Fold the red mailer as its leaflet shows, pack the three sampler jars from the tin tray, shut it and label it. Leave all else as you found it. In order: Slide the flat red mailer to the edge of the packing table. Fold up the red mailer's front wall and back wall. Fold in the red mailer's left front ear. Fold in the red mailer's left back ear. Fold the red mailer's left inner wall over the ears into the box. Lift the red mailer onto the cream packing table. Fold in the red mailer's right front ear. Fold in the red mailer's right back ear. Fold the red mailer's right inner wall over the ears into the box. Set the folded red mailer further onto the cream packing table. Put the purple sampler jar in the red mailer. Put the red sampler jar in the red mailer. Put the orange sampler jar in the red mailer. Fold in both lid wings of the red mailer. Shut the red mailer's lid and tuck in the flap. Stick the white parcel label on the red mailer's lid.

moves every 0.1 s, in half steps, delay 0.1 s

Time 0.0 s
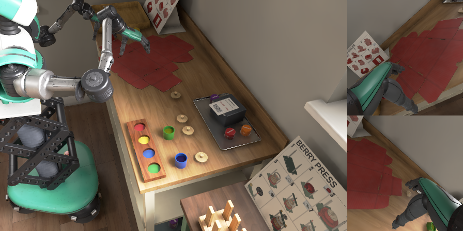C545 R463681526499600500593500537096t515488623i521606624m504606625r487607622l472604602e443660435 L415706594500600499407499463096t515512623i521394624m504394625r487393622l472396602e330712600

hold
B498498502
B494493508
B487485516
L497496494 B480477524
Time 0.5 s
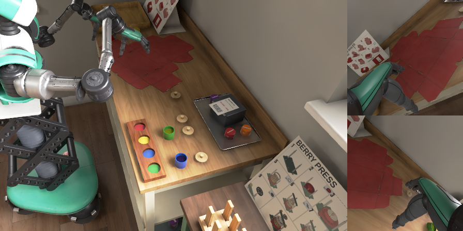C545 R463681527499600500592501538096t515488623i521606624m504606625r487607622l472604602e443660435 L413706593499600499408499462096t515512623i521394624m504394625r487393622l472396602e329712599

B474470531
B470464537
B468460542
B466458545
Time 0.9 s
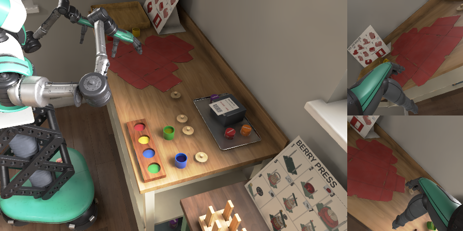C545 R453681521499600500588500547096t515488623i521606624m504606625r487607622l472604602e442660429 L398706583500600499412499453096t515512623i521394624m504394625r487393622l472396602e315711583

B465457545
B465457544
B467460542
B470464539
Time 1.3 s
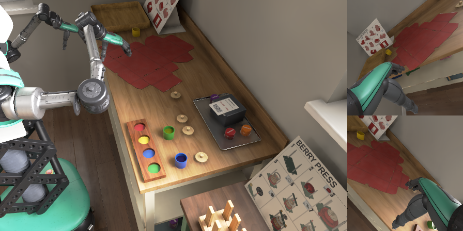C545 R442681513499600500582500558096t515488623i521606624m504606625r487607622l472604602e443660421 L379706568500600499418499442096t515512623i521394624m504394625r487393622l472396602e297712557

B474469534
B479474527
B484482519
B491490511
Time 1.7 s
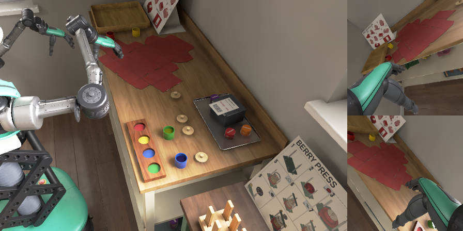C545 R434681507499600500576500565096t515488623i521606624m504606625r487607622l472604602e444660415 L367705556500600499424500435096t515512623i521394624m504394625r487393622l472396602e285712536

hold
R499500506
hold
hold
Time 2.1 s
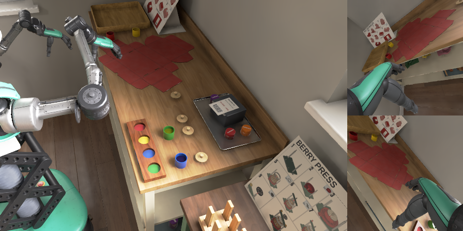C545 R433681507499600500575500566096t515488623i521606624m504606625r487607622l472604602e444660414 L365706555500600499425499434096t515512623i521394624m504394625r487393622l472396602e283712532

hold
hold
hold
hold
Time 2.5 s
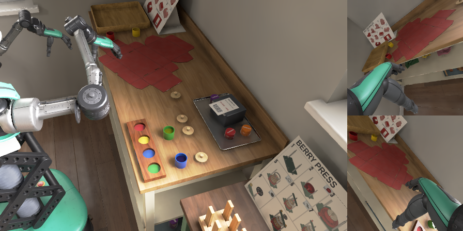C545 R433681507499600500575500566096t515488623i521606624m504606625r487607622l472604602e444660414 L365706554500600499425499434096t515512623i521394624m504394625r487393622l472396602e283712532

hold
R500512500e504504499 L500510500e496506503
R502530500e508514499 L500528500e493520507
R502546502e512530500 L500546500e494536511
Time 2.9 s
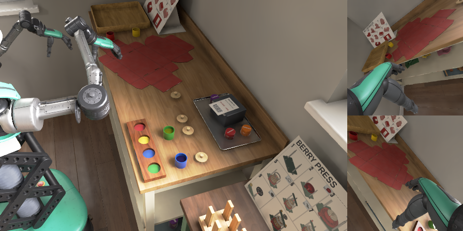C545 R433683507499600500575500566096t515488623i521606624m504606625r487607622l472604602e444660414 L365707555500600499425499434096t515512623i521394624m504394625r487393622l472396602e283712532

R502548502498500502500e513538504 L502548502498500500500e497542515
R500536500e511534504 L502538502e497536517
R498516498500500500500e509518502 L500518500502500500500e494518513
R495498497502500498500e502502500 L497500496e493502507
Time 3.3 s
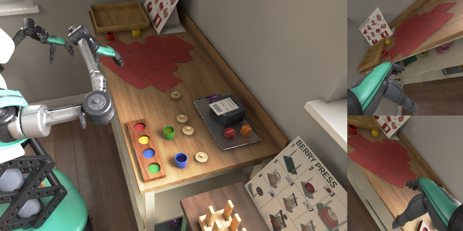C545 R434692507498600499575502566096t515488623i521606624m504606625r487607622l472604602e447667414 L366717555499600498425498434096t515512623i521394624m504394625r487393622l472396602e281720535

Le494494501
hold
hold
hold
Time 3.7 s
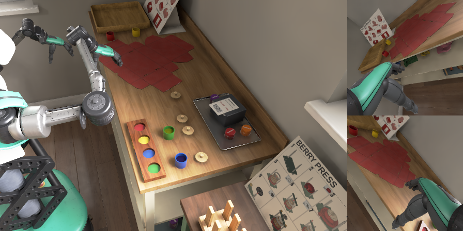C545 R433691507500600500575500566096t515488623i521606624m504606625r487607622l472604602e447667414 L365716554500600500425500434096t515512623i521394624m504394625r487393622l472396602e281719536

R500502502
R494504503503500504500
R485508507506500511500
R474512513508500523500e502508498
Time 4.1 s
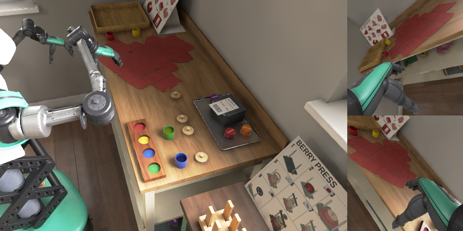C545 R433692508498600501575501566096t515488623i521606624m504606625r487607622l472604602e447668415 L365716555500600499425499434096t515512623i521394624m504394625r487393622l472396602e281719536

R461516518512500532500e501504496
R448516524516502544500e502508491
R436514526519506555500e502514491
R426508528519510566500e502518491
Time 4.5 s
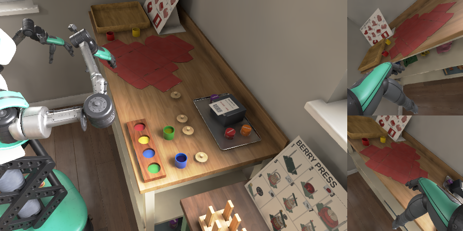C545 R423695512472595511574514566096t515488623i521606624m504606625r487607622l472604602e448669414 L365716555500600499425499434096t515512623i521394624m504394625r487393622l472396602e281720536

R418498532519514578500e502522491
R417482532519518588500e504524487
R421464533517524601500e503526485
R431446533513530612500e503528483
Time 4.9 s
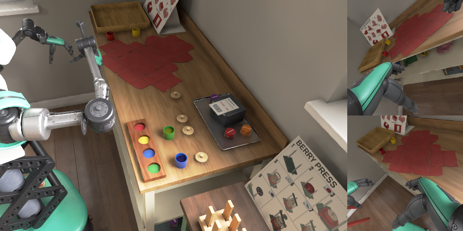C545 R404692520428564528564545562096t515488623i521606624m504606625r487607622l472604602e448673412 L365716555499600499425499434096t515512623i521394624m504394625r487393622l472396602e281720536

R452428536509536621500e503528481
R476416535502542630500e503530481
R509410537496544637500e501530482
R542416539489546645500e499532484
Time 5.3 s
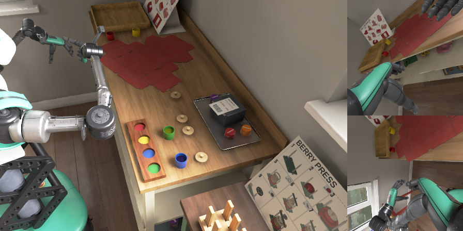C545 R395674528416489553522582553096t515488623i521606624m504606625r487607622l472604602e449679409 L365716555500600499425499434096t515512623i521394624m504394625r487393622l472396602e281720536

R575428539484546652500e497530486
R605452537479546659500e497532486
R634474531476546665500
R651494522478544671500
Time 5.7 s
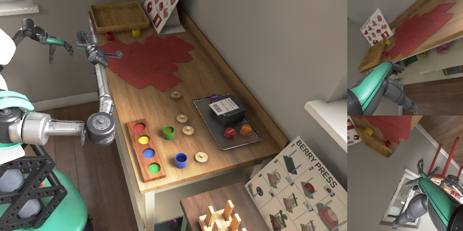C545 R415659537485437576448570548096t515488623i521606624m504606625r487607622l472604602e448684406 L365716555500600499425499434096t515512623i521394624m504394625r487393622l472396602e281719536

R657514511484540672500
R651534500489538669500
R634554489495536664500e494532499
R612570481497534657500e494526499
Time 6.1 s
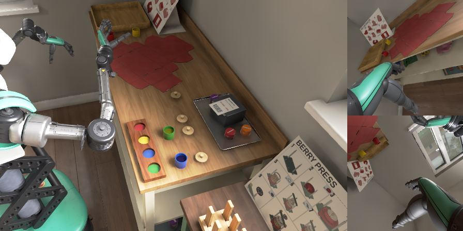C545 R449665538565481573424488564096t515488623i521606624m504606625r487607622l472604602e447691405 L365716555500600499425499434096t515512623i521394624m504394625r487393622l472396602e281720536

R591582475500534649500e493526497
R566586471501534636500e494526499
R543586469501534622500e494524499
R525582469499532610500e494522499
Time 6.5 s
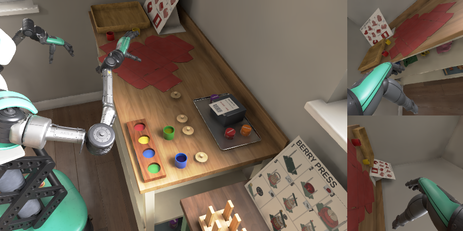C545 R466685532563552557485436576096t515488623i521606624m504606625r487607622l472604602e446696404 L365716554499600499425499434096t515512623i521394624m504394625r487393622l472396602e281720536

R512572469498530596500e493516497
R501562473497526580500e494514499
R496550476496522564500e496512499
R492540481495518550500e498510500
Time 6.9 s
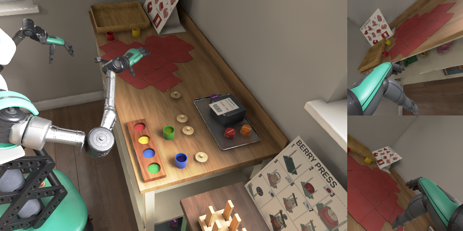C545 R467700526528584547540445573096t515488623i521606624m504606625r487607622l472604602e445700404 L365716555500600499425499434096t515512623i521394624m504394625r487393622l472396602e281720536

R495526487497514537500e498506500
R497514493498508523500
R497504494
hold
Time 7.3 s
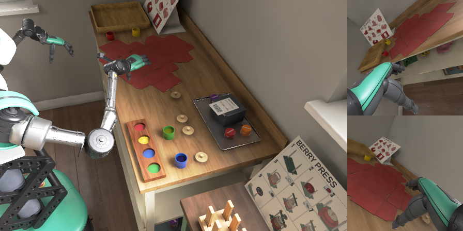C545 R465706523511589544558458570096t515488623i521606624m504606625r487607622l472604602e444701404 L365716555500600499425499434096t515512623i521394624m504394625r487393622l472396602e281720536

hold
hold
R517530523471504510500t500504501i500496501m500496500r500496500l500497502 L538504529498500500500t500496501i500504501m500504500r500505500l500503502
R531558545446508518500t500510501i500490501m500490500r500490500l500493504 L574506555t500490501i500510501m500510500r500510500l500507504
R533562557439506520500t500511501i500488501m500488500r500488500l500491504 L586510565498500502500t500489501i500512501m500512500r500512500l500509505
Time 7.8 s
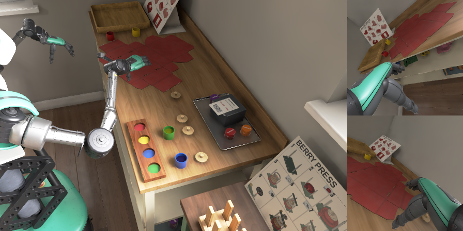C545 R466708524509592538560464572096t515489623i521605625m504606625r487606622l472604603e444700407 L368716556500600499425499434096t515511623i521395625m504395625r487394622l472396603e283719537

R528556552446506516500t500513500i500488500m500488500r500488500l501491504 L574510557498500502500t500487500i500512500m500512500r500512500l501509504
R522544541456506513500t500512500i500489500m500488500r500488500l501492503 L568506548t500488500i500511500m500512500r500512500l501510504
R512526522473504507500t500512500i500489500m500488500r500488500l500491502 L575504553500500500500t500488500i500511500m500512500r500512500l501509502
R503508507488500502500t500505500i500499500m500499500r500494500 L590506564498500500500t500495500i500501500m500501500r500506500l500506501
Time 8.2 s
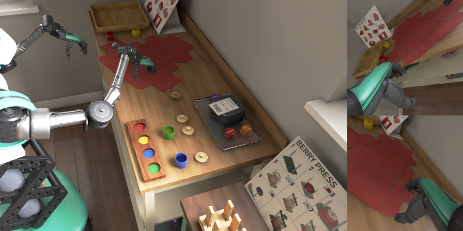C545 R472720533497600500565502576071t515504624i521589626m504590625r488590622l473593608e439690433 L384719568497600497425496434070t515496624i521411626m504410625r488410622l472407608e297716543

Rt500516499i500493500m500497500r500495500l500494501 L599508571498500502500t501484499i500507500m500503500r500505500l500506500
R502500500t500503500i500496500m500496500r500497500l500496500 L601510570498500502500t500497500i500504500m500504500r500503500l500503500
Rt500509500i500494500m500495500 L597510571t500490499i500507499
Rt501520496i500488498m500490498 L590508564500500500500t499504500i500501500m500501500l500501500
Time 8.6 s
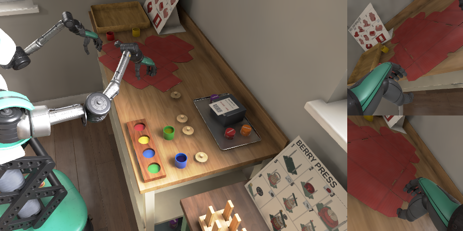C545 R472721534496600494565507576050t515517624i521581626m504584625r488582622l472584609e437688437 L403721581495600495425493435050t516483624i521419626m504416625r488418622l473416609e317711545

Rt500497500i500501500m500498500 L556504540m500501500
Ri500503500 L523500516m500501500
Rm500503501
hold
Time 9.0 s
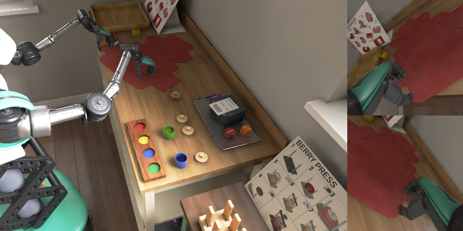C545 R473722534496600494565507576044t515519624i521578625m504579625r488581622l472583609e437689437 L415722590494600494425492435051t515486624i521420626m504419625r488419622l473417609e329704544

hold
L500500500
R502514498 L500514500
R502538498 L500540500
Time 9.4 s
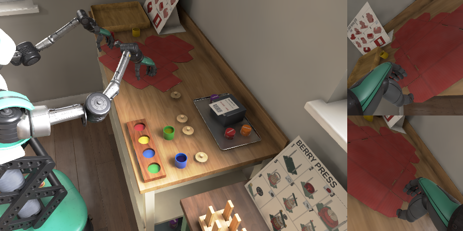C545 R472721534496600494565507576051t515514624i521580625m504580625r488581622l472583609e437689437 L415722590495600495425493435052t515486624i521420626m504419625r488419622l473417609e329704544

R503552495 L500552498
R502546498 L500546500
R502528498 L500526500
R500510500 L500510498
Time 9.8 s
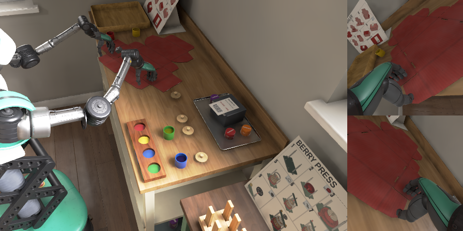C545 R473730533496600494565507576051t515514624i521580625m504580625r488581622l472583609e437693436 L415731590495600495425493435052t515486624i521420626m504419625r488419622l473417609e328708543

L500502498
hold
Ri500501500
R500504498 L500500500
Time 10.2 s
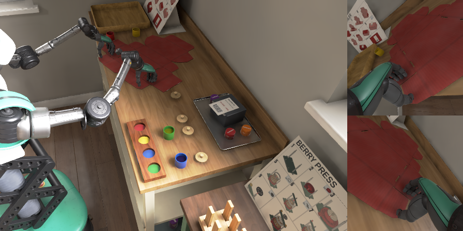C545 R473731533496600495565506576051t515514624i521580625m504580625r488581622l472583609e437693436 L415732590495600495425493435052t515486624i521420626m504419625r488419622l473417609e327709543

R500506498 L500504500
Rm500501500 L500506500
R500508498 L500508500
R497508496 L497510496
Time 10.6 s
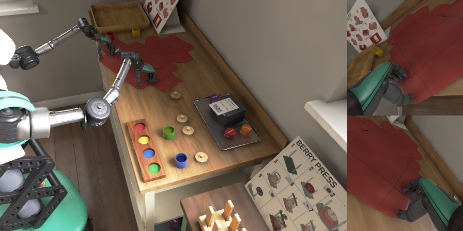C545 R473731533496600495565506576052t515513624i521580625m504580625r488581622l472583609e437693435 L415732590495600495425493435051t515486624i521420626m504420625r488419622l473417609e327709542

R495508493i500501501 L493510493
R492508491 L490510492
R490510490m500499500 L490508490
R492510491i500497500 L492508491
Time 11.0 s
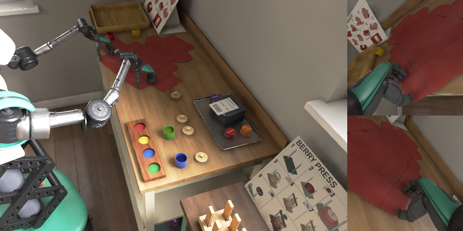C545 R472731532497600496565505576054t515513624i521585626m504581625r488581622l472583609e437694434 L414733589496600496425495435053t515486624i521416626m504419625r488419622l473417609e326710542

Ri501494500 Li500505499
R497510496i501491500 Lm500501500
Ri501490500 Li500505500
Ri500489499 Li500501500
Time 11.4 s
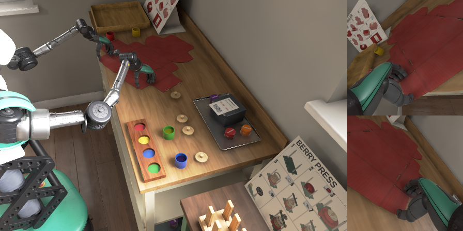C545 R471731531497600496565505575055t515513624i521586626m504580625r488581622l472583609e438695433 L414733588496600496425494435052t515487624i521421625m504419625r488419622l473417609e325711542

Ri500489499 Li500499500 B499502499
Ri500490499 Li500499500 B497506495
B495513490
Ri500498500 Li500498501 B492521484
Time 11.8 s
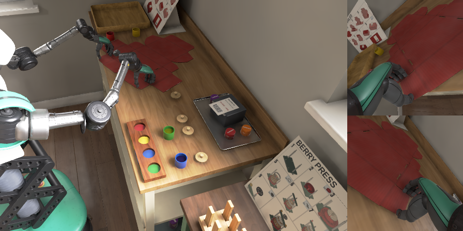C545 R471731531496600496566505575051t515513624i521577625m504581625r488581622l472583609e437695433 L414733588496600496424494435051t515487624i521421625m504419625r488419622l473417609e324711543

Ri500499500m500499501 L496508501498500502500m500502501 B490529479
L496508501 B487535474
Ri500499500 B486541470
Li500499500m500501500 B484546467
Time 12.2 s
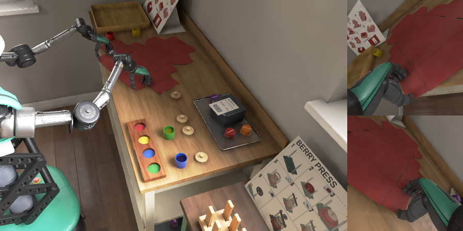C545 R466731528496600496571506571052t515513624i521579625m504581625r488581622l472583609e427695432 L412733588495600496420494440052t515487624i521419626m504420626r488419622l473417609e321711548

B483550464
Ri500498500 B481553462
Li500502500m500500499 B481555460
B481556459
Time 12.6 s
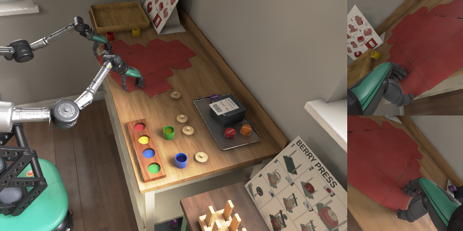C545 R456731524496600496578506563052t515513624i521580625m504581625r488581622l472583609e408695433 L409733590495600497414494449053t515487624i521417626m504420626r488419622l473417609e314711559

Ri500498500 B481556458
Li500503500m500499500 B481556459
Rm500498500 B481554461
Ri500499500 Li499504500 B482550463
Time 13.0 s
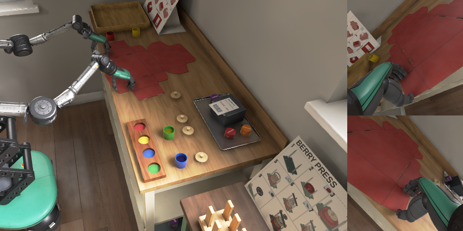C545 R445731521495600497585506553052t515513624i521580625m504581625r488581622l472583609e387695436 L407733592495600497409494459053t515487624i522418625m504420625r488419622l473417609e309711573

B484546466
Ri500499501 B486541470
Rm501498501 Li500503500 B487535474
Lm500499501 B489529478
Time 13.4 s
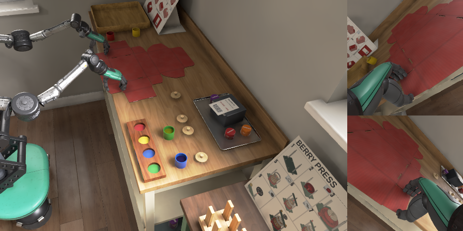C545 R436731519495600497589506545052t515513624i521580626m503581625r488581622l472583609e369695440 L404733594494600498405494468051t515487624i521420626m504420624r488419622l473417609e305711584

Rm501497500 B492522483
B495515489
Ri500499499 B497507495
Rm501497499 Lm500498501
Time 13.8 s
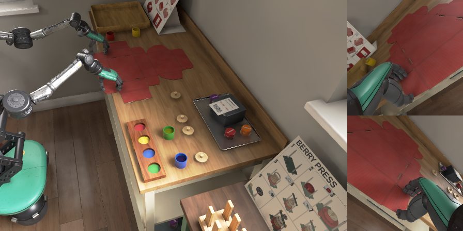C545 R432731519495600497591506541052t515513624i521579626m504581626r488581622l472583609e361695443 L404733595494600498404494472051t515487624i521421626m504421624r488419622l473417609e304711590

Ri500500499 Li500501499m500498502
Rm501497500 Lm500497502
Ri499501500
hold
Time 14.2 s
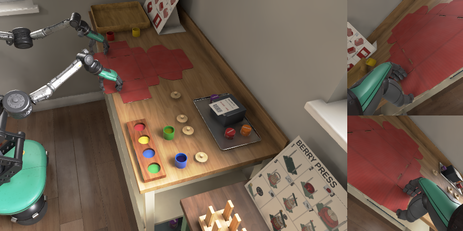C545 R432731519495600497591506541051t515513624i521579625m504580625r488581622l472583609e360695443 L404733595494600498404494472050t515487624i521421625m504421625r488419622l473417609e304711590

Li500500501
Li500499500m500496501
Ri500501500m500497500 Li500499500
Li500498500
Lm500496501
R502494500500500500500t500504500i501497500m500499500r500496500l500495500 L502494500500500500500
R502472500t500505500i501495500m500499500r500495500l500494500 L502472500m500495501
R494456503503500495500t500505500m500501500r500495500l500494500 L495452497495498495500m500497501
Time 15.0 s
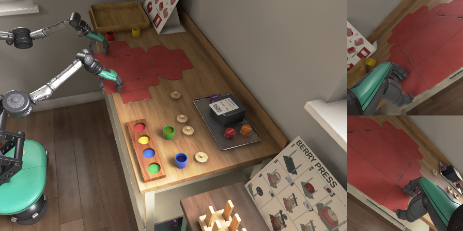C545 R432731519495600497591506541051t515514624i521579625m504580625r488580622l472582609e360695443 L403732594494600498404494472052t515487624i521420625m504419626r488419622l473417609e304711591

R470468512517498483500t500504500i500496500m500501500r500495500 L479450484478494480500m500502499
R447490520529496470500t500501500i499500500m500499500l500498500 L462460473461490467500
R435504524534496465500t500510498i499495499m500496499 L455466468454488460500m500503499
R434504529536496463500t500502500i500498500m500497500 L455466468453486458500
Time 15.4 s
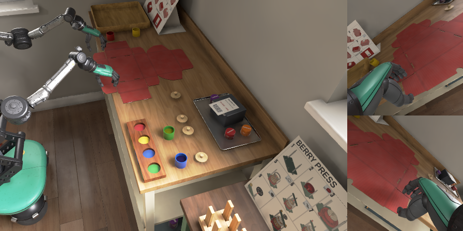C545 R427726521507600507590491542043t515519624i521574625m504580625r488574622l472576609e359699435 L401723591507598484405502469053t515487624i521419625m504418625r488419622l473417609e299714593

R436508528536496465500m500495500 L459470465454486460500
R439508530538494464500m500496501 L464480452461488465500
R440508530538494462500t500499500i500501500m500499500 L479508421476494480500
R441508532536494463500t501512498i500494499m500499499e450566481 L492530404491498494500
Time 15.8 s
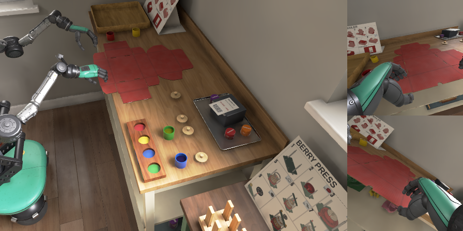C545 R416726528532589532582458537037t515522624i521572625m504575625r488573622l472575609e352711424 L393716583536583457411516457052t515487624i521419625m504419625r488419622l473417609e284727590

R443508533536496463500t500499500i500500501m500498500e444568492 L500524435
R448518538534496463500t500498500 L500510478
R463540552528496464500i500503501 L500500500
R479564561520498466500
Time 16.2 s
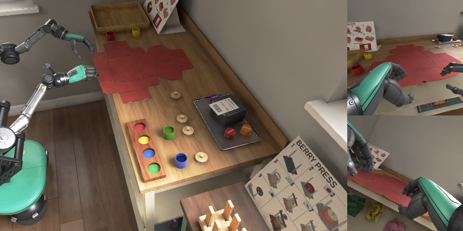C545 R405727535552567553566429526033t515524624i521571626m504573625r488573622l472575609e340725422 L392720569539580455412517455052t515487624i521419625m504419625r488419622l473417609e281732584

R489556547512498475500
R492530522
R499506504
hold
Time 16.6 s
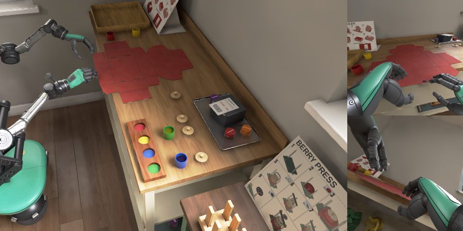C545 R403735545561552559552417519036t515522624i521572626m504572625r488573622l472575609e329736432 L392720570538580454412517455052t515487624i521419625m504419625r488419622l473417609e281732584

Ri500497500m500499500r500499500l500498500
R511500504t500504501i500493500m500495500r500495500l500494500
R524498510e517492515
R535496514t500504500i500493499m500495500r500495500l500495500e520488521
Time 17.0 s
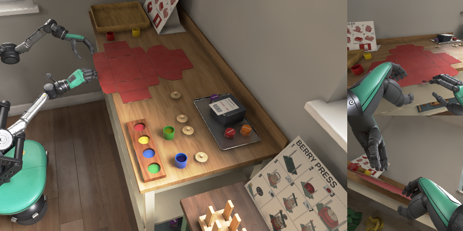C545 R403736545561553559553417519033t515522624i521569626m504571625r488572622l472573609e329736432 L392720570538580454412517455052t515487624i521419625m504419625r488419622l473417609e281732584

R538498515t500505500i500493500m500495500r500495500l500495500e519488525
R538498515500502500500t500505500i500494500m500495500r500495500l500495500e515490526
R537498513t500505500i500495500m500495500r500495500l500495500
R526496509t500505500i500493500m500495500r500495500l501495500
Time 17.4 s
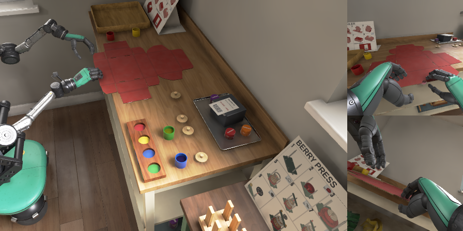C545 R411735548561553559553417519019t515528625i521561626m504564625r488565622l472566609e333734437 L392720570538580454412517455052t515487624i521419625m504419625r488419622l473417609e281732584

R513498504t500505500i500494500m500501500r500495500l500495500
Rt500505500m500502500r500499500l500495500
Rt500505500i500500499r500501500l500495500
Rt500503499i500496499m500499500r500499499l500494500
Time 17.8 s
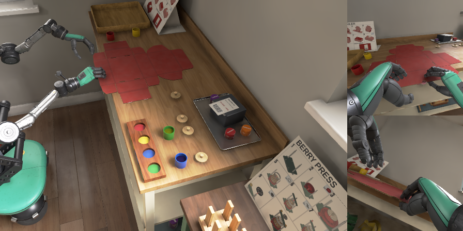C545 R414735549562552559553417519011t516534625i521555626m504563625r488561622l472560609e335733439 L392720569538580454412517455052t515487624i521419625m504419625r488419622l473417609e281732585

Rt501515494i499488496m500494498r500497499
Rt503526488i498481492m500491496r500495498l501497500
Rt504532484i498478490m500491496r500495498
Rt504528487r501494498l501496499
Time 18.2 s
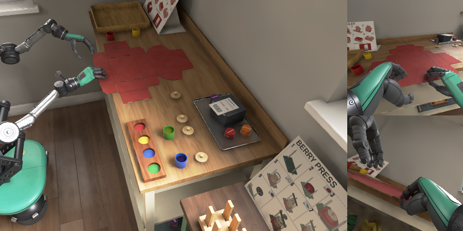C545 R414734549562552559552417519004t515539623i520555626m504560624r487561621l472556609e335733440 L392720570538580454412517455052t515487624i521419625m504419625r488419622l473417609e281732585

Ri501478489
R502508498
L500500500
R491506496497500507500 L496500501
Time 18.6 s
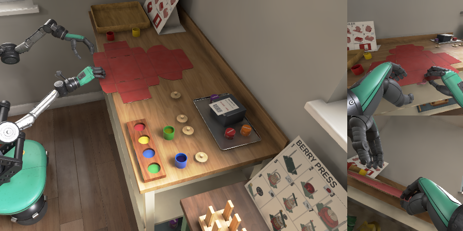C545 R414734549562551559551416518002t515540623i521554626m504559624r488559621l472555610e335733440 L392720569538580454412517455052t515487624i521419625m504419625r488419622l473417609e281732585

R468500490495502515500 L490500500500502500500
R442494483492502524500 L485500499500504500500
R420492475491502528500e503494451
R405492469491500528500e498494447 L494498499
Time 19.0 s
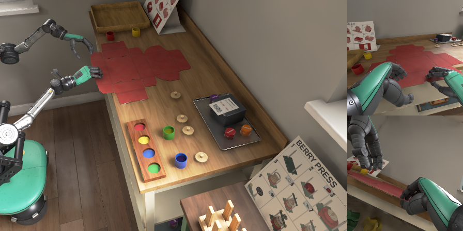C545 R409733547559557557557420520002t516540623i522554626m504559624r488559621l472555610e335733436 L390720570538580454412517456052t515487624i521419625m504419625r488419622l473417609e280733585

R400490464489500529500e493498452 L496498499
R400490464489500527500e490500459 L496506489
R398490465491500526500e487504466 L502520465
R400488464492500524500e483506473 L508532446
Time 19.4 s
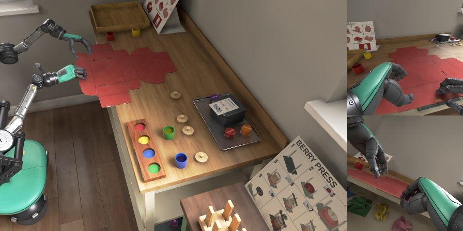C545 R389730540549569553569432524001t516540623i522554625m504559624r488559621l472555609e333732426 L389721569538580454411517457052t515487624i521419625m504419625r488419622l473417609e279733585

R404488465494500522500e482508479 L510538437
R417488471493500518500 L511536441
R439490479495498515500 L509536453
R463492489494498513500 L509536470
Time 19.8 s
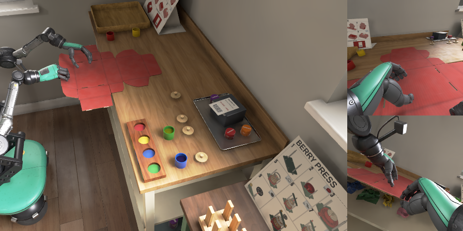C545 R370728534541576550577442526001t516540623i522554625m504558624r488559621l472555609e329734422 L390727557538580454411517457052t515487624i521419625m504419625r488419622l473417609e278737579

R487500496496500513500 L503536485
R502506502 L501538496
R511508504499500506500t503526487i498479490m500497499r500498500 L502542500
R515508505499500506500 L504544501
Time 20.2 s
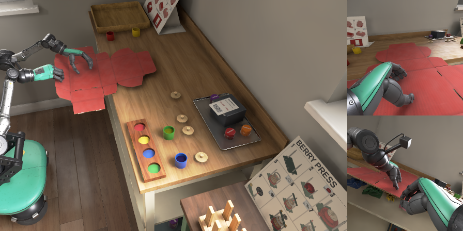C545 R365728532535580548581448528000t516540623i521553625m504556623r488557620l472553609e329734422 L391733553538580454412517457052t517487624i521419625m504419625r488419621l473417609e277739576

R520506508499500506500 L509544502
R524504510497500507500 L513542502t497500500
R529502511 L515536503t496499500
R533504512499500504500r500498499l501498499 L517532505r497501502
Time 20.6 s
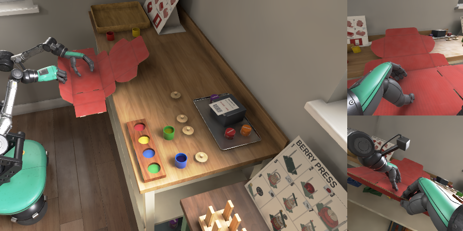C545 R369730533532582547583451528000t515540623i520553625m504555623r488556621l472553609e330734423 L392737554540580455412519457053t517487624i521419625m504419625r489419620l473417609e276739576

R535506512499498504500e516490509 L522526506
R537506513499500504500e518488511 L523520506t496499500r497500502
R539506513 L524510508
R537506513t504524488i499479489m501500500l500498499 L520506506t500500501r498498501
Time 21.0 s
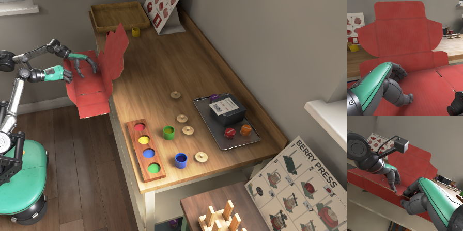C545 R375732535529584546584454529000t515541622i520553625m504555623r488554620l473553609e333733425 L396740555538580454412518457052t514486624i521419625m504419625r487421622l473417609e278739575

R535502512500500500500 L518502507t502500500r499497501
R530502510 L516498507
R526502509t502522490m500498499 L513494506t502500500
R520502508 L509494504r501499499
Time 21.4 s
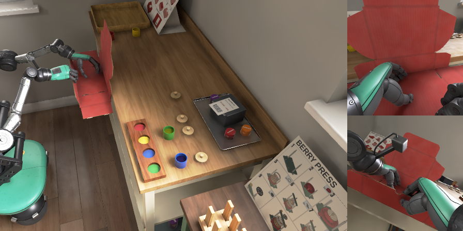C545 R381732538529584547584455529000t517542622i522553626m505555623r488554620l473553609e335731427 L399741556538580454411517457052t514486624i521419625m504419625r486419623l473417609e281738575

Lr502500499
Lr502501499
hold
hold
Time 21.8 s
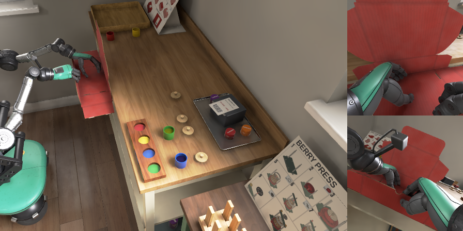C545 R383732538528584547584455530000t517541622i522553625m505554622r488554620l473553609e335731428 L401740556538580454411517457052t515487625i521419625m504419625r488419622l473417609e282737575

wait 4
L481474540504502501500t500503500i500498500m500498500r500497500l500497500
L462448577507506503500
L449430595511510502500m500498500r500498500
L446430590515512501500
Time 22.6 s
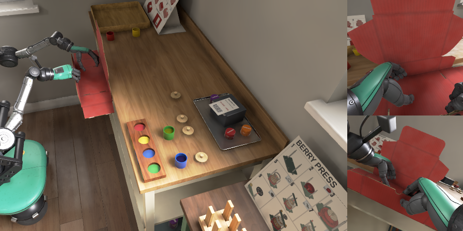C545 R383732539528584547584455530000t517541622i522553625m505554622r488554620l473553608e335731428 L396733566536582455410517460056t515489625i521418625m504418625r488417622l473415609e280735581

Rt500522490m500498498 L442432582518514501500
L432442572519514503500
L412466551517510503500
L400498529513504502500
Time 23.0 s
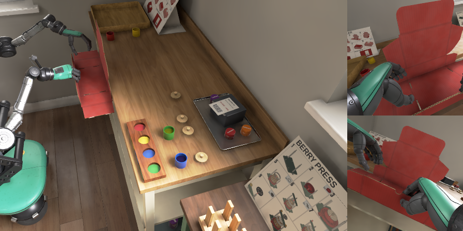C545 R383732539528584547584455530000t517541622i522553625m505554622r488554620l473553608e335731428 L382720583532587463407521470057t515489625i521418625m504417625r488417622l473414609e274728594

L433550511507500503500
L484584501502500502500
L540570507500504502500
L572532515498508502500
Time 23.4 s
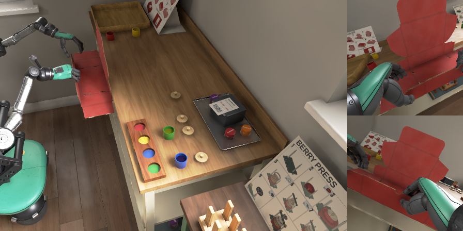C545 R383732539528584547584455530000t517541622i522553625m505554622r488554620l473553608e335731428 L372731585531589467406522472057t515489625i521418625m504417625r488417622l473414609e259729594

L579506509496510501500
Rt500521491i497478489l500497499 L570504493492510500500
L558502473487508496500t500497500
L549502460483508497500
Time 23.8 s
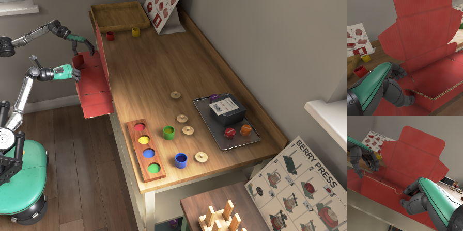C545 R383732539528584547584455530000t517541622i522553625m505554622r488554620l473553608e335731428 L387733585528588461405520478059t515492625i521418625m504417625r488417622l473414609e272728594

L536506452482504499500t500496499
L523508449480496504500
L504510448483488507500t501497500
L491508451486484511500t502498500
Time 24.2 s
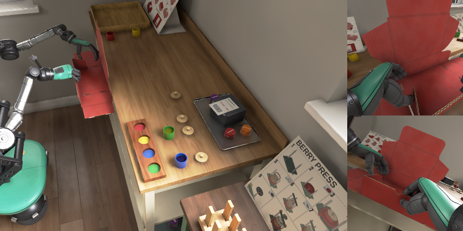C545 R383732539528584547584455530000t517541622i522553625m505554621r488554620l473553608e335731428 L393734575526582450404516476056t514488624i521418625m504417625r488417622l473414609e279729590

L480508459492488510500
L478506470496492509500t502500500
L484504481t502502500
Rt499521491 L495500497500502502500t502503501
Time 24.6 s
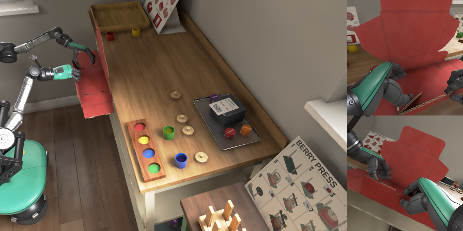C545 R383732539528584547584455530000t517541622i522553625m505554621r488554620l473553608e335731428 L389735567525581447406509468054t515486624i521418625m504417625r488417622l473414609e277732587

L510484541504510499500
L519468588509520496500
L505470623517534495500t500502500e527450548
L483482638523546494500t499501500e520446549
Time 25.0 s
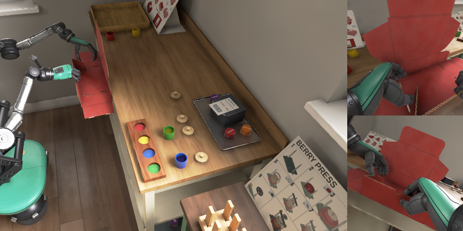C545 R383732539528584547584455530000t516541622i522553625m505554621r488554620l473553608e335731428 L391731578521583449403511478056t516489625i521418625m504417625r488417622l473414609e280729590

L479492638525546491500t499500500e522446543
L496496627522538490500
L535504589518530488500
L568508548518522488500
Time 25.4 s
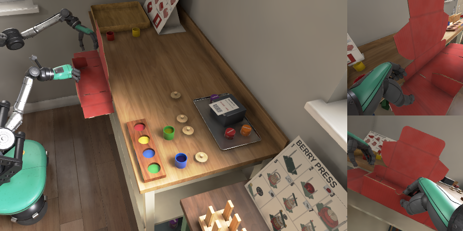C545 R383732539528584547584455530000t516541622i522553625m505554621r488554620l473553608e335731428 L389730605513590458402518510057t515489625i521418625m504417625r488417622l473414609e285718598

L568510491517512495500
L540508456515502503500
L496506448510496508500
R504500499 L461504456506490511500
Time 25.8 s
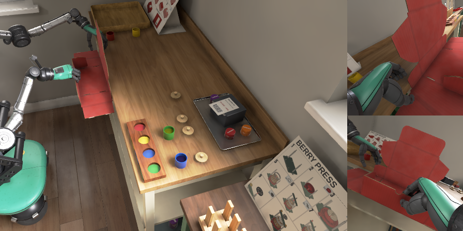C545 R383732539528584547584455530000t516541622i522553625m505554621r488554620l473553608e335731428 L399732603511593466404519519057t515489625i521418625m504417625r488417622l473414609e297711596

L445506458500486508500
L450508449493482503500
L464512438485474497500
L479512431480466492500
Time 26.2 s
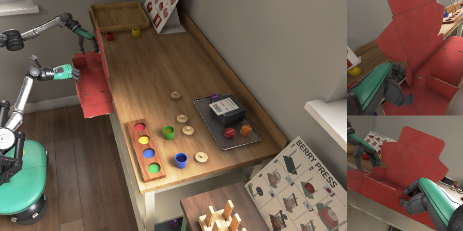C545 R383732539528584547584455530000t516541622i522553625m505554621r488554620l473553608e336731428 L389733593511593466401515508057t515489625i520416625m504417625r488417622l473414609e286719597

L497506431476460490500
L514502436472460491500i501501501
L528496444469464500500
L533496451468472512500
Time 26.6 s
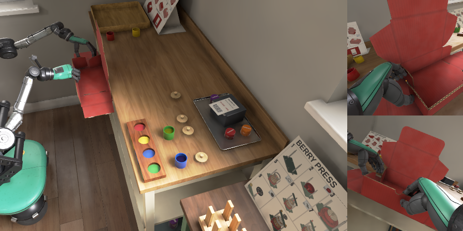C545 R383732539528584547584455530000t516541622i522553625m505554621r488554620l473553608e336731428 L389733579528585455405519477057t515489625i521418626m504417625r488417622l473414609e276729592

L537496456471482520500
L535500461475488521500
L531502472486492511500
L523504483496494501500t500500499i500499499
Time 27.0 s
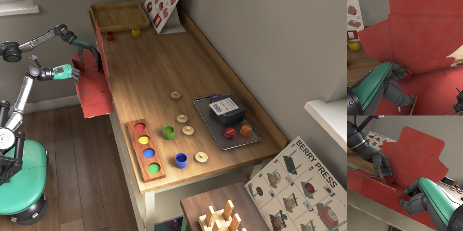C545 R383732539528584547584455530000t516541622i522553625m505554621r488554620l473553608e336731428 L396732570524579443407502463056t515489625i521418626m504418625r488417622l473414609e284730586

L513504493502496498500
Lm501497500
Lt500501500
Lm501496500
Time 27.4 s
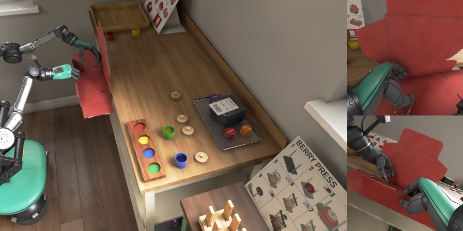C545 R383732539528584547584455530000t516541623i522553625m505554621r488554620l473552608e335731428 L398733569527578444409503459056t515489624i521417625m504419625r488417622l473414609e286731584

L501500504t500502501i500498500m501494500r500498500l500498500
Rt498521491i497477488m500498500l500497499 L486490523499506504500t501509501i500493501m501487500r500493500l500494499
L471476548500510508500t501511500i500493500m501485499r500492500l500494499
L460462569511514506500m501487499
L453458574524522499500t500502499m500491499l500498499
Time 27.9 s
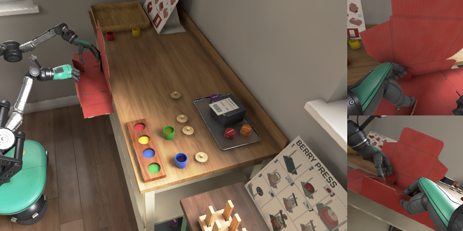C545 R383732539528584547584455530000t516540623i522553625m505554622r488554620l472552608e336731428 L395731573523579443407500462069t515496625i521411626m505411625r488411622l472409608e285729587

L435468575529542490500t500499500
L414486573524562485500m499504501
L395510561520566476500m499506501e427500524
L384528544518560464500m499506501l499497499e409522501
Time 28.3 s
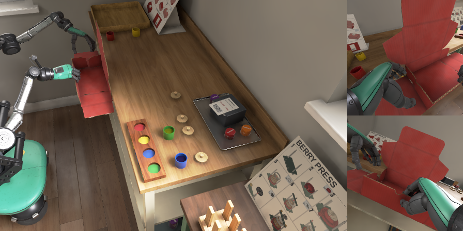C545 R383732539528584547584455530000t516540623i522553625m505553622r488554620l472552608e336731428 L382725588514587452401509489076t515498624i521410625m505403625r488409622l473410609e278723597

L376544532516554456500m500503500e396538477
L379556525513548449500
L397578515507530442500
L422602507498506435500
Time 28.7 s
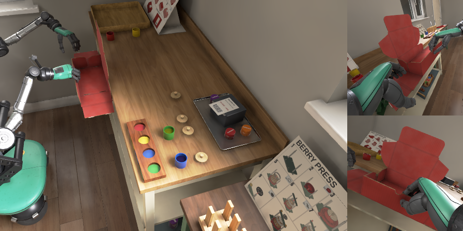C545 R383732539528584547584455530000t516540623i522553625m505553622r488554620l472552608e335731428 L358732596522587455412537528073t515498624i521410625m504409625r488409622l473409609e258730593

L441620501489488431500
L457626498487478429500
L491616496492464426500e505540385
L526596499497454429500e522524423
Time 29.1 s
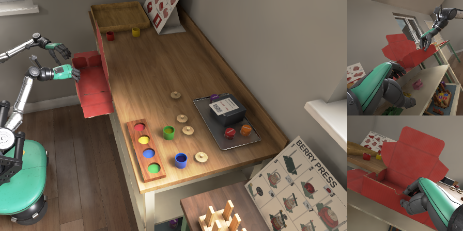C545 R383732539528584547584455530000t516540623i522553625m505553622r488554620l472552608e335731428 L346753597561564454438575522073t515498624i521410625m504409625r488409622l473409608e247743568

L561560519495464452500e543508492
L578520538493484475500e567496540
L568474536496500491500e554490547
L544440518500508500500e522490532
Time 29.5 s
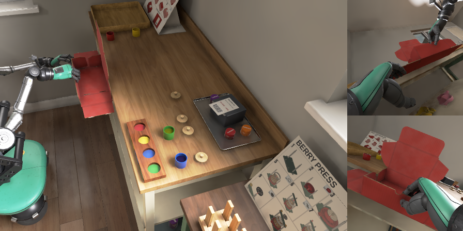C545 R383732539528584547584455530000t516540623i522553625m505553622r488554620l472552608e336731428 L357765601589534469466594507073t515498624i521410625m504409625r488409622l473409608e256746563

L524414499503514507500e493490530
L520402486504522511500e485486538
L523404473505528513500
L532410465506532511500
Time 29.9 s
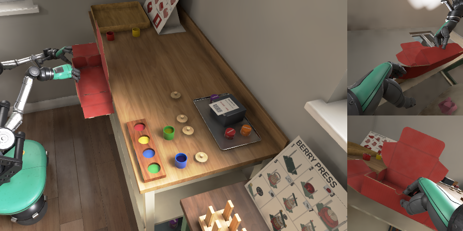C545 R383732539528584547584455530000t516541623i522553625m505553622r488554620l472552609e335731428 L364750602584537461465593511073t515498624i521410625m504410625r488409622l473409608e258743570

L540420456506536509500i500498500
L550428450506538509500i500497500
L559440446507538507500
L566450443509538504500i500496500
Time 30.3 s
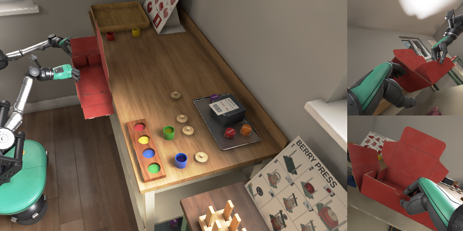C545 R383732539528584547584455529000t516540623i522553625m505553622r488554620l472552608e335731428 L371733592569544443462589524072t515498624i521412625m504409625r488409622l473409608e264738581

L570462438509536506500
L568474438510532508500i500497500
L553494445523526516500
L534510453537520522500
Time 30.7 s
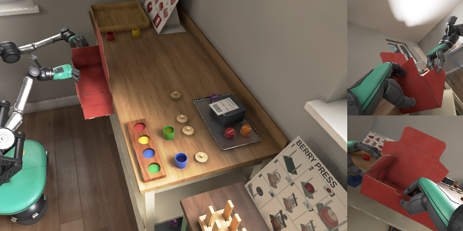C545 R383732539528584547584455529000t516540623i522553625m505553622r488554620l472552608e335731428 L384725579551551430467586539073t515498624i521409625m504409625r488409622l473409608e282730586

L514516467545516522500
L503516475542514516500e511470526
L499510486526508509500t500498500r500502500l499500500
Lt501493500i500503500m500502500r500505500l500503501
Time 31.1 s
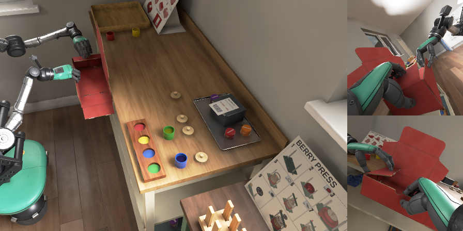C545 R383732539528584547584455529000t516540623i522552625m505553622r488554620l472552608e335731428 L387728572534575442464567565076t514499624i521407625m504409625r488409622l473409608e289723591

Lt501491500i500504500m500503500
L500502500500500500500i500504500
Li500504500m500504500r500502500l500501500
L502500498t502494501i500502500m500503500
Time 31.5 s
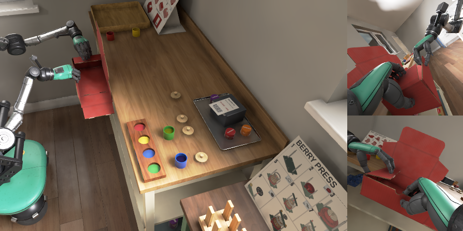C545 R383732539528584546584455530000t516540623i522552625m505553622r488554620l472552608e336731428 L387729572531578445463563569072t513497624i521409625m504409625r488413622l473413610e289722592

Lt502496500m500502500
Lt502497500i500500501
L503504495511502502500t502492501i500502501m500502500
L504510489528504507500
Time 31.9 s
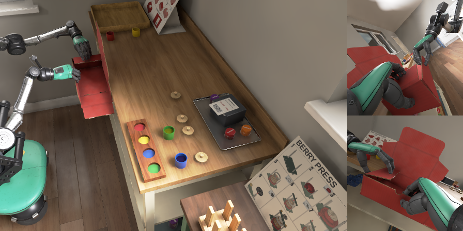C545 R383732539528584546584455530000t516540623i522552625m505553622r488554620l472552608e336731428 L387729572531578446463563569071t513497624i521410625m504411625r488414622l474417611e289722592

L501514485542506506500t502491501i500504500m500503500r500502500l499498498
Rm500498498l502497499 L499516484549506501500t501492500
L497516486551504492500
L496516489551502488500
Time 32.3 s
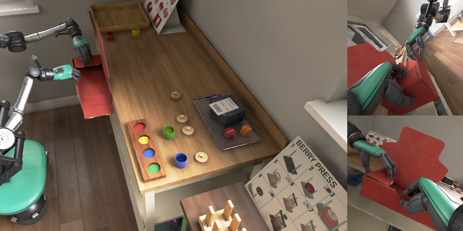C545 R383732538528584546584455530000t516540623i521552625m505553622r488554620l472552608e335731428 L387732570527590467465541584065t514493625i520413626m504413625r488416622l473416610e290719595

L494516491548500487500t500493500i501503500m500502500r500503500l500501500
L495518495544500486500i501504500m500503500l500502500
L496518499540498484500m500503500r500503500l500503500
L496516501534496485500t500495500i501504500m500503500r500503500l500503500
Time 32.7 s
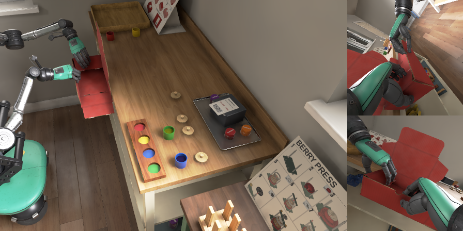C545 R383732538528584546584455530000t516540623i521552625m505553621r488554620l472552609e335731428 L386735570536593499468513594058t514489625i521416626m504415625r488418622l473416609e286718598

L496512503528496487500t499495500i500504500m500503500r500503500l500503500
L497510505522498486500t500495500i500504500m500504500r500504500l500503500
L497508507518498486500t500495500i500504500m500504500r500504500l500503500
L498506509514496487500t500495499i500505499m500504499r500504500l500503500
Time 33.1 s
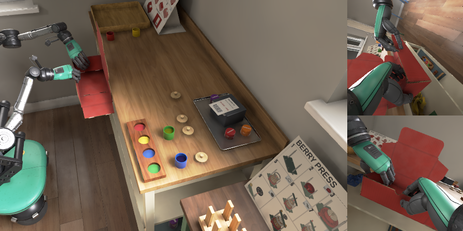C545 R383732538528584546584455530000t516540623i521552625m505553621r488554620l472552609e336731428 L385737571545587519467497594050t514484625i521419626m504419625r488422622l473420609e281718600

L498504509512494490500t501494499m500504500r500504500l500504500
L498502509510496490500i500505500l500504500
L498502509t501496499i500505500m500503500r500503500
L498500511t501497500i500506500l500502500
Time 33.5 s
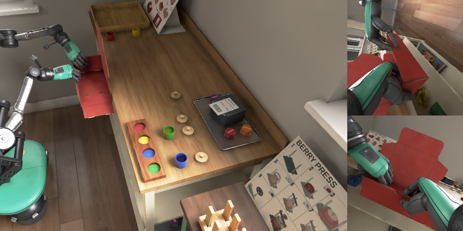C545 R383732539528584546584455530000t516540623i521552625m505553621r488554620l472552609e336731428 L385738572552581527464492593041t514479624i521420625m504424625r488427622l473424609e277719601

L498500511t501497500i500507500m500503500r500502500l500502500
L498500509
L498498509t500498500i499507499m500502500r500502500l500503500
L498498509t500497500i499507499m500502500r500503500
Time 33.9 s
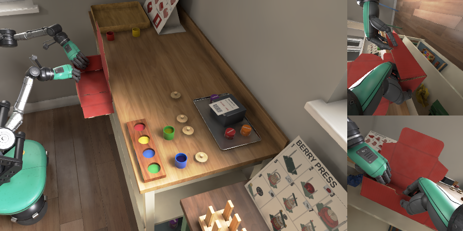C545 R383732539528584546584455530000t516540623i522552625m505553621r488554620l473552609e336731429 L384738574553580528464492593035t515475624i521422626m504427625r488429622l472427609e276718602

Lm500502500l500503500
Li500506500m500502500r500502500
Lt500498500i500507500m500502500r500502500l500502500
R500496500500500500500 L500500500m500503500l500502500
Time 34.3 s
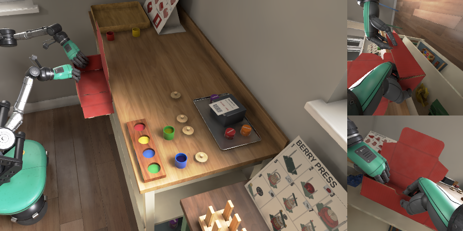C545 R383732539528584547584455530000t516540623i522552625m505553621r488554620l473552609e336731429 L384738575553580528464492593031t515472624i521425625m504429625r488432622l472430609e275718602

Lt500497500i500507499m500503500r500503500l500502500
Lt500497500i500506499m500503500l500503500
Lt500496499i500506499m500503500r500503500l500503500
Lt500494499i500507499m500503500
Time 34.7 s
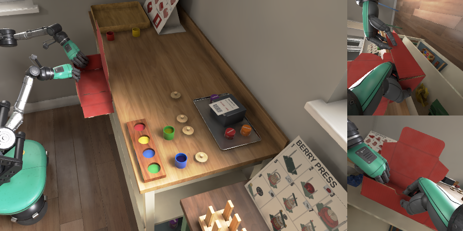C545 R383732539527584547585456530000t516540623i522553625m505553621r488554620l473552609e336731429 L384738575553580528463492593025t515471624i521429626m504432625r488435622l472432609e275718602

Lt501493498i500507498m500503499r500502500l500502500
R502500498 Lt501492498i500507499m500503499r500502500l500502500
L500498500t501491498i500507499m500504499
L498498500t501490497i500508498
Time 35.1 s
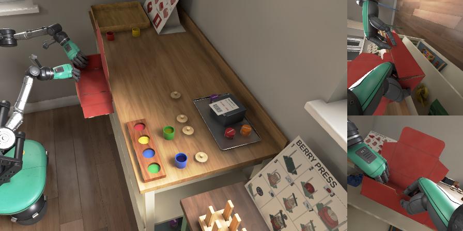C545 R383732539527584546585456530000t516540623i522553625m505553621r488554620l473552609e336731429 L384738575552580528463492593021t515469623i521431625m504434625r488437622l472436609e275718602

L498498500t501489497i500509498m500504499r500501500l500501500
Rl500497499 Lt501487497i500510498m500505499
Lt502486496
Lt502485495i499511497m500505498r500502500l500501500
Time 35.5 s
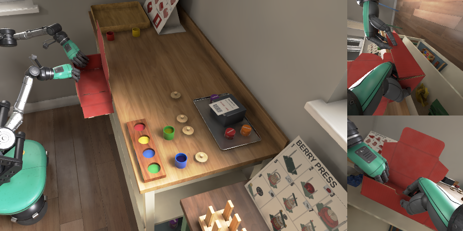C545 R383732539527584547585456530000t516540623i522553625m505553621r488554620l472552609e336731429 L384737575553580528463492593020t515468624i521432626m504435625r488438622l472437609e275718602

Lt502483495i499513497m500506498l500502500
Lt502482494m501507498
Lt502481494i500513497r500503499
R493500495 L489500496500498500500t502480493i500513496r500504499
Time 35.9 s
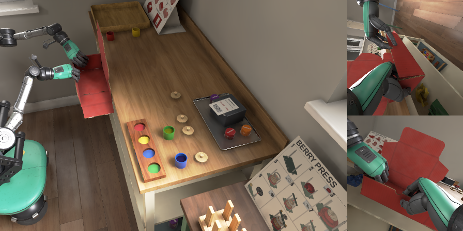C545 R383732539527584547584456530000t516540623i522552625m505553621r488554620l472552609e336731429 L384737575552580528464492593018t515468624i521433626m504436625r488439622l472439609e275718602

R475500488 L471500489t502479492i499514496
R464488484500500498500 L461490485502498498500t503478491m500507497
R465468486499500496500 L463470487t503476491i499515496m500508497
R474448493501500494500 L474448491499500496500
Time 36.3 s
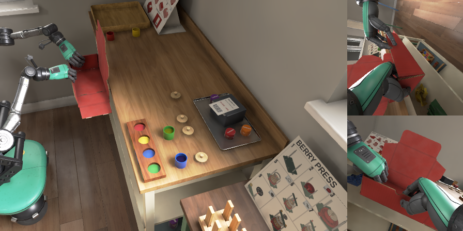C545 R378730537528584546584455531000t516540623i522552625m505554621r488554620l471552609e334732427 L378736573553580529462491592016t516467623i520434625m504437625r488441622l472439609e271718603

R487434498e519486515 L487434494499500496500t503475490i500515495m500508497r500504499
R505428503499500496500e529480523 L504430501499500496500
R522432510e532476531 L522432506t503474489i500515495
R525452512m500499499l502497498e525482526 L526450507t503472488i500515495m500508497r501504498l500502500
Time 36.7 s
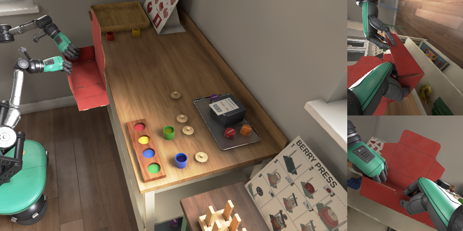C545 R377717536530583546583453531000t515540623i521552625m505554621r488554620l471553609e338729429 L377723573555578529462493592012t516465623i521437625m504439625r487442622l472439609e271714606

R516476507 L516474501t503472487i499515495
Lt503471487i499515495m501508497r501504498
R498498502 Lt503471486i499514495m501508497r500503499l501502500
Rl503495498 Lt503470485i500514495
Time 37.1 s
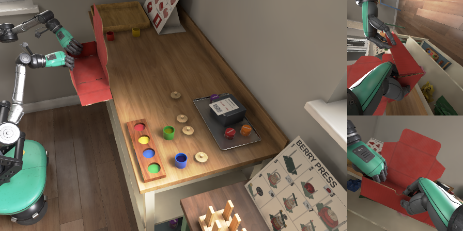C545 R380713537530584546583453531000t515540623i521552625m505554621r488554620l471553609e341727432 L380719574555578529462493592006t516462623i521441624m504442624r488443621l472441609e276713606

Lr500503499
Li499513495
Lt504472486i499511495r501504499 B505500500
Lt503473487i499511496 B512501500
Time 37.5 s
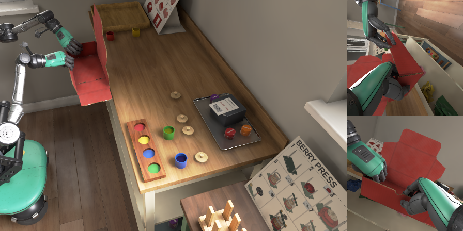C545 R380712537530584546583453531000t515540623i521552625m505554621r488554620l472553608e341727432 L380719574555578529462493592004t515461623i521442624m504442624r488443621l473442609e276713606

Lt503474488i499510496m500506498 B521501500
Lt503475488m500505498 B528501500
Li499509497 B534501500
Lt503476489r500503499 B536502500
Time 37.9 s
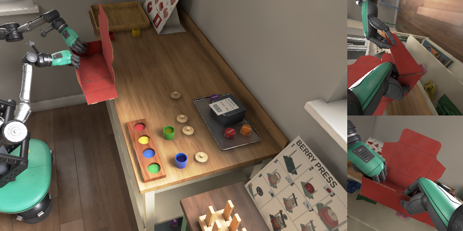C545 R388712540530584546583453531000t515540623i521552625m505554621r488554620l472553608e348727435 L389719577555578529462493592004t515462623i520442624m504443624r488443621l473442609e283713608

Lt503477490i500508497 B535502500
B532502500
Lt503478490m500504498 B528502500
Li500507497 B521501500
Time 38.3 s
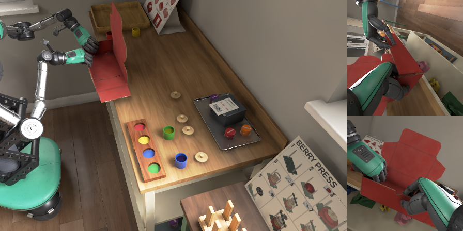C545 R402713545530584546583453531000t515540623i521552625m505554621r488554620l472553608e362727440 L402719582555578529462493592004t515462623i520442624m504443624r488444621l473442609e297713613

Lt503479491 B513500500
hold
Lt503478490
hold
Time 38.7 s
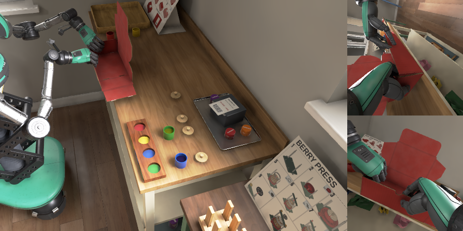C545 R407713546530584546583453531000t515540623i521552625m505554621r488554620l472553608e368727442 L407719583555579529462493592004t515462623i521442624m504442624r488443621l473442609e303713615

Rt501522491m500498500
hold
Lm501505498
hold
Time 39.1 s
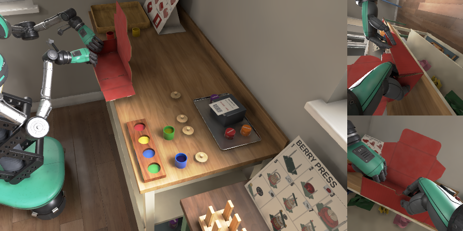C545 R406712546530584546583453531000t515540623i521552625m505554622r488554620l472553608e367727441 L407719583555578529462493592004t515462623i521442624m504442624r488443621l473442609e302713615

hold
R514512520503514504500 L532508510498514502500
R529524535503528506500 L564520525499528506500
R539532544501530504500 L579530530499530506500
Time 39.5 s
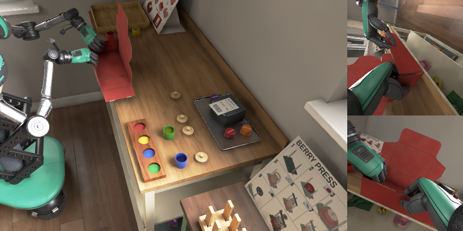C545 R408714548532584545585454526000t515540623i521552625m505554622r488554620l472553608e367727443 L410720585556579526468492594004t516462623i521442624m504442624r488443621l473442609e304713614

R538532540500526502500 L572530525500526502500r500504499
R523526524502516500500 L543522512500516500500
R506518511t501522490i498477487 L514514499
R499510504 L501508494500502498500r501504498
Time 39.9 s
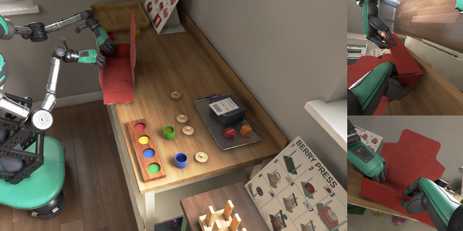C545 R415720554536584540589456513000t515540623i521552625m505554622r488554620l472553608e366728454 L423726590557580517482491598004t516462623i521442624m504443624r487444621l473442609e316711610

hold
R501502504500502500500
hold
L499498494
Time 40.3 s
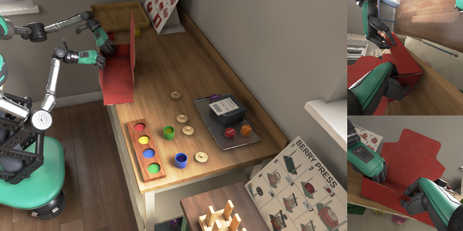C545 R414720554537584540589456513000t515540623i520552625m505554622r488554620l471553608e366728454 L423727590558580517482491598004t516462623i521442624m504443624r488444621l473442609e316712609

Lt502483493i500505498m500504498r500503499
Ri499478488 Lt500494498i500502499m500501499r500501500
R498502502 Lt500501500i500499500m500499500r500499500
Lt500501500m500498500l500498500
Lt501500499i500498500m500498500r500498500l500497500
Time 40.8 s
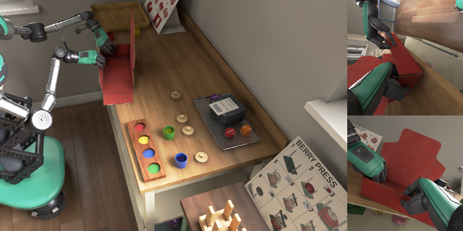C545 R414720554537584540589456513000t515540623i521552625m505554622r488554620l472553608e366728454 L423726590558580517482492598008t515465624i521442624m504442624r488443621l473442609e316712610

Lt501499499m500498500r500498500
L504500497i500500501l500499500
L518500501498500498500i500501500
L538500505493498497500t501497499
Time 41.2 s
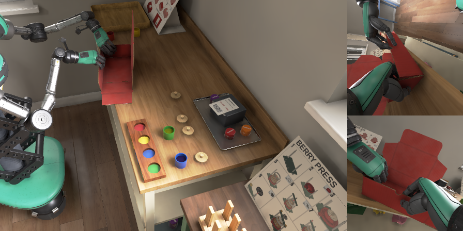C545 R414720554537584540589456512000t515540623i521552625m505554622r488554620l472552608e366728454 L423727589558580517482492598011t515467623i521440625m504440624r488441621l473439609e316712609

L551500509491498498500
Ri498476487m500498499 L551504511493500497500
L532516510491502496500i500501500
L510528508491504496500t499502501i500498501m500499501r499500500
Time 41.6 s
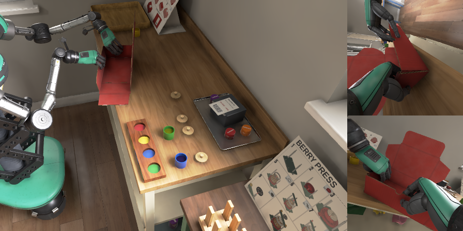C545 R414721554537584540589456512000t516541622i521553625m505553622r488554620l473550607e366728455 L433727590559580513482498598009t516464622i521441624m504439624r488440621l473440609e324710605

L499532506493504497500t500498500i500501500m499500500l500501500
Rm500498498l500498500 L497530505t500497500m500501500r500501500l500499500
L498518502t500503501i500498500m500499500r501498500l500495500
Lt499505502i500497501
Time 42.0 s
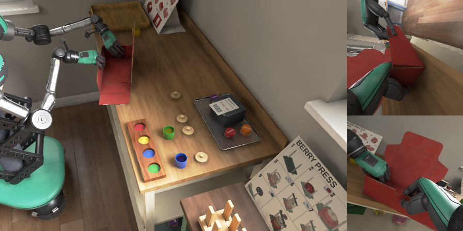C545 R414720554537584540589456512000t516541623i521553625m504553622r488554620l473551608e366728455 L433732591561579508484502599008t515464623i521441625m504439625r487439622l473439609e324712604

Ri498475487l500499499 Lt500506502i500496501r500497500
Lt500503501i500499501r500499500l500499500
Lt500501500l500501500
Lt500499500i500501500r500501500
R500498500500500500500
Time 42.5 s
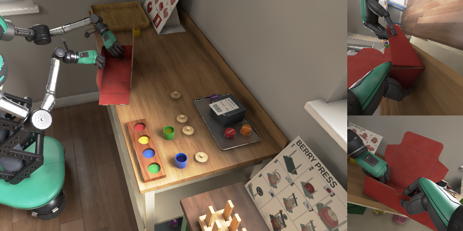C545 R414721554537584540589456512000t516541623i521553626m504554621r488554620l472551608e366728455 L433732591559580508484502599016t515469625i521438626m504438625r488437622l473435609e324712604

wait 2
R502498500
R502502500t500518492i499479489m500498499 Lt500497500i500503500m500501501r500502500l500501500
Rt500508497i499491496m500499499l500499500 L500516502t500494500i500506500m500504501r500505500l500504500
Rt500499500i501500500m500501500l500501500 L500520502m500505500r500505500l500504500
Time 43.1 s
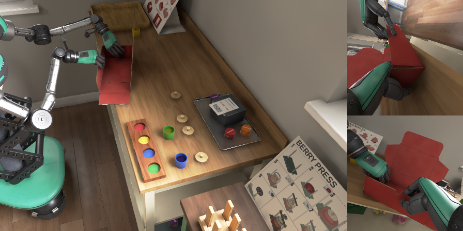C545 R414720554536584540589456512000t516541622i520553626m504554621r488554620l472551608e366728455 L433732591559580508484502599015t515468625i521439626m504438625r488438622l473436609e324712604

Ri501501500m500501500r500501500l500501500 L501522504t500498499i500502499m500501499r500501500l500505500
R502500500t500498500i500501500m500502500r500503500l500502500 L501524504t500494497i500503498m500501498r500502499l500505500
R505498475503510516500t500498500i500501499m500502500r500504500l500502500 Lt501493497i500503498m500501499
R509494441504520534500t499495500i500504499m500505500r500505500l499505500e506496489 Lt501490497i500505498m500502499l500501500
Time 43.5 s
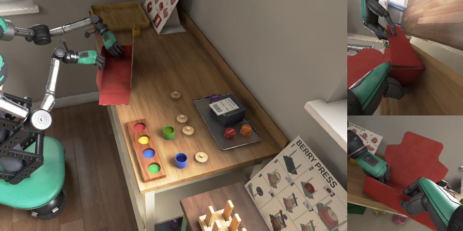C545 R414720554537584540589456512002t517539623i521556626m504555622r488555620l472553608e366729455 L433732591559580508484502599008t515464624i521442625m504440625r488440622l472441609e325712604

R513494416503514538500t499488501i500514499m500513502r500511501l499512501e508496458 Lt502483494i499509497m500504499r500503499l500502500
R518498403501498528500t499483501i500518500m500516503r500511502l499519501e502500426 Lt503475489i499513495m500506497r500504499
R522506400501488518500t499480501i500519500m500517503r500515502l500522501e491504408 Lt503476490
R521508404502486512500t500483501i500515500m500518502r499517501l501516500 Ll501503499
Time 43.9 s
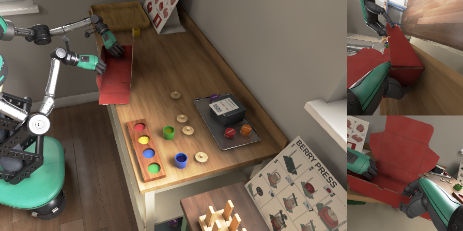C545 R415720538520589540597476505024t516528623i521568625m504567623r488565621l471565609e366728446 L433732591559580508484502599005t515462624i521443625m504441625r487441622l472441610e325712604

R511508417503490506500m500512501r499512500l502510500 Lt503478491i499511496m501505498
R499506431504494497500t500494500m500505500r499509500l501506500 Lt503479491
R525506463503496495500r500504500l500504500 Lt503480492i500510496
R567506498502494498500 Lt502481492m500504498
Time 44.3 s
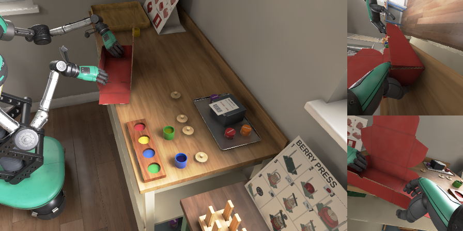C545 R417721520514589544597479511056t515512624i521582625m504584625r487581622l473583610e361729428 L433732591559580508484502599004t515462624i520443625m504442624r487441622l472441609e325712604

R584504525502492502500 Lt502482493i500509497m500504499
R573502539507490503500l500501500
R554500549513490504500 Lt502483493m500503499l500502500
R541502557515492505500 Lt502483494i499508497
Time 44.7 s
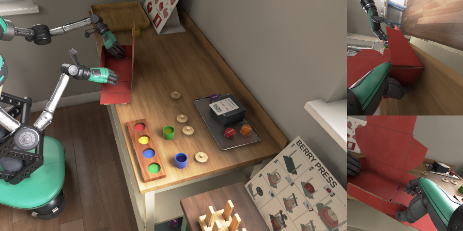C545 R430722522511588547596479517059t514509624i521583625m504583625r487583622l473585609e364727430 L433732591559580508484501599005t515463624i521444625m504442625r487442622l472442609e325712604

R524504563518496507500t502503500 Lt502484494
R506506564516502511500t503503501 Li499507497l501502499
R490506555513510514500e500508541 Lt502485494m500502499
R478508547509514515500t504502501e497508537
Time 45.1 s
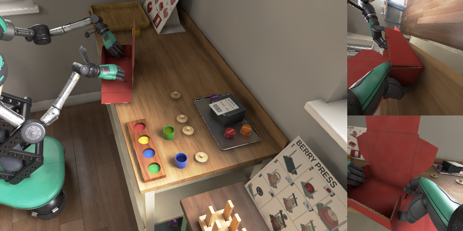C545 R435722534504582557597482518058t513510624i521583625m504583625r487583622l473586609e367727439 L433732591559580509484502599005t515463624i521444625m504442625r487442622l472443609e325712604

R472508536505514513500 Lt502484494l500501500
R468508524502510512500t504499500 Lt502482494i500508497m500503499
R474506515499504506500t503498500 Lt502481493i500509497
R487502507t502497500
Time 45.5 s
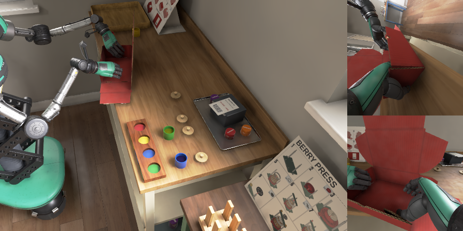C545 R430723541502580560599491509054t515514625i521583625m504583625r487583622l473586609e366729446 L433732591559580508484502599005t515463624i521443625m504442625r487441622l472442610e325712604

R520488476496492499500t502496500 Lm500504498l501503499
R554474439493482493500t501495499
R562474397488468488500 Lt503483494i499508497m500503499
R547484371481456483500t498499500
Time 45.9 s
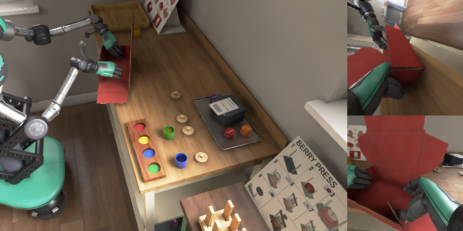C545 R432720537499581558598490515056t517511625i521583625m504583625r488583622l473586609e368727442 L433732591560580508485502599005t514463624i521444625m504442625r487441622l472442610e324712604

R542496368480456481500
R549502381484462483500
R569508426489468484500t499501500 Lt502484494i500507497l501502500
R585510476488474482500
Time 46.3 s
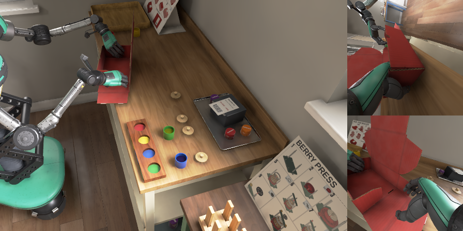C545 R441719510495588547588482544057t516510625i521583625m504583625r488583622l473586609e369720424 L433732591560580508484502599005t514463624i520444625m504442625r487441622l472442609e324712604

R564510528488486488500
R525508558487496494500
R482504554488504502500 Lt503483493i500508497l500503499
R453502529489508506500
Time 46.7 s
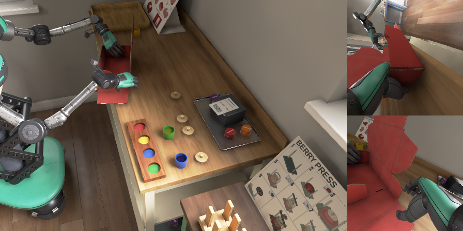C545 R453720511496592539580479556057t515511624i521583625m504583625r488583622l473586609e375715430 L433732591560580508484502599005t514463624i521444625m504442625r487441622l472442610e324712604

R436504518496514509500 Lt503482493
R432508525503518507500 Lt503481493i499509497m500504498
R436510541511524504500
R449510554518532501500 Ll501503499
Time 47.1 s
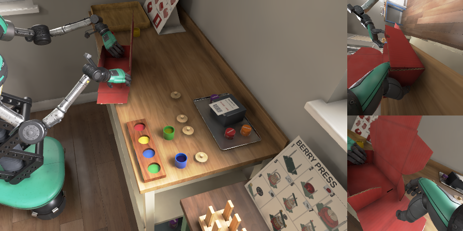C545 R441721516496593537586485548058t515511624i521584625m504583625r488583622l473586609e373718429 L433732591560580508484502599005t514463624i521444625m504442625r487441622l472442610e324712604

R467506563525538501500i501498501
R484502566529540503500
R498498565527536511500
R510496561525528524500i501499500
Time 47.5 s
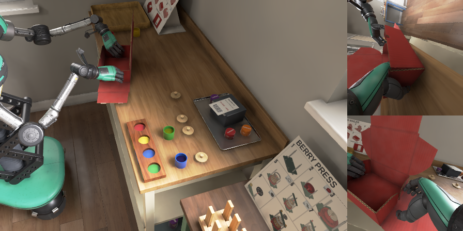C545 R434721528506586551595480522057t515511624i521582626m504583625r488583622l473586609e367726435 L433732591560580508484501599005t514463624i520444625m504442624r487442622l472442609e324712604

R517496558520520531500
R519500557514514530500e523480557 Lt503482494m501503499l501501500
R515504548508510519500i500501500e521478537
R514504530503508504500
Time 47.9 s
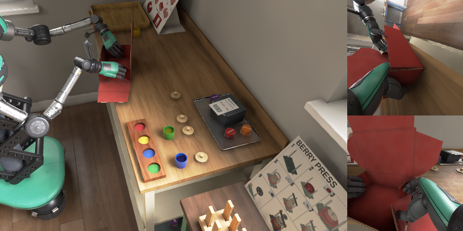C545 R436720541500578563600496504056t514511624i522581626m504583625r488583622l473586609e368727448 L433732591560580508484502599005t514463624i520444625m504442624r487442622l472442609e324712604

R509504515 Lt503483494i500508497
R507502507i500502499 Ll500502499
Rm500501500 Lt502484494i500507497
Ri500501500 Lm500502499
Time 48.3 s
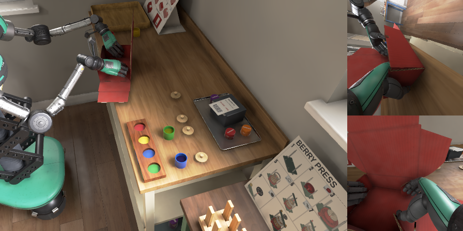C545 R438721544501577564600498501056t515511624i521582626m504582625r488583622l473586609e370725451 L433732591560580508484502599005t514463624i521444625m504442625r487442622l472442610e324712604

Lr501502499
Ll501501500
R502504502m500502501 Lt503483494m500503499
R505506503 Lt503483493i500508497
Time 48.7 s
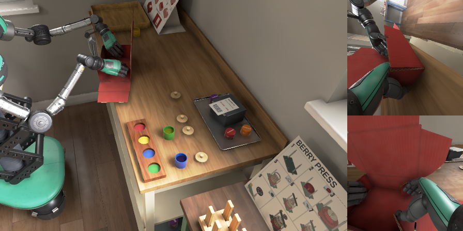C545 R438721545501577564600498501056t515511624i521583626m504582625r488583622l473586609e370725451 L433732591560580508484502599005t514463624i521444625m504442625r488442621l472442609e324712604

hold
R505504503
Rm500501500 Lt503482493
Lt503480493i499509497m500504498
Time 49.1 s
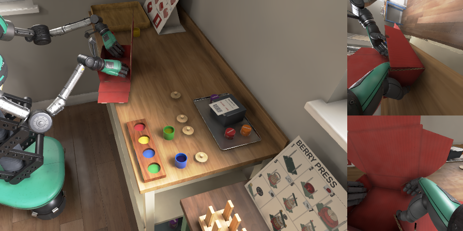C545 R438721545501577564600498501057t515511624i521583626m504583626r488583622l473586609e369725451 L433732591560580508484502599005t515463624i521444625m504442625r488441621l472442610e324712604

R503498495t500497500i500503500m500504500r500503500l500503500 Lt503480492
R498488466499496506500t500492500i500508500m500510499r500508500l500507499
R494476436497492507500m500512499
R491466420487488498500m500507500
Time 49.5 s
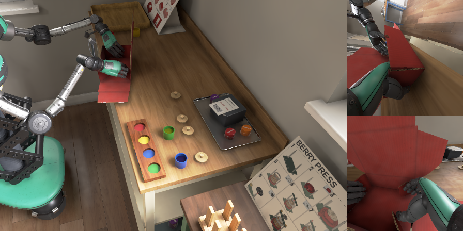C545 R437719540499577563600500502066t514507624i521587626m504589625r487589622l473591609e370725449 L433732591560580508484502599004t514463624i520444625m504442624r488441621l472442610e324712604

R486462417479478488500i500503500m500500501 Lt503481493m500503499
R472474408478458482500m500497500
R455492401483438477500i499500500
R431516403492436467500i500499500 Lt503482494i500508497
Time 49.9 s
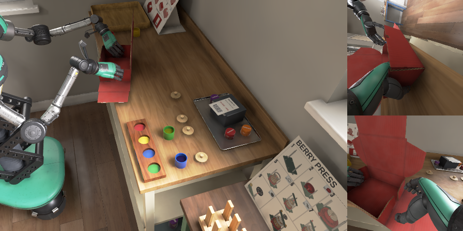C545 R432714521494585553597492524073t515503624i521591626m504591625r487591622l473591609e370723435 L433732591560580508484502599005t514463624i520444625m504442625r488441621l472442610e324712604

R414532412500440459500
R402546425504446455500 Lt502483494
R404554435509454451500e369486368 Lt502484494i500507497
R420570454515474450500e367466381
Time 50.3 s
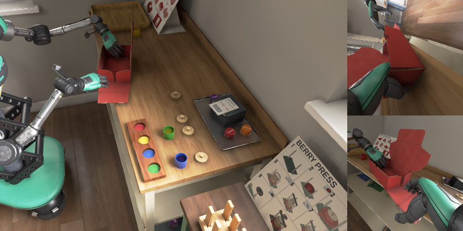C545 R414720504500586551573466559073t515503624i521591626m504591625r487591622l473591609e353725409 L433732591560580508484502599005t514463624i521444625m504442625r488441621l472442610e324712604

R439582471524494453500e377458407 Lt502485494m500502499
R454588482528506456500e395468443 Lt502484494i499507498
R466588490529512460500 Lt503483494
R474590493529518462500e481470475 Lt503481493i499508497m501503499
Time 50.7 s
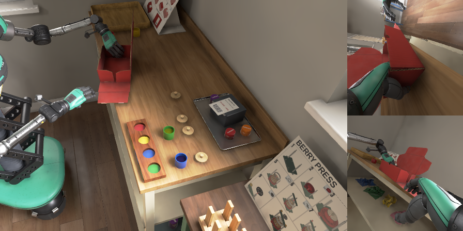C545 R403735498526572564554434553073t515503624i521590626m504591625r487591622l473591609e328718390 L433732591560580508484502599005t514463624i521444625m504442625r488441621l472442610e324712604

R491590496530528456500e482522512
R513588506530542443500
R542568516527542448500 Lt503482493
R576536512521524470500
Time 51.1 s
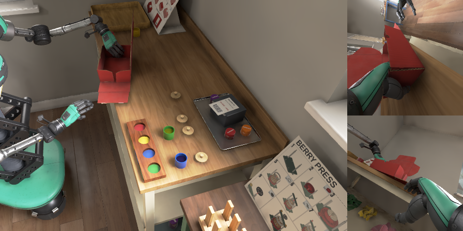C545 R404753498562543565535410526073t515503624i521590626m504591625r487591622l473591609e321723393 L433732591560580509484501599005t514463624i520444625m505442625r488441621l472442610e324712604

R586494502512504488500
R565456498506494497500
R535426503499488504500
R519406515493482507500
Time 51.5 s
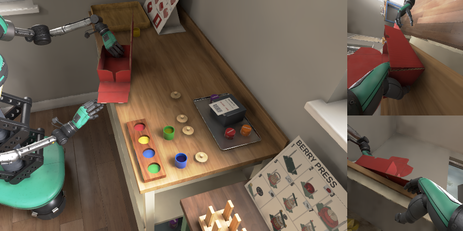C545 R418749499568532567527405518073t515503624i521590626m504591625r487591622l473591609e328731403 L433732591560580509484501599005t514463624i520444625m505442625r488441621l472442610e324712604

R513400528489476508500
R514406540491470508500
R520416551491464508500
R524426561491462506500
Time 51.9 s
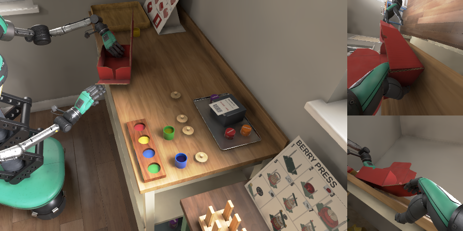C545 R420729505552539576528408528072t515503624i521590626m504591625r487591622l473591609e337723397 L433732591560579508484502599005t515463624i520444625m505442625r488442621l472443609e324712604

R529436566491462504500e607430516 Lt502481493i500509497l500501500
R534446571492464501500i500503499e602438535
R543454575490464502500e600444554
R558464583490466502500i500505499e600448575 Ll500502500
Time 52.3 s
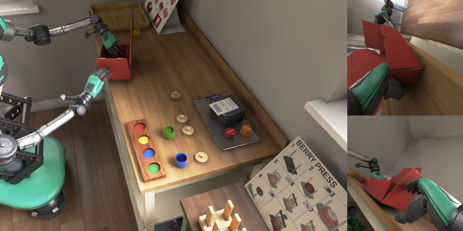C545 R425717519530545584520411541071t515503624i521588625m504591625r487591622l473591609e359709399 L433732591561579507485503599005t515463624i520444625m505442625r488442621l472443609e324712604

R563478586484470503500
R553496575469474506500i500503500
R537512558454480505500
R524516538449484500500 Lt502482493i500507498r500501500l501501499
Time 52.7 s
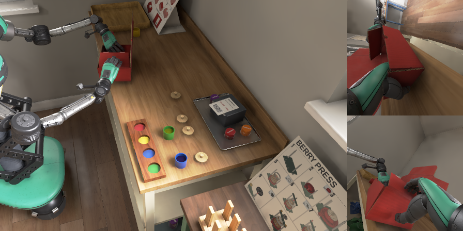C545 R436714534511559580512419558074t515503624i521593625m504591625r487591622l473591609e378696415 L433732591560579508484502599005t514464624i520445624m505443624r488442621l472444610e324712604

R513516524457488498500i500498501
R506510511475494499500m500499501 Li500506498m500502499
Lt503483494m500501499
Ri500498500
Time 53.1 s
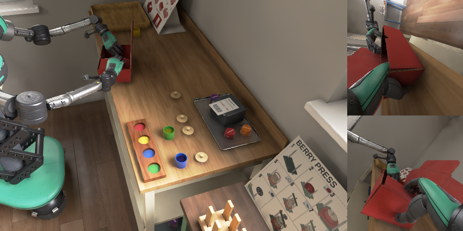C545 R437717538507576565506435576073t515503624i521592626m504591625r487591622l473591609e385679424 L433732591560579509483501599005t514464624i520445625m505443624r488442621l472443609e324712604

hold
hold
Lt503482494
hold
Re498510498
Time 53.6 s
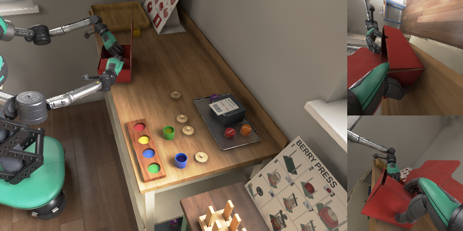C545 R437717538507576565506435576073t515503624i521591625m504591626r487591622l473591609e385679424 L433732591560579510483501599005t514464624i520445625m505443624r488442621l472443609e324713604

Re498526498
Re495538497
Re493544497
Re492546500
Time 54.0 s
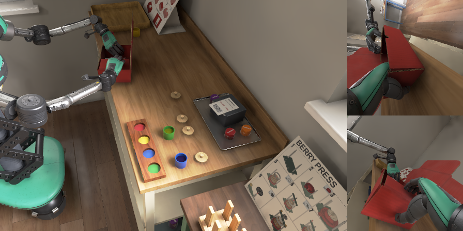C545 R437717538507576565506435576073t515503624i521591625m504591626r487591622l473591609e385683423 L433732591560579510483501599005t514464624i520445625m505442624r488442621l472443609e324712604

Re490546502
R503504504e491548506
Rm501499499e489548508
R503504504498500500500e488550510
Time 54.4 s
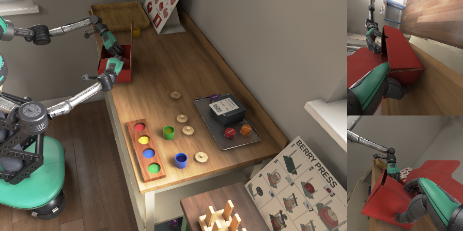C545 R437717538507576565506435575073t515503624i521591625m504591626r487591622l473591609e383693424 L433732591560579510483501599005t514464624i520445625m505442624r488442621l472443609e324712604

Re487552515
Re485554519
Re482554524
Rm499500500e481554528
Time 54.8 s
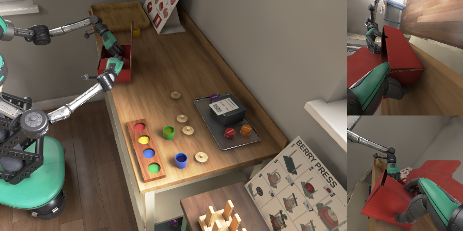C545 R437717538507576565507435576073t515503624i521591625m505590625r487591622l473591609e380704426 L433732591560579510483501599005t514464624i520445625m505442624r488442621l472443609e324712604

Rm499500501e478554535
Re477556541
Ri500498500e474552548
R508506509489500496500t500505500i500499500r500495500l500495501e489530547
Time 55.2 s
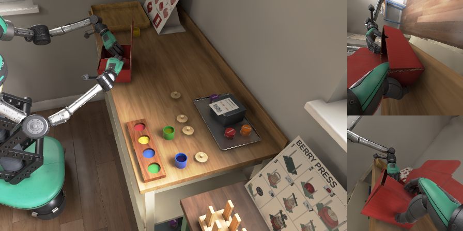C545 R437717538507576565506435576073t515503624i521591625m504591625r487591622l473591609e376715433 L433732591560579510483501599005t514464624i520445625m505442624r488442621l472443609e324712604

R514504520469498488500i500501500l500495501e517484537
R513506526455498480500t500505500i500501500r500495500l499496500
R506510521452498474500t500504500i500497500m500499500l499502499
R500516512454498472500t500508500i500494500
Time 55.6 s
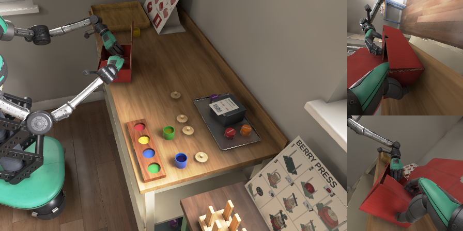C545 R439718540512585551501449586071t515505624i521591625m504591626r488587622l474583611e378714441 L433732591560579510483501599005t514464624i520445625m505443624r488442621l472443609e324712604

R500518508456498470500t499508500m500498499r500499500
R499520506457500467500t499508500i500496500m500497499r500498500l499502498
R499524506463502468500t498507500i500496500m500496500r500496500l499501498 Lt503482493m500501500
R501526504470504471500t499507499i500496500m500496500r500496500l499499499
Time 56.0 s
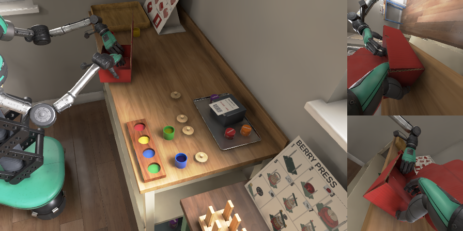C545 R439721540531593522493479598062t516510624i521586625m504588625r488585622l473584611e382707442 L433732591560579510483501599005t514464624i520445625m505443624r488442621l472443609e324712604

R502526502474504472500i500495500r500496500l499498499
R504526499479504475500t499506500m500497500r500497500
R506522499484504479500t499506500i501495500m500496500r500497500l500497500
R506520497488504480500t500506500i501495500r500497500l500498500 Lt503481493
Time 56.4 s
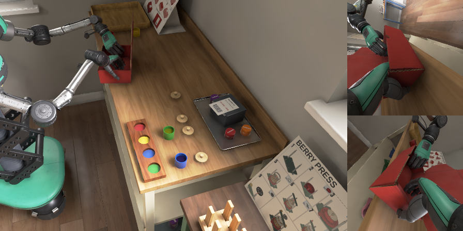C545 R439725539549587504494499600053t515515624i521582625m504584625r488580622l472582609e383705443 L433732591560579510483500599005t514464624i520445625m504443624r488442621l472443609e324712604

R507518495490504481500t501507499i500494500m500496500r500497500l500497500
R505516495493504485500t501508499i500494500m500496500r500497500l500497500
R505518495494504489500t501503500i499495500m500498500r500497500
R503518493497504493500
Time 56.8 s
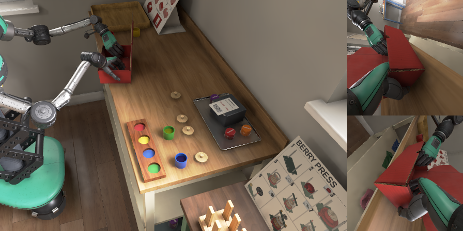C545 R440727538560580496497507600043t514521623i521579625m504580625r488577622l472579609e382706442 L433732591560579510483500598005t514464624i520445625m504443624r488442622l472443609e324712604

R503516493497502496500t501499501l500499500
R503514495t501500500
R503512495
R503510495t501502500
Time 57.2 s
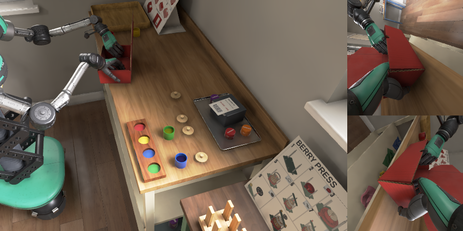C545 R440728536562578494498508600042t515521624i521578625m504579625r488575622l473577609e382706440 L433732591560579510483500599005t514464624i520445625m504443624r488442622l472443609e324712604

R505506495t501506500i500494500m500496500r500497500l500497500
R505504495502498500500t500507499i501494499
R503502493508494500500t500507499i501493499m500495500r500497500l500496500
R503500493513490502500t501508498i500492499m500495499r500497500l500496500
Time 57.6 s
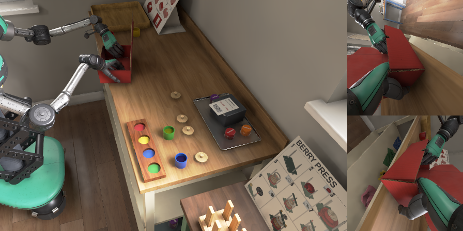C545 R440729535563578495498508600034t515526624i521575625m504576625r488573622l473575609e381707439 L433732591560579510483500599005t514464624i520445625m504443624r488442622l472443609e324712604

R503498493513490502500t501508498r500497500
R503500495508492500500t501507498i500490499m500497499r500497500l500497500 Lt504481493
Rt500506499i500489499m500497500r500497500
Rt500507499i500489498m500496500l500498500
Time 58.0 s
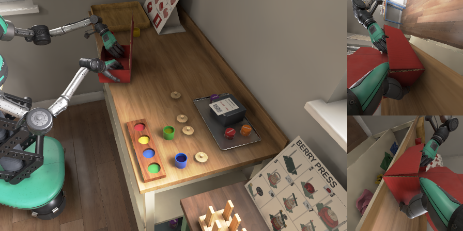C545 R440728535563578505492500600024t516534622i521574625m504572624r488569622l473571609e380708435 L433732591560579509484501599005t514464624i520445625m504442624r488442622l472443609e324712604

R502502502t500509498i499488498m500496500r500498500l500498500 L502502502500500500500
Rt501511497i499486497m500495499r500498500l500497500
Rt501513496i500485497m500495499r500498500
Rt501514495i500485497m500495499r500498500l500498500
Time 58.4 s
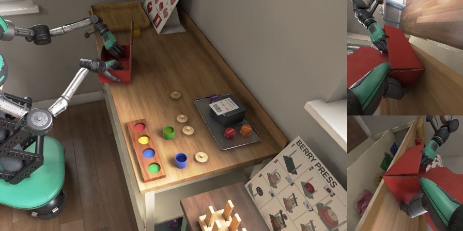C545 R440729535563578506491500600022t516534623i521573626m504570625r488567622l473569609e380709434 L433732591559580510483500599005t514463624i521444625m504442625r488442622l473442609e324712604

Rt501516495m500495499
Rt501517494i499484497m500494499r500498500l500499500
Rt501518493i500484496r500496499l500499500
R502500498t502520492i500482495m501493498l500498500
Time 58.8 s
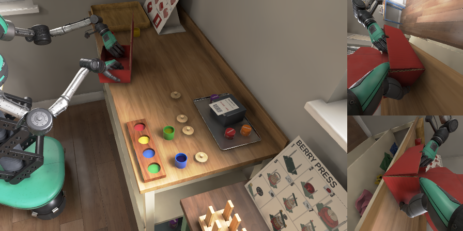C545 R440728535563578506491500600021t516534623i521572626m504569625r488566622l473567609e380708434 L433732591560580510484500599005t514463624i521444625m504442625r488442622l473442609e324712604

R501498494
R500496492t502522491i499482495m501493498r500496499
R500498492
Rt501522491i499482495m500493498
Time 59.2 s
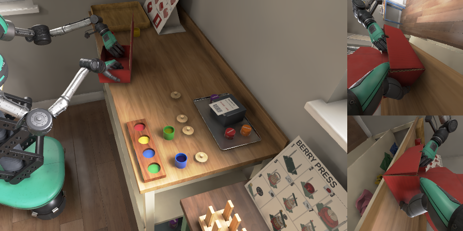C545 R440728534562578506491500600017t516536622i521569625m504567625r487564622l473565609e380708434 L433732591560580510484500599005t514463624i521444625m504442625r488441622l473442609e324712604

Rt502523490i499482495m500492498r501496499l500499500
R502498498500498500500t502524489i499481494
Rt502526488i499481494m500492497r500496499l500498500
hold
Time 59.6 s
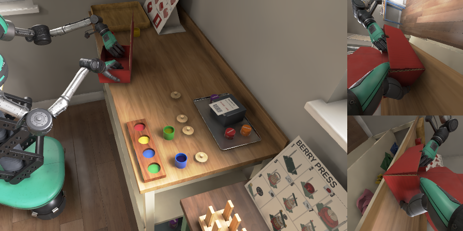C545 R440728534562578505491501600013t517537622i521567625m504565625r488563621l473564609e380708434 L433732591560579510484500599005t515463624i521444625m504442625r488441622l473442609e324712604

Rt502528486i500481494m500492497r500496499
hold
Rt502528486i499482494m500492498r501496499l500499500
hold
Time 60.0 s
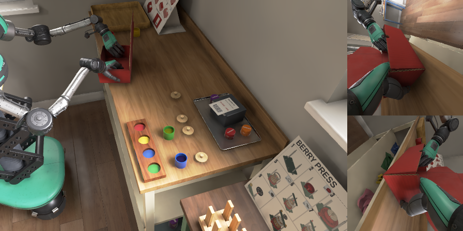C545 R440728533562579504492501600009t516539622i522564625m504563624r488562621l473563609e380708434 L433732591560579510484500599005t514463624i521444625m504442625r488441622l473442609e324712604

R500498500508498499500t502529486i499482494m500492498r500496499l500498500
R500496500514498499500
R500494498516498499500t503529485l500498500
R500494500514496499500i499486495r500496499
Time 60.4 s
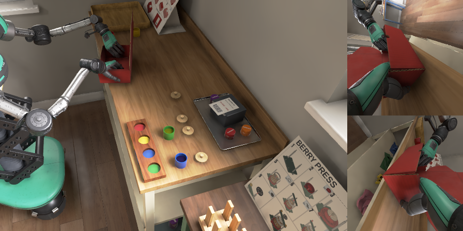C545 R441728533561579506492498600005t516540622i522560625m504561624r488560621l473561609e380709433 L433732591560579510483500599005t514463624i521444625m504442625r488441622l473442609e324712604

R500494500510496498500t503530484m501493497
Rt503529485m501494498l500498500
R498496500i498488496r501496499
Rt502527487i498489496m500495498
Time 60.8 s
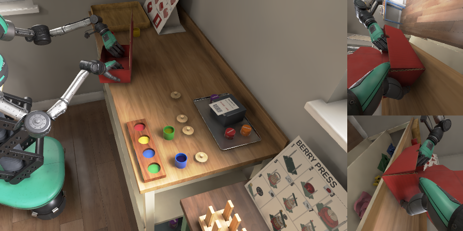C545 R441728533561579509492494600004t516540623i521558625m505559625r487560621l473561610e379709432 L433732591560579510484500599005t514463624i521444625m504442625r488441622l473442609e324712604

R500496500t502525488i499490496l500497499 L500504502
R502490500504498501500t502524489i500491497m500496498 L499484496500500502500
R503484495503498504500t502523489i500492497 L498462488503498504500
R510480476503488504500r500497499l501498500 L489454465503488504500t503483494i500508497m500501500r500503499l499502500
R518478454502478502500i499492497 L474466438500476502500i500507497
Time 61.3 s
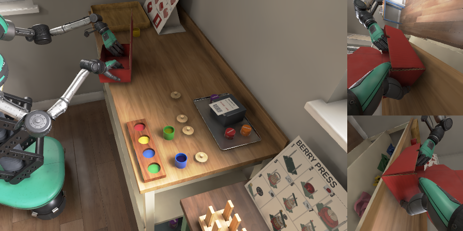C545 R441726533560580510492494600004t516540623i521559625m504559625r488560621l473560609e379709432 L433729590559580511483498599005t515463624i521444625m504442625r488441622l473442609e325711605

R522484443502470502500t502522490 L463482422498470500500
R522492445502470500500 L462490420496470499500i499506498l499503499
R514498465502480500500 L475496446496480499500i499505498
Rm500497499 L491498475498490498500
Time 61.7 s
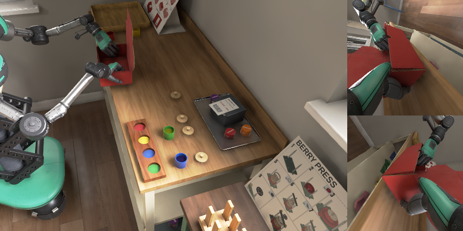C545 R445723523556580521475493596004t516540623i521559625m504560624r488560621l473560609e379706425 L427724577555580523465498594006t514464624i521445624m504442625r487442622l472442610e319714606

R498500502500498500500i500492497 Lt504483494
R499500504
Rl500499499 L499498496
R498496502 L499496496
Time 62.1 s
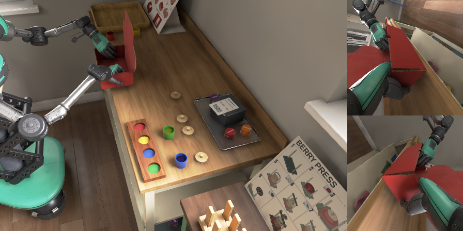C545 R446723521556580523471493595004t516540623i521559625m504560625r488560621l473560609e378706424 L425724575555580525461498592006t514464624i520445624m504442625r487442622l472442610e319715606

R496484503e498490502 L499484496t503483494e498486500
R496468503e493476507 L500466498e496464501
R496454503l500499500e488462510 L498452498e493448497
R494458503e486460513 L497456496e493446493
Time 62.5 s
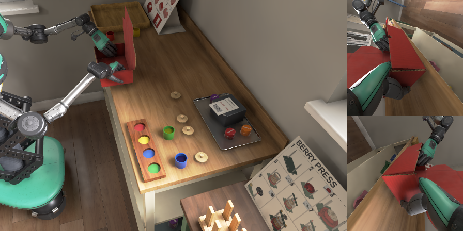C545 R446719521556580523471493595004t516540623i521559625m504560625r488560621l473560609e378703424 L426720575555580525461498592006t514464624i520445624m504442625r487442622l472442610e319712606

R496472503m500496498e488470510 L500472498e493460493
R499496504e494490509 L502494498e495482497
hold
L502506500498500500500
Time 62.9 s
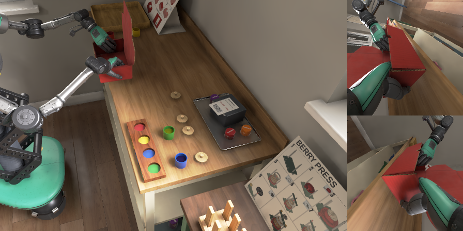C545 R446714521556580523471493595004t516540623i521559625m504560624r488560621l473560609e376697426 L425715575555580525461498592006t514464624i520445624m504442625r487442622l472442609e317703605

Ri499493498 L502496498
hold
hold
B503495504
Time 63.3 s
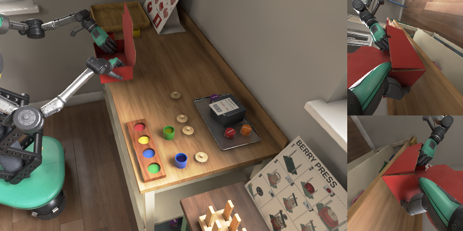C545 R446715521556580523471493595004t516540623i521559625m504560624r488560621l473560609e376697426 L425716575555580524462498592006t514464624i520445624m504442625r487442622l472442609e317704605

B508487510
B514478518
B520469524
Li500504499 B525461531
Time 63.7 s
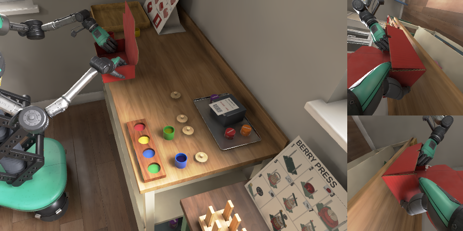C545 R450714522555580525468493594004t516540623i521559625m504560624r488560621l473560609e382697425 L427715575554580526458498591006t514464624i520445624m504442625r487442622l472442609e318704602

B530454536
B534449541
B537445544
B538442546
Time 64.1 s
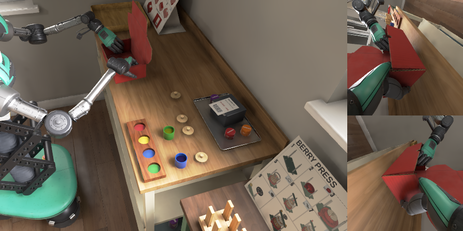C545 R465714524552580530458493590004t516540623i521559625m504560624r488560621l473560609e405697421 L436715575551580532449498586006t514464624i520445625m504442625r487442622l472442609e325704591

B539441547
Lt503484494m499500500 B539442547
Rt502523489r500498500 Ll500502500 B538444545
B535447542
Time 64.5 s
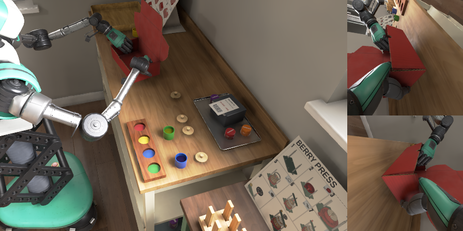C545 R482714530547580537446493584004t516540623i521559625m504560624r488560621l473560609e437697420 L448716576546580539438498578006t514464624i520445625m504442625r487442622l472442609e334704577

Lm500502499 B531452538
Rr501497499 Ll499503499 B527458533
Rr501496499 B522466527
Lt503483494 B517474521
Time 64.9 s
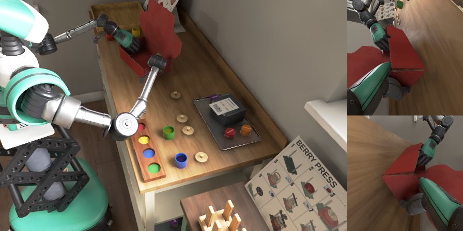C545 R496715536543580542437493578004t516540623i521559625m504560624r488560622l473560609e463697422 L457716578542580543430498571006t514465624i520445625m504443625r487442622l472442610e344704567

Rr500497499 B511483514
hold
hold
hold
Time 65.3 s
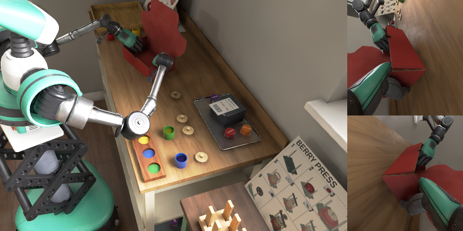C545 R500715538542580543435493576004t516540623i521559625m504560624r488560622l473560609e473697424 L459716579540580544428498569006t514465624i520445625m504443625r487442622l472443610e348704563

hold
R498502500500500502500 Lm501501499
hold
L502498498
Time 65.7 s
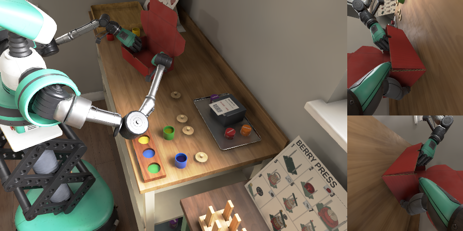C545 R499715538542580543435493576004t516540623i521559625m504560624r488560622l473560609e473697424 L458716580540580544428498569006t514465624i520445625m504443624r487442622l472442610e347704564

Lt504482493i500504498m500501500
R494498503 Lt504480493i500505498
hold
Ll500503499
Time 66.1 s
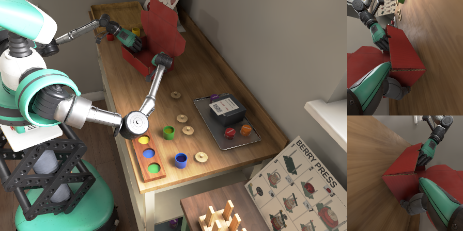C545 R499715538542580543435493576004t516540623i521559625m504560624r488560622l473560609e473697424 L458716580540580544428498569005t514464624i521445625m504443625r487442622l472442610e347704564

R500514500500500500500t503523489 L500514500500500500500
R500544498m500497499 L500544500t503481493
R498566498 L500564500t503482493l500502500
R498560500 L500560500
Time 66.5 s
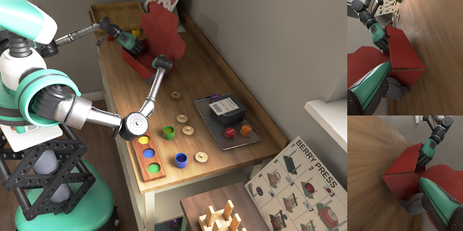C545 R499720538542580543435493575004t516540623i521559625m504560625r488560622l473560609e472698424 L458722579540580544428497569005t515464624i521445625m504442625r487442622l473442609e347705563

R498542500 L500542500
R498528500m500496498 L500526500t503483494i500505498l499503499
R498514500 L500514498
hold
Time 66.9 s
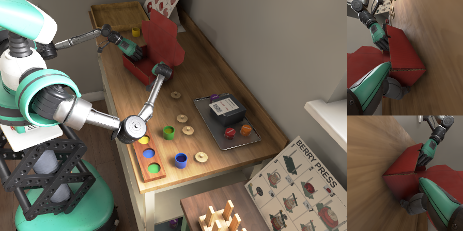C545 R499729538542580543435493576004t516540623i521559625m504560625r488560622l473560609e470702423 L458730580540580545428498569005t515464624i521445625m504442625r487442622l473442610e345708561

Lm500501500l500503499
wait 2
Rt501513495i500496499m500498500r500498500l500499500 L500500500t502490497i500503499r500501499l500501500
Rt500501500i500499500m500499500r500499500l500499500 Lt500499500i500501500m500500499r500501500l499500500
Rt500499500i500501500m500501500r500501500l500501500 Lt500501500i500499500m500499500r500499500l500499500
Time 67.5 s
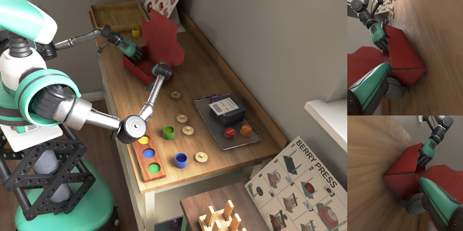C545 R499729538542580543435493576005t516540623i521559625m504560625r488560622l473560609e470702423 L458730580540580544428498569006t515464624i521445625m504442625r487442622l473442610e345708561

R500502500t500499500i500502500m500502500r500502500l500502500 L500498500t500501500i500498500m500498500r500498500l500498500
Rt500499500i500502500l500503500 Lt500501499i500497499m500497500r500497500l500498500
Rr500502500l500502500 Lt500502499i500497500m500497500r500497500l499497500
Rt500500499
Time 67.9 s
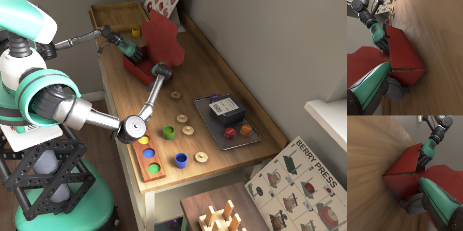C545 R499729538541580543435493576009t515537623i521561626m503562625r487562622l473562609e470702423 L458730580540580544428498569010t515466625i521442625m504440625r487440622l473440610e345709561

Rm500498500
R500504498501500496500t501501499 L498502500502506498500i500498500r500499500l500496500
R496512499500500490500 L496506503503518493500
R493518497500500490500 L497512505505522493500t500501501
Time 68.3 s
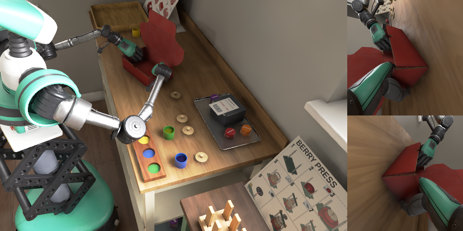C545 R499729538542580543435493576010t515537623i521562626m503561625r487563622l473563609e470702423 L458730580541580544429498570014t515468624i521440625m504439625r487438622l472437610e344709561

R495526497m500499499 L497518505503514495500i500499501
R500530498m500500499 L498522502l500501500
hold
R502528500501498494500 L499520504500502500500
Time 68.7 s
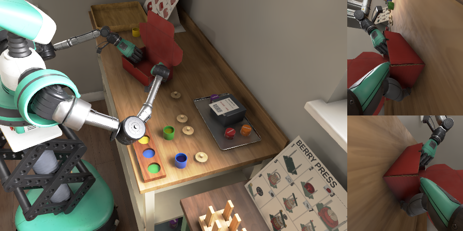C545 R498730538544579543435495576009t516537623i521562626m503560624r487563622l473563609e470703423 L458731579548577541436499576016t514469625i521438626m504438625r487437622l472435610e344709561

Rt501502499
hold
hold
R504510499t500494501i500505500m500506501r500506500l500507500 L499508506t501504500i500495500m500495501r500496500l500495500
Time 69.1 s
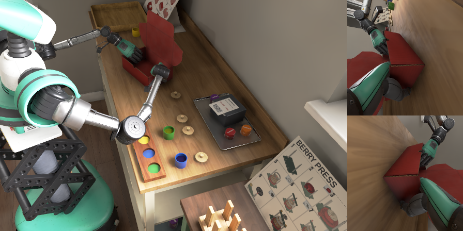C545 R498730538544579542435496576010t516537622i521562626m503561624r487563622l473563609e470703423 L458731579547579540436499577016t514469625i521438626m504438625r487437622l473436610e344709561

R502494498t500484502i500511500m500512501r500509499l500510500 L499494504t501510500i500490500m500489501r500490500l500491500
R495476493t500477502i500516500m500515501r500511500l500513500 L489476498t500513500i500486500m500486501r500490500l500487500
R483454483t499478501i500518500m501516500r500515500l500515500 L479456488m500490500r500490500
R475440476t499480500i500518500m501517500r500514501l500517500 L471442477
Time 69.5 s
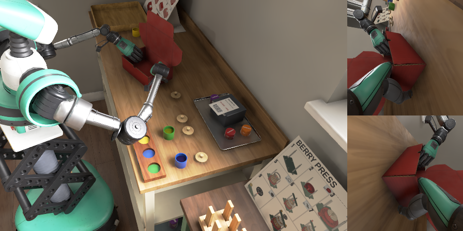C545 R497727537545579542435497576040t516519624i521575626m503574625r487573622l473575609e471702422 L457729579547578540436499577037t515479625i521427626m504427626r487428622l473425610e343708561

R474436472t500482500i500518500m500519500r500517500l500516498 L471436475
R480426467t500486500i500513500m500516500r500517499l500512497 L466426482
R488416458500502502500r500512499l500508497 L461422489496498501500
R508420437495506517500 L462440503481482497500
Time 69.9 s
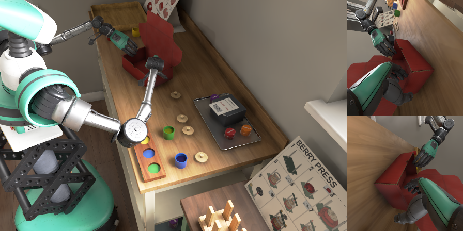C545 R492713531546577543435497576082t515498624i521595626m504595625r487594622l473594607e472699416 L450714575548577541436500577044t514482625i521424626m504424626r487423622l473422610e338705564

R529430415490510534500m500501500 L467468519465466497500
R541438405488514545500 L472484526454458494500
R545440404487516547500 L475488527454456494500
R545438404487514547500 L475486527454454494500
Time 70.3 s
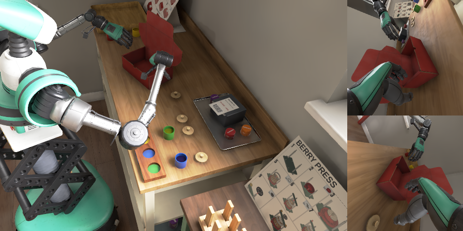C545 R497699513530589536443487581085t515496624i521596626m504597625r487597622l473597606e475692407 L443707578542585531420519558044t514482625i521423626m504424626r487423622l473422610e332704565

R542442409488514543500 L473484530454454494500
R525462440491508528500 L473484530454456494500
R510486476 L475486529454456494500
L475484529454456494500
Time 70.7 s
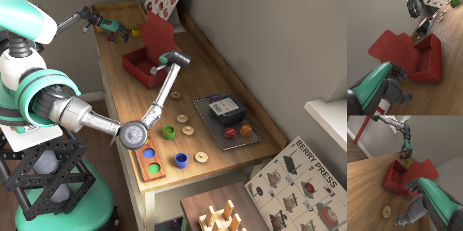C545 R503689498509596528453479586085t515496624i521596626m504597625r487597622l473597606e476686401 L438704584538592514408534521044t514482625i521423626m504424626r487423622l473422610e327705563

L475484531454456492500
L475482531454456494500
L475482529454454494500
L475482531454454494500
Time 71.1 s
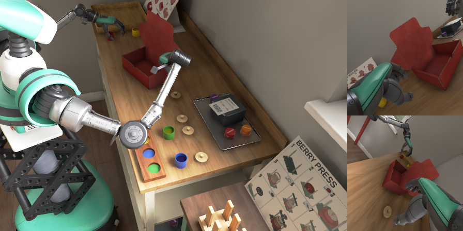C545 R503690498509596528453480586085t515496624i521596626m504597625r487597622l473597606e476686402 L433701590539592495410538479044t514482625i521423626m504424626r487423622l473422610e323705562

L475484531454456494500
L474482533452456495500
L475482531456458494500
L486490521473472497500
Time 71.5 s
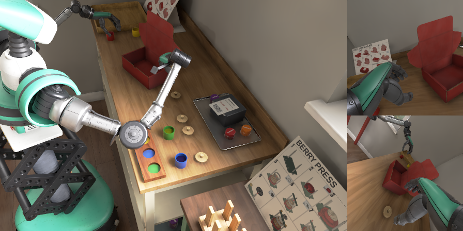C545 R503690498509596528453480586085t515496624i521596626m504597625r487597622l473597606e476686402 L428697596547586479424527441044t514482625i521423626m504424626r487423622l473422610e321706561

L495496507
L500500500498500500500
hold
L500500500500500500500
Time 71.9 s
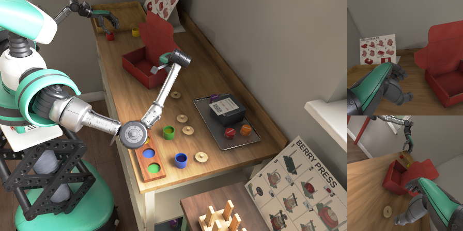C545 R503690498509596528453480586085t515496624i521596626m504597625r487597622l473597606e476686402 L427696598549584476430522433044t514482625i521423626m504424626r487423622l473422610e321706561

hold
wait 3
R500498498 L500498498
R500496498
L500498498
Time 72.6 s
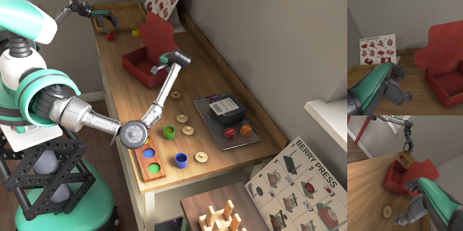C545 R503689498509596528453480586085t515496624i521596626m504597625r487597622l473597606e476686402 L427696597549584476430522432044t514482625i521423626m504424626r487423622l473422610e321706561

hold
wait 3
R499496504504502501500
R496492513511502504500
R498486521518500507500e500502498
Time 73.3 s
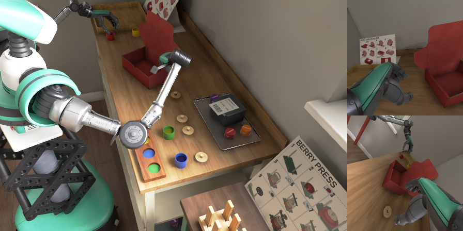C545 R503689498509595528453479586085t515496624i521596626m504597625r487597622l473597606e476686402 L427696597549584476430522433044t514482625i521423626m504424626r487423622l473422610e321706561

R499478529522502510500e500502500
R500470535529504513500e498504500
R501464538535506514500e496510501
R508458541540508517500e496512501
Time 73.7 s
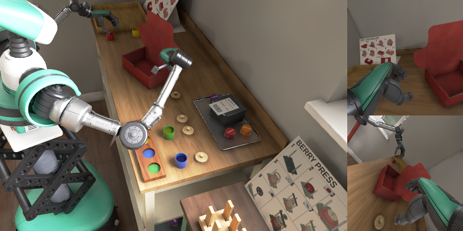C545 R502685504503590543456463582085t515496624i521596626m504597625r487597622l473597606e476687402 L427696597549584476430522432044t514482625i521423626m504424626r487423622l473422610e321706561

R516452542545512520500e496514503
R528442539549518523500e496514503
R539436533552522527500e494516501
R554436526553528531500e494518503
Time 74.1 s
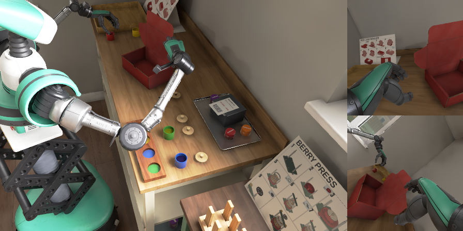C545 R506674514497573568470434569085t515496624i521596626m504597625r487597622l473597606e475689402 L427696597549584476430522432044t514482625i521423626m504424626r487423622l473422610e321706561

R570432517553534533500e494518503
R587432506551542533500e495516505
R600432493549548535500e495514507
R612438479548552538500e496514511
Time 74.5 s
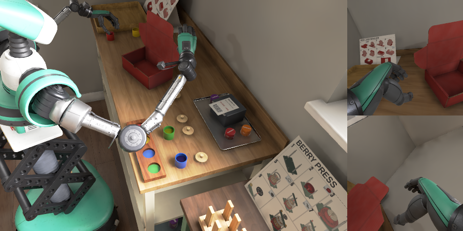C545 R520659518503543590501410543085t515496624i521596626m504597625r487597622l473597606e474692403 L427696597549584476430522432044t514482625i521423626m504424626r487423622l473422610e321706561

R622458465544554540500e496514511
R627480451539558545500
R632504442532560551500
R624524444517560546500e500508520
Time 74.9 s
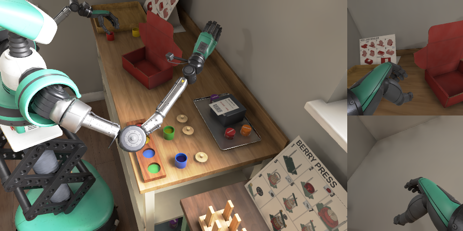C545 R545649512530518594538408506085t515496624i521596626m504597625r487597622l473597606e473694405 L427696597549584476430522433044t514482625i521423626m504424626r487423622l473422610e321706561

R597528463495552527500e505498528
R565524490476538511500e508490533
R544516504466526502500e508486533
R533516512462518501500e508484533
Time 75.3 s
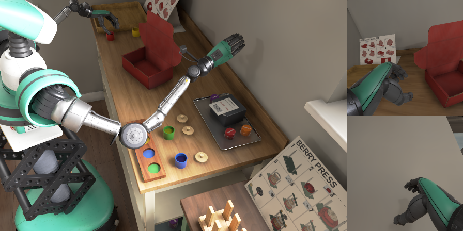C545 R567655503556527578556418488085t515496624i521596626m504597625r487597622l473597606e474694410 L427696597549584476430522432044t514482625i521423626m504424626r487423622l473422610e321706561

R525520514460512502500e508482531
R517520517460508502500e508480529
R512518518460502502500e507480527
R504520522459496500500e507480527
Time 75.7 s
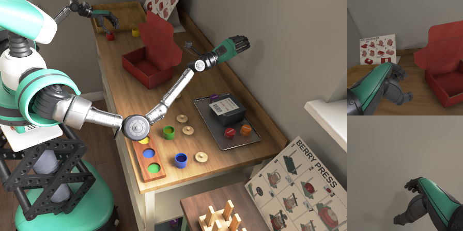C545 R573659505562547563557418506085t515496624i521596626m504597625r487597622l473597606e476691417 L427696597549584476430522433044t514482625i521423626m504424626r487423622l473422610e321706561

R498520523459492500500e507480525
R494524522460490502500e506480523
R494546513457488510500e505480517
R492574501457486522500e504482511
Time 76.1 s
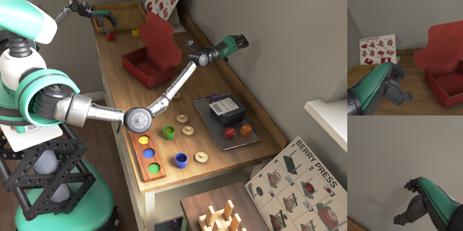C545 R573665510559564549557424532085t515496624i521596626m504597625r487597622l473597606e477687422 L427696597549584476430522432044t514482625i521423626m504424626r487423622l473422610e321706561

R486596490457484531500
R478600482460484534500
R473590477466482533500
R469574477471482530500
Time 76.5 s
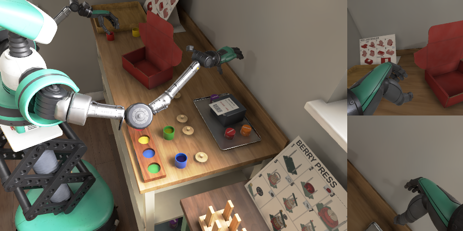C545 R569684508539586532564450558085t515496624i521596626m504597625r487597622l473597606e478683423 L427696597549584476430522433044t514482625i521423626m504424626r487423622l473422610e321706561

R470558481476482525500
R471544485481484520500e504490497
R475532488487486515500
R484520489492490512500
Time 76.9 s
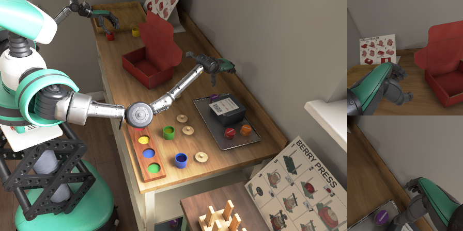C545 R562697504519596520563473573085t515496624i521596626m504597625r487597622l473597606e478682423 L427696597549584476430522432044t514482625i521423626m504424626r487423622l473422610e321706561

R491510494495494507500
hold
hold
hold
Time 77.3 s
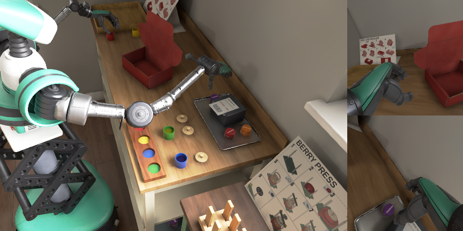C545 R560700502513598516560479577085t515496624i521596626m504597625r487597622l473597606e479682423 L427696597549584476430522433044t514482625i521423626m504424626r487423622l473422610e321706561

hold
R500534498500498500500t500503500i500499500m500497500r500497500l500498501
R498568498500496500500t500508500i500493500m500492500r500492500l500493503
R498590498500496502500t500512500i500490500m500488500r500488500l500490503
R500584498502496500500t500511500i500490500m500488500r500488500l500489502
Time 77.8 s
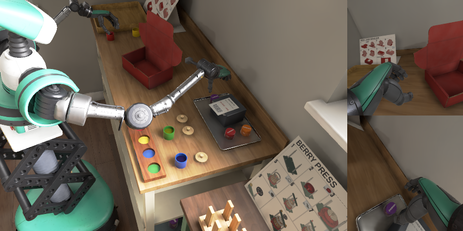C545 R559707502513598516559479578079t515500625i521594626m504594625r487594622l473595607e478685422 L427696597549584476430522433044t514482625i521423626m504424626r487423622l473422610e321706561

R500574498t500511500i500490500m500488500r500488500l500489501
R500560500500498500500t500511500i500490500m500488500r500488500l500488500
R498548500t500510500i500489500m500488500r500488500l500488500
R498540500t500509500i500488500m500489500r500489500l500490500
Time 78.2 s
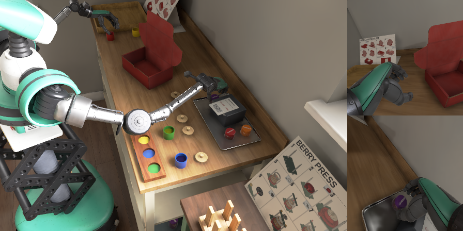C545 R559722502512598517558479579051t515514625i521581626m504579625r487579622l473580609e476691422 L427696597549584476430522433044t514482625i521423626m504424626r487423622l473422610e321706561

R500526498t500509500i500494500m500495500r500495500l500496500
R499526496t500503500m500495501r500497500l500497500
Rt500504500m500496501
Rt500499500
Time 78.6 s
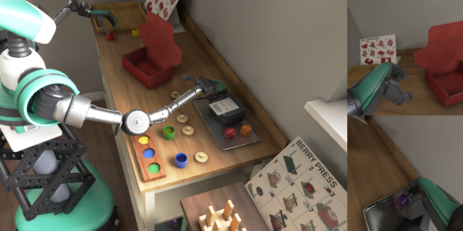C545 R559725503514597519557477579035t515523625i521572626m504573625r487569622l473571609e475692422 L426696597550584476430523433044t514482625i521423626m504424626r487423622l473422610e321706561

Rr500499500
hold
hold
R504508497t500498500i500502500m500502501r500507500l500507500
R508494500t500492499i500508499m500508501r500511500l500511500
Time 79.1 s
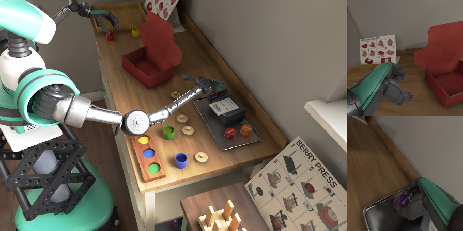C545 R559725503514597519557476579036t515521625i521572626m504572625r487568622l473570609e475692422 L427696597549584476430522433044t514482625i521423626m504424626r487423622l473422610e321706561

R508492500t500487500i500515499m501515501r500515500l500516500
R504488501t500490500i500511500r500511500
Ri500505500m500505500r500507500
R498496500
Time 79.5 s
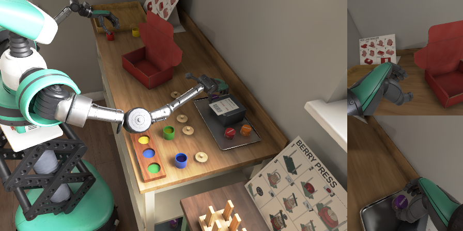C545 R561723503512598517557479579061t515510625i521586625m505586626r487583622l473586609e476690424 L427696597549584476430522433044t514482625i521423626m504424626r487423622l473422610e321706561

R498510500
R500520500
R500524500
R500522500
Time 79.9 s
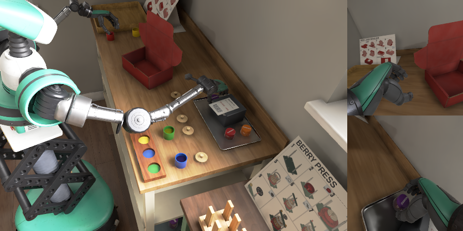C545 R560726503512598517557479579061t515509625i521585625m504585626r487585622l473587609e476691424 L427696597549584476430522433044t514482625i521423626m504424626r487423622l473422610e321706561

R500514498
hold
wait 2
Rt500506500i500494500m500494500r500495500l500495500
Rt500512500i500489500m500489500r500489500l500490500
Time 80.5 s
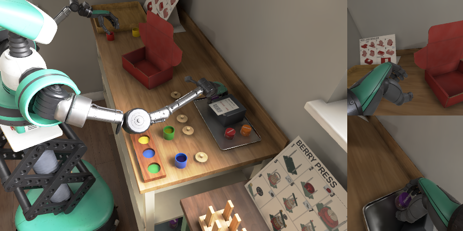C545 R560728503512598517557479579061t515509625i521585625m504585626r487585622l473587609e475692424 L427696597549584476430522433044t514482625i521423626m504424626r487423622l473422610e321706561

Rt500512500i500488500m500488500r500488500l500489500
Rt500511500i500488500m500488500r500488500l499490500
Rt500501500i500499500m500499500r500494500
Rt501507498i500498499m500499499
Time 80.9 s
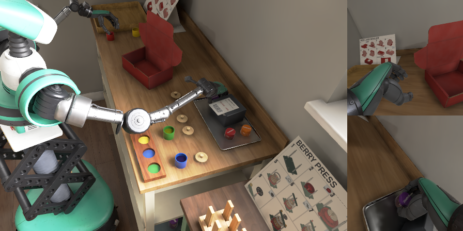C545 R560728503512598517557479579039t515519625i521573626m504574626r487572622l473575610e475692424 L427696597549584476430522433044t514482625i521423626m504424626r487423622l473422610e321706561

Rt501515496i500496498m500498498
Rt501516496i500493498m500496498
Rt501516496i499490498m500493498
Rt500515497r500498500l500498500
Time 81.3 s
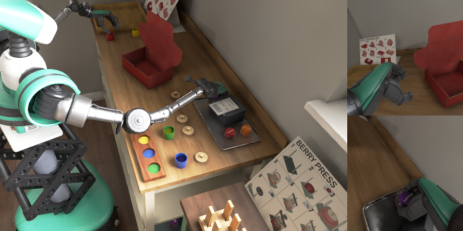C545 R560728503512598517557479579037t515522624i521574625m504575625r487570622l472572610e475692424 L427696597549584476430522433044t514482625i521423626m504424626r487423622l473422610e321706561

hold
hold
hold
hold
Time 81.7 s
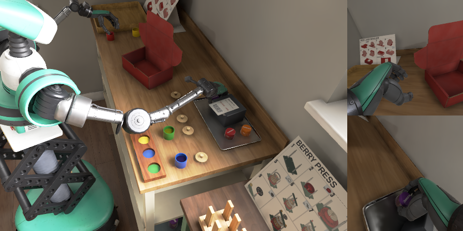C545 R560728503512598517557479579037t515521624i521573625m503574625r487568622l472570610e475692424 L427696597549584476430522433044t514482625i521423626m504424626r487423622l473422610e321706561

hold
hold
R498498500
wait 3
R500440500
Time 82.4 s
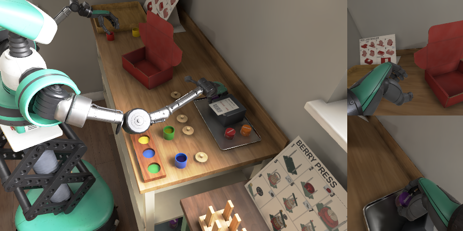C545 R560728503512598517557479579037t515521624i521573625m503574625r487568622l472570610e475692424 L427696597549584476430522433044t514482625i521423626m504424626r487423622l473422610e321706561

R496384503e517456491
R476360515
R448386528
R415418536500502500500
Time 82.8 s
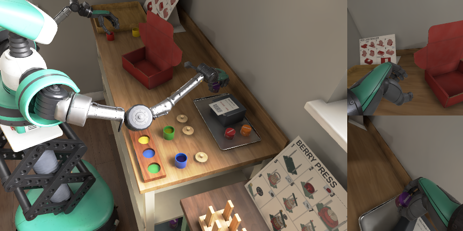C545 R557708505512598517557479579037t515521624i521573625m503574625r487568622l472570610e478686422 L427696597549584476430522433044t514482625i521423626m504424626r487423622l473422610e321706561

R390448531
R367478519
R357492509500502502500
R352500504
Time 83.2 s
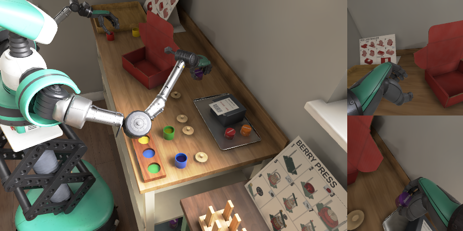C545 R534698510513598517558479578037t515521624i521573625m503574625r487568622l472570610e477687415 L427696597549584476430522433044t514482625i521423626m504424626r487423622l473422610e321706561

R355500509
R372502543500502502500e497512517
R389502582e499510567
R398500607500502502500e497508602
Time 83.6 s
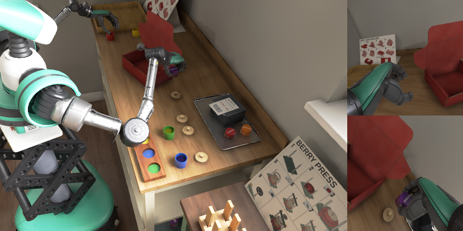C545 R506698516513598517560478577037t515521624i521573625m503574625r487568622l472570610e475692410 L427696597549584476430522433044t514482625i521423626m504424626r487423622l473422610e321706561

R401498612e489504612
R401500610498502500500e481500616
R401496608500502500500e473494615
R402498606500504500500e465492615
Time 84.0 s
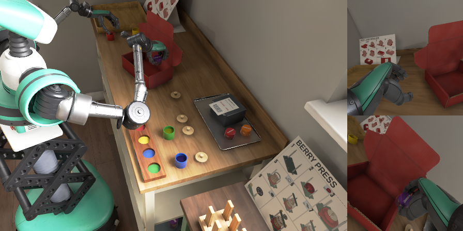C545 R486698539513598516561480576037t515521624i521573625m503574625r487568622l472570610e474692432 L427696597549584476430522432044t514482625i521423626m504424626r487423622l473422610e321706561

R405502610e454488611
R418520615502504500500e444486604
R438534612t499516497i500491499m501494499e442488590
R465530572
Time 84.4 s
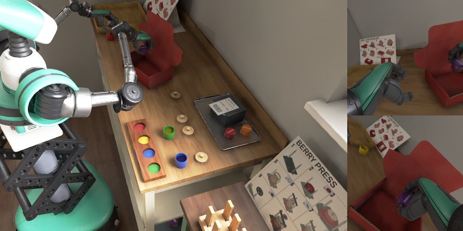C545 R468701563513598516564480574037t515521624i521573625m503574625r487568622l472570610e465690456 L427696597549584476430522432044t514482625i521423626m504424626r487423622l473422610e321706561

hold
hold
hold
R502500498
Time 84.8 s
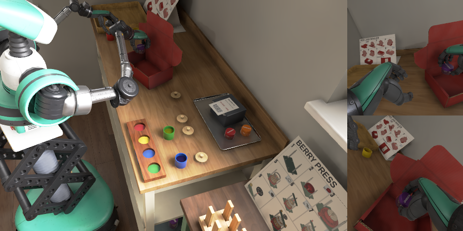C545 R466703569513598516564479574037t513521624i521573625m504574626r487568622l472570610e460689463 L427696597549584476430522433044t514482625i521423626m504424626r487423622l473422610e321706561

Rt502516496m501493498
R500502502
hold
hold
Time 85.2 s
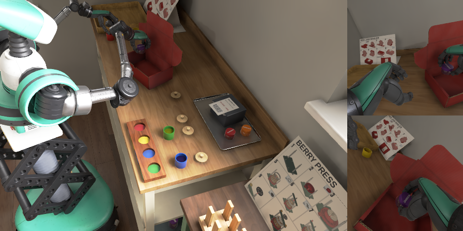C545 R466704569513598516564479574037t514521624i521573625m504574626r487568622l472570610e460689463 L427696597549584476430522432044t514482625i521423626m504424626r487423622l473422610e321706561

hold
R496532501
R494566501t502516497m500493498
R496586499
R498580500
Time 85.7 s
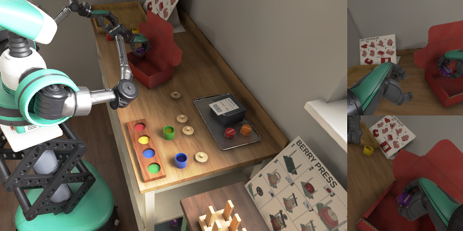C545 R465710569513598516564479574037t514521624i521573625m504574626r487568622l472570610e459693462 L427696597549584476430522433044t514482625i521423626m504424626r487423622l473422610e321706561

R498566500
R498546500
R500534498e499508494
R500530498e501504496
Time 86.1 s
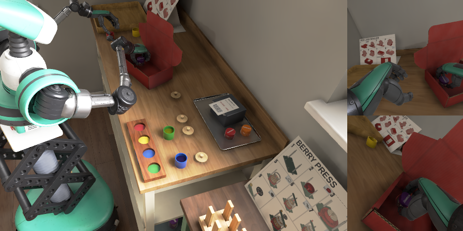C545 R465724569513598516564479574037t514521624i521573625m504574625r487568622l472570610e457699460 L427696597549584476430522432044t514482625i521423626m504424626r487423622l473422610e321706561

Re500502498
R500504500
R500498500
Rt503516496
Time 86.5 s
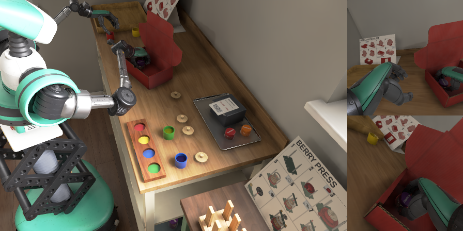C545 R465728569513598516564479574037t514521624i521573625m504574625r487568622l472570610e457699459 L427696597549584476430522433044t514482625i521423626m504424626r487423622l473422610e321706561

hold
hold
R500496498
hold
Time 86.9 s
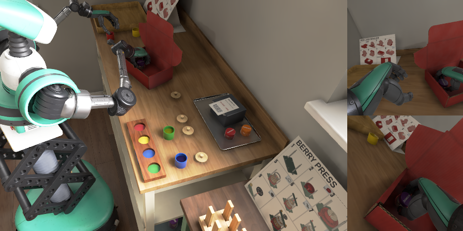C545 R465728569513598516564479574037t516521624i521573625m504574625r487568622l472570610e457700459 L427696597549584476430522432044t514482625i521423626m504424626r487423622l473422610e321706561

Rt500515497i499490498
hold
R500498500
hold
Rt500508498i500495499m500497499
Rt501500500i501500500m500500501
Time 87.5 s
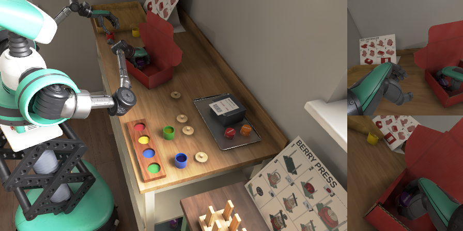C545 R465728569513598516564479574037t516521624i521573625m504573625r487568622l472570610e457699459 L427696597549584476430522433044t514482625i521423626m504424626r487423622l473422610e321706561

Rt500499500i500501500m500501500r500501500l500501500
Rt500499500i500502500m500502500r500502500l500502500
Rt500499500i499502500m500503499r500503500l500503500
Rt500498500i500503500m500503500r500504500l500504500
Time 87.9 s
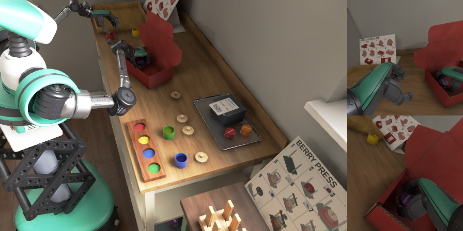C545 R465728569513598516564479574041t516519624i521575625m504575626r487569622l472571610e457699459 L427696597549584476430522432044t514482625i521423626m504424626r487423622l473422610e321706561

Rt500492500i500508500m500508500r500512500l500513500
Rt499487500i500513500m500512500r500517500l500518499
Rt499483500i500516500m500516500r500516501l500519497
Rt499482500i500517500m500517500r500517500l500516495
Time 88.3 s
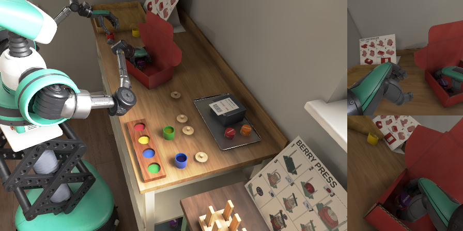C545 R465728569513598517564479574061t515509624i521585626m504585625r487583622l472588609e457699459 L427696597549584476430522433044t514482625i521423626m504424626r487423622l473422610e321706561

Rt500485500m500515500r500517499l500512495
Rt500490499
Ri500504500
hold
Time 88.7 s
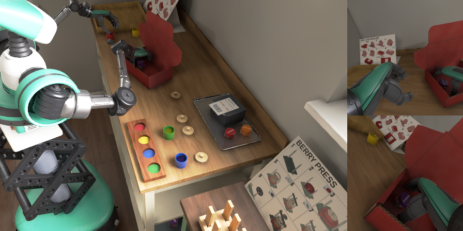C545 R465728569513598516564479574094t515492624i521600626m504602626r487602621l472601604e457699459 L427696597549584476430522432044t514482625i521423626m504424626r487423622l473422610e321706561

R500490500
R500476500
R500462500
R500460498
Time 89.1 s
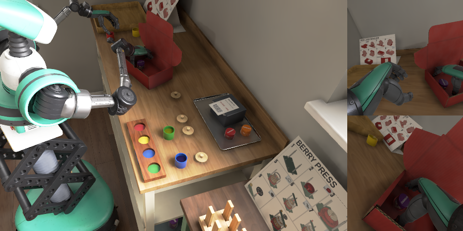C545 R465725569513598517564479574096t515491624i521602625m504603626r487603621l472601604e457699459 L427696597549584476430522433044t514482625i521423626m504424626r487423622l473422610e321706561

R501438496
R504402489500502500500
R518388464500508500500e528458497
R537406426498514500500
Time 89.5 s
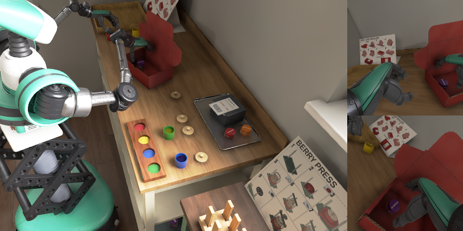C545 R466709568513598517564479573096t515491624i521602625m504603626r487603621l472601604e459694460 L427696597549584476430522432044t514482625i521423626m504424626r487423622l473422610e321706561

R560440399498520500500
R579468389500522500500
R589490389500524500500
R594498393498526500500e537506414
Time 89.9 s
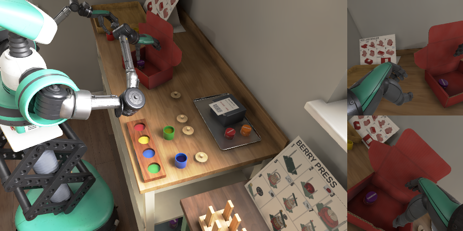C545 R478698547516598515574478564096t515491624i521602625m504603626r487603621l472601604e468692450 L427696597549584476430522433044t514482625i521423626m504424626r487423622l473422610e321706561

R596502394498526500500e532500412
R596502394498524500500e526500412
R596502392498524500500e518500413
R596500392498524500500e513496416
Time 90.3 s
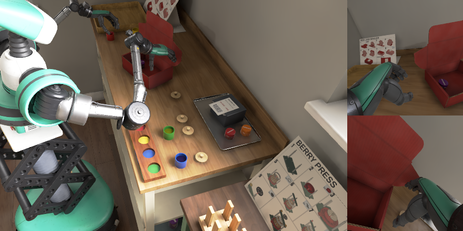C545 R498698525518598512584479550096t515491624i521602625m504603626r487603621l472601604e474693432 L427696597549584476430522432044t514482625i521423626m504424626r487423622l473422610e321706561

R596500394498526500500e509492419
R597500398500526500500e506490424
R597502400500524500500
R599500400500524500500
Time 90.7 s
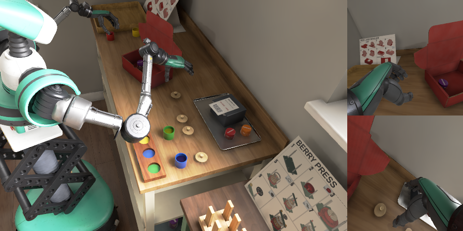C545 R518698503519598508592479534096t515491624i521602625m504603626r487603621l472601604e476691415 L427696597549584476430522433044t514482625i521423626m504424626r487423622l473422610e321706561

R601500397498526500500
R601500397498526500500
R599500400500524498500e497480454
R599498400500524498500e498478460
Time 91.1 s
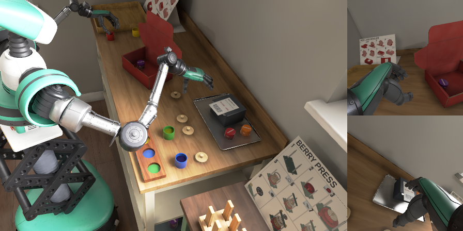C545 R538699482520598504596480518096t515491624i521602625m504603626r487603621l472601604e475689403 L427696597549584476430522433044t514482625i521423626m504424626r487423622l473422610e321706561

R601500399500526498500e499482472
R601502399500526500500e499486484
R599508398500524500500e500488488
R594522397500524498500e500492492
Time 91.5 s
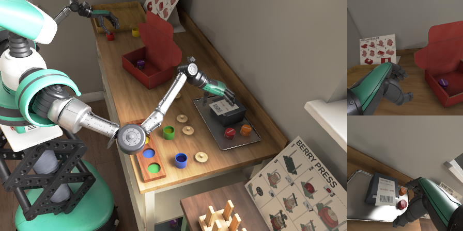C545 R559699461520598501598480500096t515491624i521602625m504603626r487603621l472601604e475685397 L427696597549584476430522433044t514482625i521423626m504424626r487423622l473422610e321706561

R572526419500520498500
R537516458
hold
hold
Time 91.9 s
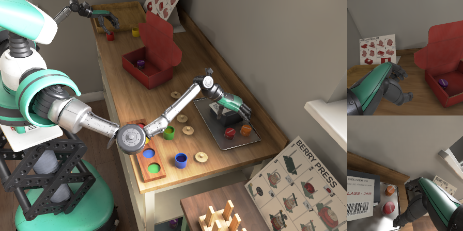C545 R571703447520598499597480490096t515491624i521602625m504603626r487603621l472601604e475684396 L427696597549584476430522433044t514482625i521423626m504424626r487423622l473422610e321706561

hold
hold
hold
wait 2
R503542504500510500500t500508501i500495500m500495500r500493500l500495502
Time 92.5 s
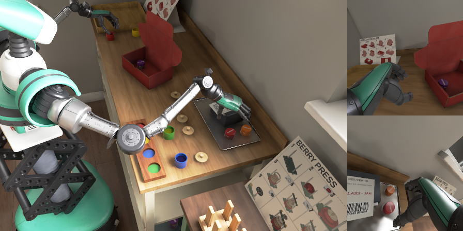C545 R571703447521598498597479490096t515491624i521602625m504603626r487603621l472601604e475684396 L427696597549584476430522433044t514482625i521423626m504424626r487423622l473422610e321706561

R507582505500520500500t500514501i500489500m500489500r500488500l500491504
R509602506500522500500t500514501i500489500m500489500r500487500l500489504
R509590504500518500500t500511500i500490500m500489500r500487500l500489502
R503574504500512500500t500510500i500489500m500488500r500487500l500489500
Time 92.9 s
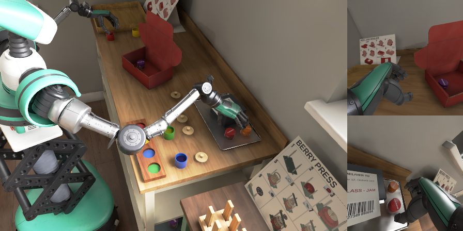C545 R572716448520598496596480480075t515503625i521592626m504594626r487592621l473590609e474689399 L427696597549584476430522432044t514482625i521423626m504424626r487423622l473422610e321706561

R500556500t500511500i500489500m500488500r500488500
R500530500t500510500i500490500m500488500r500488500l499491499
Rt500509500i500489500m500488500r500488500
R498500500t500509500i500488500m500488500r500495500l500494500
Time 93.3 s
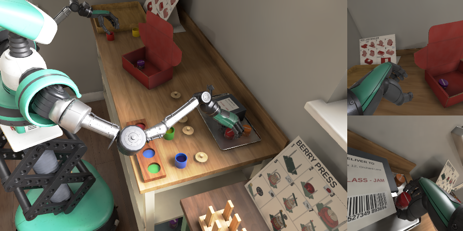C545 R572728448520598495595480474049t515515625i521579626m504579626r487577621l473578609e473693402 L427696597549584476430522433044t514482625i521423626m504424626r487423622l473422610e321706561

Rt500509500i500494500m500494500r500495500l500495500
Rt500502499i500498499m500499499r500497500l500495500
R500500500t501509498i500496499m500499499
Rt501515496i500492498m501496498
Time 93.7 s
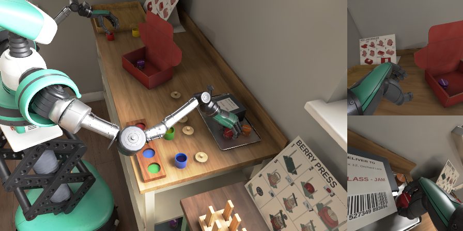C545 R572728448520598495595480475038t515519625i521573626m504572626r487569621l473571609e473693401 L427696597549584476430522433044t514482625i521423626m504424626r487423622l473422610e321706561

Rt501518496i499491498
Rt501518496i499488498m500493498r500498500l500499500
Rl500498500
hold
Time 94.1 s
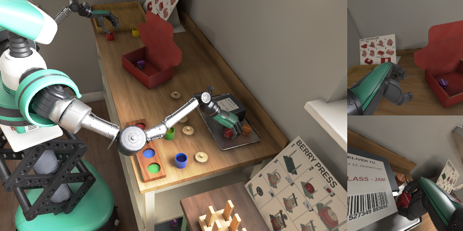C545 R572729448520598495595480475036t515521624i521572626m504573625r487567621l472569609e473693402 L427696597549584476430522433044t514482625i521423626m504424626r487423622l473422610e321706561

hold
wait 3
R500496498
hold
hold
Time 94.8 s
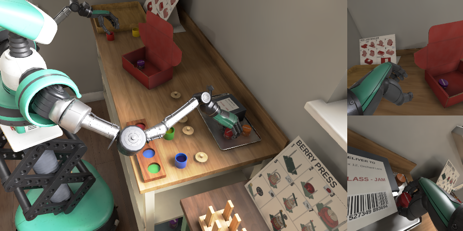C545 R572728448520598495595480475036t515521624i521572626m503572625r487565621l472567609e473693401 L427696597549584476430522433044t514482625i521423626m504424626r487423622l473422610e321706561

hold
R500442500
R497386505e514460499
R479366520500494500500
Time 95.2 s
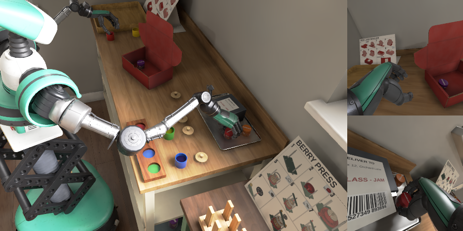C545 R572725448520598495595480475036t515521624i521572626m503572625r487565621l472567609e474692401 L427696597549584476430522432044t514482625i521423626m504424626r487423622l473422610e321706561

R457390543498486500500
R433420568500480500500
R418446585500476500500
R406474595500472500500
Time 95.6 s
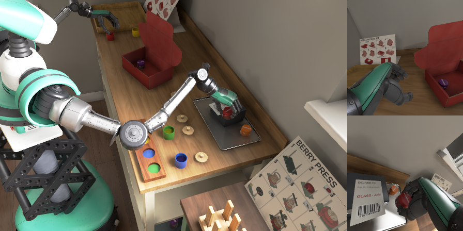C545 R565702456521598497596479482036t515521624i521572626m503572625r487565621l472567609e476685401 L427696597549584476430522433044t514482625i521423626m504424626r487423622l473422610e321706561

R399492599500472500500
R397502599500472502500e499512516
R396502597500472502500
R397500599500472502500
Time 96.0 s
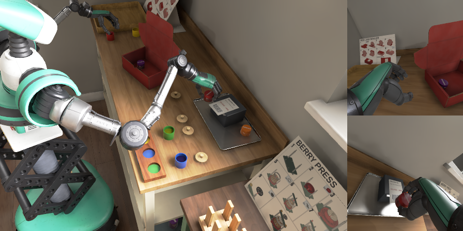C545 R545698476521598501598479501036t515521624i521572626m503572625r487565621l472567609e476688404 L427696597549584476430522433044t514482625i521423626m504424626r487423622l473422610e321706561

R399500599500472502500
R401500598500472500500
R400500596500472500500e500510553
R400498596500472502500e499506559
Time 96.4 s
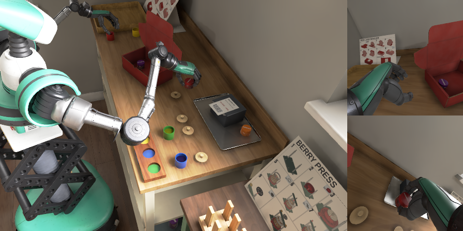C545 R524698497521598505596479521036t515521624i521572626m503572625r487565621l473567609e476691412 L427696597549584476430522433044t514482625i521423626m504424626r487423622l473422610e321706561

R403498598500470502500e494506564
R405498600500468500500e490506567
R407500599500466500500e488504567
R409500599500466500500e487504570
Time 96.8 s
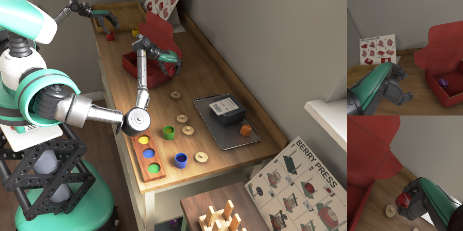C545 R504698518519598509589479541036t515521624i521572626m503572625r487565621l473567609e475692425 L427696597549584476430522433044t514482625i521423626m504424626r487423622l473422610e321706561

R411500600500466502500e483500570
R413500600502466502500
R417504601502466500500t500517496
R427520608502468500500
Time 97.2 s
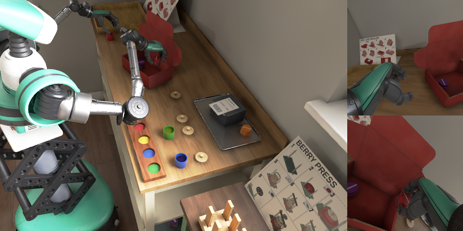C545 R486698539516598513577480561036t515521624i521572626m503572625r487565621l473567609e471692440 L427696597549584476430522432044t514482625i521423626m504424626r487423622l473422610e321706561

R441532605502474500500
R466528568500484500500
R489510527
hold
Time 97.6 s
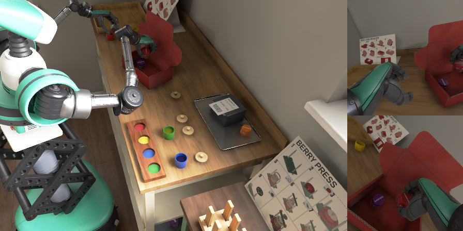C545 R474703559514598515564480574036t514521624i521572626m503572625r487565621l473567609e465692454 L427696598549584476430522432044t514482625i521423626m504424626r487423622l473422610e321706561

hold
R502500498502500500500
hold
R502518498
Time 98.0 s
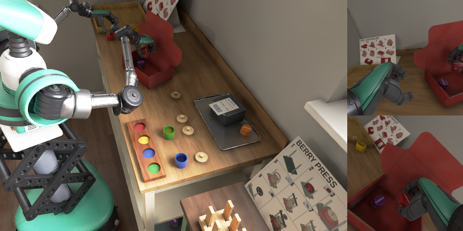C545 R474703559514598516564479574036t514521624i521572626m503572625r487565621l473567609e465693454 L427696597549584476430522433044t514482625i521423626m504424626r487423622l473422610e321706561

R501548496e501518484
R501576496e498528480
R502582498
R500574498
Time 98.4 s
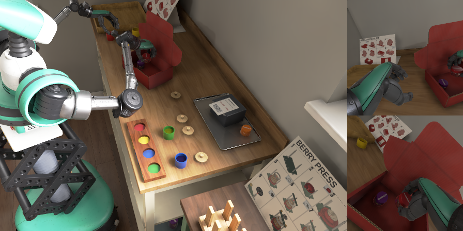C545 R474712559514598516564479574036t514521624i521572626m503572625r487565621l472567609e465696451 L427696597549584476430522433044t514482625i521423626m504424626r487423622l473422610e321706561

R498554500
R498538500
R500530498
R500522498
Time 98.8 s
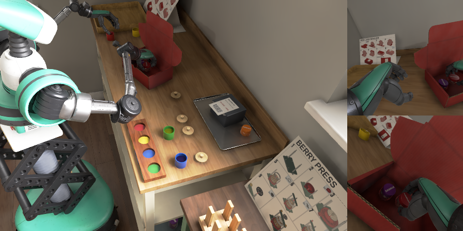C545 R474725559514598516564479574036t514521624i521572626m503572625r487565621l472567609e463701449 L427696597549584476430522432044t514482625i521423626m504424626r487423622l473422610e321706561

hold
R500502500
hold
hold
Rt501509499i500494499m501497500
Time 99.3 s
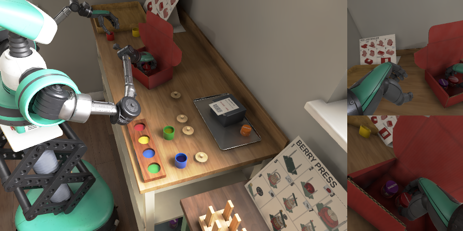C545 R474728558514598516564479574036t514521624i521572626m503572625r487565621l472567609e462703448 L427696597549584476430522433044t514482625i521423626m504424626r487423622l473422610e321706561

Rt500501500i500499500m500499500
Rt500499500i500501500m500501500r500501500l500501500
Rt500499500i500502500m500502500r500502500l500502500
Rt500499500i500503500m500503500r500503500l500503500
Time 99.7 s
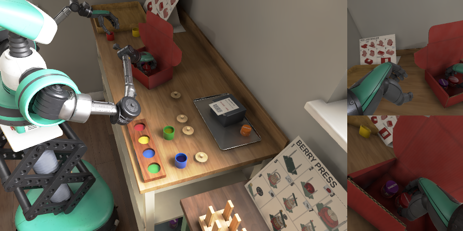C545 R474728558514598516564479574039t514518625i521573626m503573626r487566621l473568609e462703448 L427696597549584476430522432044t514482625i521423626m504424626r487423622l473422610e321706561

Rt500498500i500503500m500503500r500504500l500504500
Rt500493500i500508500m500508500r500512500l500511500
Rt501488500i500512500m500512500r500516500l500519500
Rt501484499i500516499m500516499r500521500l500518499
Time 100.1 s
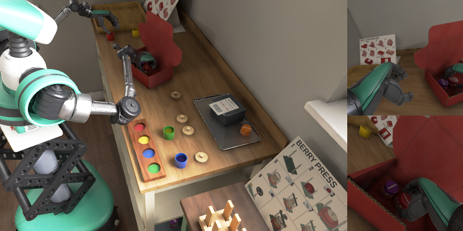C545 R474728558514598516564479574049t514514625i521579626m503579626r487574621l473576609e462702448 L427696597549584476430522433044t514482625i521423626m504424626r487423622l473422610e321706561

Rt501483499i500517499m501517499r500517500l500516497
Rt500484499i500516499m501517499r500517500l500512496
Rt500489500m500511500
Rm500505500r500508500l500506497
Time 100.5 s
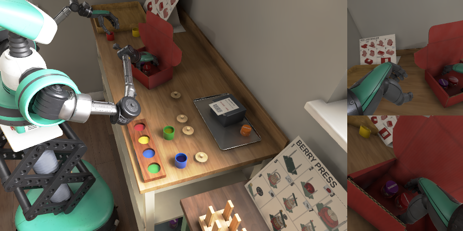C545 R474728558514598516564479574091t515494624i521600625m504600625r487597622l472597606e462702448 L427696597549584476430522433044t514482625i521423626m504424626r487423622l473422610e321706561

Rr500504500
hold
hold
R500490500
R500476500
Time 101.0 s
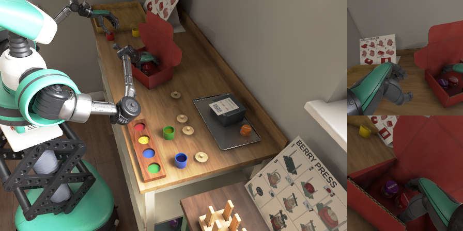C545 R474728558514598516564479574096t515491624i521603625m504603625r487603622l473600605e462703448 L427696597549584476430522433044t514482625i521423626m504424626r487423622l473422610e321706561

R500464500
R498460500
R499438496e512472508
R504402491500502500500e518458511
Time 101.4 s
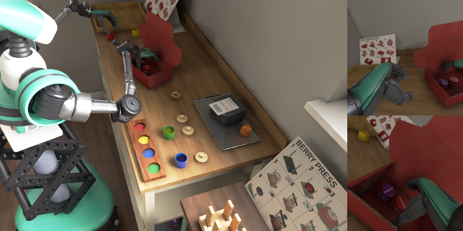C545 R474721558513598516564479574096t515491624i521603625m504603625r487603622l473600605e463701449 L427696597549584476430522433044t514482625i521423626m504424626r487423622l473422610e321706561

R518388466500504500500
R535406428500508500500
R558438399500510500500
R577468390498512500500
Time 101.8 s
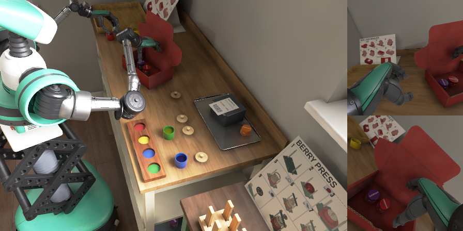C545 R479701549515598516567478571096t515491624i521602625m504603625r487603622l473600605e468694447 L427696598549584476430522432044t514482625i521423626m504424626r487423622l473422610e321706561

R589488389498512502500e531498405
R594498393498512502500e526496399
R594500395500512500500e517494399
R592502395500512500500
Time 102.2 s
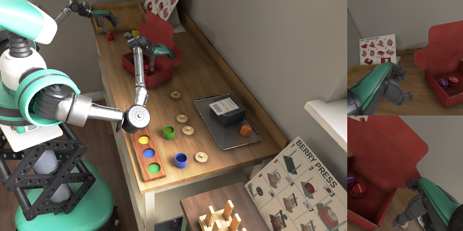C545 R497698526515598515572479566096t515491624i521602625m504603625r487603622l473600605e474693428 L427696597549584476430522433044t514482625i521423626m504424626r487423622l473422610e321706561

R597500398498514500500
R604500407498514500500
R610500416500514500500
R613500419500514500500
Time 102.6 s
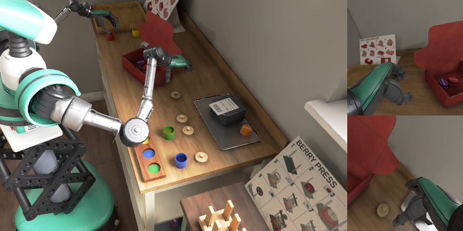C545 R517698506516598513578479559096t515491624i521602625m504603625r487603622l473600605e475692410 L427696597549584476430522433044t514482625i521423626m504424626r487423622l473422610e321706561

R615500421500514498500
R615500421500514498500e502478469
R615500421500514498500
R615498421500514500500
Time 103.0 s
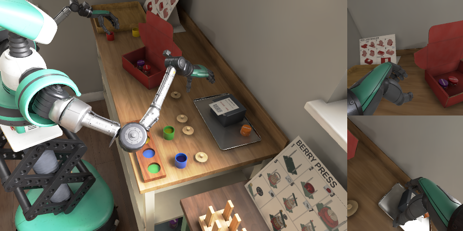C545 R541698489517598511584479551096t515491624i521602625m504603625r487603622l473600605e475688401 L427696597549584476430522432044t514482625i521423626m504424626r487423622l473422610e321706561

R615498421500514500500
R615500421500516498500
R615500421500516498500
R615502421500514498500
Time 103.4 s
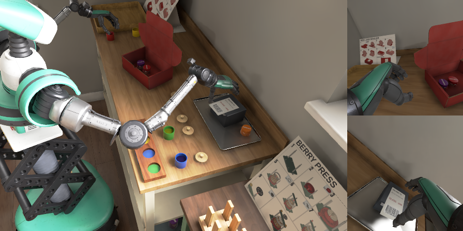C545 R565699472518598509589480542096t515491624i521602625m504603625r487603622l473600605e476685401 L427696597549584476430522432044t514482625i521423626m504424626r487423622l473422610e321706561

R609510420500514498500
R601522420500514498500
R581526432500512498500
R544516461
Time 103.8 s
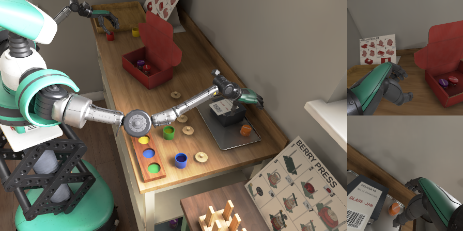C545 R586702455519598508592480533096t515491624i521603625m504603625r487603622l473600605e479679410 L427696597549584476430522432044t514482625i521423626m504424626r487423622l473422610e321706561

hold
R500498502498500498500
hold
hold
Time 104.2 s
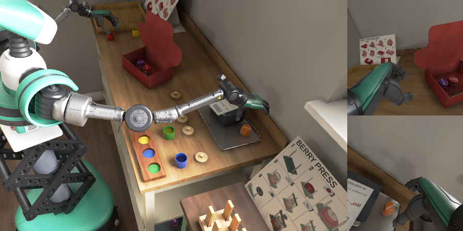C545 R590703452519598507592479532096t515491624i521602625m504603625r487603622l473600605e480676414 L427696597549584476430522433044t514482625i521423626m504424626r487423622l473422610e321706561

R503540504t500505500i500494500m500495500r500496500l499496502
R505580505t500511500i500488500m500490500r500490500l500491504
R505600505t500512500i500487500m500488500r500489500l500489504
R505590505t500512500i500488500m500488500r500489500l500489502
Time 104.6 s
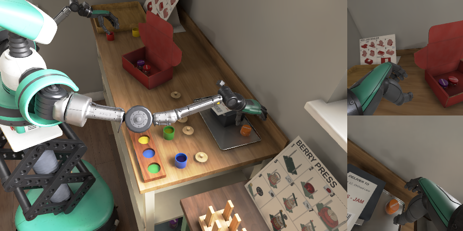C545 R590713453519598507592480532081t515499624i521593625m504596625r487596622l473593608e479679415 L427696597549584476430522432044t514482625i521423626m504424626r487423622l473422610e321706561

R503574504t500513500i500487500m500488500r500489500l500489501
R498556502t500513500i500487500m500488500r500488500l500489500
R500530500t500512500i500488500m500488500r500488500l500489500
R500512498t500510500i500488500m500488500r500488500l500490500
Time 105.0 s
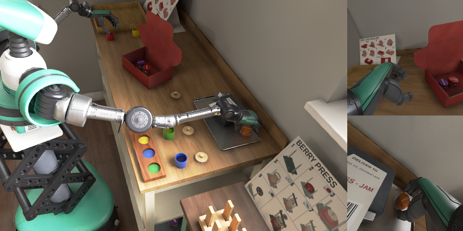C545 R591728454519598507592480532050t515514624i521578625m504581625r487582622l473578609e479683418 L427696597549584476430522432044t514482625i521423626m504424626r487423622l473422610e321706561

R500500500t500509500i500495500m500489500r500488500l500496500
Rt500497500i500501500m500495500r500494500l500496500
Rt500502499i500498499m500500499r500495500
Rt501510498i500494499m500499499
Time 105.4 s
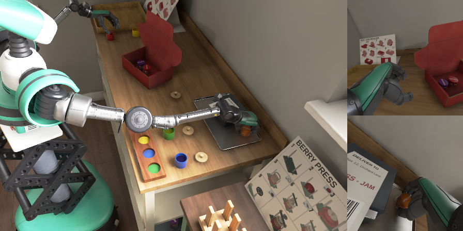C545 R591728454519598507592479532041t515517625i521573625m504572626r487570622l473571609e478683419 L427696597549584476430522433044t514482625i521423626m504424626r487423622l473422610e321706561

Rt501514498i500493499
Rt501510499i499495500
Rt500510498i499494499m500497499
Ri499493499
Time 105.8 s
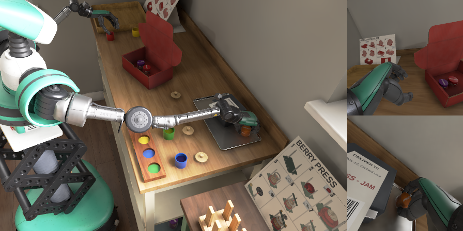C545 R591728454519598507592479532038t515520624i521572626m504574625r487568622l473570609e478683419 L427696597549584476430522433044t514482625i521423626m504424626r487423622l473422610e321706561

Rt500512498i500490498m500494499r500497500l500497500
Rt501513498
R500490500
R500444500t501514498
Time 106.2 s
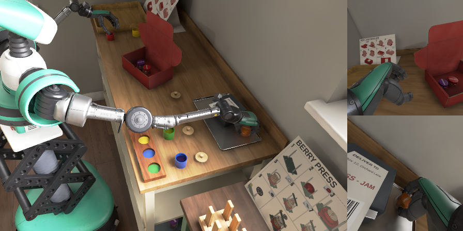C545 R591728454519598507592479532037t515519624i521571625m504573625r487565622l473567609e478683419 L427696597549584476430522433044t514482625i521423626m504424626r487423622l473422610e321706561

R496392503t501515497
R479372516502498500500t501516497i499491498e505472464
R457386533500494500500t501518497i499490498m501494499
R431418554500490500500
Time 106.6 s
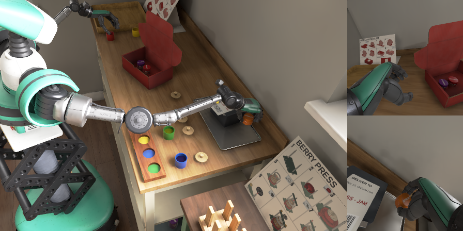C545 R588708456520598507592479533037t515519624i521571625m504572626r487565622l473567609e479680414 L427696597549584476430522433044t514482625i521423626m504424626r487423622l473422610e321706561

R411446570500488500500
R395474577500486502500m500494498
R387490579500486502500
R384498577500486502500e490518469
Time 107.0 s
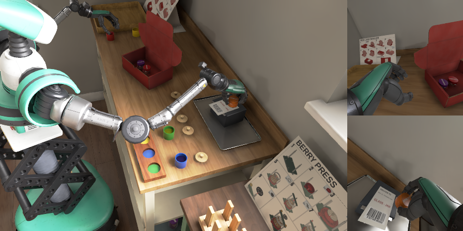C545 R570698470519598509589479541037t515520625i521571626m504573626r487565622l473567609e477683405 L427696597549584476430522433044t514482625i521423626m504424626r487423622l473422610e321706561

R384500577500486502500
R384500577500486502500
R382502577500486502500
R382500577500486502500
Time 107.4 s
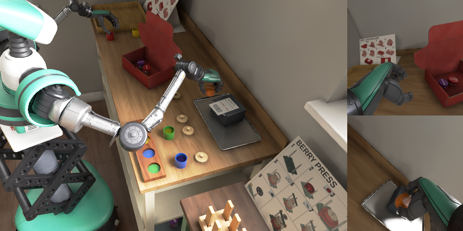C545 R547698486519598510585479549037t515520625i521571626m504572626r487565622l473567609e475686401 L427696597549584476430522433044t514482625i521423626m504424626r487423622l473422610e321706561

R385500579500486502500
R385500579500486502500
R387500579500484502500e501512538
R389500580500484502500e501510549
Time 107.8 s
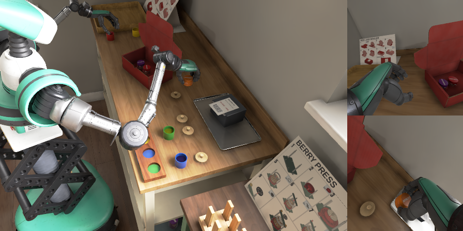C545 R523698502517598512580479556037t515520625i521571626m504572626r487565622l473567609e475690405 L427696597549584476430522433044t514482625i521423626m504424626r487423622l473422610e321706561

R394498585502486500500e502512563
R399500592500486500500e498514576
R406500597500484502500e494510587
R411498600500482502500e489504590
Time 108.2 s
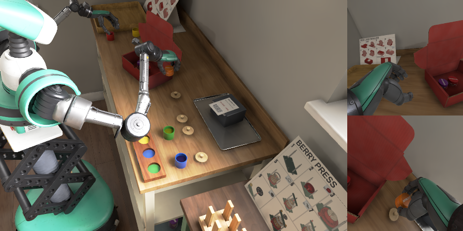C545 R502698520516598514573479565037t515520625i521571626m504572626r487565622l473567609e475693418 L427696597549584476430522432044t514482625i521423626m504424626r487423622l473422610e321706561

R415506602500484500500e485502590
R427520608500486500500
R443532605502488500500
R466526569502492500500
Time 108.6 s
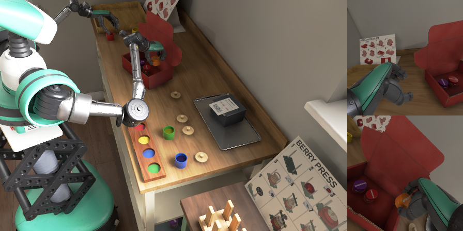C545 R485701542514598515566480572037t515520625i521571626m504572626r487565622l473567609e472693437 L427696597549584476430522432044t514482625i521423626m504424626r487423622l473422610e321706561

hold
hold
hold
hold
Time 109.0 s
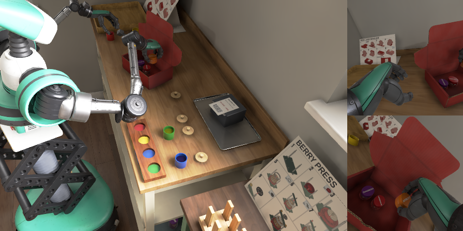C545 R483703548514598516564479574037t515520625i521571626m504572626r487565622l473567609e470694444 L427696597549584476430522433044t514482625i521423626m504424626r487423622l473422610e321706562

hold
hold
R502500500
hold
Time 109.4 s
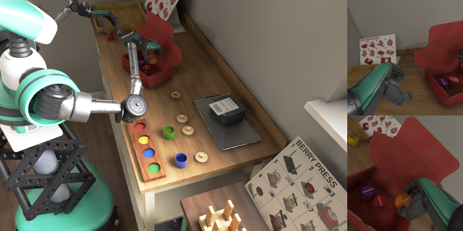C545 R483704548514598516564479574037t515520625i521571626m504572626r487565622l473567609e470694443 L427696597549584476430522432044t514482625i521423626m504424626r487423622l473422610e321706561

hold
hold
R498532500
R498566500500498500500
R500586500
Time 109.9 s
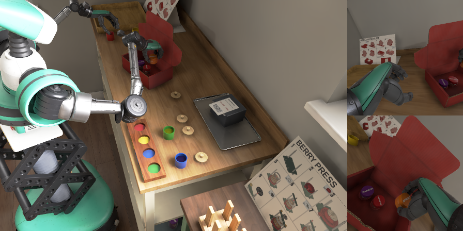C545 R483706548514598516564479574037t515520625i521571626m504572626r487565622l473567609e469695443 L427696597549584476430522433044t514482625i521423626m504424626r487423622l473422610e321706561

R500580500
R500564500e493520485
R500546500
R500534500
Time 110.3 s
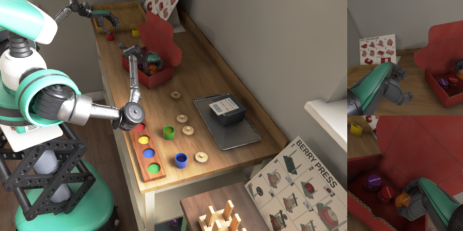C545 R483722548513598516564479574037t515520625i521571626m504572626r487565622l473567609e467702439 L427696597549584476430522433044t514482625i521423626m504424626r487423622l473422610e321706561

R498530498
R500516498
hold
hold
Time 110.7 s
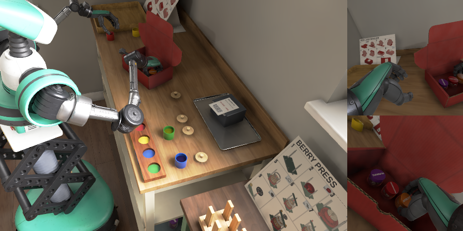C545 R483728548513598516564479574037t515520625i521571626m504572626r487565622l473567609e466704438 L427696597549584476430522432044t514482625i521423626m504424626r487423622l473422610e321706561

hold
R500500500t501509499i500494499m500497499 L536484518483504495500t501496500i500502500m500501500r500503500l500502500
R500498500t500499500i500499500m500499500 L572466535466506490500t501491499i500504499m500502499
R500486502i500501500m500501500r500501500l500501500 L592456544459508487500t500497500i500502500m500501500
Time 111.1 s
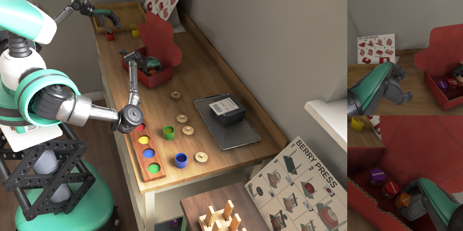C545 R483728548513598516564479574038t515519625i521571626m504573626r487565622l473567609e466704438 L431694599551581469429518432041t515481625i521424626m504424626r487425622l473423610e324706562

R500470502t500499500i500502500m500502500r500502500l500502500 L591458542459508487500i500502500m500502500
R500458500t500499500i500503500m500503500r500503500l500503500 L591456542457508488500t500503500
R499452496t500498500i500503500m500503500r500504500l500504500 L585458539461506487500
R504430487503502506500t500496500i500506500m500504500r500510500l500511500 L555474522474502493500t500501500
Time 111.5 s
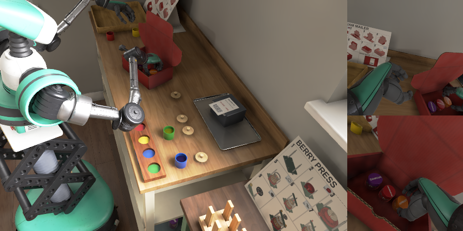C545 R483722549513598516564479574042t515517625i521573626m504575626r487567622l473569609e467702439 L451685607553563444426503433037t515479624i521427625m504426625r487426622l473424610e349697567

R513406473509502513500t500498500r500511500l500511500e522470486 L522490508
R540408444520502529500
R570428418529502543500
R590442408534504552500l499501500
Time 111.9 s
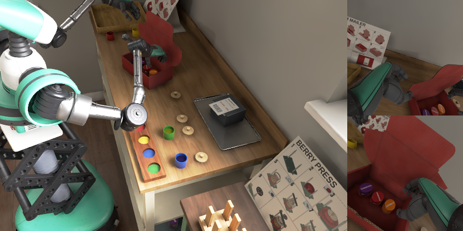C545 R488705541500597525568481571049t515515625i521579626m504578626r487578622l473580609e471698435 L455683609554557439426499433038t515480624i521427625m504427625r487426622l473424610e358691567

R596440415537504556500
R603432440540506560500
R608424469542506561500
R609430496537506554500
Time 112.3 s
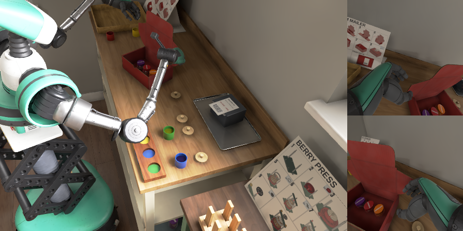C545 R507691527465579551576491565049t515515625i521579626m504578626r487579622l472581609e473698419 L456683609555558439426500433038t515480624i521427625m504427625r487426622l473424610e358691567

R600446512529504543500
R563470512517502525500
hold
hold
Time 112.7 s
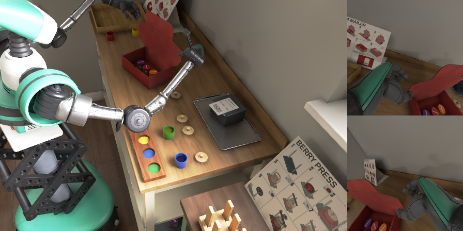C545 R523681528448557564578500563049t515515625i521579626m504578626r487579622l472581609e475692428 L456683609555558439426500433038t515480624i521427625m504427625r487426622l473424610e358691567

hold
R498500500
hold
hold
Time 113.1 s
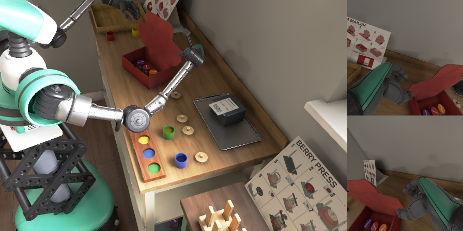C545 R523681528449557564578500562049t515515625i521579626m504578626r487579622l472581609e474692428 L455683609555558439426500433038t515480624i521427625m504427625r487426622l473424610e358691567

R498500500
hold
hold
hold
Re504492491
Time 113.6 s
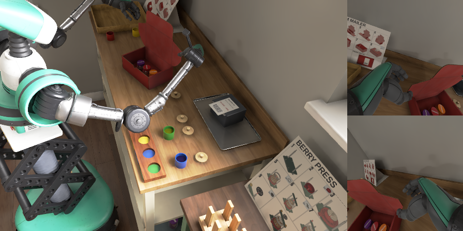C545 R523681528449557564578500562049t515515625i521579626m504578626r487579622l472581609e474693428 L456683609555558439426500433038t515480624i521427625m504427625r487426622l473424610e358691567

Re510482478
Re513474471
Re513472471
R500498500e513470473
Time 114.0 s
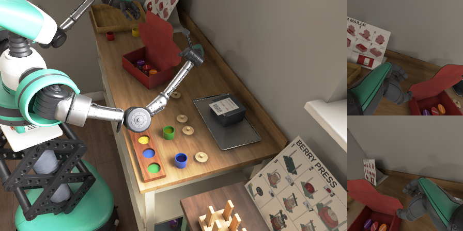C545 R523681528449557564578500562049t515515625i521579626m504578626r487579622l472581609e476690425 L456683609555558439426500433038t515480624i521427625m504427625r487426622l473424610e358691567

Re510476480
hold
hold
hold
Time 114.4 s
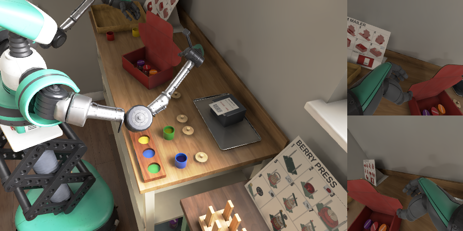C545 R523681528449557564578500562049t515515625i521579626m504578626r487579622l472581609e478685421 L456683609555558439426500433038t515480624i521427625m504427625r487426622l473424610e358691567

R488510510t500504500i500496500m500496500r500497500l500498500 L510510488t500497500i500503500m500503500r500503500l500501500
R478522523500502500500t500506500i500494500m500494500r500495500l500496500 L520522476t500495500i500505500m500505500r500505500l500503500
R473530532r500495500 L527530468500498500500t500495500i500505500m500505500r500505500
R475528531t500505500i500494500m500494500r500494500l500496500 L527528470t500495500i500505500m500505500r500505500l500504500
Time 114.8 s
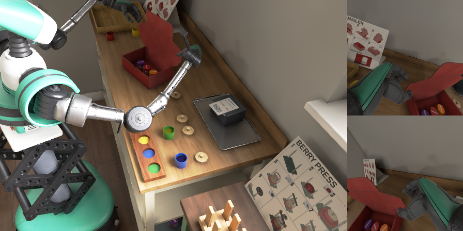C545 R520684531449557565579500562041t515519625i521574626m504574626r487575622l472578609e477686421 L458686606555558439426500433031t515476624i521431626m504430625r487430622l473426610e358693567

R475526529500502500500t500505500i500494500m500494500r500494500l500496500 L527526470500496500500t500496500i500505500m500505500r500505500l500504500
R477524527t500505500i500494500m500494500r500494500l500496500 L525524471t500496500i500505500m500505500r500505500l500504500
R483516517t500505500i500493500m500494500r500494500l500496500 L517516481t500496500i500506500m500505500r500506500l500505500
Rt500506500i500493500m500494500r500494500l500495500 Lt500496500i500506500m500505500r500506500l500505500
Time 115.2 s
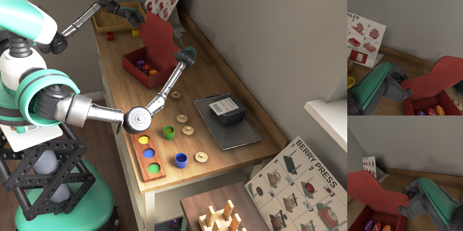C545 R515690537450557565579500561028t515524625i521567626m504567626r487568622l472573609e476689423 L463691600556558440427500431020t515471624i521437626m504436625r487436622l473430610e358698564

Rt500506500i500493500m500494500r500494500l500495500 Lt500496500i500506500m500505500r500506500l500506500
Rt500506499i500493499m500494499r500494500l500495500 Lt500495500i500506500m500505500r500506500l500506500
Rt500506499i500493499m500494499r500494500l500495500 Lt500495500i500506500m500505500r500506500l500506500
Rt500505500i500494500m500494500r500494500l500494500 Lt500495500i500506500m500505500r500506500l500506500
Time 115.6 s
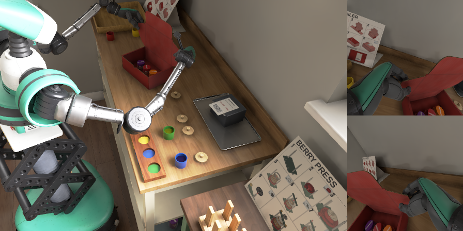C545 R515690538450557565579500561014t515531624i521559626m504560626r487561622l472567610e476690423 L464691600556558440427500431008t515466625i521444626m504442626r487443622l473437610e359699564

Ri500495500m500495500r500494500l500494500 Lt500495500i500505500m500505500r500505500l500506500
Rt500504500i500494500m500495500r500494500l500494500 Lm500505500r500501499l500506499
Rt500505500i500498500m500494500r500495499l500494500 Lt500492497i499505498m500501499r501503499l500508499
Rt500505500l500494500 Lt501484494i499508496m500502498r501504498
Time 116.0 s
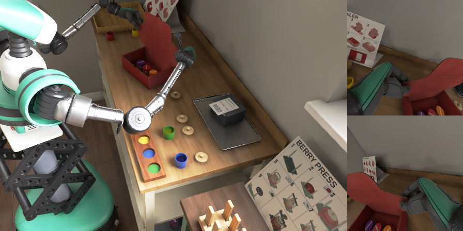C545 R515690538450557565579500561003t515536625i521553626m504554626r487554622l472560610e476690423 L464691600556558440427500431001t515464625i521448626m504447626r487447622l473445609e359698564

Rt500501499i500498499m500499499r500497500l500493500 Lt502478491i499511495m500504497r501503499l500504500
Rt501509497i499493498m501498498r501499499l500492500 Lt502480491r500503498
Rt502516493i499489496m501495496r501498499 Lt502479491i498512495m500505497l500502500
Rt502522491i499488495m501494497r501497499 Lt502480492l500501500
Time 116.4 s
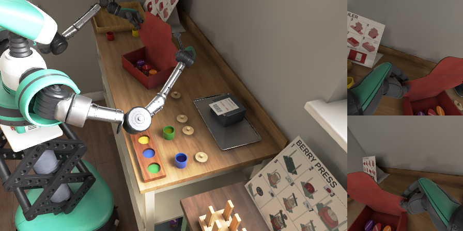C545 R515690538450557565579500561000t515538624i521552626m504552625r488552622l472551610e476690423 L464692599556558440427500431000t516461624i522449626m504447625r487447622l473450609e359699564

Rr500498499 Li498513495
Rt502520492i498488495m500494497 Lm501505498
Rr500497499
Rr500498499
R500498498
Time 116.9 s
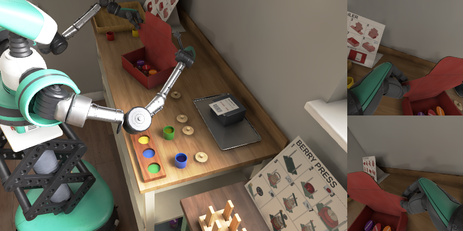C545 R515690538450557565579500561000t515539624i521551626m504552625r487552622l472549610e476690423 L464691600556558440427500431000t515461624i521449626m505448625r487447621l473451609e359699564

R502496498 L498498500
hold
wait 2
R493498493500516500500t502517494i499490496m501495498 L491500494500480500500t502483493i499511495m500504498r501502500
R486498488500534500500t501515494i500491496m501496498 L483500485500460500500t501485495i500510496m500503499
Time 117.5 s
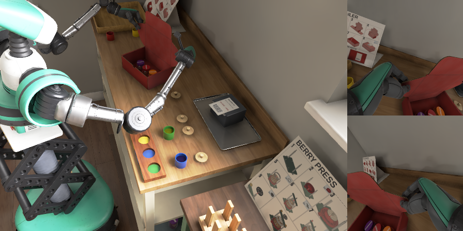C545 R515690538450557565579500561000t515539624i521551626m504552625r487552621l472549610e476690423 L464691600556557440427500431000t515461624i521449626m505448625r487447621l473451609e359699564

R470498483502546500500t501513495i500492497 L476500472502450500500t501487496i500509497
R458498484502550498500t501512496i500493497m500496498 L478502461502448498500t501488496i500508497m500502499
R449500489504550497500t501512496i499494498r501497499 L485502452503450495500t501488496i499507497
R445500498506548499500t502511496 L492504447501452494500t501489496e491550461
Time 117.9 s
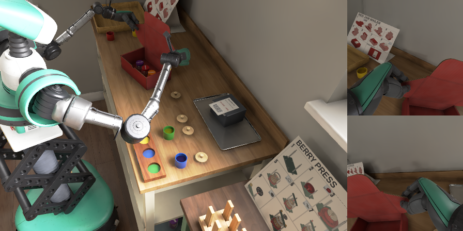C545 R511690535472558577593499536000t514538624i522551625m504552625r487553622l472549610e476691413 L460691596572558462453501412000t515462624i522449626m505447625r488446622l473451609e348708561

R443502509506548499500t502510497 L503504442501452494500e514548457
R444502517506548499500t502509497m500497499r500499500 L510506443501452494500
R451502521508544499500e485528562 L516508446503456493500i499506497
R456504525509540496500t500510497m500499500e484524564 L521508451502462491500t499488496
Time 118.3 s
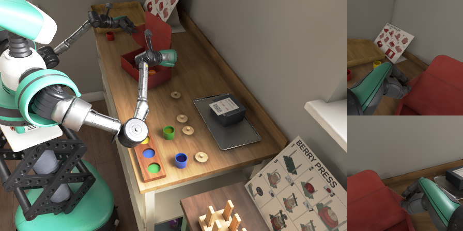C545 R502690535501555583600496501000t516538624i521554627m504551625r488550621l472549610e473698416 L459691587583555491486504401000t517464625i521449626m505449624r488449621l473451609e348717553

R458508524509532494500 L522512453504468491500
R459512522511524492500t498510497m501500500r500499500 L520516455506476489500
R462520513513514491500 L511524459508488486500t496489497
R462526503514504489500t496510497 L501532463510496486500t495490497
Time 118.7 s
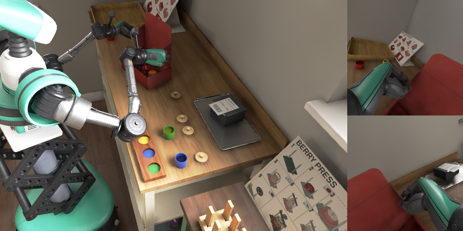C545 R496690538526548584596492475003t518537625i521558627m504552626r488550621l472549610e470703426 L461692581586548515513508401001t518463624i521445627m505449624r488449621l473451609e355722545

R464534495512496488500m500497498 L494540467512504488500
R468540490512492486500 L490546469512508490500
R471546489510486486500e493516451 L489552474514514489500
R477552488507482484500e495510444 L488556480515518491500t499487496
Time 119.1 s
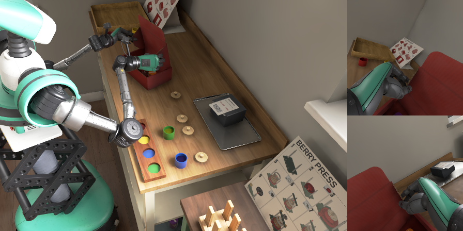C545 R490695535533536587594485470006t517536625i522560628m504554626r488550621l472549610e467708422 L457696575590537522517515403004t517465625i521443627m505448625r488449621l473451609e347728539

R483556487503480485500e495506442 L489562486513520495500
R488556490502482489500t497512496m500498500r500499500e494504448 L492560489512520498500
R493540497501486494500 L499542494
L505524495
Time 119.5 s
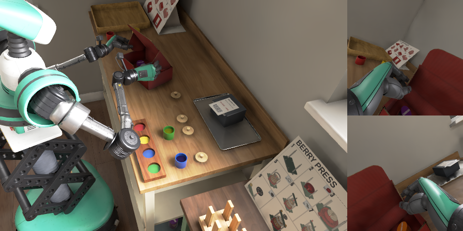C545 R487703531529528592594476477008t514534625i522561628m504553625r488549621l472549610e465710411 L452704572595528517510525404005t516466625i522443627m505448625r488449621l473451609e332730537

L509512496498506502500
Rt501513496i498483495r500499500
hold
R500508508t501510497i498487496m500499499
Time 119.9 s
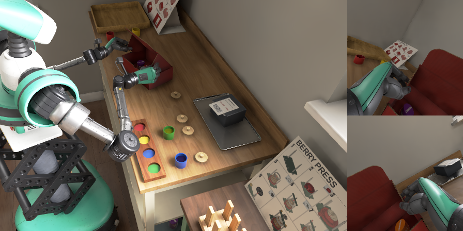C545 R487704530528526593594474479008t514534625i522561628m504553626r488548621l472549610e465710409 L452706572595527515508526404005t515466625i522443627m505448625r488449621l473451609e330730536

R503508506t500503499i500496499m500499500 L508510500499510506500t502487496m499500500
R506504497494494503500t500499500i500501500m500501500r500501500l500501500 L505510503501514508500i499512496
R506492477489488504500t500499500i500501500m500502500r500502500l500502500 L504510501501512506500
R508476454480480504500t500498500i500501500m500503500r500504500l500503500 L506508499t502488497
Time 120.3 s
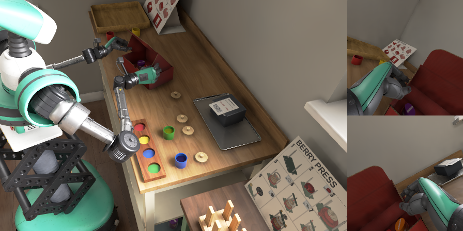C545 R487704529525528593595475482011t514532625i522563628m504554626r488548621l472550610e465709408 L452706573595528512504527404005t516466625i522443627m504448624r488449621l473451609e328729538

R511456441469478498500t500498500i500501500m500503500r500504500l500503500 Lt501488497i498511497
R519438441457480488500t501498499i500506499m500507500r500508500l500507500 Lt499488497i499508497
R529424450438482475500t501498497i499508498m500511499r500516501l500516500 Lt497487496i499505498
R532414465424478466500t501491498i499510497m500514499r500519500l500517500e532396484
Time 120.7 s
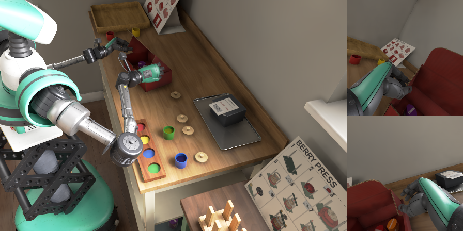C545 R489696518514549586595469502020t514528625i522565628m504559626r488555621l473555610e470695394 L453707572595529510502527404002t519465625i521447626m504448624r488449621l473451609e328728539

R522404498426464473500t501487499i499512498m500516499r500520500l499519500e533410524
R506400529433452490500t501485500i500514499m500515500l500515500e536426562
R488400557439446501500t501490501i500510500m500512501r500512500l501512500
R477406572442446503500t500496500i500505500m500507500r500508500l501508499
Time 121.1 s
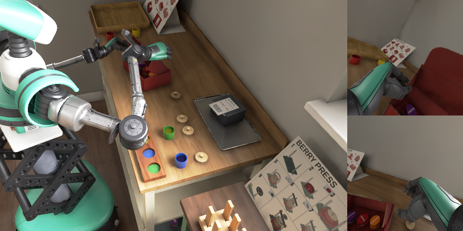C545 R492677518504583555584467544051t515513624i521580625m504578625r488577622l472578610e477677397 L452707572595529510502527404002t518465625i521447626m504448624r488449621l473451609e328728539

R462430591451454499500l500506499 Lt497490497
R450464609462468493500
R444486621470480490500e475448645
R444494623473484489500e457446640
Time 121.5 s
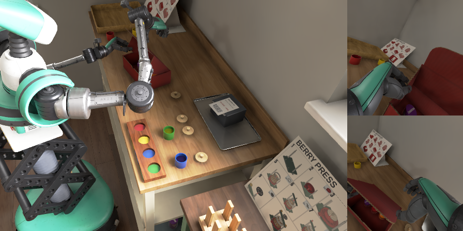C545 R484666536493597524566486574057t515511624i521583625m504583625r487584622l473585609e480665427 L452707572595529510502527404002t518465625i521447626m504448624r488449621l473451609e328728539

R438508614482488491500e451464619
R430532601e455490594
R446534567
R475518529 Lt496490497
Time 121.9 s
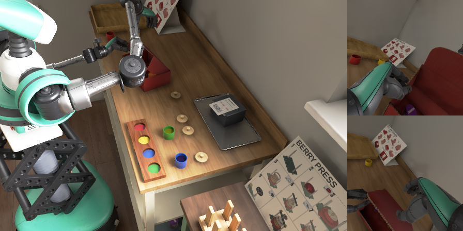C545 R470669558496599512560492580057t515511624i521583625m504583625r487584622l472586609e471657453 L452707572595529510502527404002t518465625i521447626m504448624r488449621l473451609e328728539

hold
hold
hold
hold
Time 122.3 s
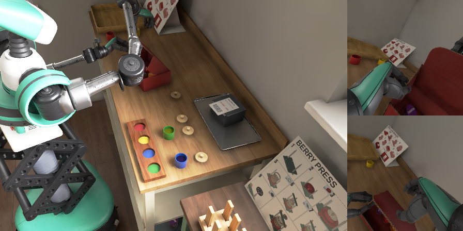C545 R469670560497599513560491579057t515511624i521583625m504583625r488584622l472586609e470657456 L452707572595529510502527404002t517465625i521447626m504448624r488449621l473451609e328728539

R500502502
R502502502
R502502502
hold
hold
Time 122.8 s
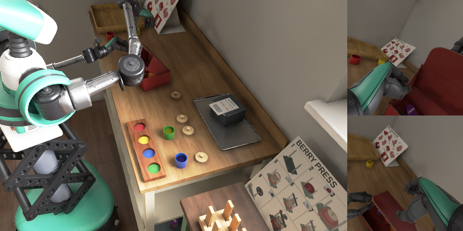C545 R469670560497599514561491579057t515511624i521583625m504583625r488584622l472586609e470658456 L452707572595529510502527404002t517465625i521447626m504448624r488449621l473451609e328728539

R491502483500516500500
R481508467500530500500
R473516464502526498500
R468526471
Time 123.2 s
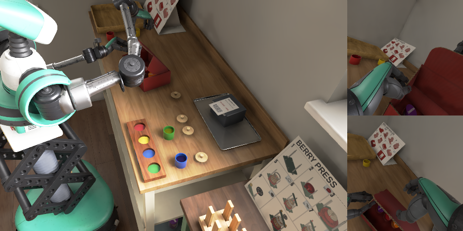C545 R467671557498599514568491572057t515511624i521583625m504583625r488584622l472586609e470658454 L452707572595529510502527404002t517465625i521447626m504448624r488449621l473451609e328728539

R470534479502502498500
R474536482502500498500t500496501
R481540487504500497500t499495501
R486544492t499494501
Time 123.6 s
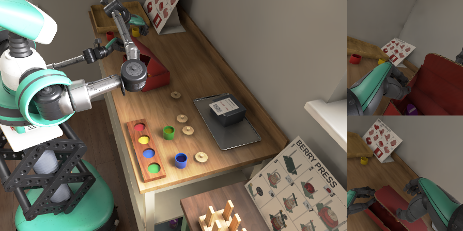C545 R462676552501599516572488568053t516514624i521583625m504583625r488584622l472586609e472661451 L452708572595529510502527404003t515466625i521448626m504448624r488449621l473451609e328728539

R493548497502500498500t498494500e506518489
R500546500t498494500
R507544503
R511540506t498495500
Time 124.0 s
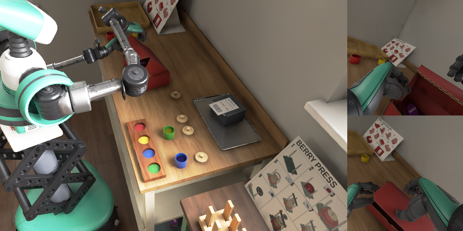C545 R460684551502598518572486568056t516512625i521583625m504583625r488584622l472586609e473665449 L453708572595529510502527404003t515467625i521448626m504448624r488449621l473451609e328728539

R514536508t498496500
R514532508
R514530508498498500500t500503500i500498500m500499500r500495500l500495500
R514526508496498501500t500509500i500495500m501498500r500494500l500494500
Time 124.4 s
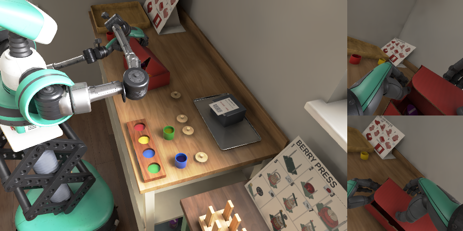C545 R462691553502598518572486568061t515507625i521584625m504583625r488584622l472586609e474668449 L453708573595529510502527404003t514467625i521448626m504448624r488449621l473451609e328728539

R509520506
hold
hold
R502512500498500502500
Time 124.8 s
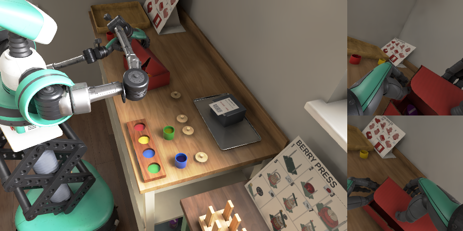C545 R464693554502599517572487569060t516508625i521584625m504582625r488578622l473580609e473669449 L453708572595529510502527404003t514467625i521448626m504448624r488449621l473451609e328728539

Lt500491498i500502500
R507518503496500503500 Lt500497499i500501500
R509524506494500503500 L496496499t500501500i500499500r500499500
R509528506 L481492497t500502500m500498500r500498500l500498500e476488511
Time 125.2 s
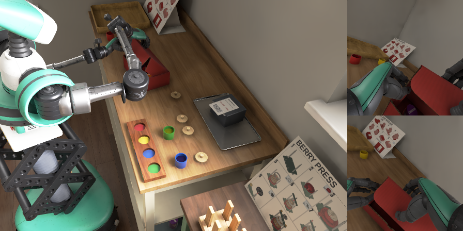C545 R464693554502598517572487568060t516508625i521584625m504582625r488578622l473580609e473669449 L452708572595529510502527404004t514466625i521446627m504448624r488449621l473451609e328728539

R507530505494498503500 L463490497t501502500i500499500m500497500r500497500l500497500e459484512
R505528505 L453488499500502502500t500501499i500494501m500496500r500497500l500496500
R505530503498500500500 L452488507503504506500t500502499i500491501m500493500r500493500l500493500
R502530502502500498500 L457482533510512520500t500505498i500485500m500488500r500492500l499485500
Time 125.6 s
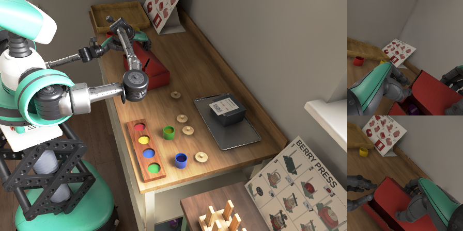C545 R465697554500599515572489569060t516508625i521583625m504582625r488578622l473580609e473670450 L446705571595529509501527404010t515473626i520449626m504446624r488447621l473448609e321726541

R502532500505502495500 L464476556519522537500t500509500i500482500m500486501r500488500l499483500
R500536498508502490500 L466470568523528547500t500505500r500490500l500490500e433350606
R497536494510502488500 L464468570523528548500t501500500i501492499r500491500l500492500e440334589
R492534491512502488500t501509499i500499500m499498500 L464468570525526546500t501498500e453338562
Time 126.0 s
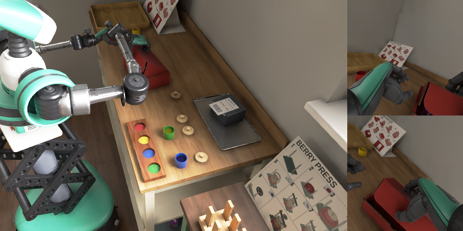C545 R465701554505598520572482567059t515508625i521581625m505582625r488578622l473580609e474673448 L438701580588548501481537409032t514479625i520432626m504432625r488435621l472432609e309706556

R492534489513502485500 L465470564522526543500e464366535
R492532489512502486500 L476480543513516528500t500499500l500499500e483422516
R492528489510502490500t500506500m500498500r500499500
R497518493505502495500t500504500m500498500r500499500e501504494
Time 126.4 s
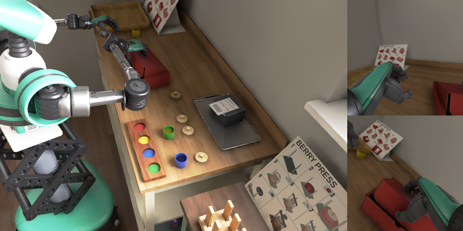C545 R463706553516594530569467564059t516509624i522583625m504584625r488579622l473580609e475677444 L431696593571570497456541420032t515477624i521430626m504430625r488430621l472428609e301680565

Rt500503500i500499500r500499500
Rr500499500
Rt499505500i499498500m500496499
Rt499507500i499496500m500495499
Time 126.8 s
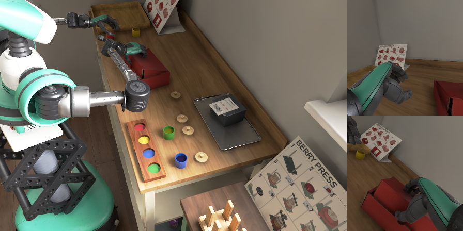C545 R462708552519592533569464563061t517508624i522584625m504585625r488580622l473580609e475678444 L431696593571571497456541420031t515476624i521430626m504430625r488430621l472428609e301680565

Rt499508500
R504504499 L502500500
Rt498508500 L504500497
hold
hold
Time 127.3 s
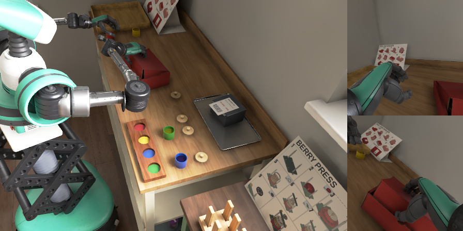C545 R462708552519593533569464563061t517508624i521583625m504585625r488580622l473580609e475678444 L431697593571571497456541420031t515476624i521430626m504430625r488430621l472428609e302680565

hold
R502504498491506508500t499504500i500498500m500497500
R499506494485508515500t501500500i501500500m500499500r500499500
R497506493478506523500t500499500i500501500m500501500r500501500l500501500
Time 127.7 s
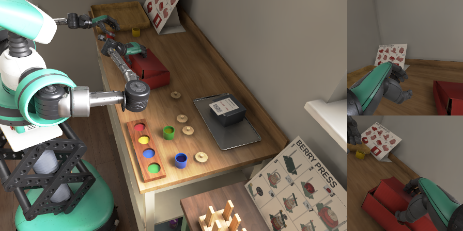C545 R462708552518593531570466562060t516508624i521583625m504585625r488580622l473580609e474678444 L431697592571571497456541420031t515476624i521430626m504430625r488430621l472428609e302680565

R494508491475500527500t500497500i500502500m500502500r500502500l500502500
R493506493475498527500t500496500i499503500m500502500r500503500l500503500
R493506493477496527500t500496500i500504500m500501500r500503500l500504500
R493506495478496525500t500493500i500509500m499504500r500511500l500508500
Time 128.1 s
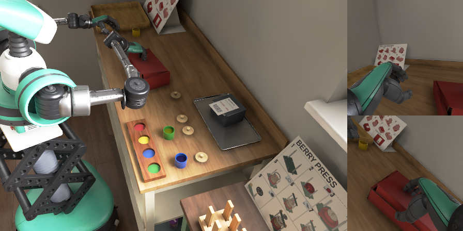C545 R460709550502599515575488565066t516507625i521585625m505590625r488583622l473582609e473677447 L431697592571571497456541420031t515476624i521430626m504430625r488430621l472428609e302680565

R495508495480496522500t499494500i500507500m499503500l500510499
R497508496485498517500t499496500m499502500
R498506498490500512500l500504499
R500506500m500498501l500503499
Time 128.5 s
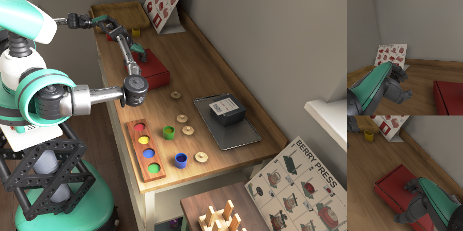C545 R458711549486599502574509567080t516500625i521593625m504597625r488593622l472592608e472676450 L431697592571571497456541420031t515476624i521430626m504430625r488430621l472428609e302680565

R500502500m500497501
R500482498m500497501e502486502
R500460498m500496501e503474504
R502444500500500500500
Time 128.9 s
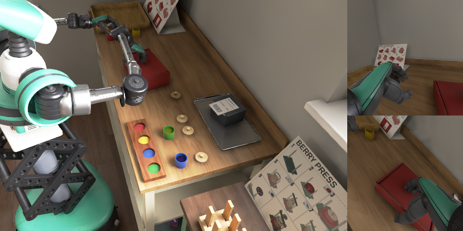C545 R458710548484599500573512567079t515500625i521593625m504595625r488593622l472595607e472676451 L431697592570571497456541420031t515476624i521430626m504430625r488430621l472428609e302680565

R500446502m500499500
R500466500
hold
hold
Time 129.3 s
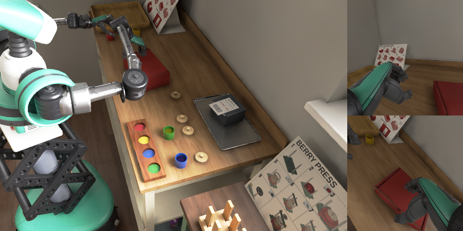C545 R458700548484599500573512567078t515500625i521593625m504593626r488593622l472595607e472671452 L431696592571571497456541420031t515476624i521430626m504430625r488430621l472428609e302680565

hold
hold
Rt500499500i499502500m500495499r500499500
Rt499495500i497506500m500477491r500483497l501492503
Rt500491499i496510499m501456470r501461483l504466501
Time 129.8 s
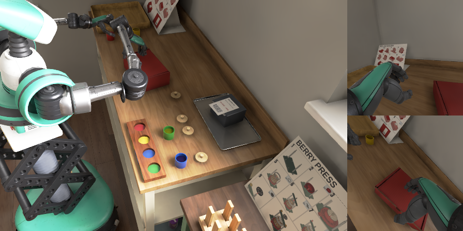C545 R458700548484599500573512567078t515499625i521594625m504590625r488593622l472595607e472671452 L431697592571571497456541420031t515476624i521430626m504430625r488430621l472428609e302680565

Rt500490499i495510499m502459455r502452459l507445480
Rm501476460r502466449l505454456
Rt500496499m501493482l502478455
Rm501498493l500499472
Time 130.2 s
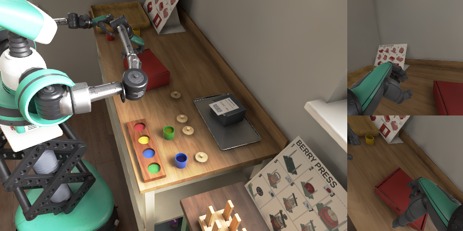C545 R458700548484599500573512567071t515489623i516605624m505544579r490541575l479537578e472671452 L431697592570571497456541420031t515476624i521430626m504430625r488430621l472428609e302680565

Rm501500497l500501492
Rr500500499l501500498
Rt500502501i500499500m500500498l500501498
R521486482503502495500t500511501i500494501
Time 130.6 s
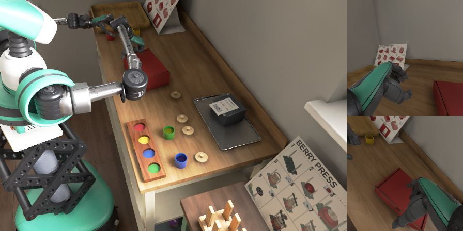C545 R458700548484599500573512567071t515488623i515604624m507544575r490540567l479538562e472671452 L431697592570571497456541420031t515476624i521430626m504430625r488430621l472428609e302680565

R556466453508504486500t500516502i500489501l500501498
R579464424510506480500t500512501i500491500
R582478405512508477500t500507499e536498391
R576494398512508477500t500503498i500493499e530502380
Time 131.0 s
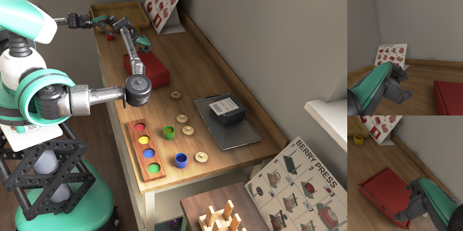C545 R470695538494600506576501565049t515503626i515591626m506543574r490540566l478539560e476670442 L431697593571571497456541420031t515476624i521430626m504430625r488430621l472428609e302680565

R572500399512508477500t500508499i500491499e519504376
R572502399512508477500t500512500i500490500e509508374
R573498401512508477500t500512500i500490500e498504370
R574502398512508477500t500504500i500495500 L500500500
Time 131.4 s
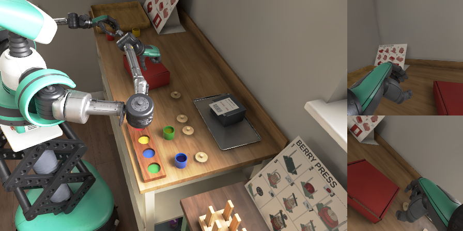C545 R486695517511598515579482559035t515512624i515581625m506543574r490540566l479539560e480671416 L431697592571571497456541420031t515476624i521430626m504430625r488430621l472428609e302680565

R577500400512508477500t500502500i500496500
R585502411510508478500t500502500
R596502429512506477500t500503500
R607502443512506479500i500496500r500500499
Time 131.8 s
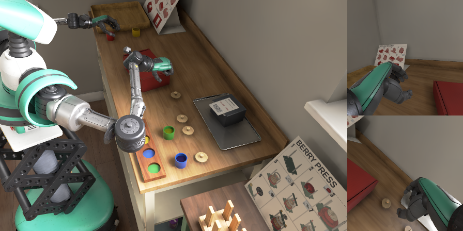C545 R503695498528593522577464553028t515516624i515576626m506543574r490540566l479539560e475671391 L431696592571571497456541420031t515476624i521430626m504430625r488430621l472428609e302680565

R612502446512508479500t500506499i500492499m500500497r500500497l500500497
R612502444512508477500t500501500i499500500m500501500r500499500l501500500
R611502442512508477500m500500501r500500501
R609504443512508477500
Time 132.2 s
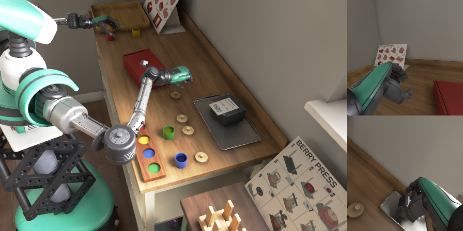C545 R527695486543586528573449545023t515520624i515572625m506544573r490540565l479539559e469670379 L431697593571571497456541420031t515476624i521430626m504430625r488430621l472428609e302680565

R610506445514508477500i500502500l500500501
R603522442514508477500
R592544436512508477500
R561544448507506484500
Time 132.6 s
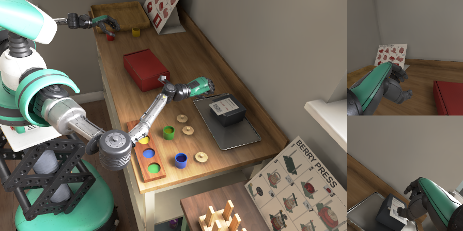C545 R549698474558575532566434536025t515519624i515575625m506543574r490540566l479539560e466671374 L431697593571571497456541420031t515476624i521430626m504430625r488430621l472428609e302680565

R528524474
hold
hold
hold
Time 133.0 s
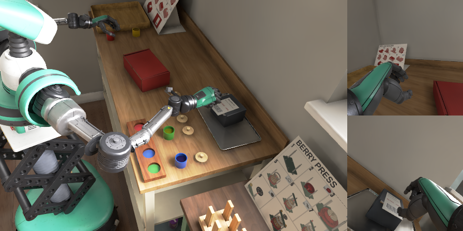C545 R555702469562571533563430533025t515519624i515575625m506543574r490540566l479539560e465672373 L431697592570571497456541420031t515476624i521430626m504430625r488430621l472428609e302680565

R500498500
R500498500502500500500
R500496498
R500496498
hold
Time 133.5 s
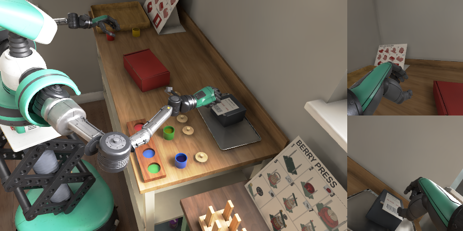C545 R555702469562571533563430533025t515519624i515575625m506543574r490540566l479539560e465672373 L431697592570571497456541420031t515476624i521430626m504430625r488430621l472428609e302680565

hold
R500504500
R498524498
R495544495500502500500
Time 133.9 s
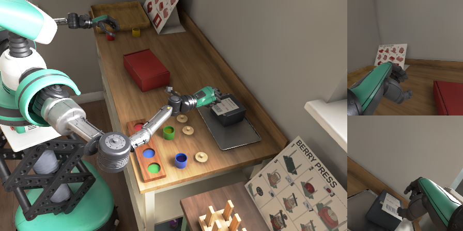C545 R555702469562571533563429533025t515519624i515575625m506543574r490540566l479539560e465672373 L431697593570571497456541420031t515476624i521430626m504430625r488430621l472428609e302680565

R497548496e503502504
R502538502e506504509
R507528505
R505528505
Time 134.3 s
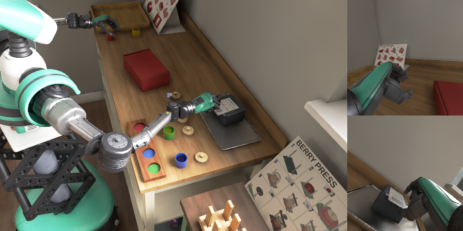C545 R555710469563571533563429532025t515519624i515575625m506543574r490540566l479539560e466673374 L431697592570571497456541420031t515476624i521430626m504430625r488430621l472428609e302680565

R504516501
hold
hold
hold
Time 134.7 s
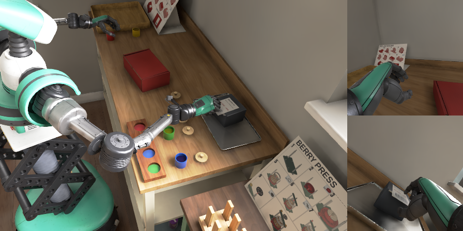C545 R556714469563571533563429532025t515519624i515575625m506543574r490540566l479539560e467675375 L431697592570571497456541420031t515476624i521430626m504430625r488430621l472428609e302680565

hold
hold
R500500500
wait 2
Rt500505500i500495500
hold
Rt500505500i500495500
Rt500504500i500494500
Rt500504500
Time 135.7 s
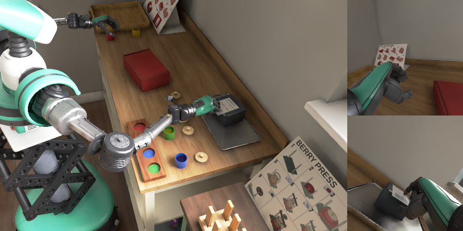C545 R556714469562571533563429532019t515523624i515571626m506543574r490540566l479539560e467675375 L431697593570571497456541420031t515476624i521430626m504430625r488430621l472428609e302680565

Rt500504500i500494500
Rt500504500i500494500
Rt500504500i500494500
Rt500504500i501494500
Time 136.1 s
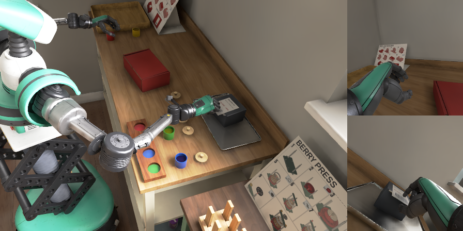C545 R556714469562571533563429532011t515528624i515564626m506543574r490540566l479539560e467675375 L431697593570571497456541420031t515476624i521430626m504430625r488430621l472428609e302680565

Rt500504500i501494500
Rt500504500i501494500
Rt500504500i501494500
Rt500505500i501494500
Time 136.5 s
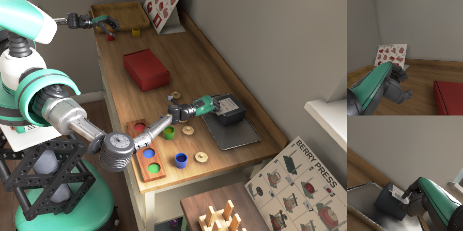C545 R556714469562571533563429532003t515532624i516557626m506543574r490540566l479539560e467675375 L431697593570571497456541420031t515476624i521430626m504430625r488430621l472428609e302680565

Rt499505500i500495499
Rt500505500i500498500
R500500500t500503499i500497499
Rt500507498i501493498m500500499r500500499l500500499
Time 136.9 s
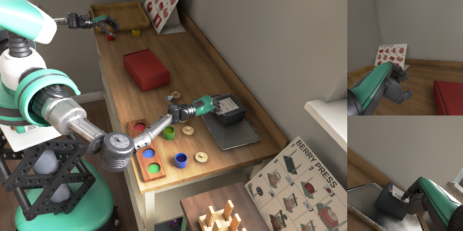C545 R555714469562571533563429532000t515535625i516553626m506543574r490540566l479539560e467675375 L431697592571571497456541420031t515476624i521430626m504430625r488430621l472428609e302680565

Rt501510496i502488496m500500497r500500497l500500497
Rt501512496i502487495l501500497
Rt501509497i502491497m500500497r500500497
Rt500508498i501493498m500500497r500500497l501501497
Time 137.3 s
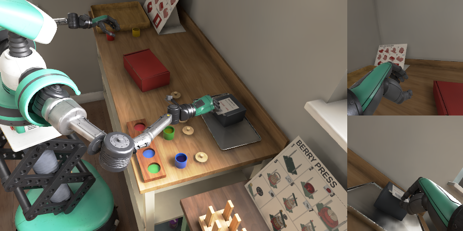C545 R555714469563571533563429532000t515536624i517551626m506543572r490540564l479539558e467674375 L431697593571571497456541420031t515476624i521430626m504430625r488430621l472428609e302680565

Ri501492497m500500497
Rt501509497i502490496m500500497r500500497
Rt501511496m500500497r500500497l500500498
Rt501514495m500500497l500500498
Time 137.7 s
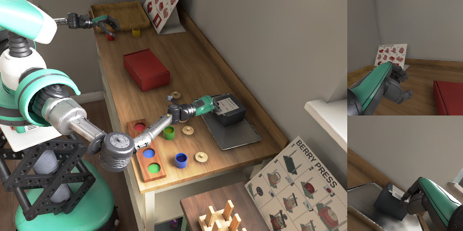C545 R556714469563571533563429532000t515535625i517549625m506543568r490540561l479540555e467675375 L431697593570571497456541420031t515476624i521430626m504430625r488430621l472428609e302680565

hold
Rm500500497r500501498l500501498
hold
hold
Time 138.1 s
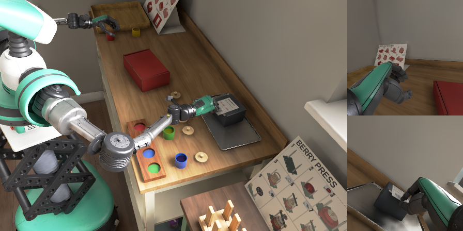C545 R556714469563571533563429532000t516535625i518549625m506543565r490540558l479540553e467675375 L431697592570571497456541420031t515476624i521430626m504430625r488430621l472428609e302680565

Rt501513496m500501499r500501499l500501499
hold
hold
R500486502i500493497r499501499 Lt500495500i500506500m500505500r500504500l500505500
R503470504
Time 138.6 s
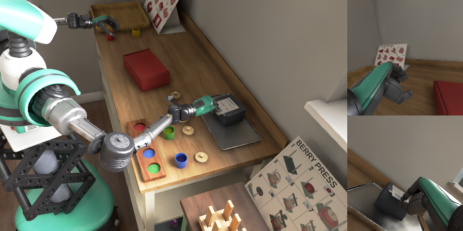C545 R556714469563571533563429532000t516535625i518549625m506544563r490542557l478542551e467675375 L431697592570571497456541420031t515476624i521430626m504430625r488430621l472428609e302680565

R505458503 Lt500495500i500506500m500505500r499504500l500505500
R507454503t502513496m500501500r500501499 Lt499500500i500501500m500501500r499504500l500504500
R509442504 Lt500496499i500503499m500502499
R512432508 Lt500499500i500502500m500502500r500501500
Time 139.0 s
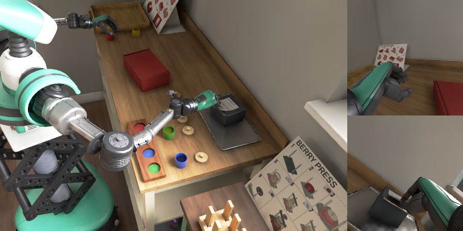C545 R557706470562571533563430532000t515537624i517547624m506545563r490543556l478542551e467673375 L431697593570571497456541420021t515472624i521436626m504435625r487435621l472434609e302680565

R512428510 Lt500498500i500502500m500501500r500501500
R503430516 Lt500495499i500503499m500501500
R471442532500500498500 Lt500499500i499500500
R440458548 Li500499500
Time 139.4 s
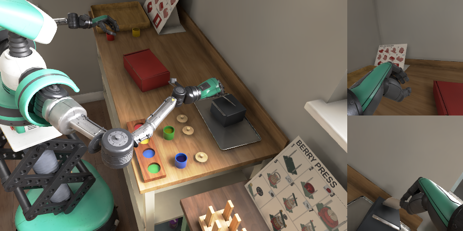C545 R558692473562571533563429532000t515537624i517547624m506545563r490543556l478542551e467671376 L431697593570571497456541420015t515468624i521439625m504437625r487437621l472435609e302680565

R421468556502500498500
R417470558
R417478558502500498500e515500524
R420484560504500497500
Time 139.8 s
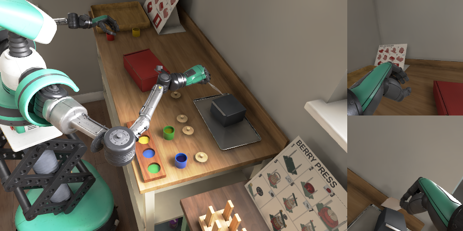C545 R542685484563570533562428532000t515537624i517547624m506545563r490543556l478542551e469671378 L431697593571571497456541420016t515469624i521437625m504437625r487437621l472435609e302680565

R418492560505500495500i501496498
R416500561505500495500 L502498498502504502500
R416502561505500495500 L518502488510522508500
R416502561507500493500 L534506477517544517500
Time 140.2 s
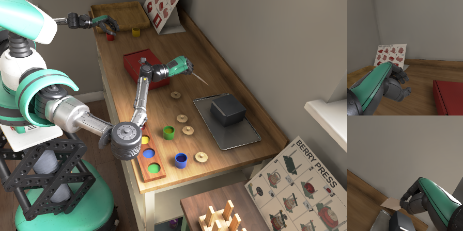C545 R525684497566566535560425529000t515537624i518547624m506545563r490543556l478542551e473673385 L432697592570572496453541422016t515469624i521437625m504437625r487437621l472435609e302680565

R416508561508502490500e519528568 L546506473522554520500
R416512561510502490500e516530572 L550502472524556520500
R415514559510502488500e513534577 L550502472524558520500
R415518559510502486500e507540582 L549502470524558520500
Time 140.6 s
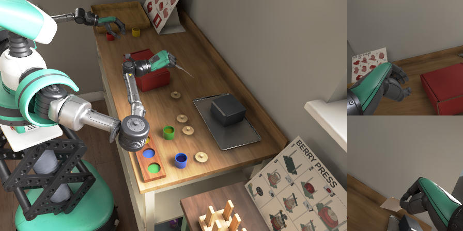C545 R508685510571559539555420524000t515537624i518547624m506545563r490543556l478542551e477679399 L440698586556582485424543452016t515469624i521437625m504437625r487437621l472435609e310682569

R415520559511502484500t503512495e500544587 L551502470524558520500
R418518560515502483500e493544591 L554498471526558518500
R417520558517502481500e485542592 L554500471526558518500
R415522559518502478500e477542594 L554500471524558520500
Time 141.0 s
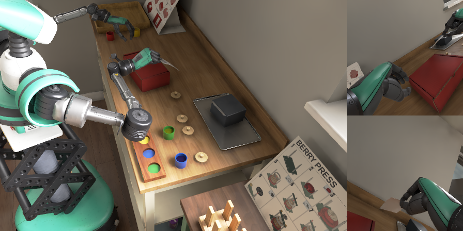C545 R491688523578547542545412516000t515537624i518547624m506545563r490543556l478542551e477688417 L450699580537591480407536494016t515469624i521437625m504437625r487437621l472435609e329686572

R415522559520502476500e469540593 L554498471524558520500
R415522559519502474500 L556496473524556520500
R417522558521502472500e444556582 L558498473526556519500
R423520555521500474500e431566568 L560498472526556519500
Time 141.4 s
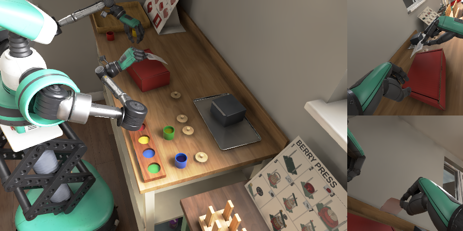C545 R474692535585526546528404502000t515537624i518547624m506545563r490543556l478542551e471696436 L461699575516598485410521538016t515469624i521437625m504437625r487437621l472435609e353683571

R449514534515500483500e450548538 L558498473524554518500
R480504512 L556496473521550516500
L537498479516534511500
hold
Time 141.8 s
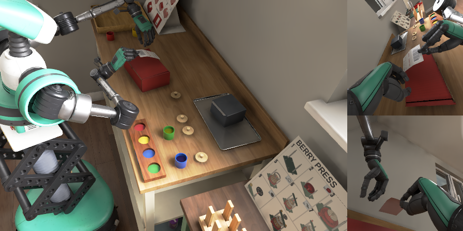C545 R465694541587513547518402494000t515537624i518547624m506545563r490543556l478542551e461706446 L472699569501600498429502571016t515469624i521437625m504437625r487437621l472435609e379670561

hold
L497500505
hold
L502500500
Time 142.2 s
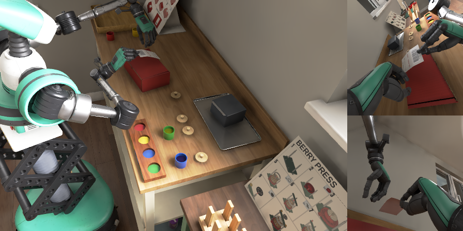C545 R465694542587513547518402494000t515537624i518547624m506545563r490543556l478542551e462706446 L472699569500600500431500572016t515469624i521437625m504437625r487437621l472435609e384668558

R502498498
R502498498
hold
hold
hold
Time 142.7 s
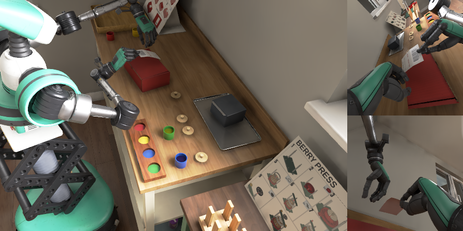C545 R466694541587514547518402494000t515537624i518547624m506545563r490543556l478542551e462706445 L473699569500600500431500572016t515469624i521437625m504437625r487437621l472435609e384668558

R516490507492500524500
R529482515483500548500
R536476518479498559500
R534480518478498557500e503488514
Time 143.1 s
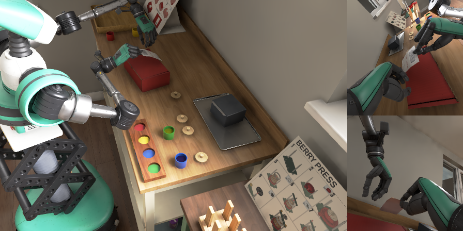C545 R470692543582535545539408501000t515537624i518547624m506545563r490543556l478542551e462705445 L473699569500600500431500572016t515469624i521437625m504437625r487437621l472435609e384668558

R525492512484500542500
R511508506492500522500
R500522498498500509500
R491526494 L503500493
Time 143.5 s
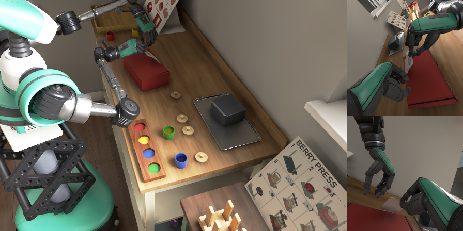C545 R473693545570559542561421509000t515537624i518547624m506545563r490543556l478542551e462704447 L473699569500600500431500572016t515469624i521437625m504437625r487437621l472435609e384668558

R484528491 L522510467
R482530489 L545524438500502502500
R481530487 L556532422
R483530487 L555528424500502500500
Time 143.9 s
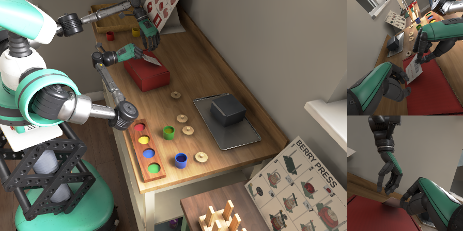C545 R470699543569559542561422509000t515537624i518547624m506545563r490543556l478542551e460707446 L479702561500600500432500573016t515469624i521437625m504437625r487437621l472435609e387669555

R482528489 L533518451
R482528491 L513506481
R487516496e500502498
hold
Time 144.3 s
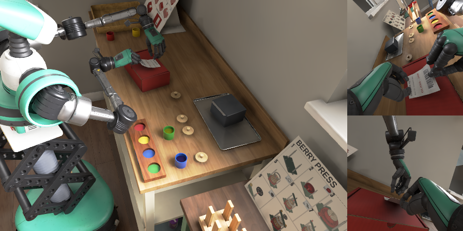C545 R467705541569559542561421509000t515537624i518547624m506545563r490543556l478542551e459710444 L484706552500600500432500573016t515469624i521437625m504437625r487437621l472435609e392670550

R500500500
hold
Rt503509497i500497499
Rt501503499i500499500 L498506498
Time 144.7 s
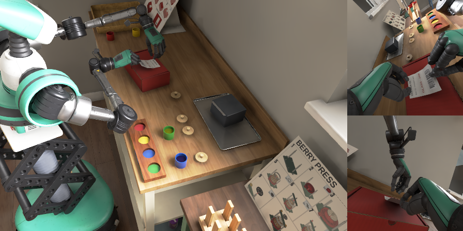C545 R467705541569559542561421509000t515537624i518548624m506545563r490543556l478542551e459710444 L485706552500600500432500573016t515469624i521437625m504437625r487437621l472435609e392670550

R502498500t500499500i500501500 L496514499
R504498501t500498500i500501500 L493520497
R504498501t500498500i500502501 L493520495
R504500501t500498500i499504501 L491520496
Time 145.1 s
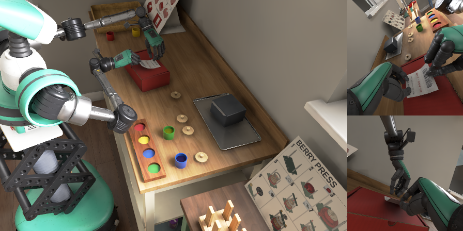C545 R467705541569559542561421509000t515535624i518547624m506545563r490543556l478542551e459710444 L484709552500600500432500573016t515469624i521437625m504437625r487437621l472435609e391672551

R506500501t501495500i499510502m500499502r500499501l500499501 L493518497
R504502501t500491500i498515501m500499505r500499502 L495518497
R502502502t500490500i498514501m500498507r500499505l501498505 L498516498
Rt500492500i499508499m500499507r500499504l501499504 L498514500
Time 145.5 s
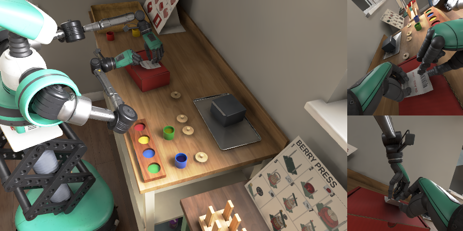C545 R468706542569559542561421509007t515529624i516556626m506544566r490542557l478541552e459710444 L482712551500600500432500573016t515469624i521437625m504437625r487437621l472435609e389675552

R500500500m500499504r500499507l501499506 L498512500
Rm500500502
Rt501499501m500500502r500499504l500499504
Rt501500501m500500502r500500502
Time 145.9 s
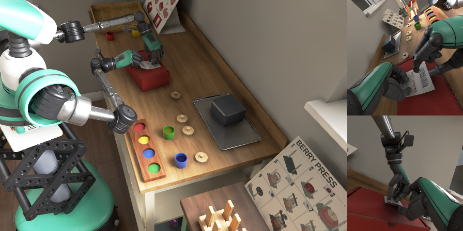C545 R468706542569559542561421509015t514523624i516561625m506543572r490541564l479539558e459710444 L482714551500600500432500573016t515468624i521437625m504437625r487437621l472435609e388676553

Rt501501501m500500502
Rt501502500r500500501 Lt500501501
Rt502502500
R498500502t502503500 Li500500501
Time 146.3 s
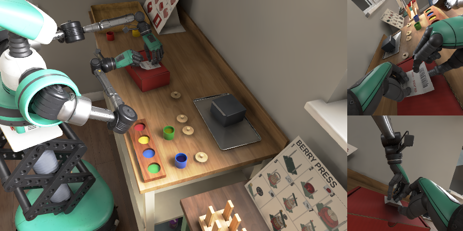C545 R468706542569559542561421509014t515523625i516562625m506543574r490540566l478539560e459710444 L482714551500600500432500573016t515468624i521437625m504437625r487437621l472435609e388676553

hold
Lt501502500
R498498502t501501500
hold
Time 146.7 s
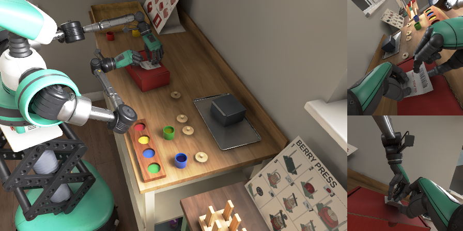C545 R468706542569559542561421509011t515526625i516562625m506543574r490540566l478539560e459710444 L482714551500600500432500573016t515469625i521438626m504437625r487437621l472435609e388676553

hold
Li500498500
R496500499
R491500496
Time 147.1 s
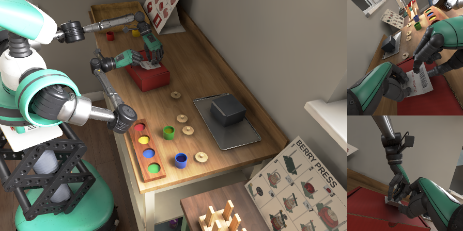C545 R468706542569559542561421509011t515526625i516562625m506543574r490540566l478539560e459710444 L482714551500600500432501573016t515469624i521438625m504437625r487437621l472435609e388676553

R487500494
R486500492t500501500
R488500492t500502500
R491500494t500503500
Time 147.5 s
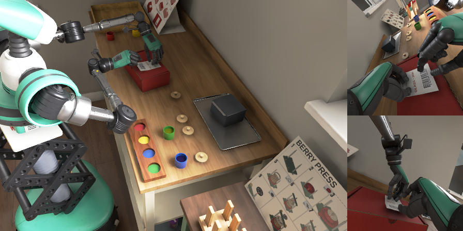C545 R465706541569559542561421509011t516527625i516562625m506543574r490540566l478539560e458711444 L482714551500600500432501573017t515469624i521438625m504437625r487437621l472435609e388676553

R491500494t500504500
R489500494t499504500
R489500494
R489500494 Lt500500501i500498500
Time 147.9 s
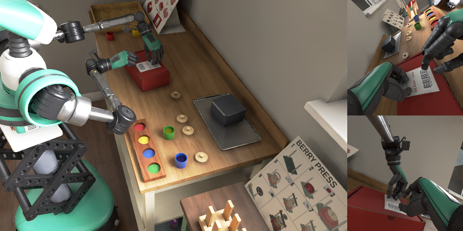C545 R463706539569559542561421509006t515531625i516562625m506543574r490540566l478539560e458711444 L482714551500600500432501573017t515469624i521438625m504437625r487437621l472435609e388677553

R491500496e491508498
hold
Lt499500500i499500500
Li500501500
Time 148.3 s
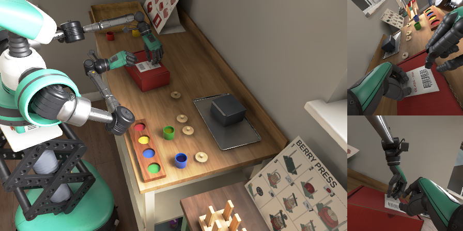C545 R461706538569559542561421509005t515532625i516562625m506543574r490540566l478539560e457712444 L482714551500600500432500573017t515469625i520436625m504437625r487437621l472435609e388676552

hold
Li501501500
R501496496t500497500i499503500 L500504500t500501499i500501500
R509476472t500492500i499508500e499514476 L498496498i500501500
R520456445t500486500i499514500e499524451 L493486495i500501500
R530444431t500483500i500517500e505520442 L472478483e467504531
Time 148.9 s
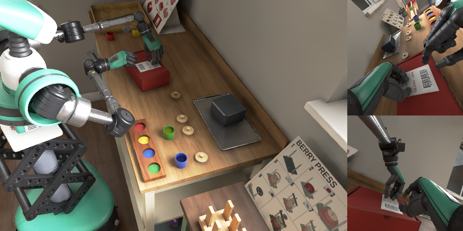C545 R463703535569559542561422509013t515527625i515566625m506543574r490540566l478539560e457713442 L482713551500600500432500573017t515469624i521437625m504437625r487437621l472435609e388676553

R540442431t500482500i500518500 L452478471
R545444435t500484500i500516500 L443498470
R542448441 L450514473
R527466462 L470524483
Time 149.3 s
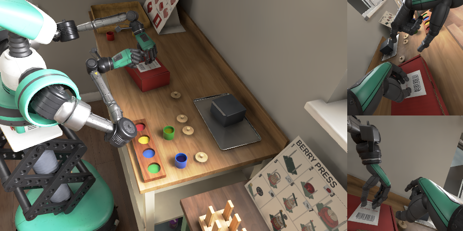C545 R471691521569559542561422509044t515507625i515588626m506543574r490540566l478539560e460715430 L473711546500600500432500573017t515470624i521438625m504437625r487437621l472435609e379679560

L488522492
L498514498
L498506500
Li500499500
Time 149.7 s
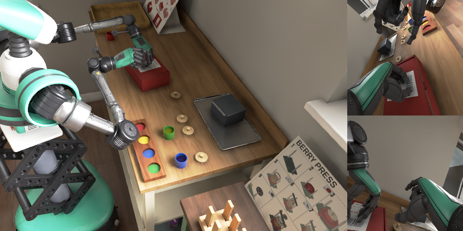C545 R473688518569559542561422509049t515503625i515591625m506543574r490540566l478539560e462713425 L470714544500600500432501573017t515470624i521438625m504437625r487437621l472435609e375683562

R500500500
R502498498t500496500i500504500 L498500502t500501500m500499500l500499500
R504494491t500494500i500505500 L493482507500498500500t500508502i500492502m500491502r500492502l499492501
R509488484 L485460519498492500500t500522502i500478502m500481502r500478502l498479501
R510484480 L460450546493478497500t500530500i500471500m500470500r501472501l499473498
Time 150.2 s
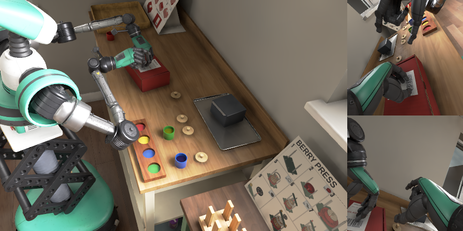C545 R474687517569559542561422509055t515499625i515595625m506543574r490540566l478539560e462713425 L469712545500600499431501572026t515474625i521433626m504432626r487432622l472430610e374683562

R512482477 L435452575487464496500t500525499i500475498l501478496
R510482480e513486481 L420458593483458495500i500486498m500485498r500487498e398500542
R509484482 L419458597483458495500r500493498l501495498e399494536
R506490489500500498500 L420460595483458495500r500496499
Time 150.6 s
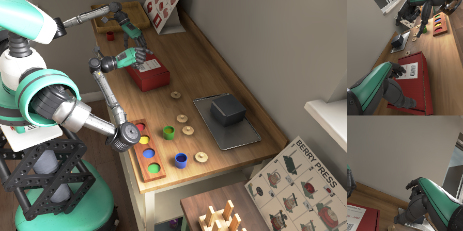C545 R476684512569559542561421509057t515497625i515596625m506543574r490540566l478539560e464711421 L457702561504599491415508553082t515502625i521405625m504405625r488406622l472404607e360682569

L422460592483458495500
L422458592485458495500
L427460587485460497500
L454476556489476498500
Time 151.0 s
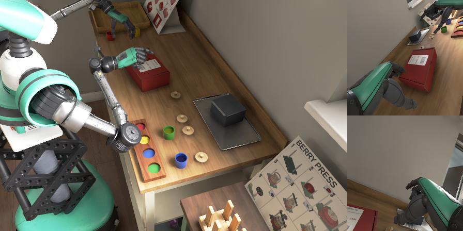C545 R477683511570558542561421509057t515497625i515596625m506543574r490540566l478539560e465710420 L441694580512598482404516524084t515503624i521404625m503404625r488403622l472403606e341681574

L483492519496492501500
hold
R502500498
hold
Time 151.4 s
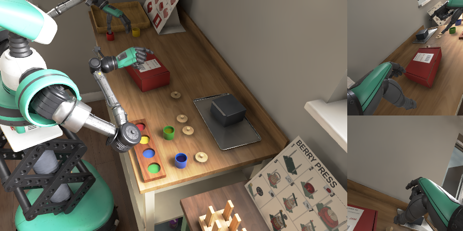C545 R477683511570559542561421509057t515497625i515596625m506543574r490540566l478539560e465710420 L437692585514597480403517516084t515503624i521404625m503404625r488403622l472403606e335680574

hold
hold
hold
hold
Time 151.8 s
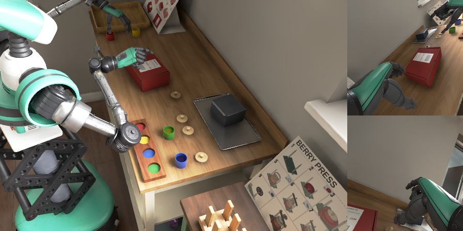C545 R476683511570558542561421509057t515497625i515596625m506543574r490540566l478539560e465710420 L437692585513597480403517516084t515503624i521404625m503404625r488403622l472403606e335680574

hold
hold
hold
hold
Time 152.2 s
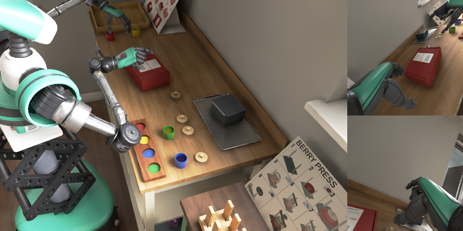C545 R477683511570558542561421509057t515497625i515596625m506543574r490540566l478539560e465710420 L437692585513597480403517516084t515503624i521404625m503404625r488403622l472403606e335680574

hold
hold
hold
hold
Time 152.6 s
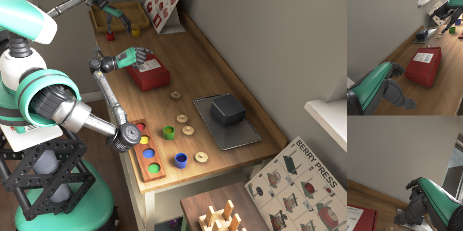C545 R477683511570558542561421509057t515497625i515596625m506543574r490540566l478539560e465710420 L437692585513597480403517516084t515503624i521404625m503404625r488403622l472403606e335680574

done
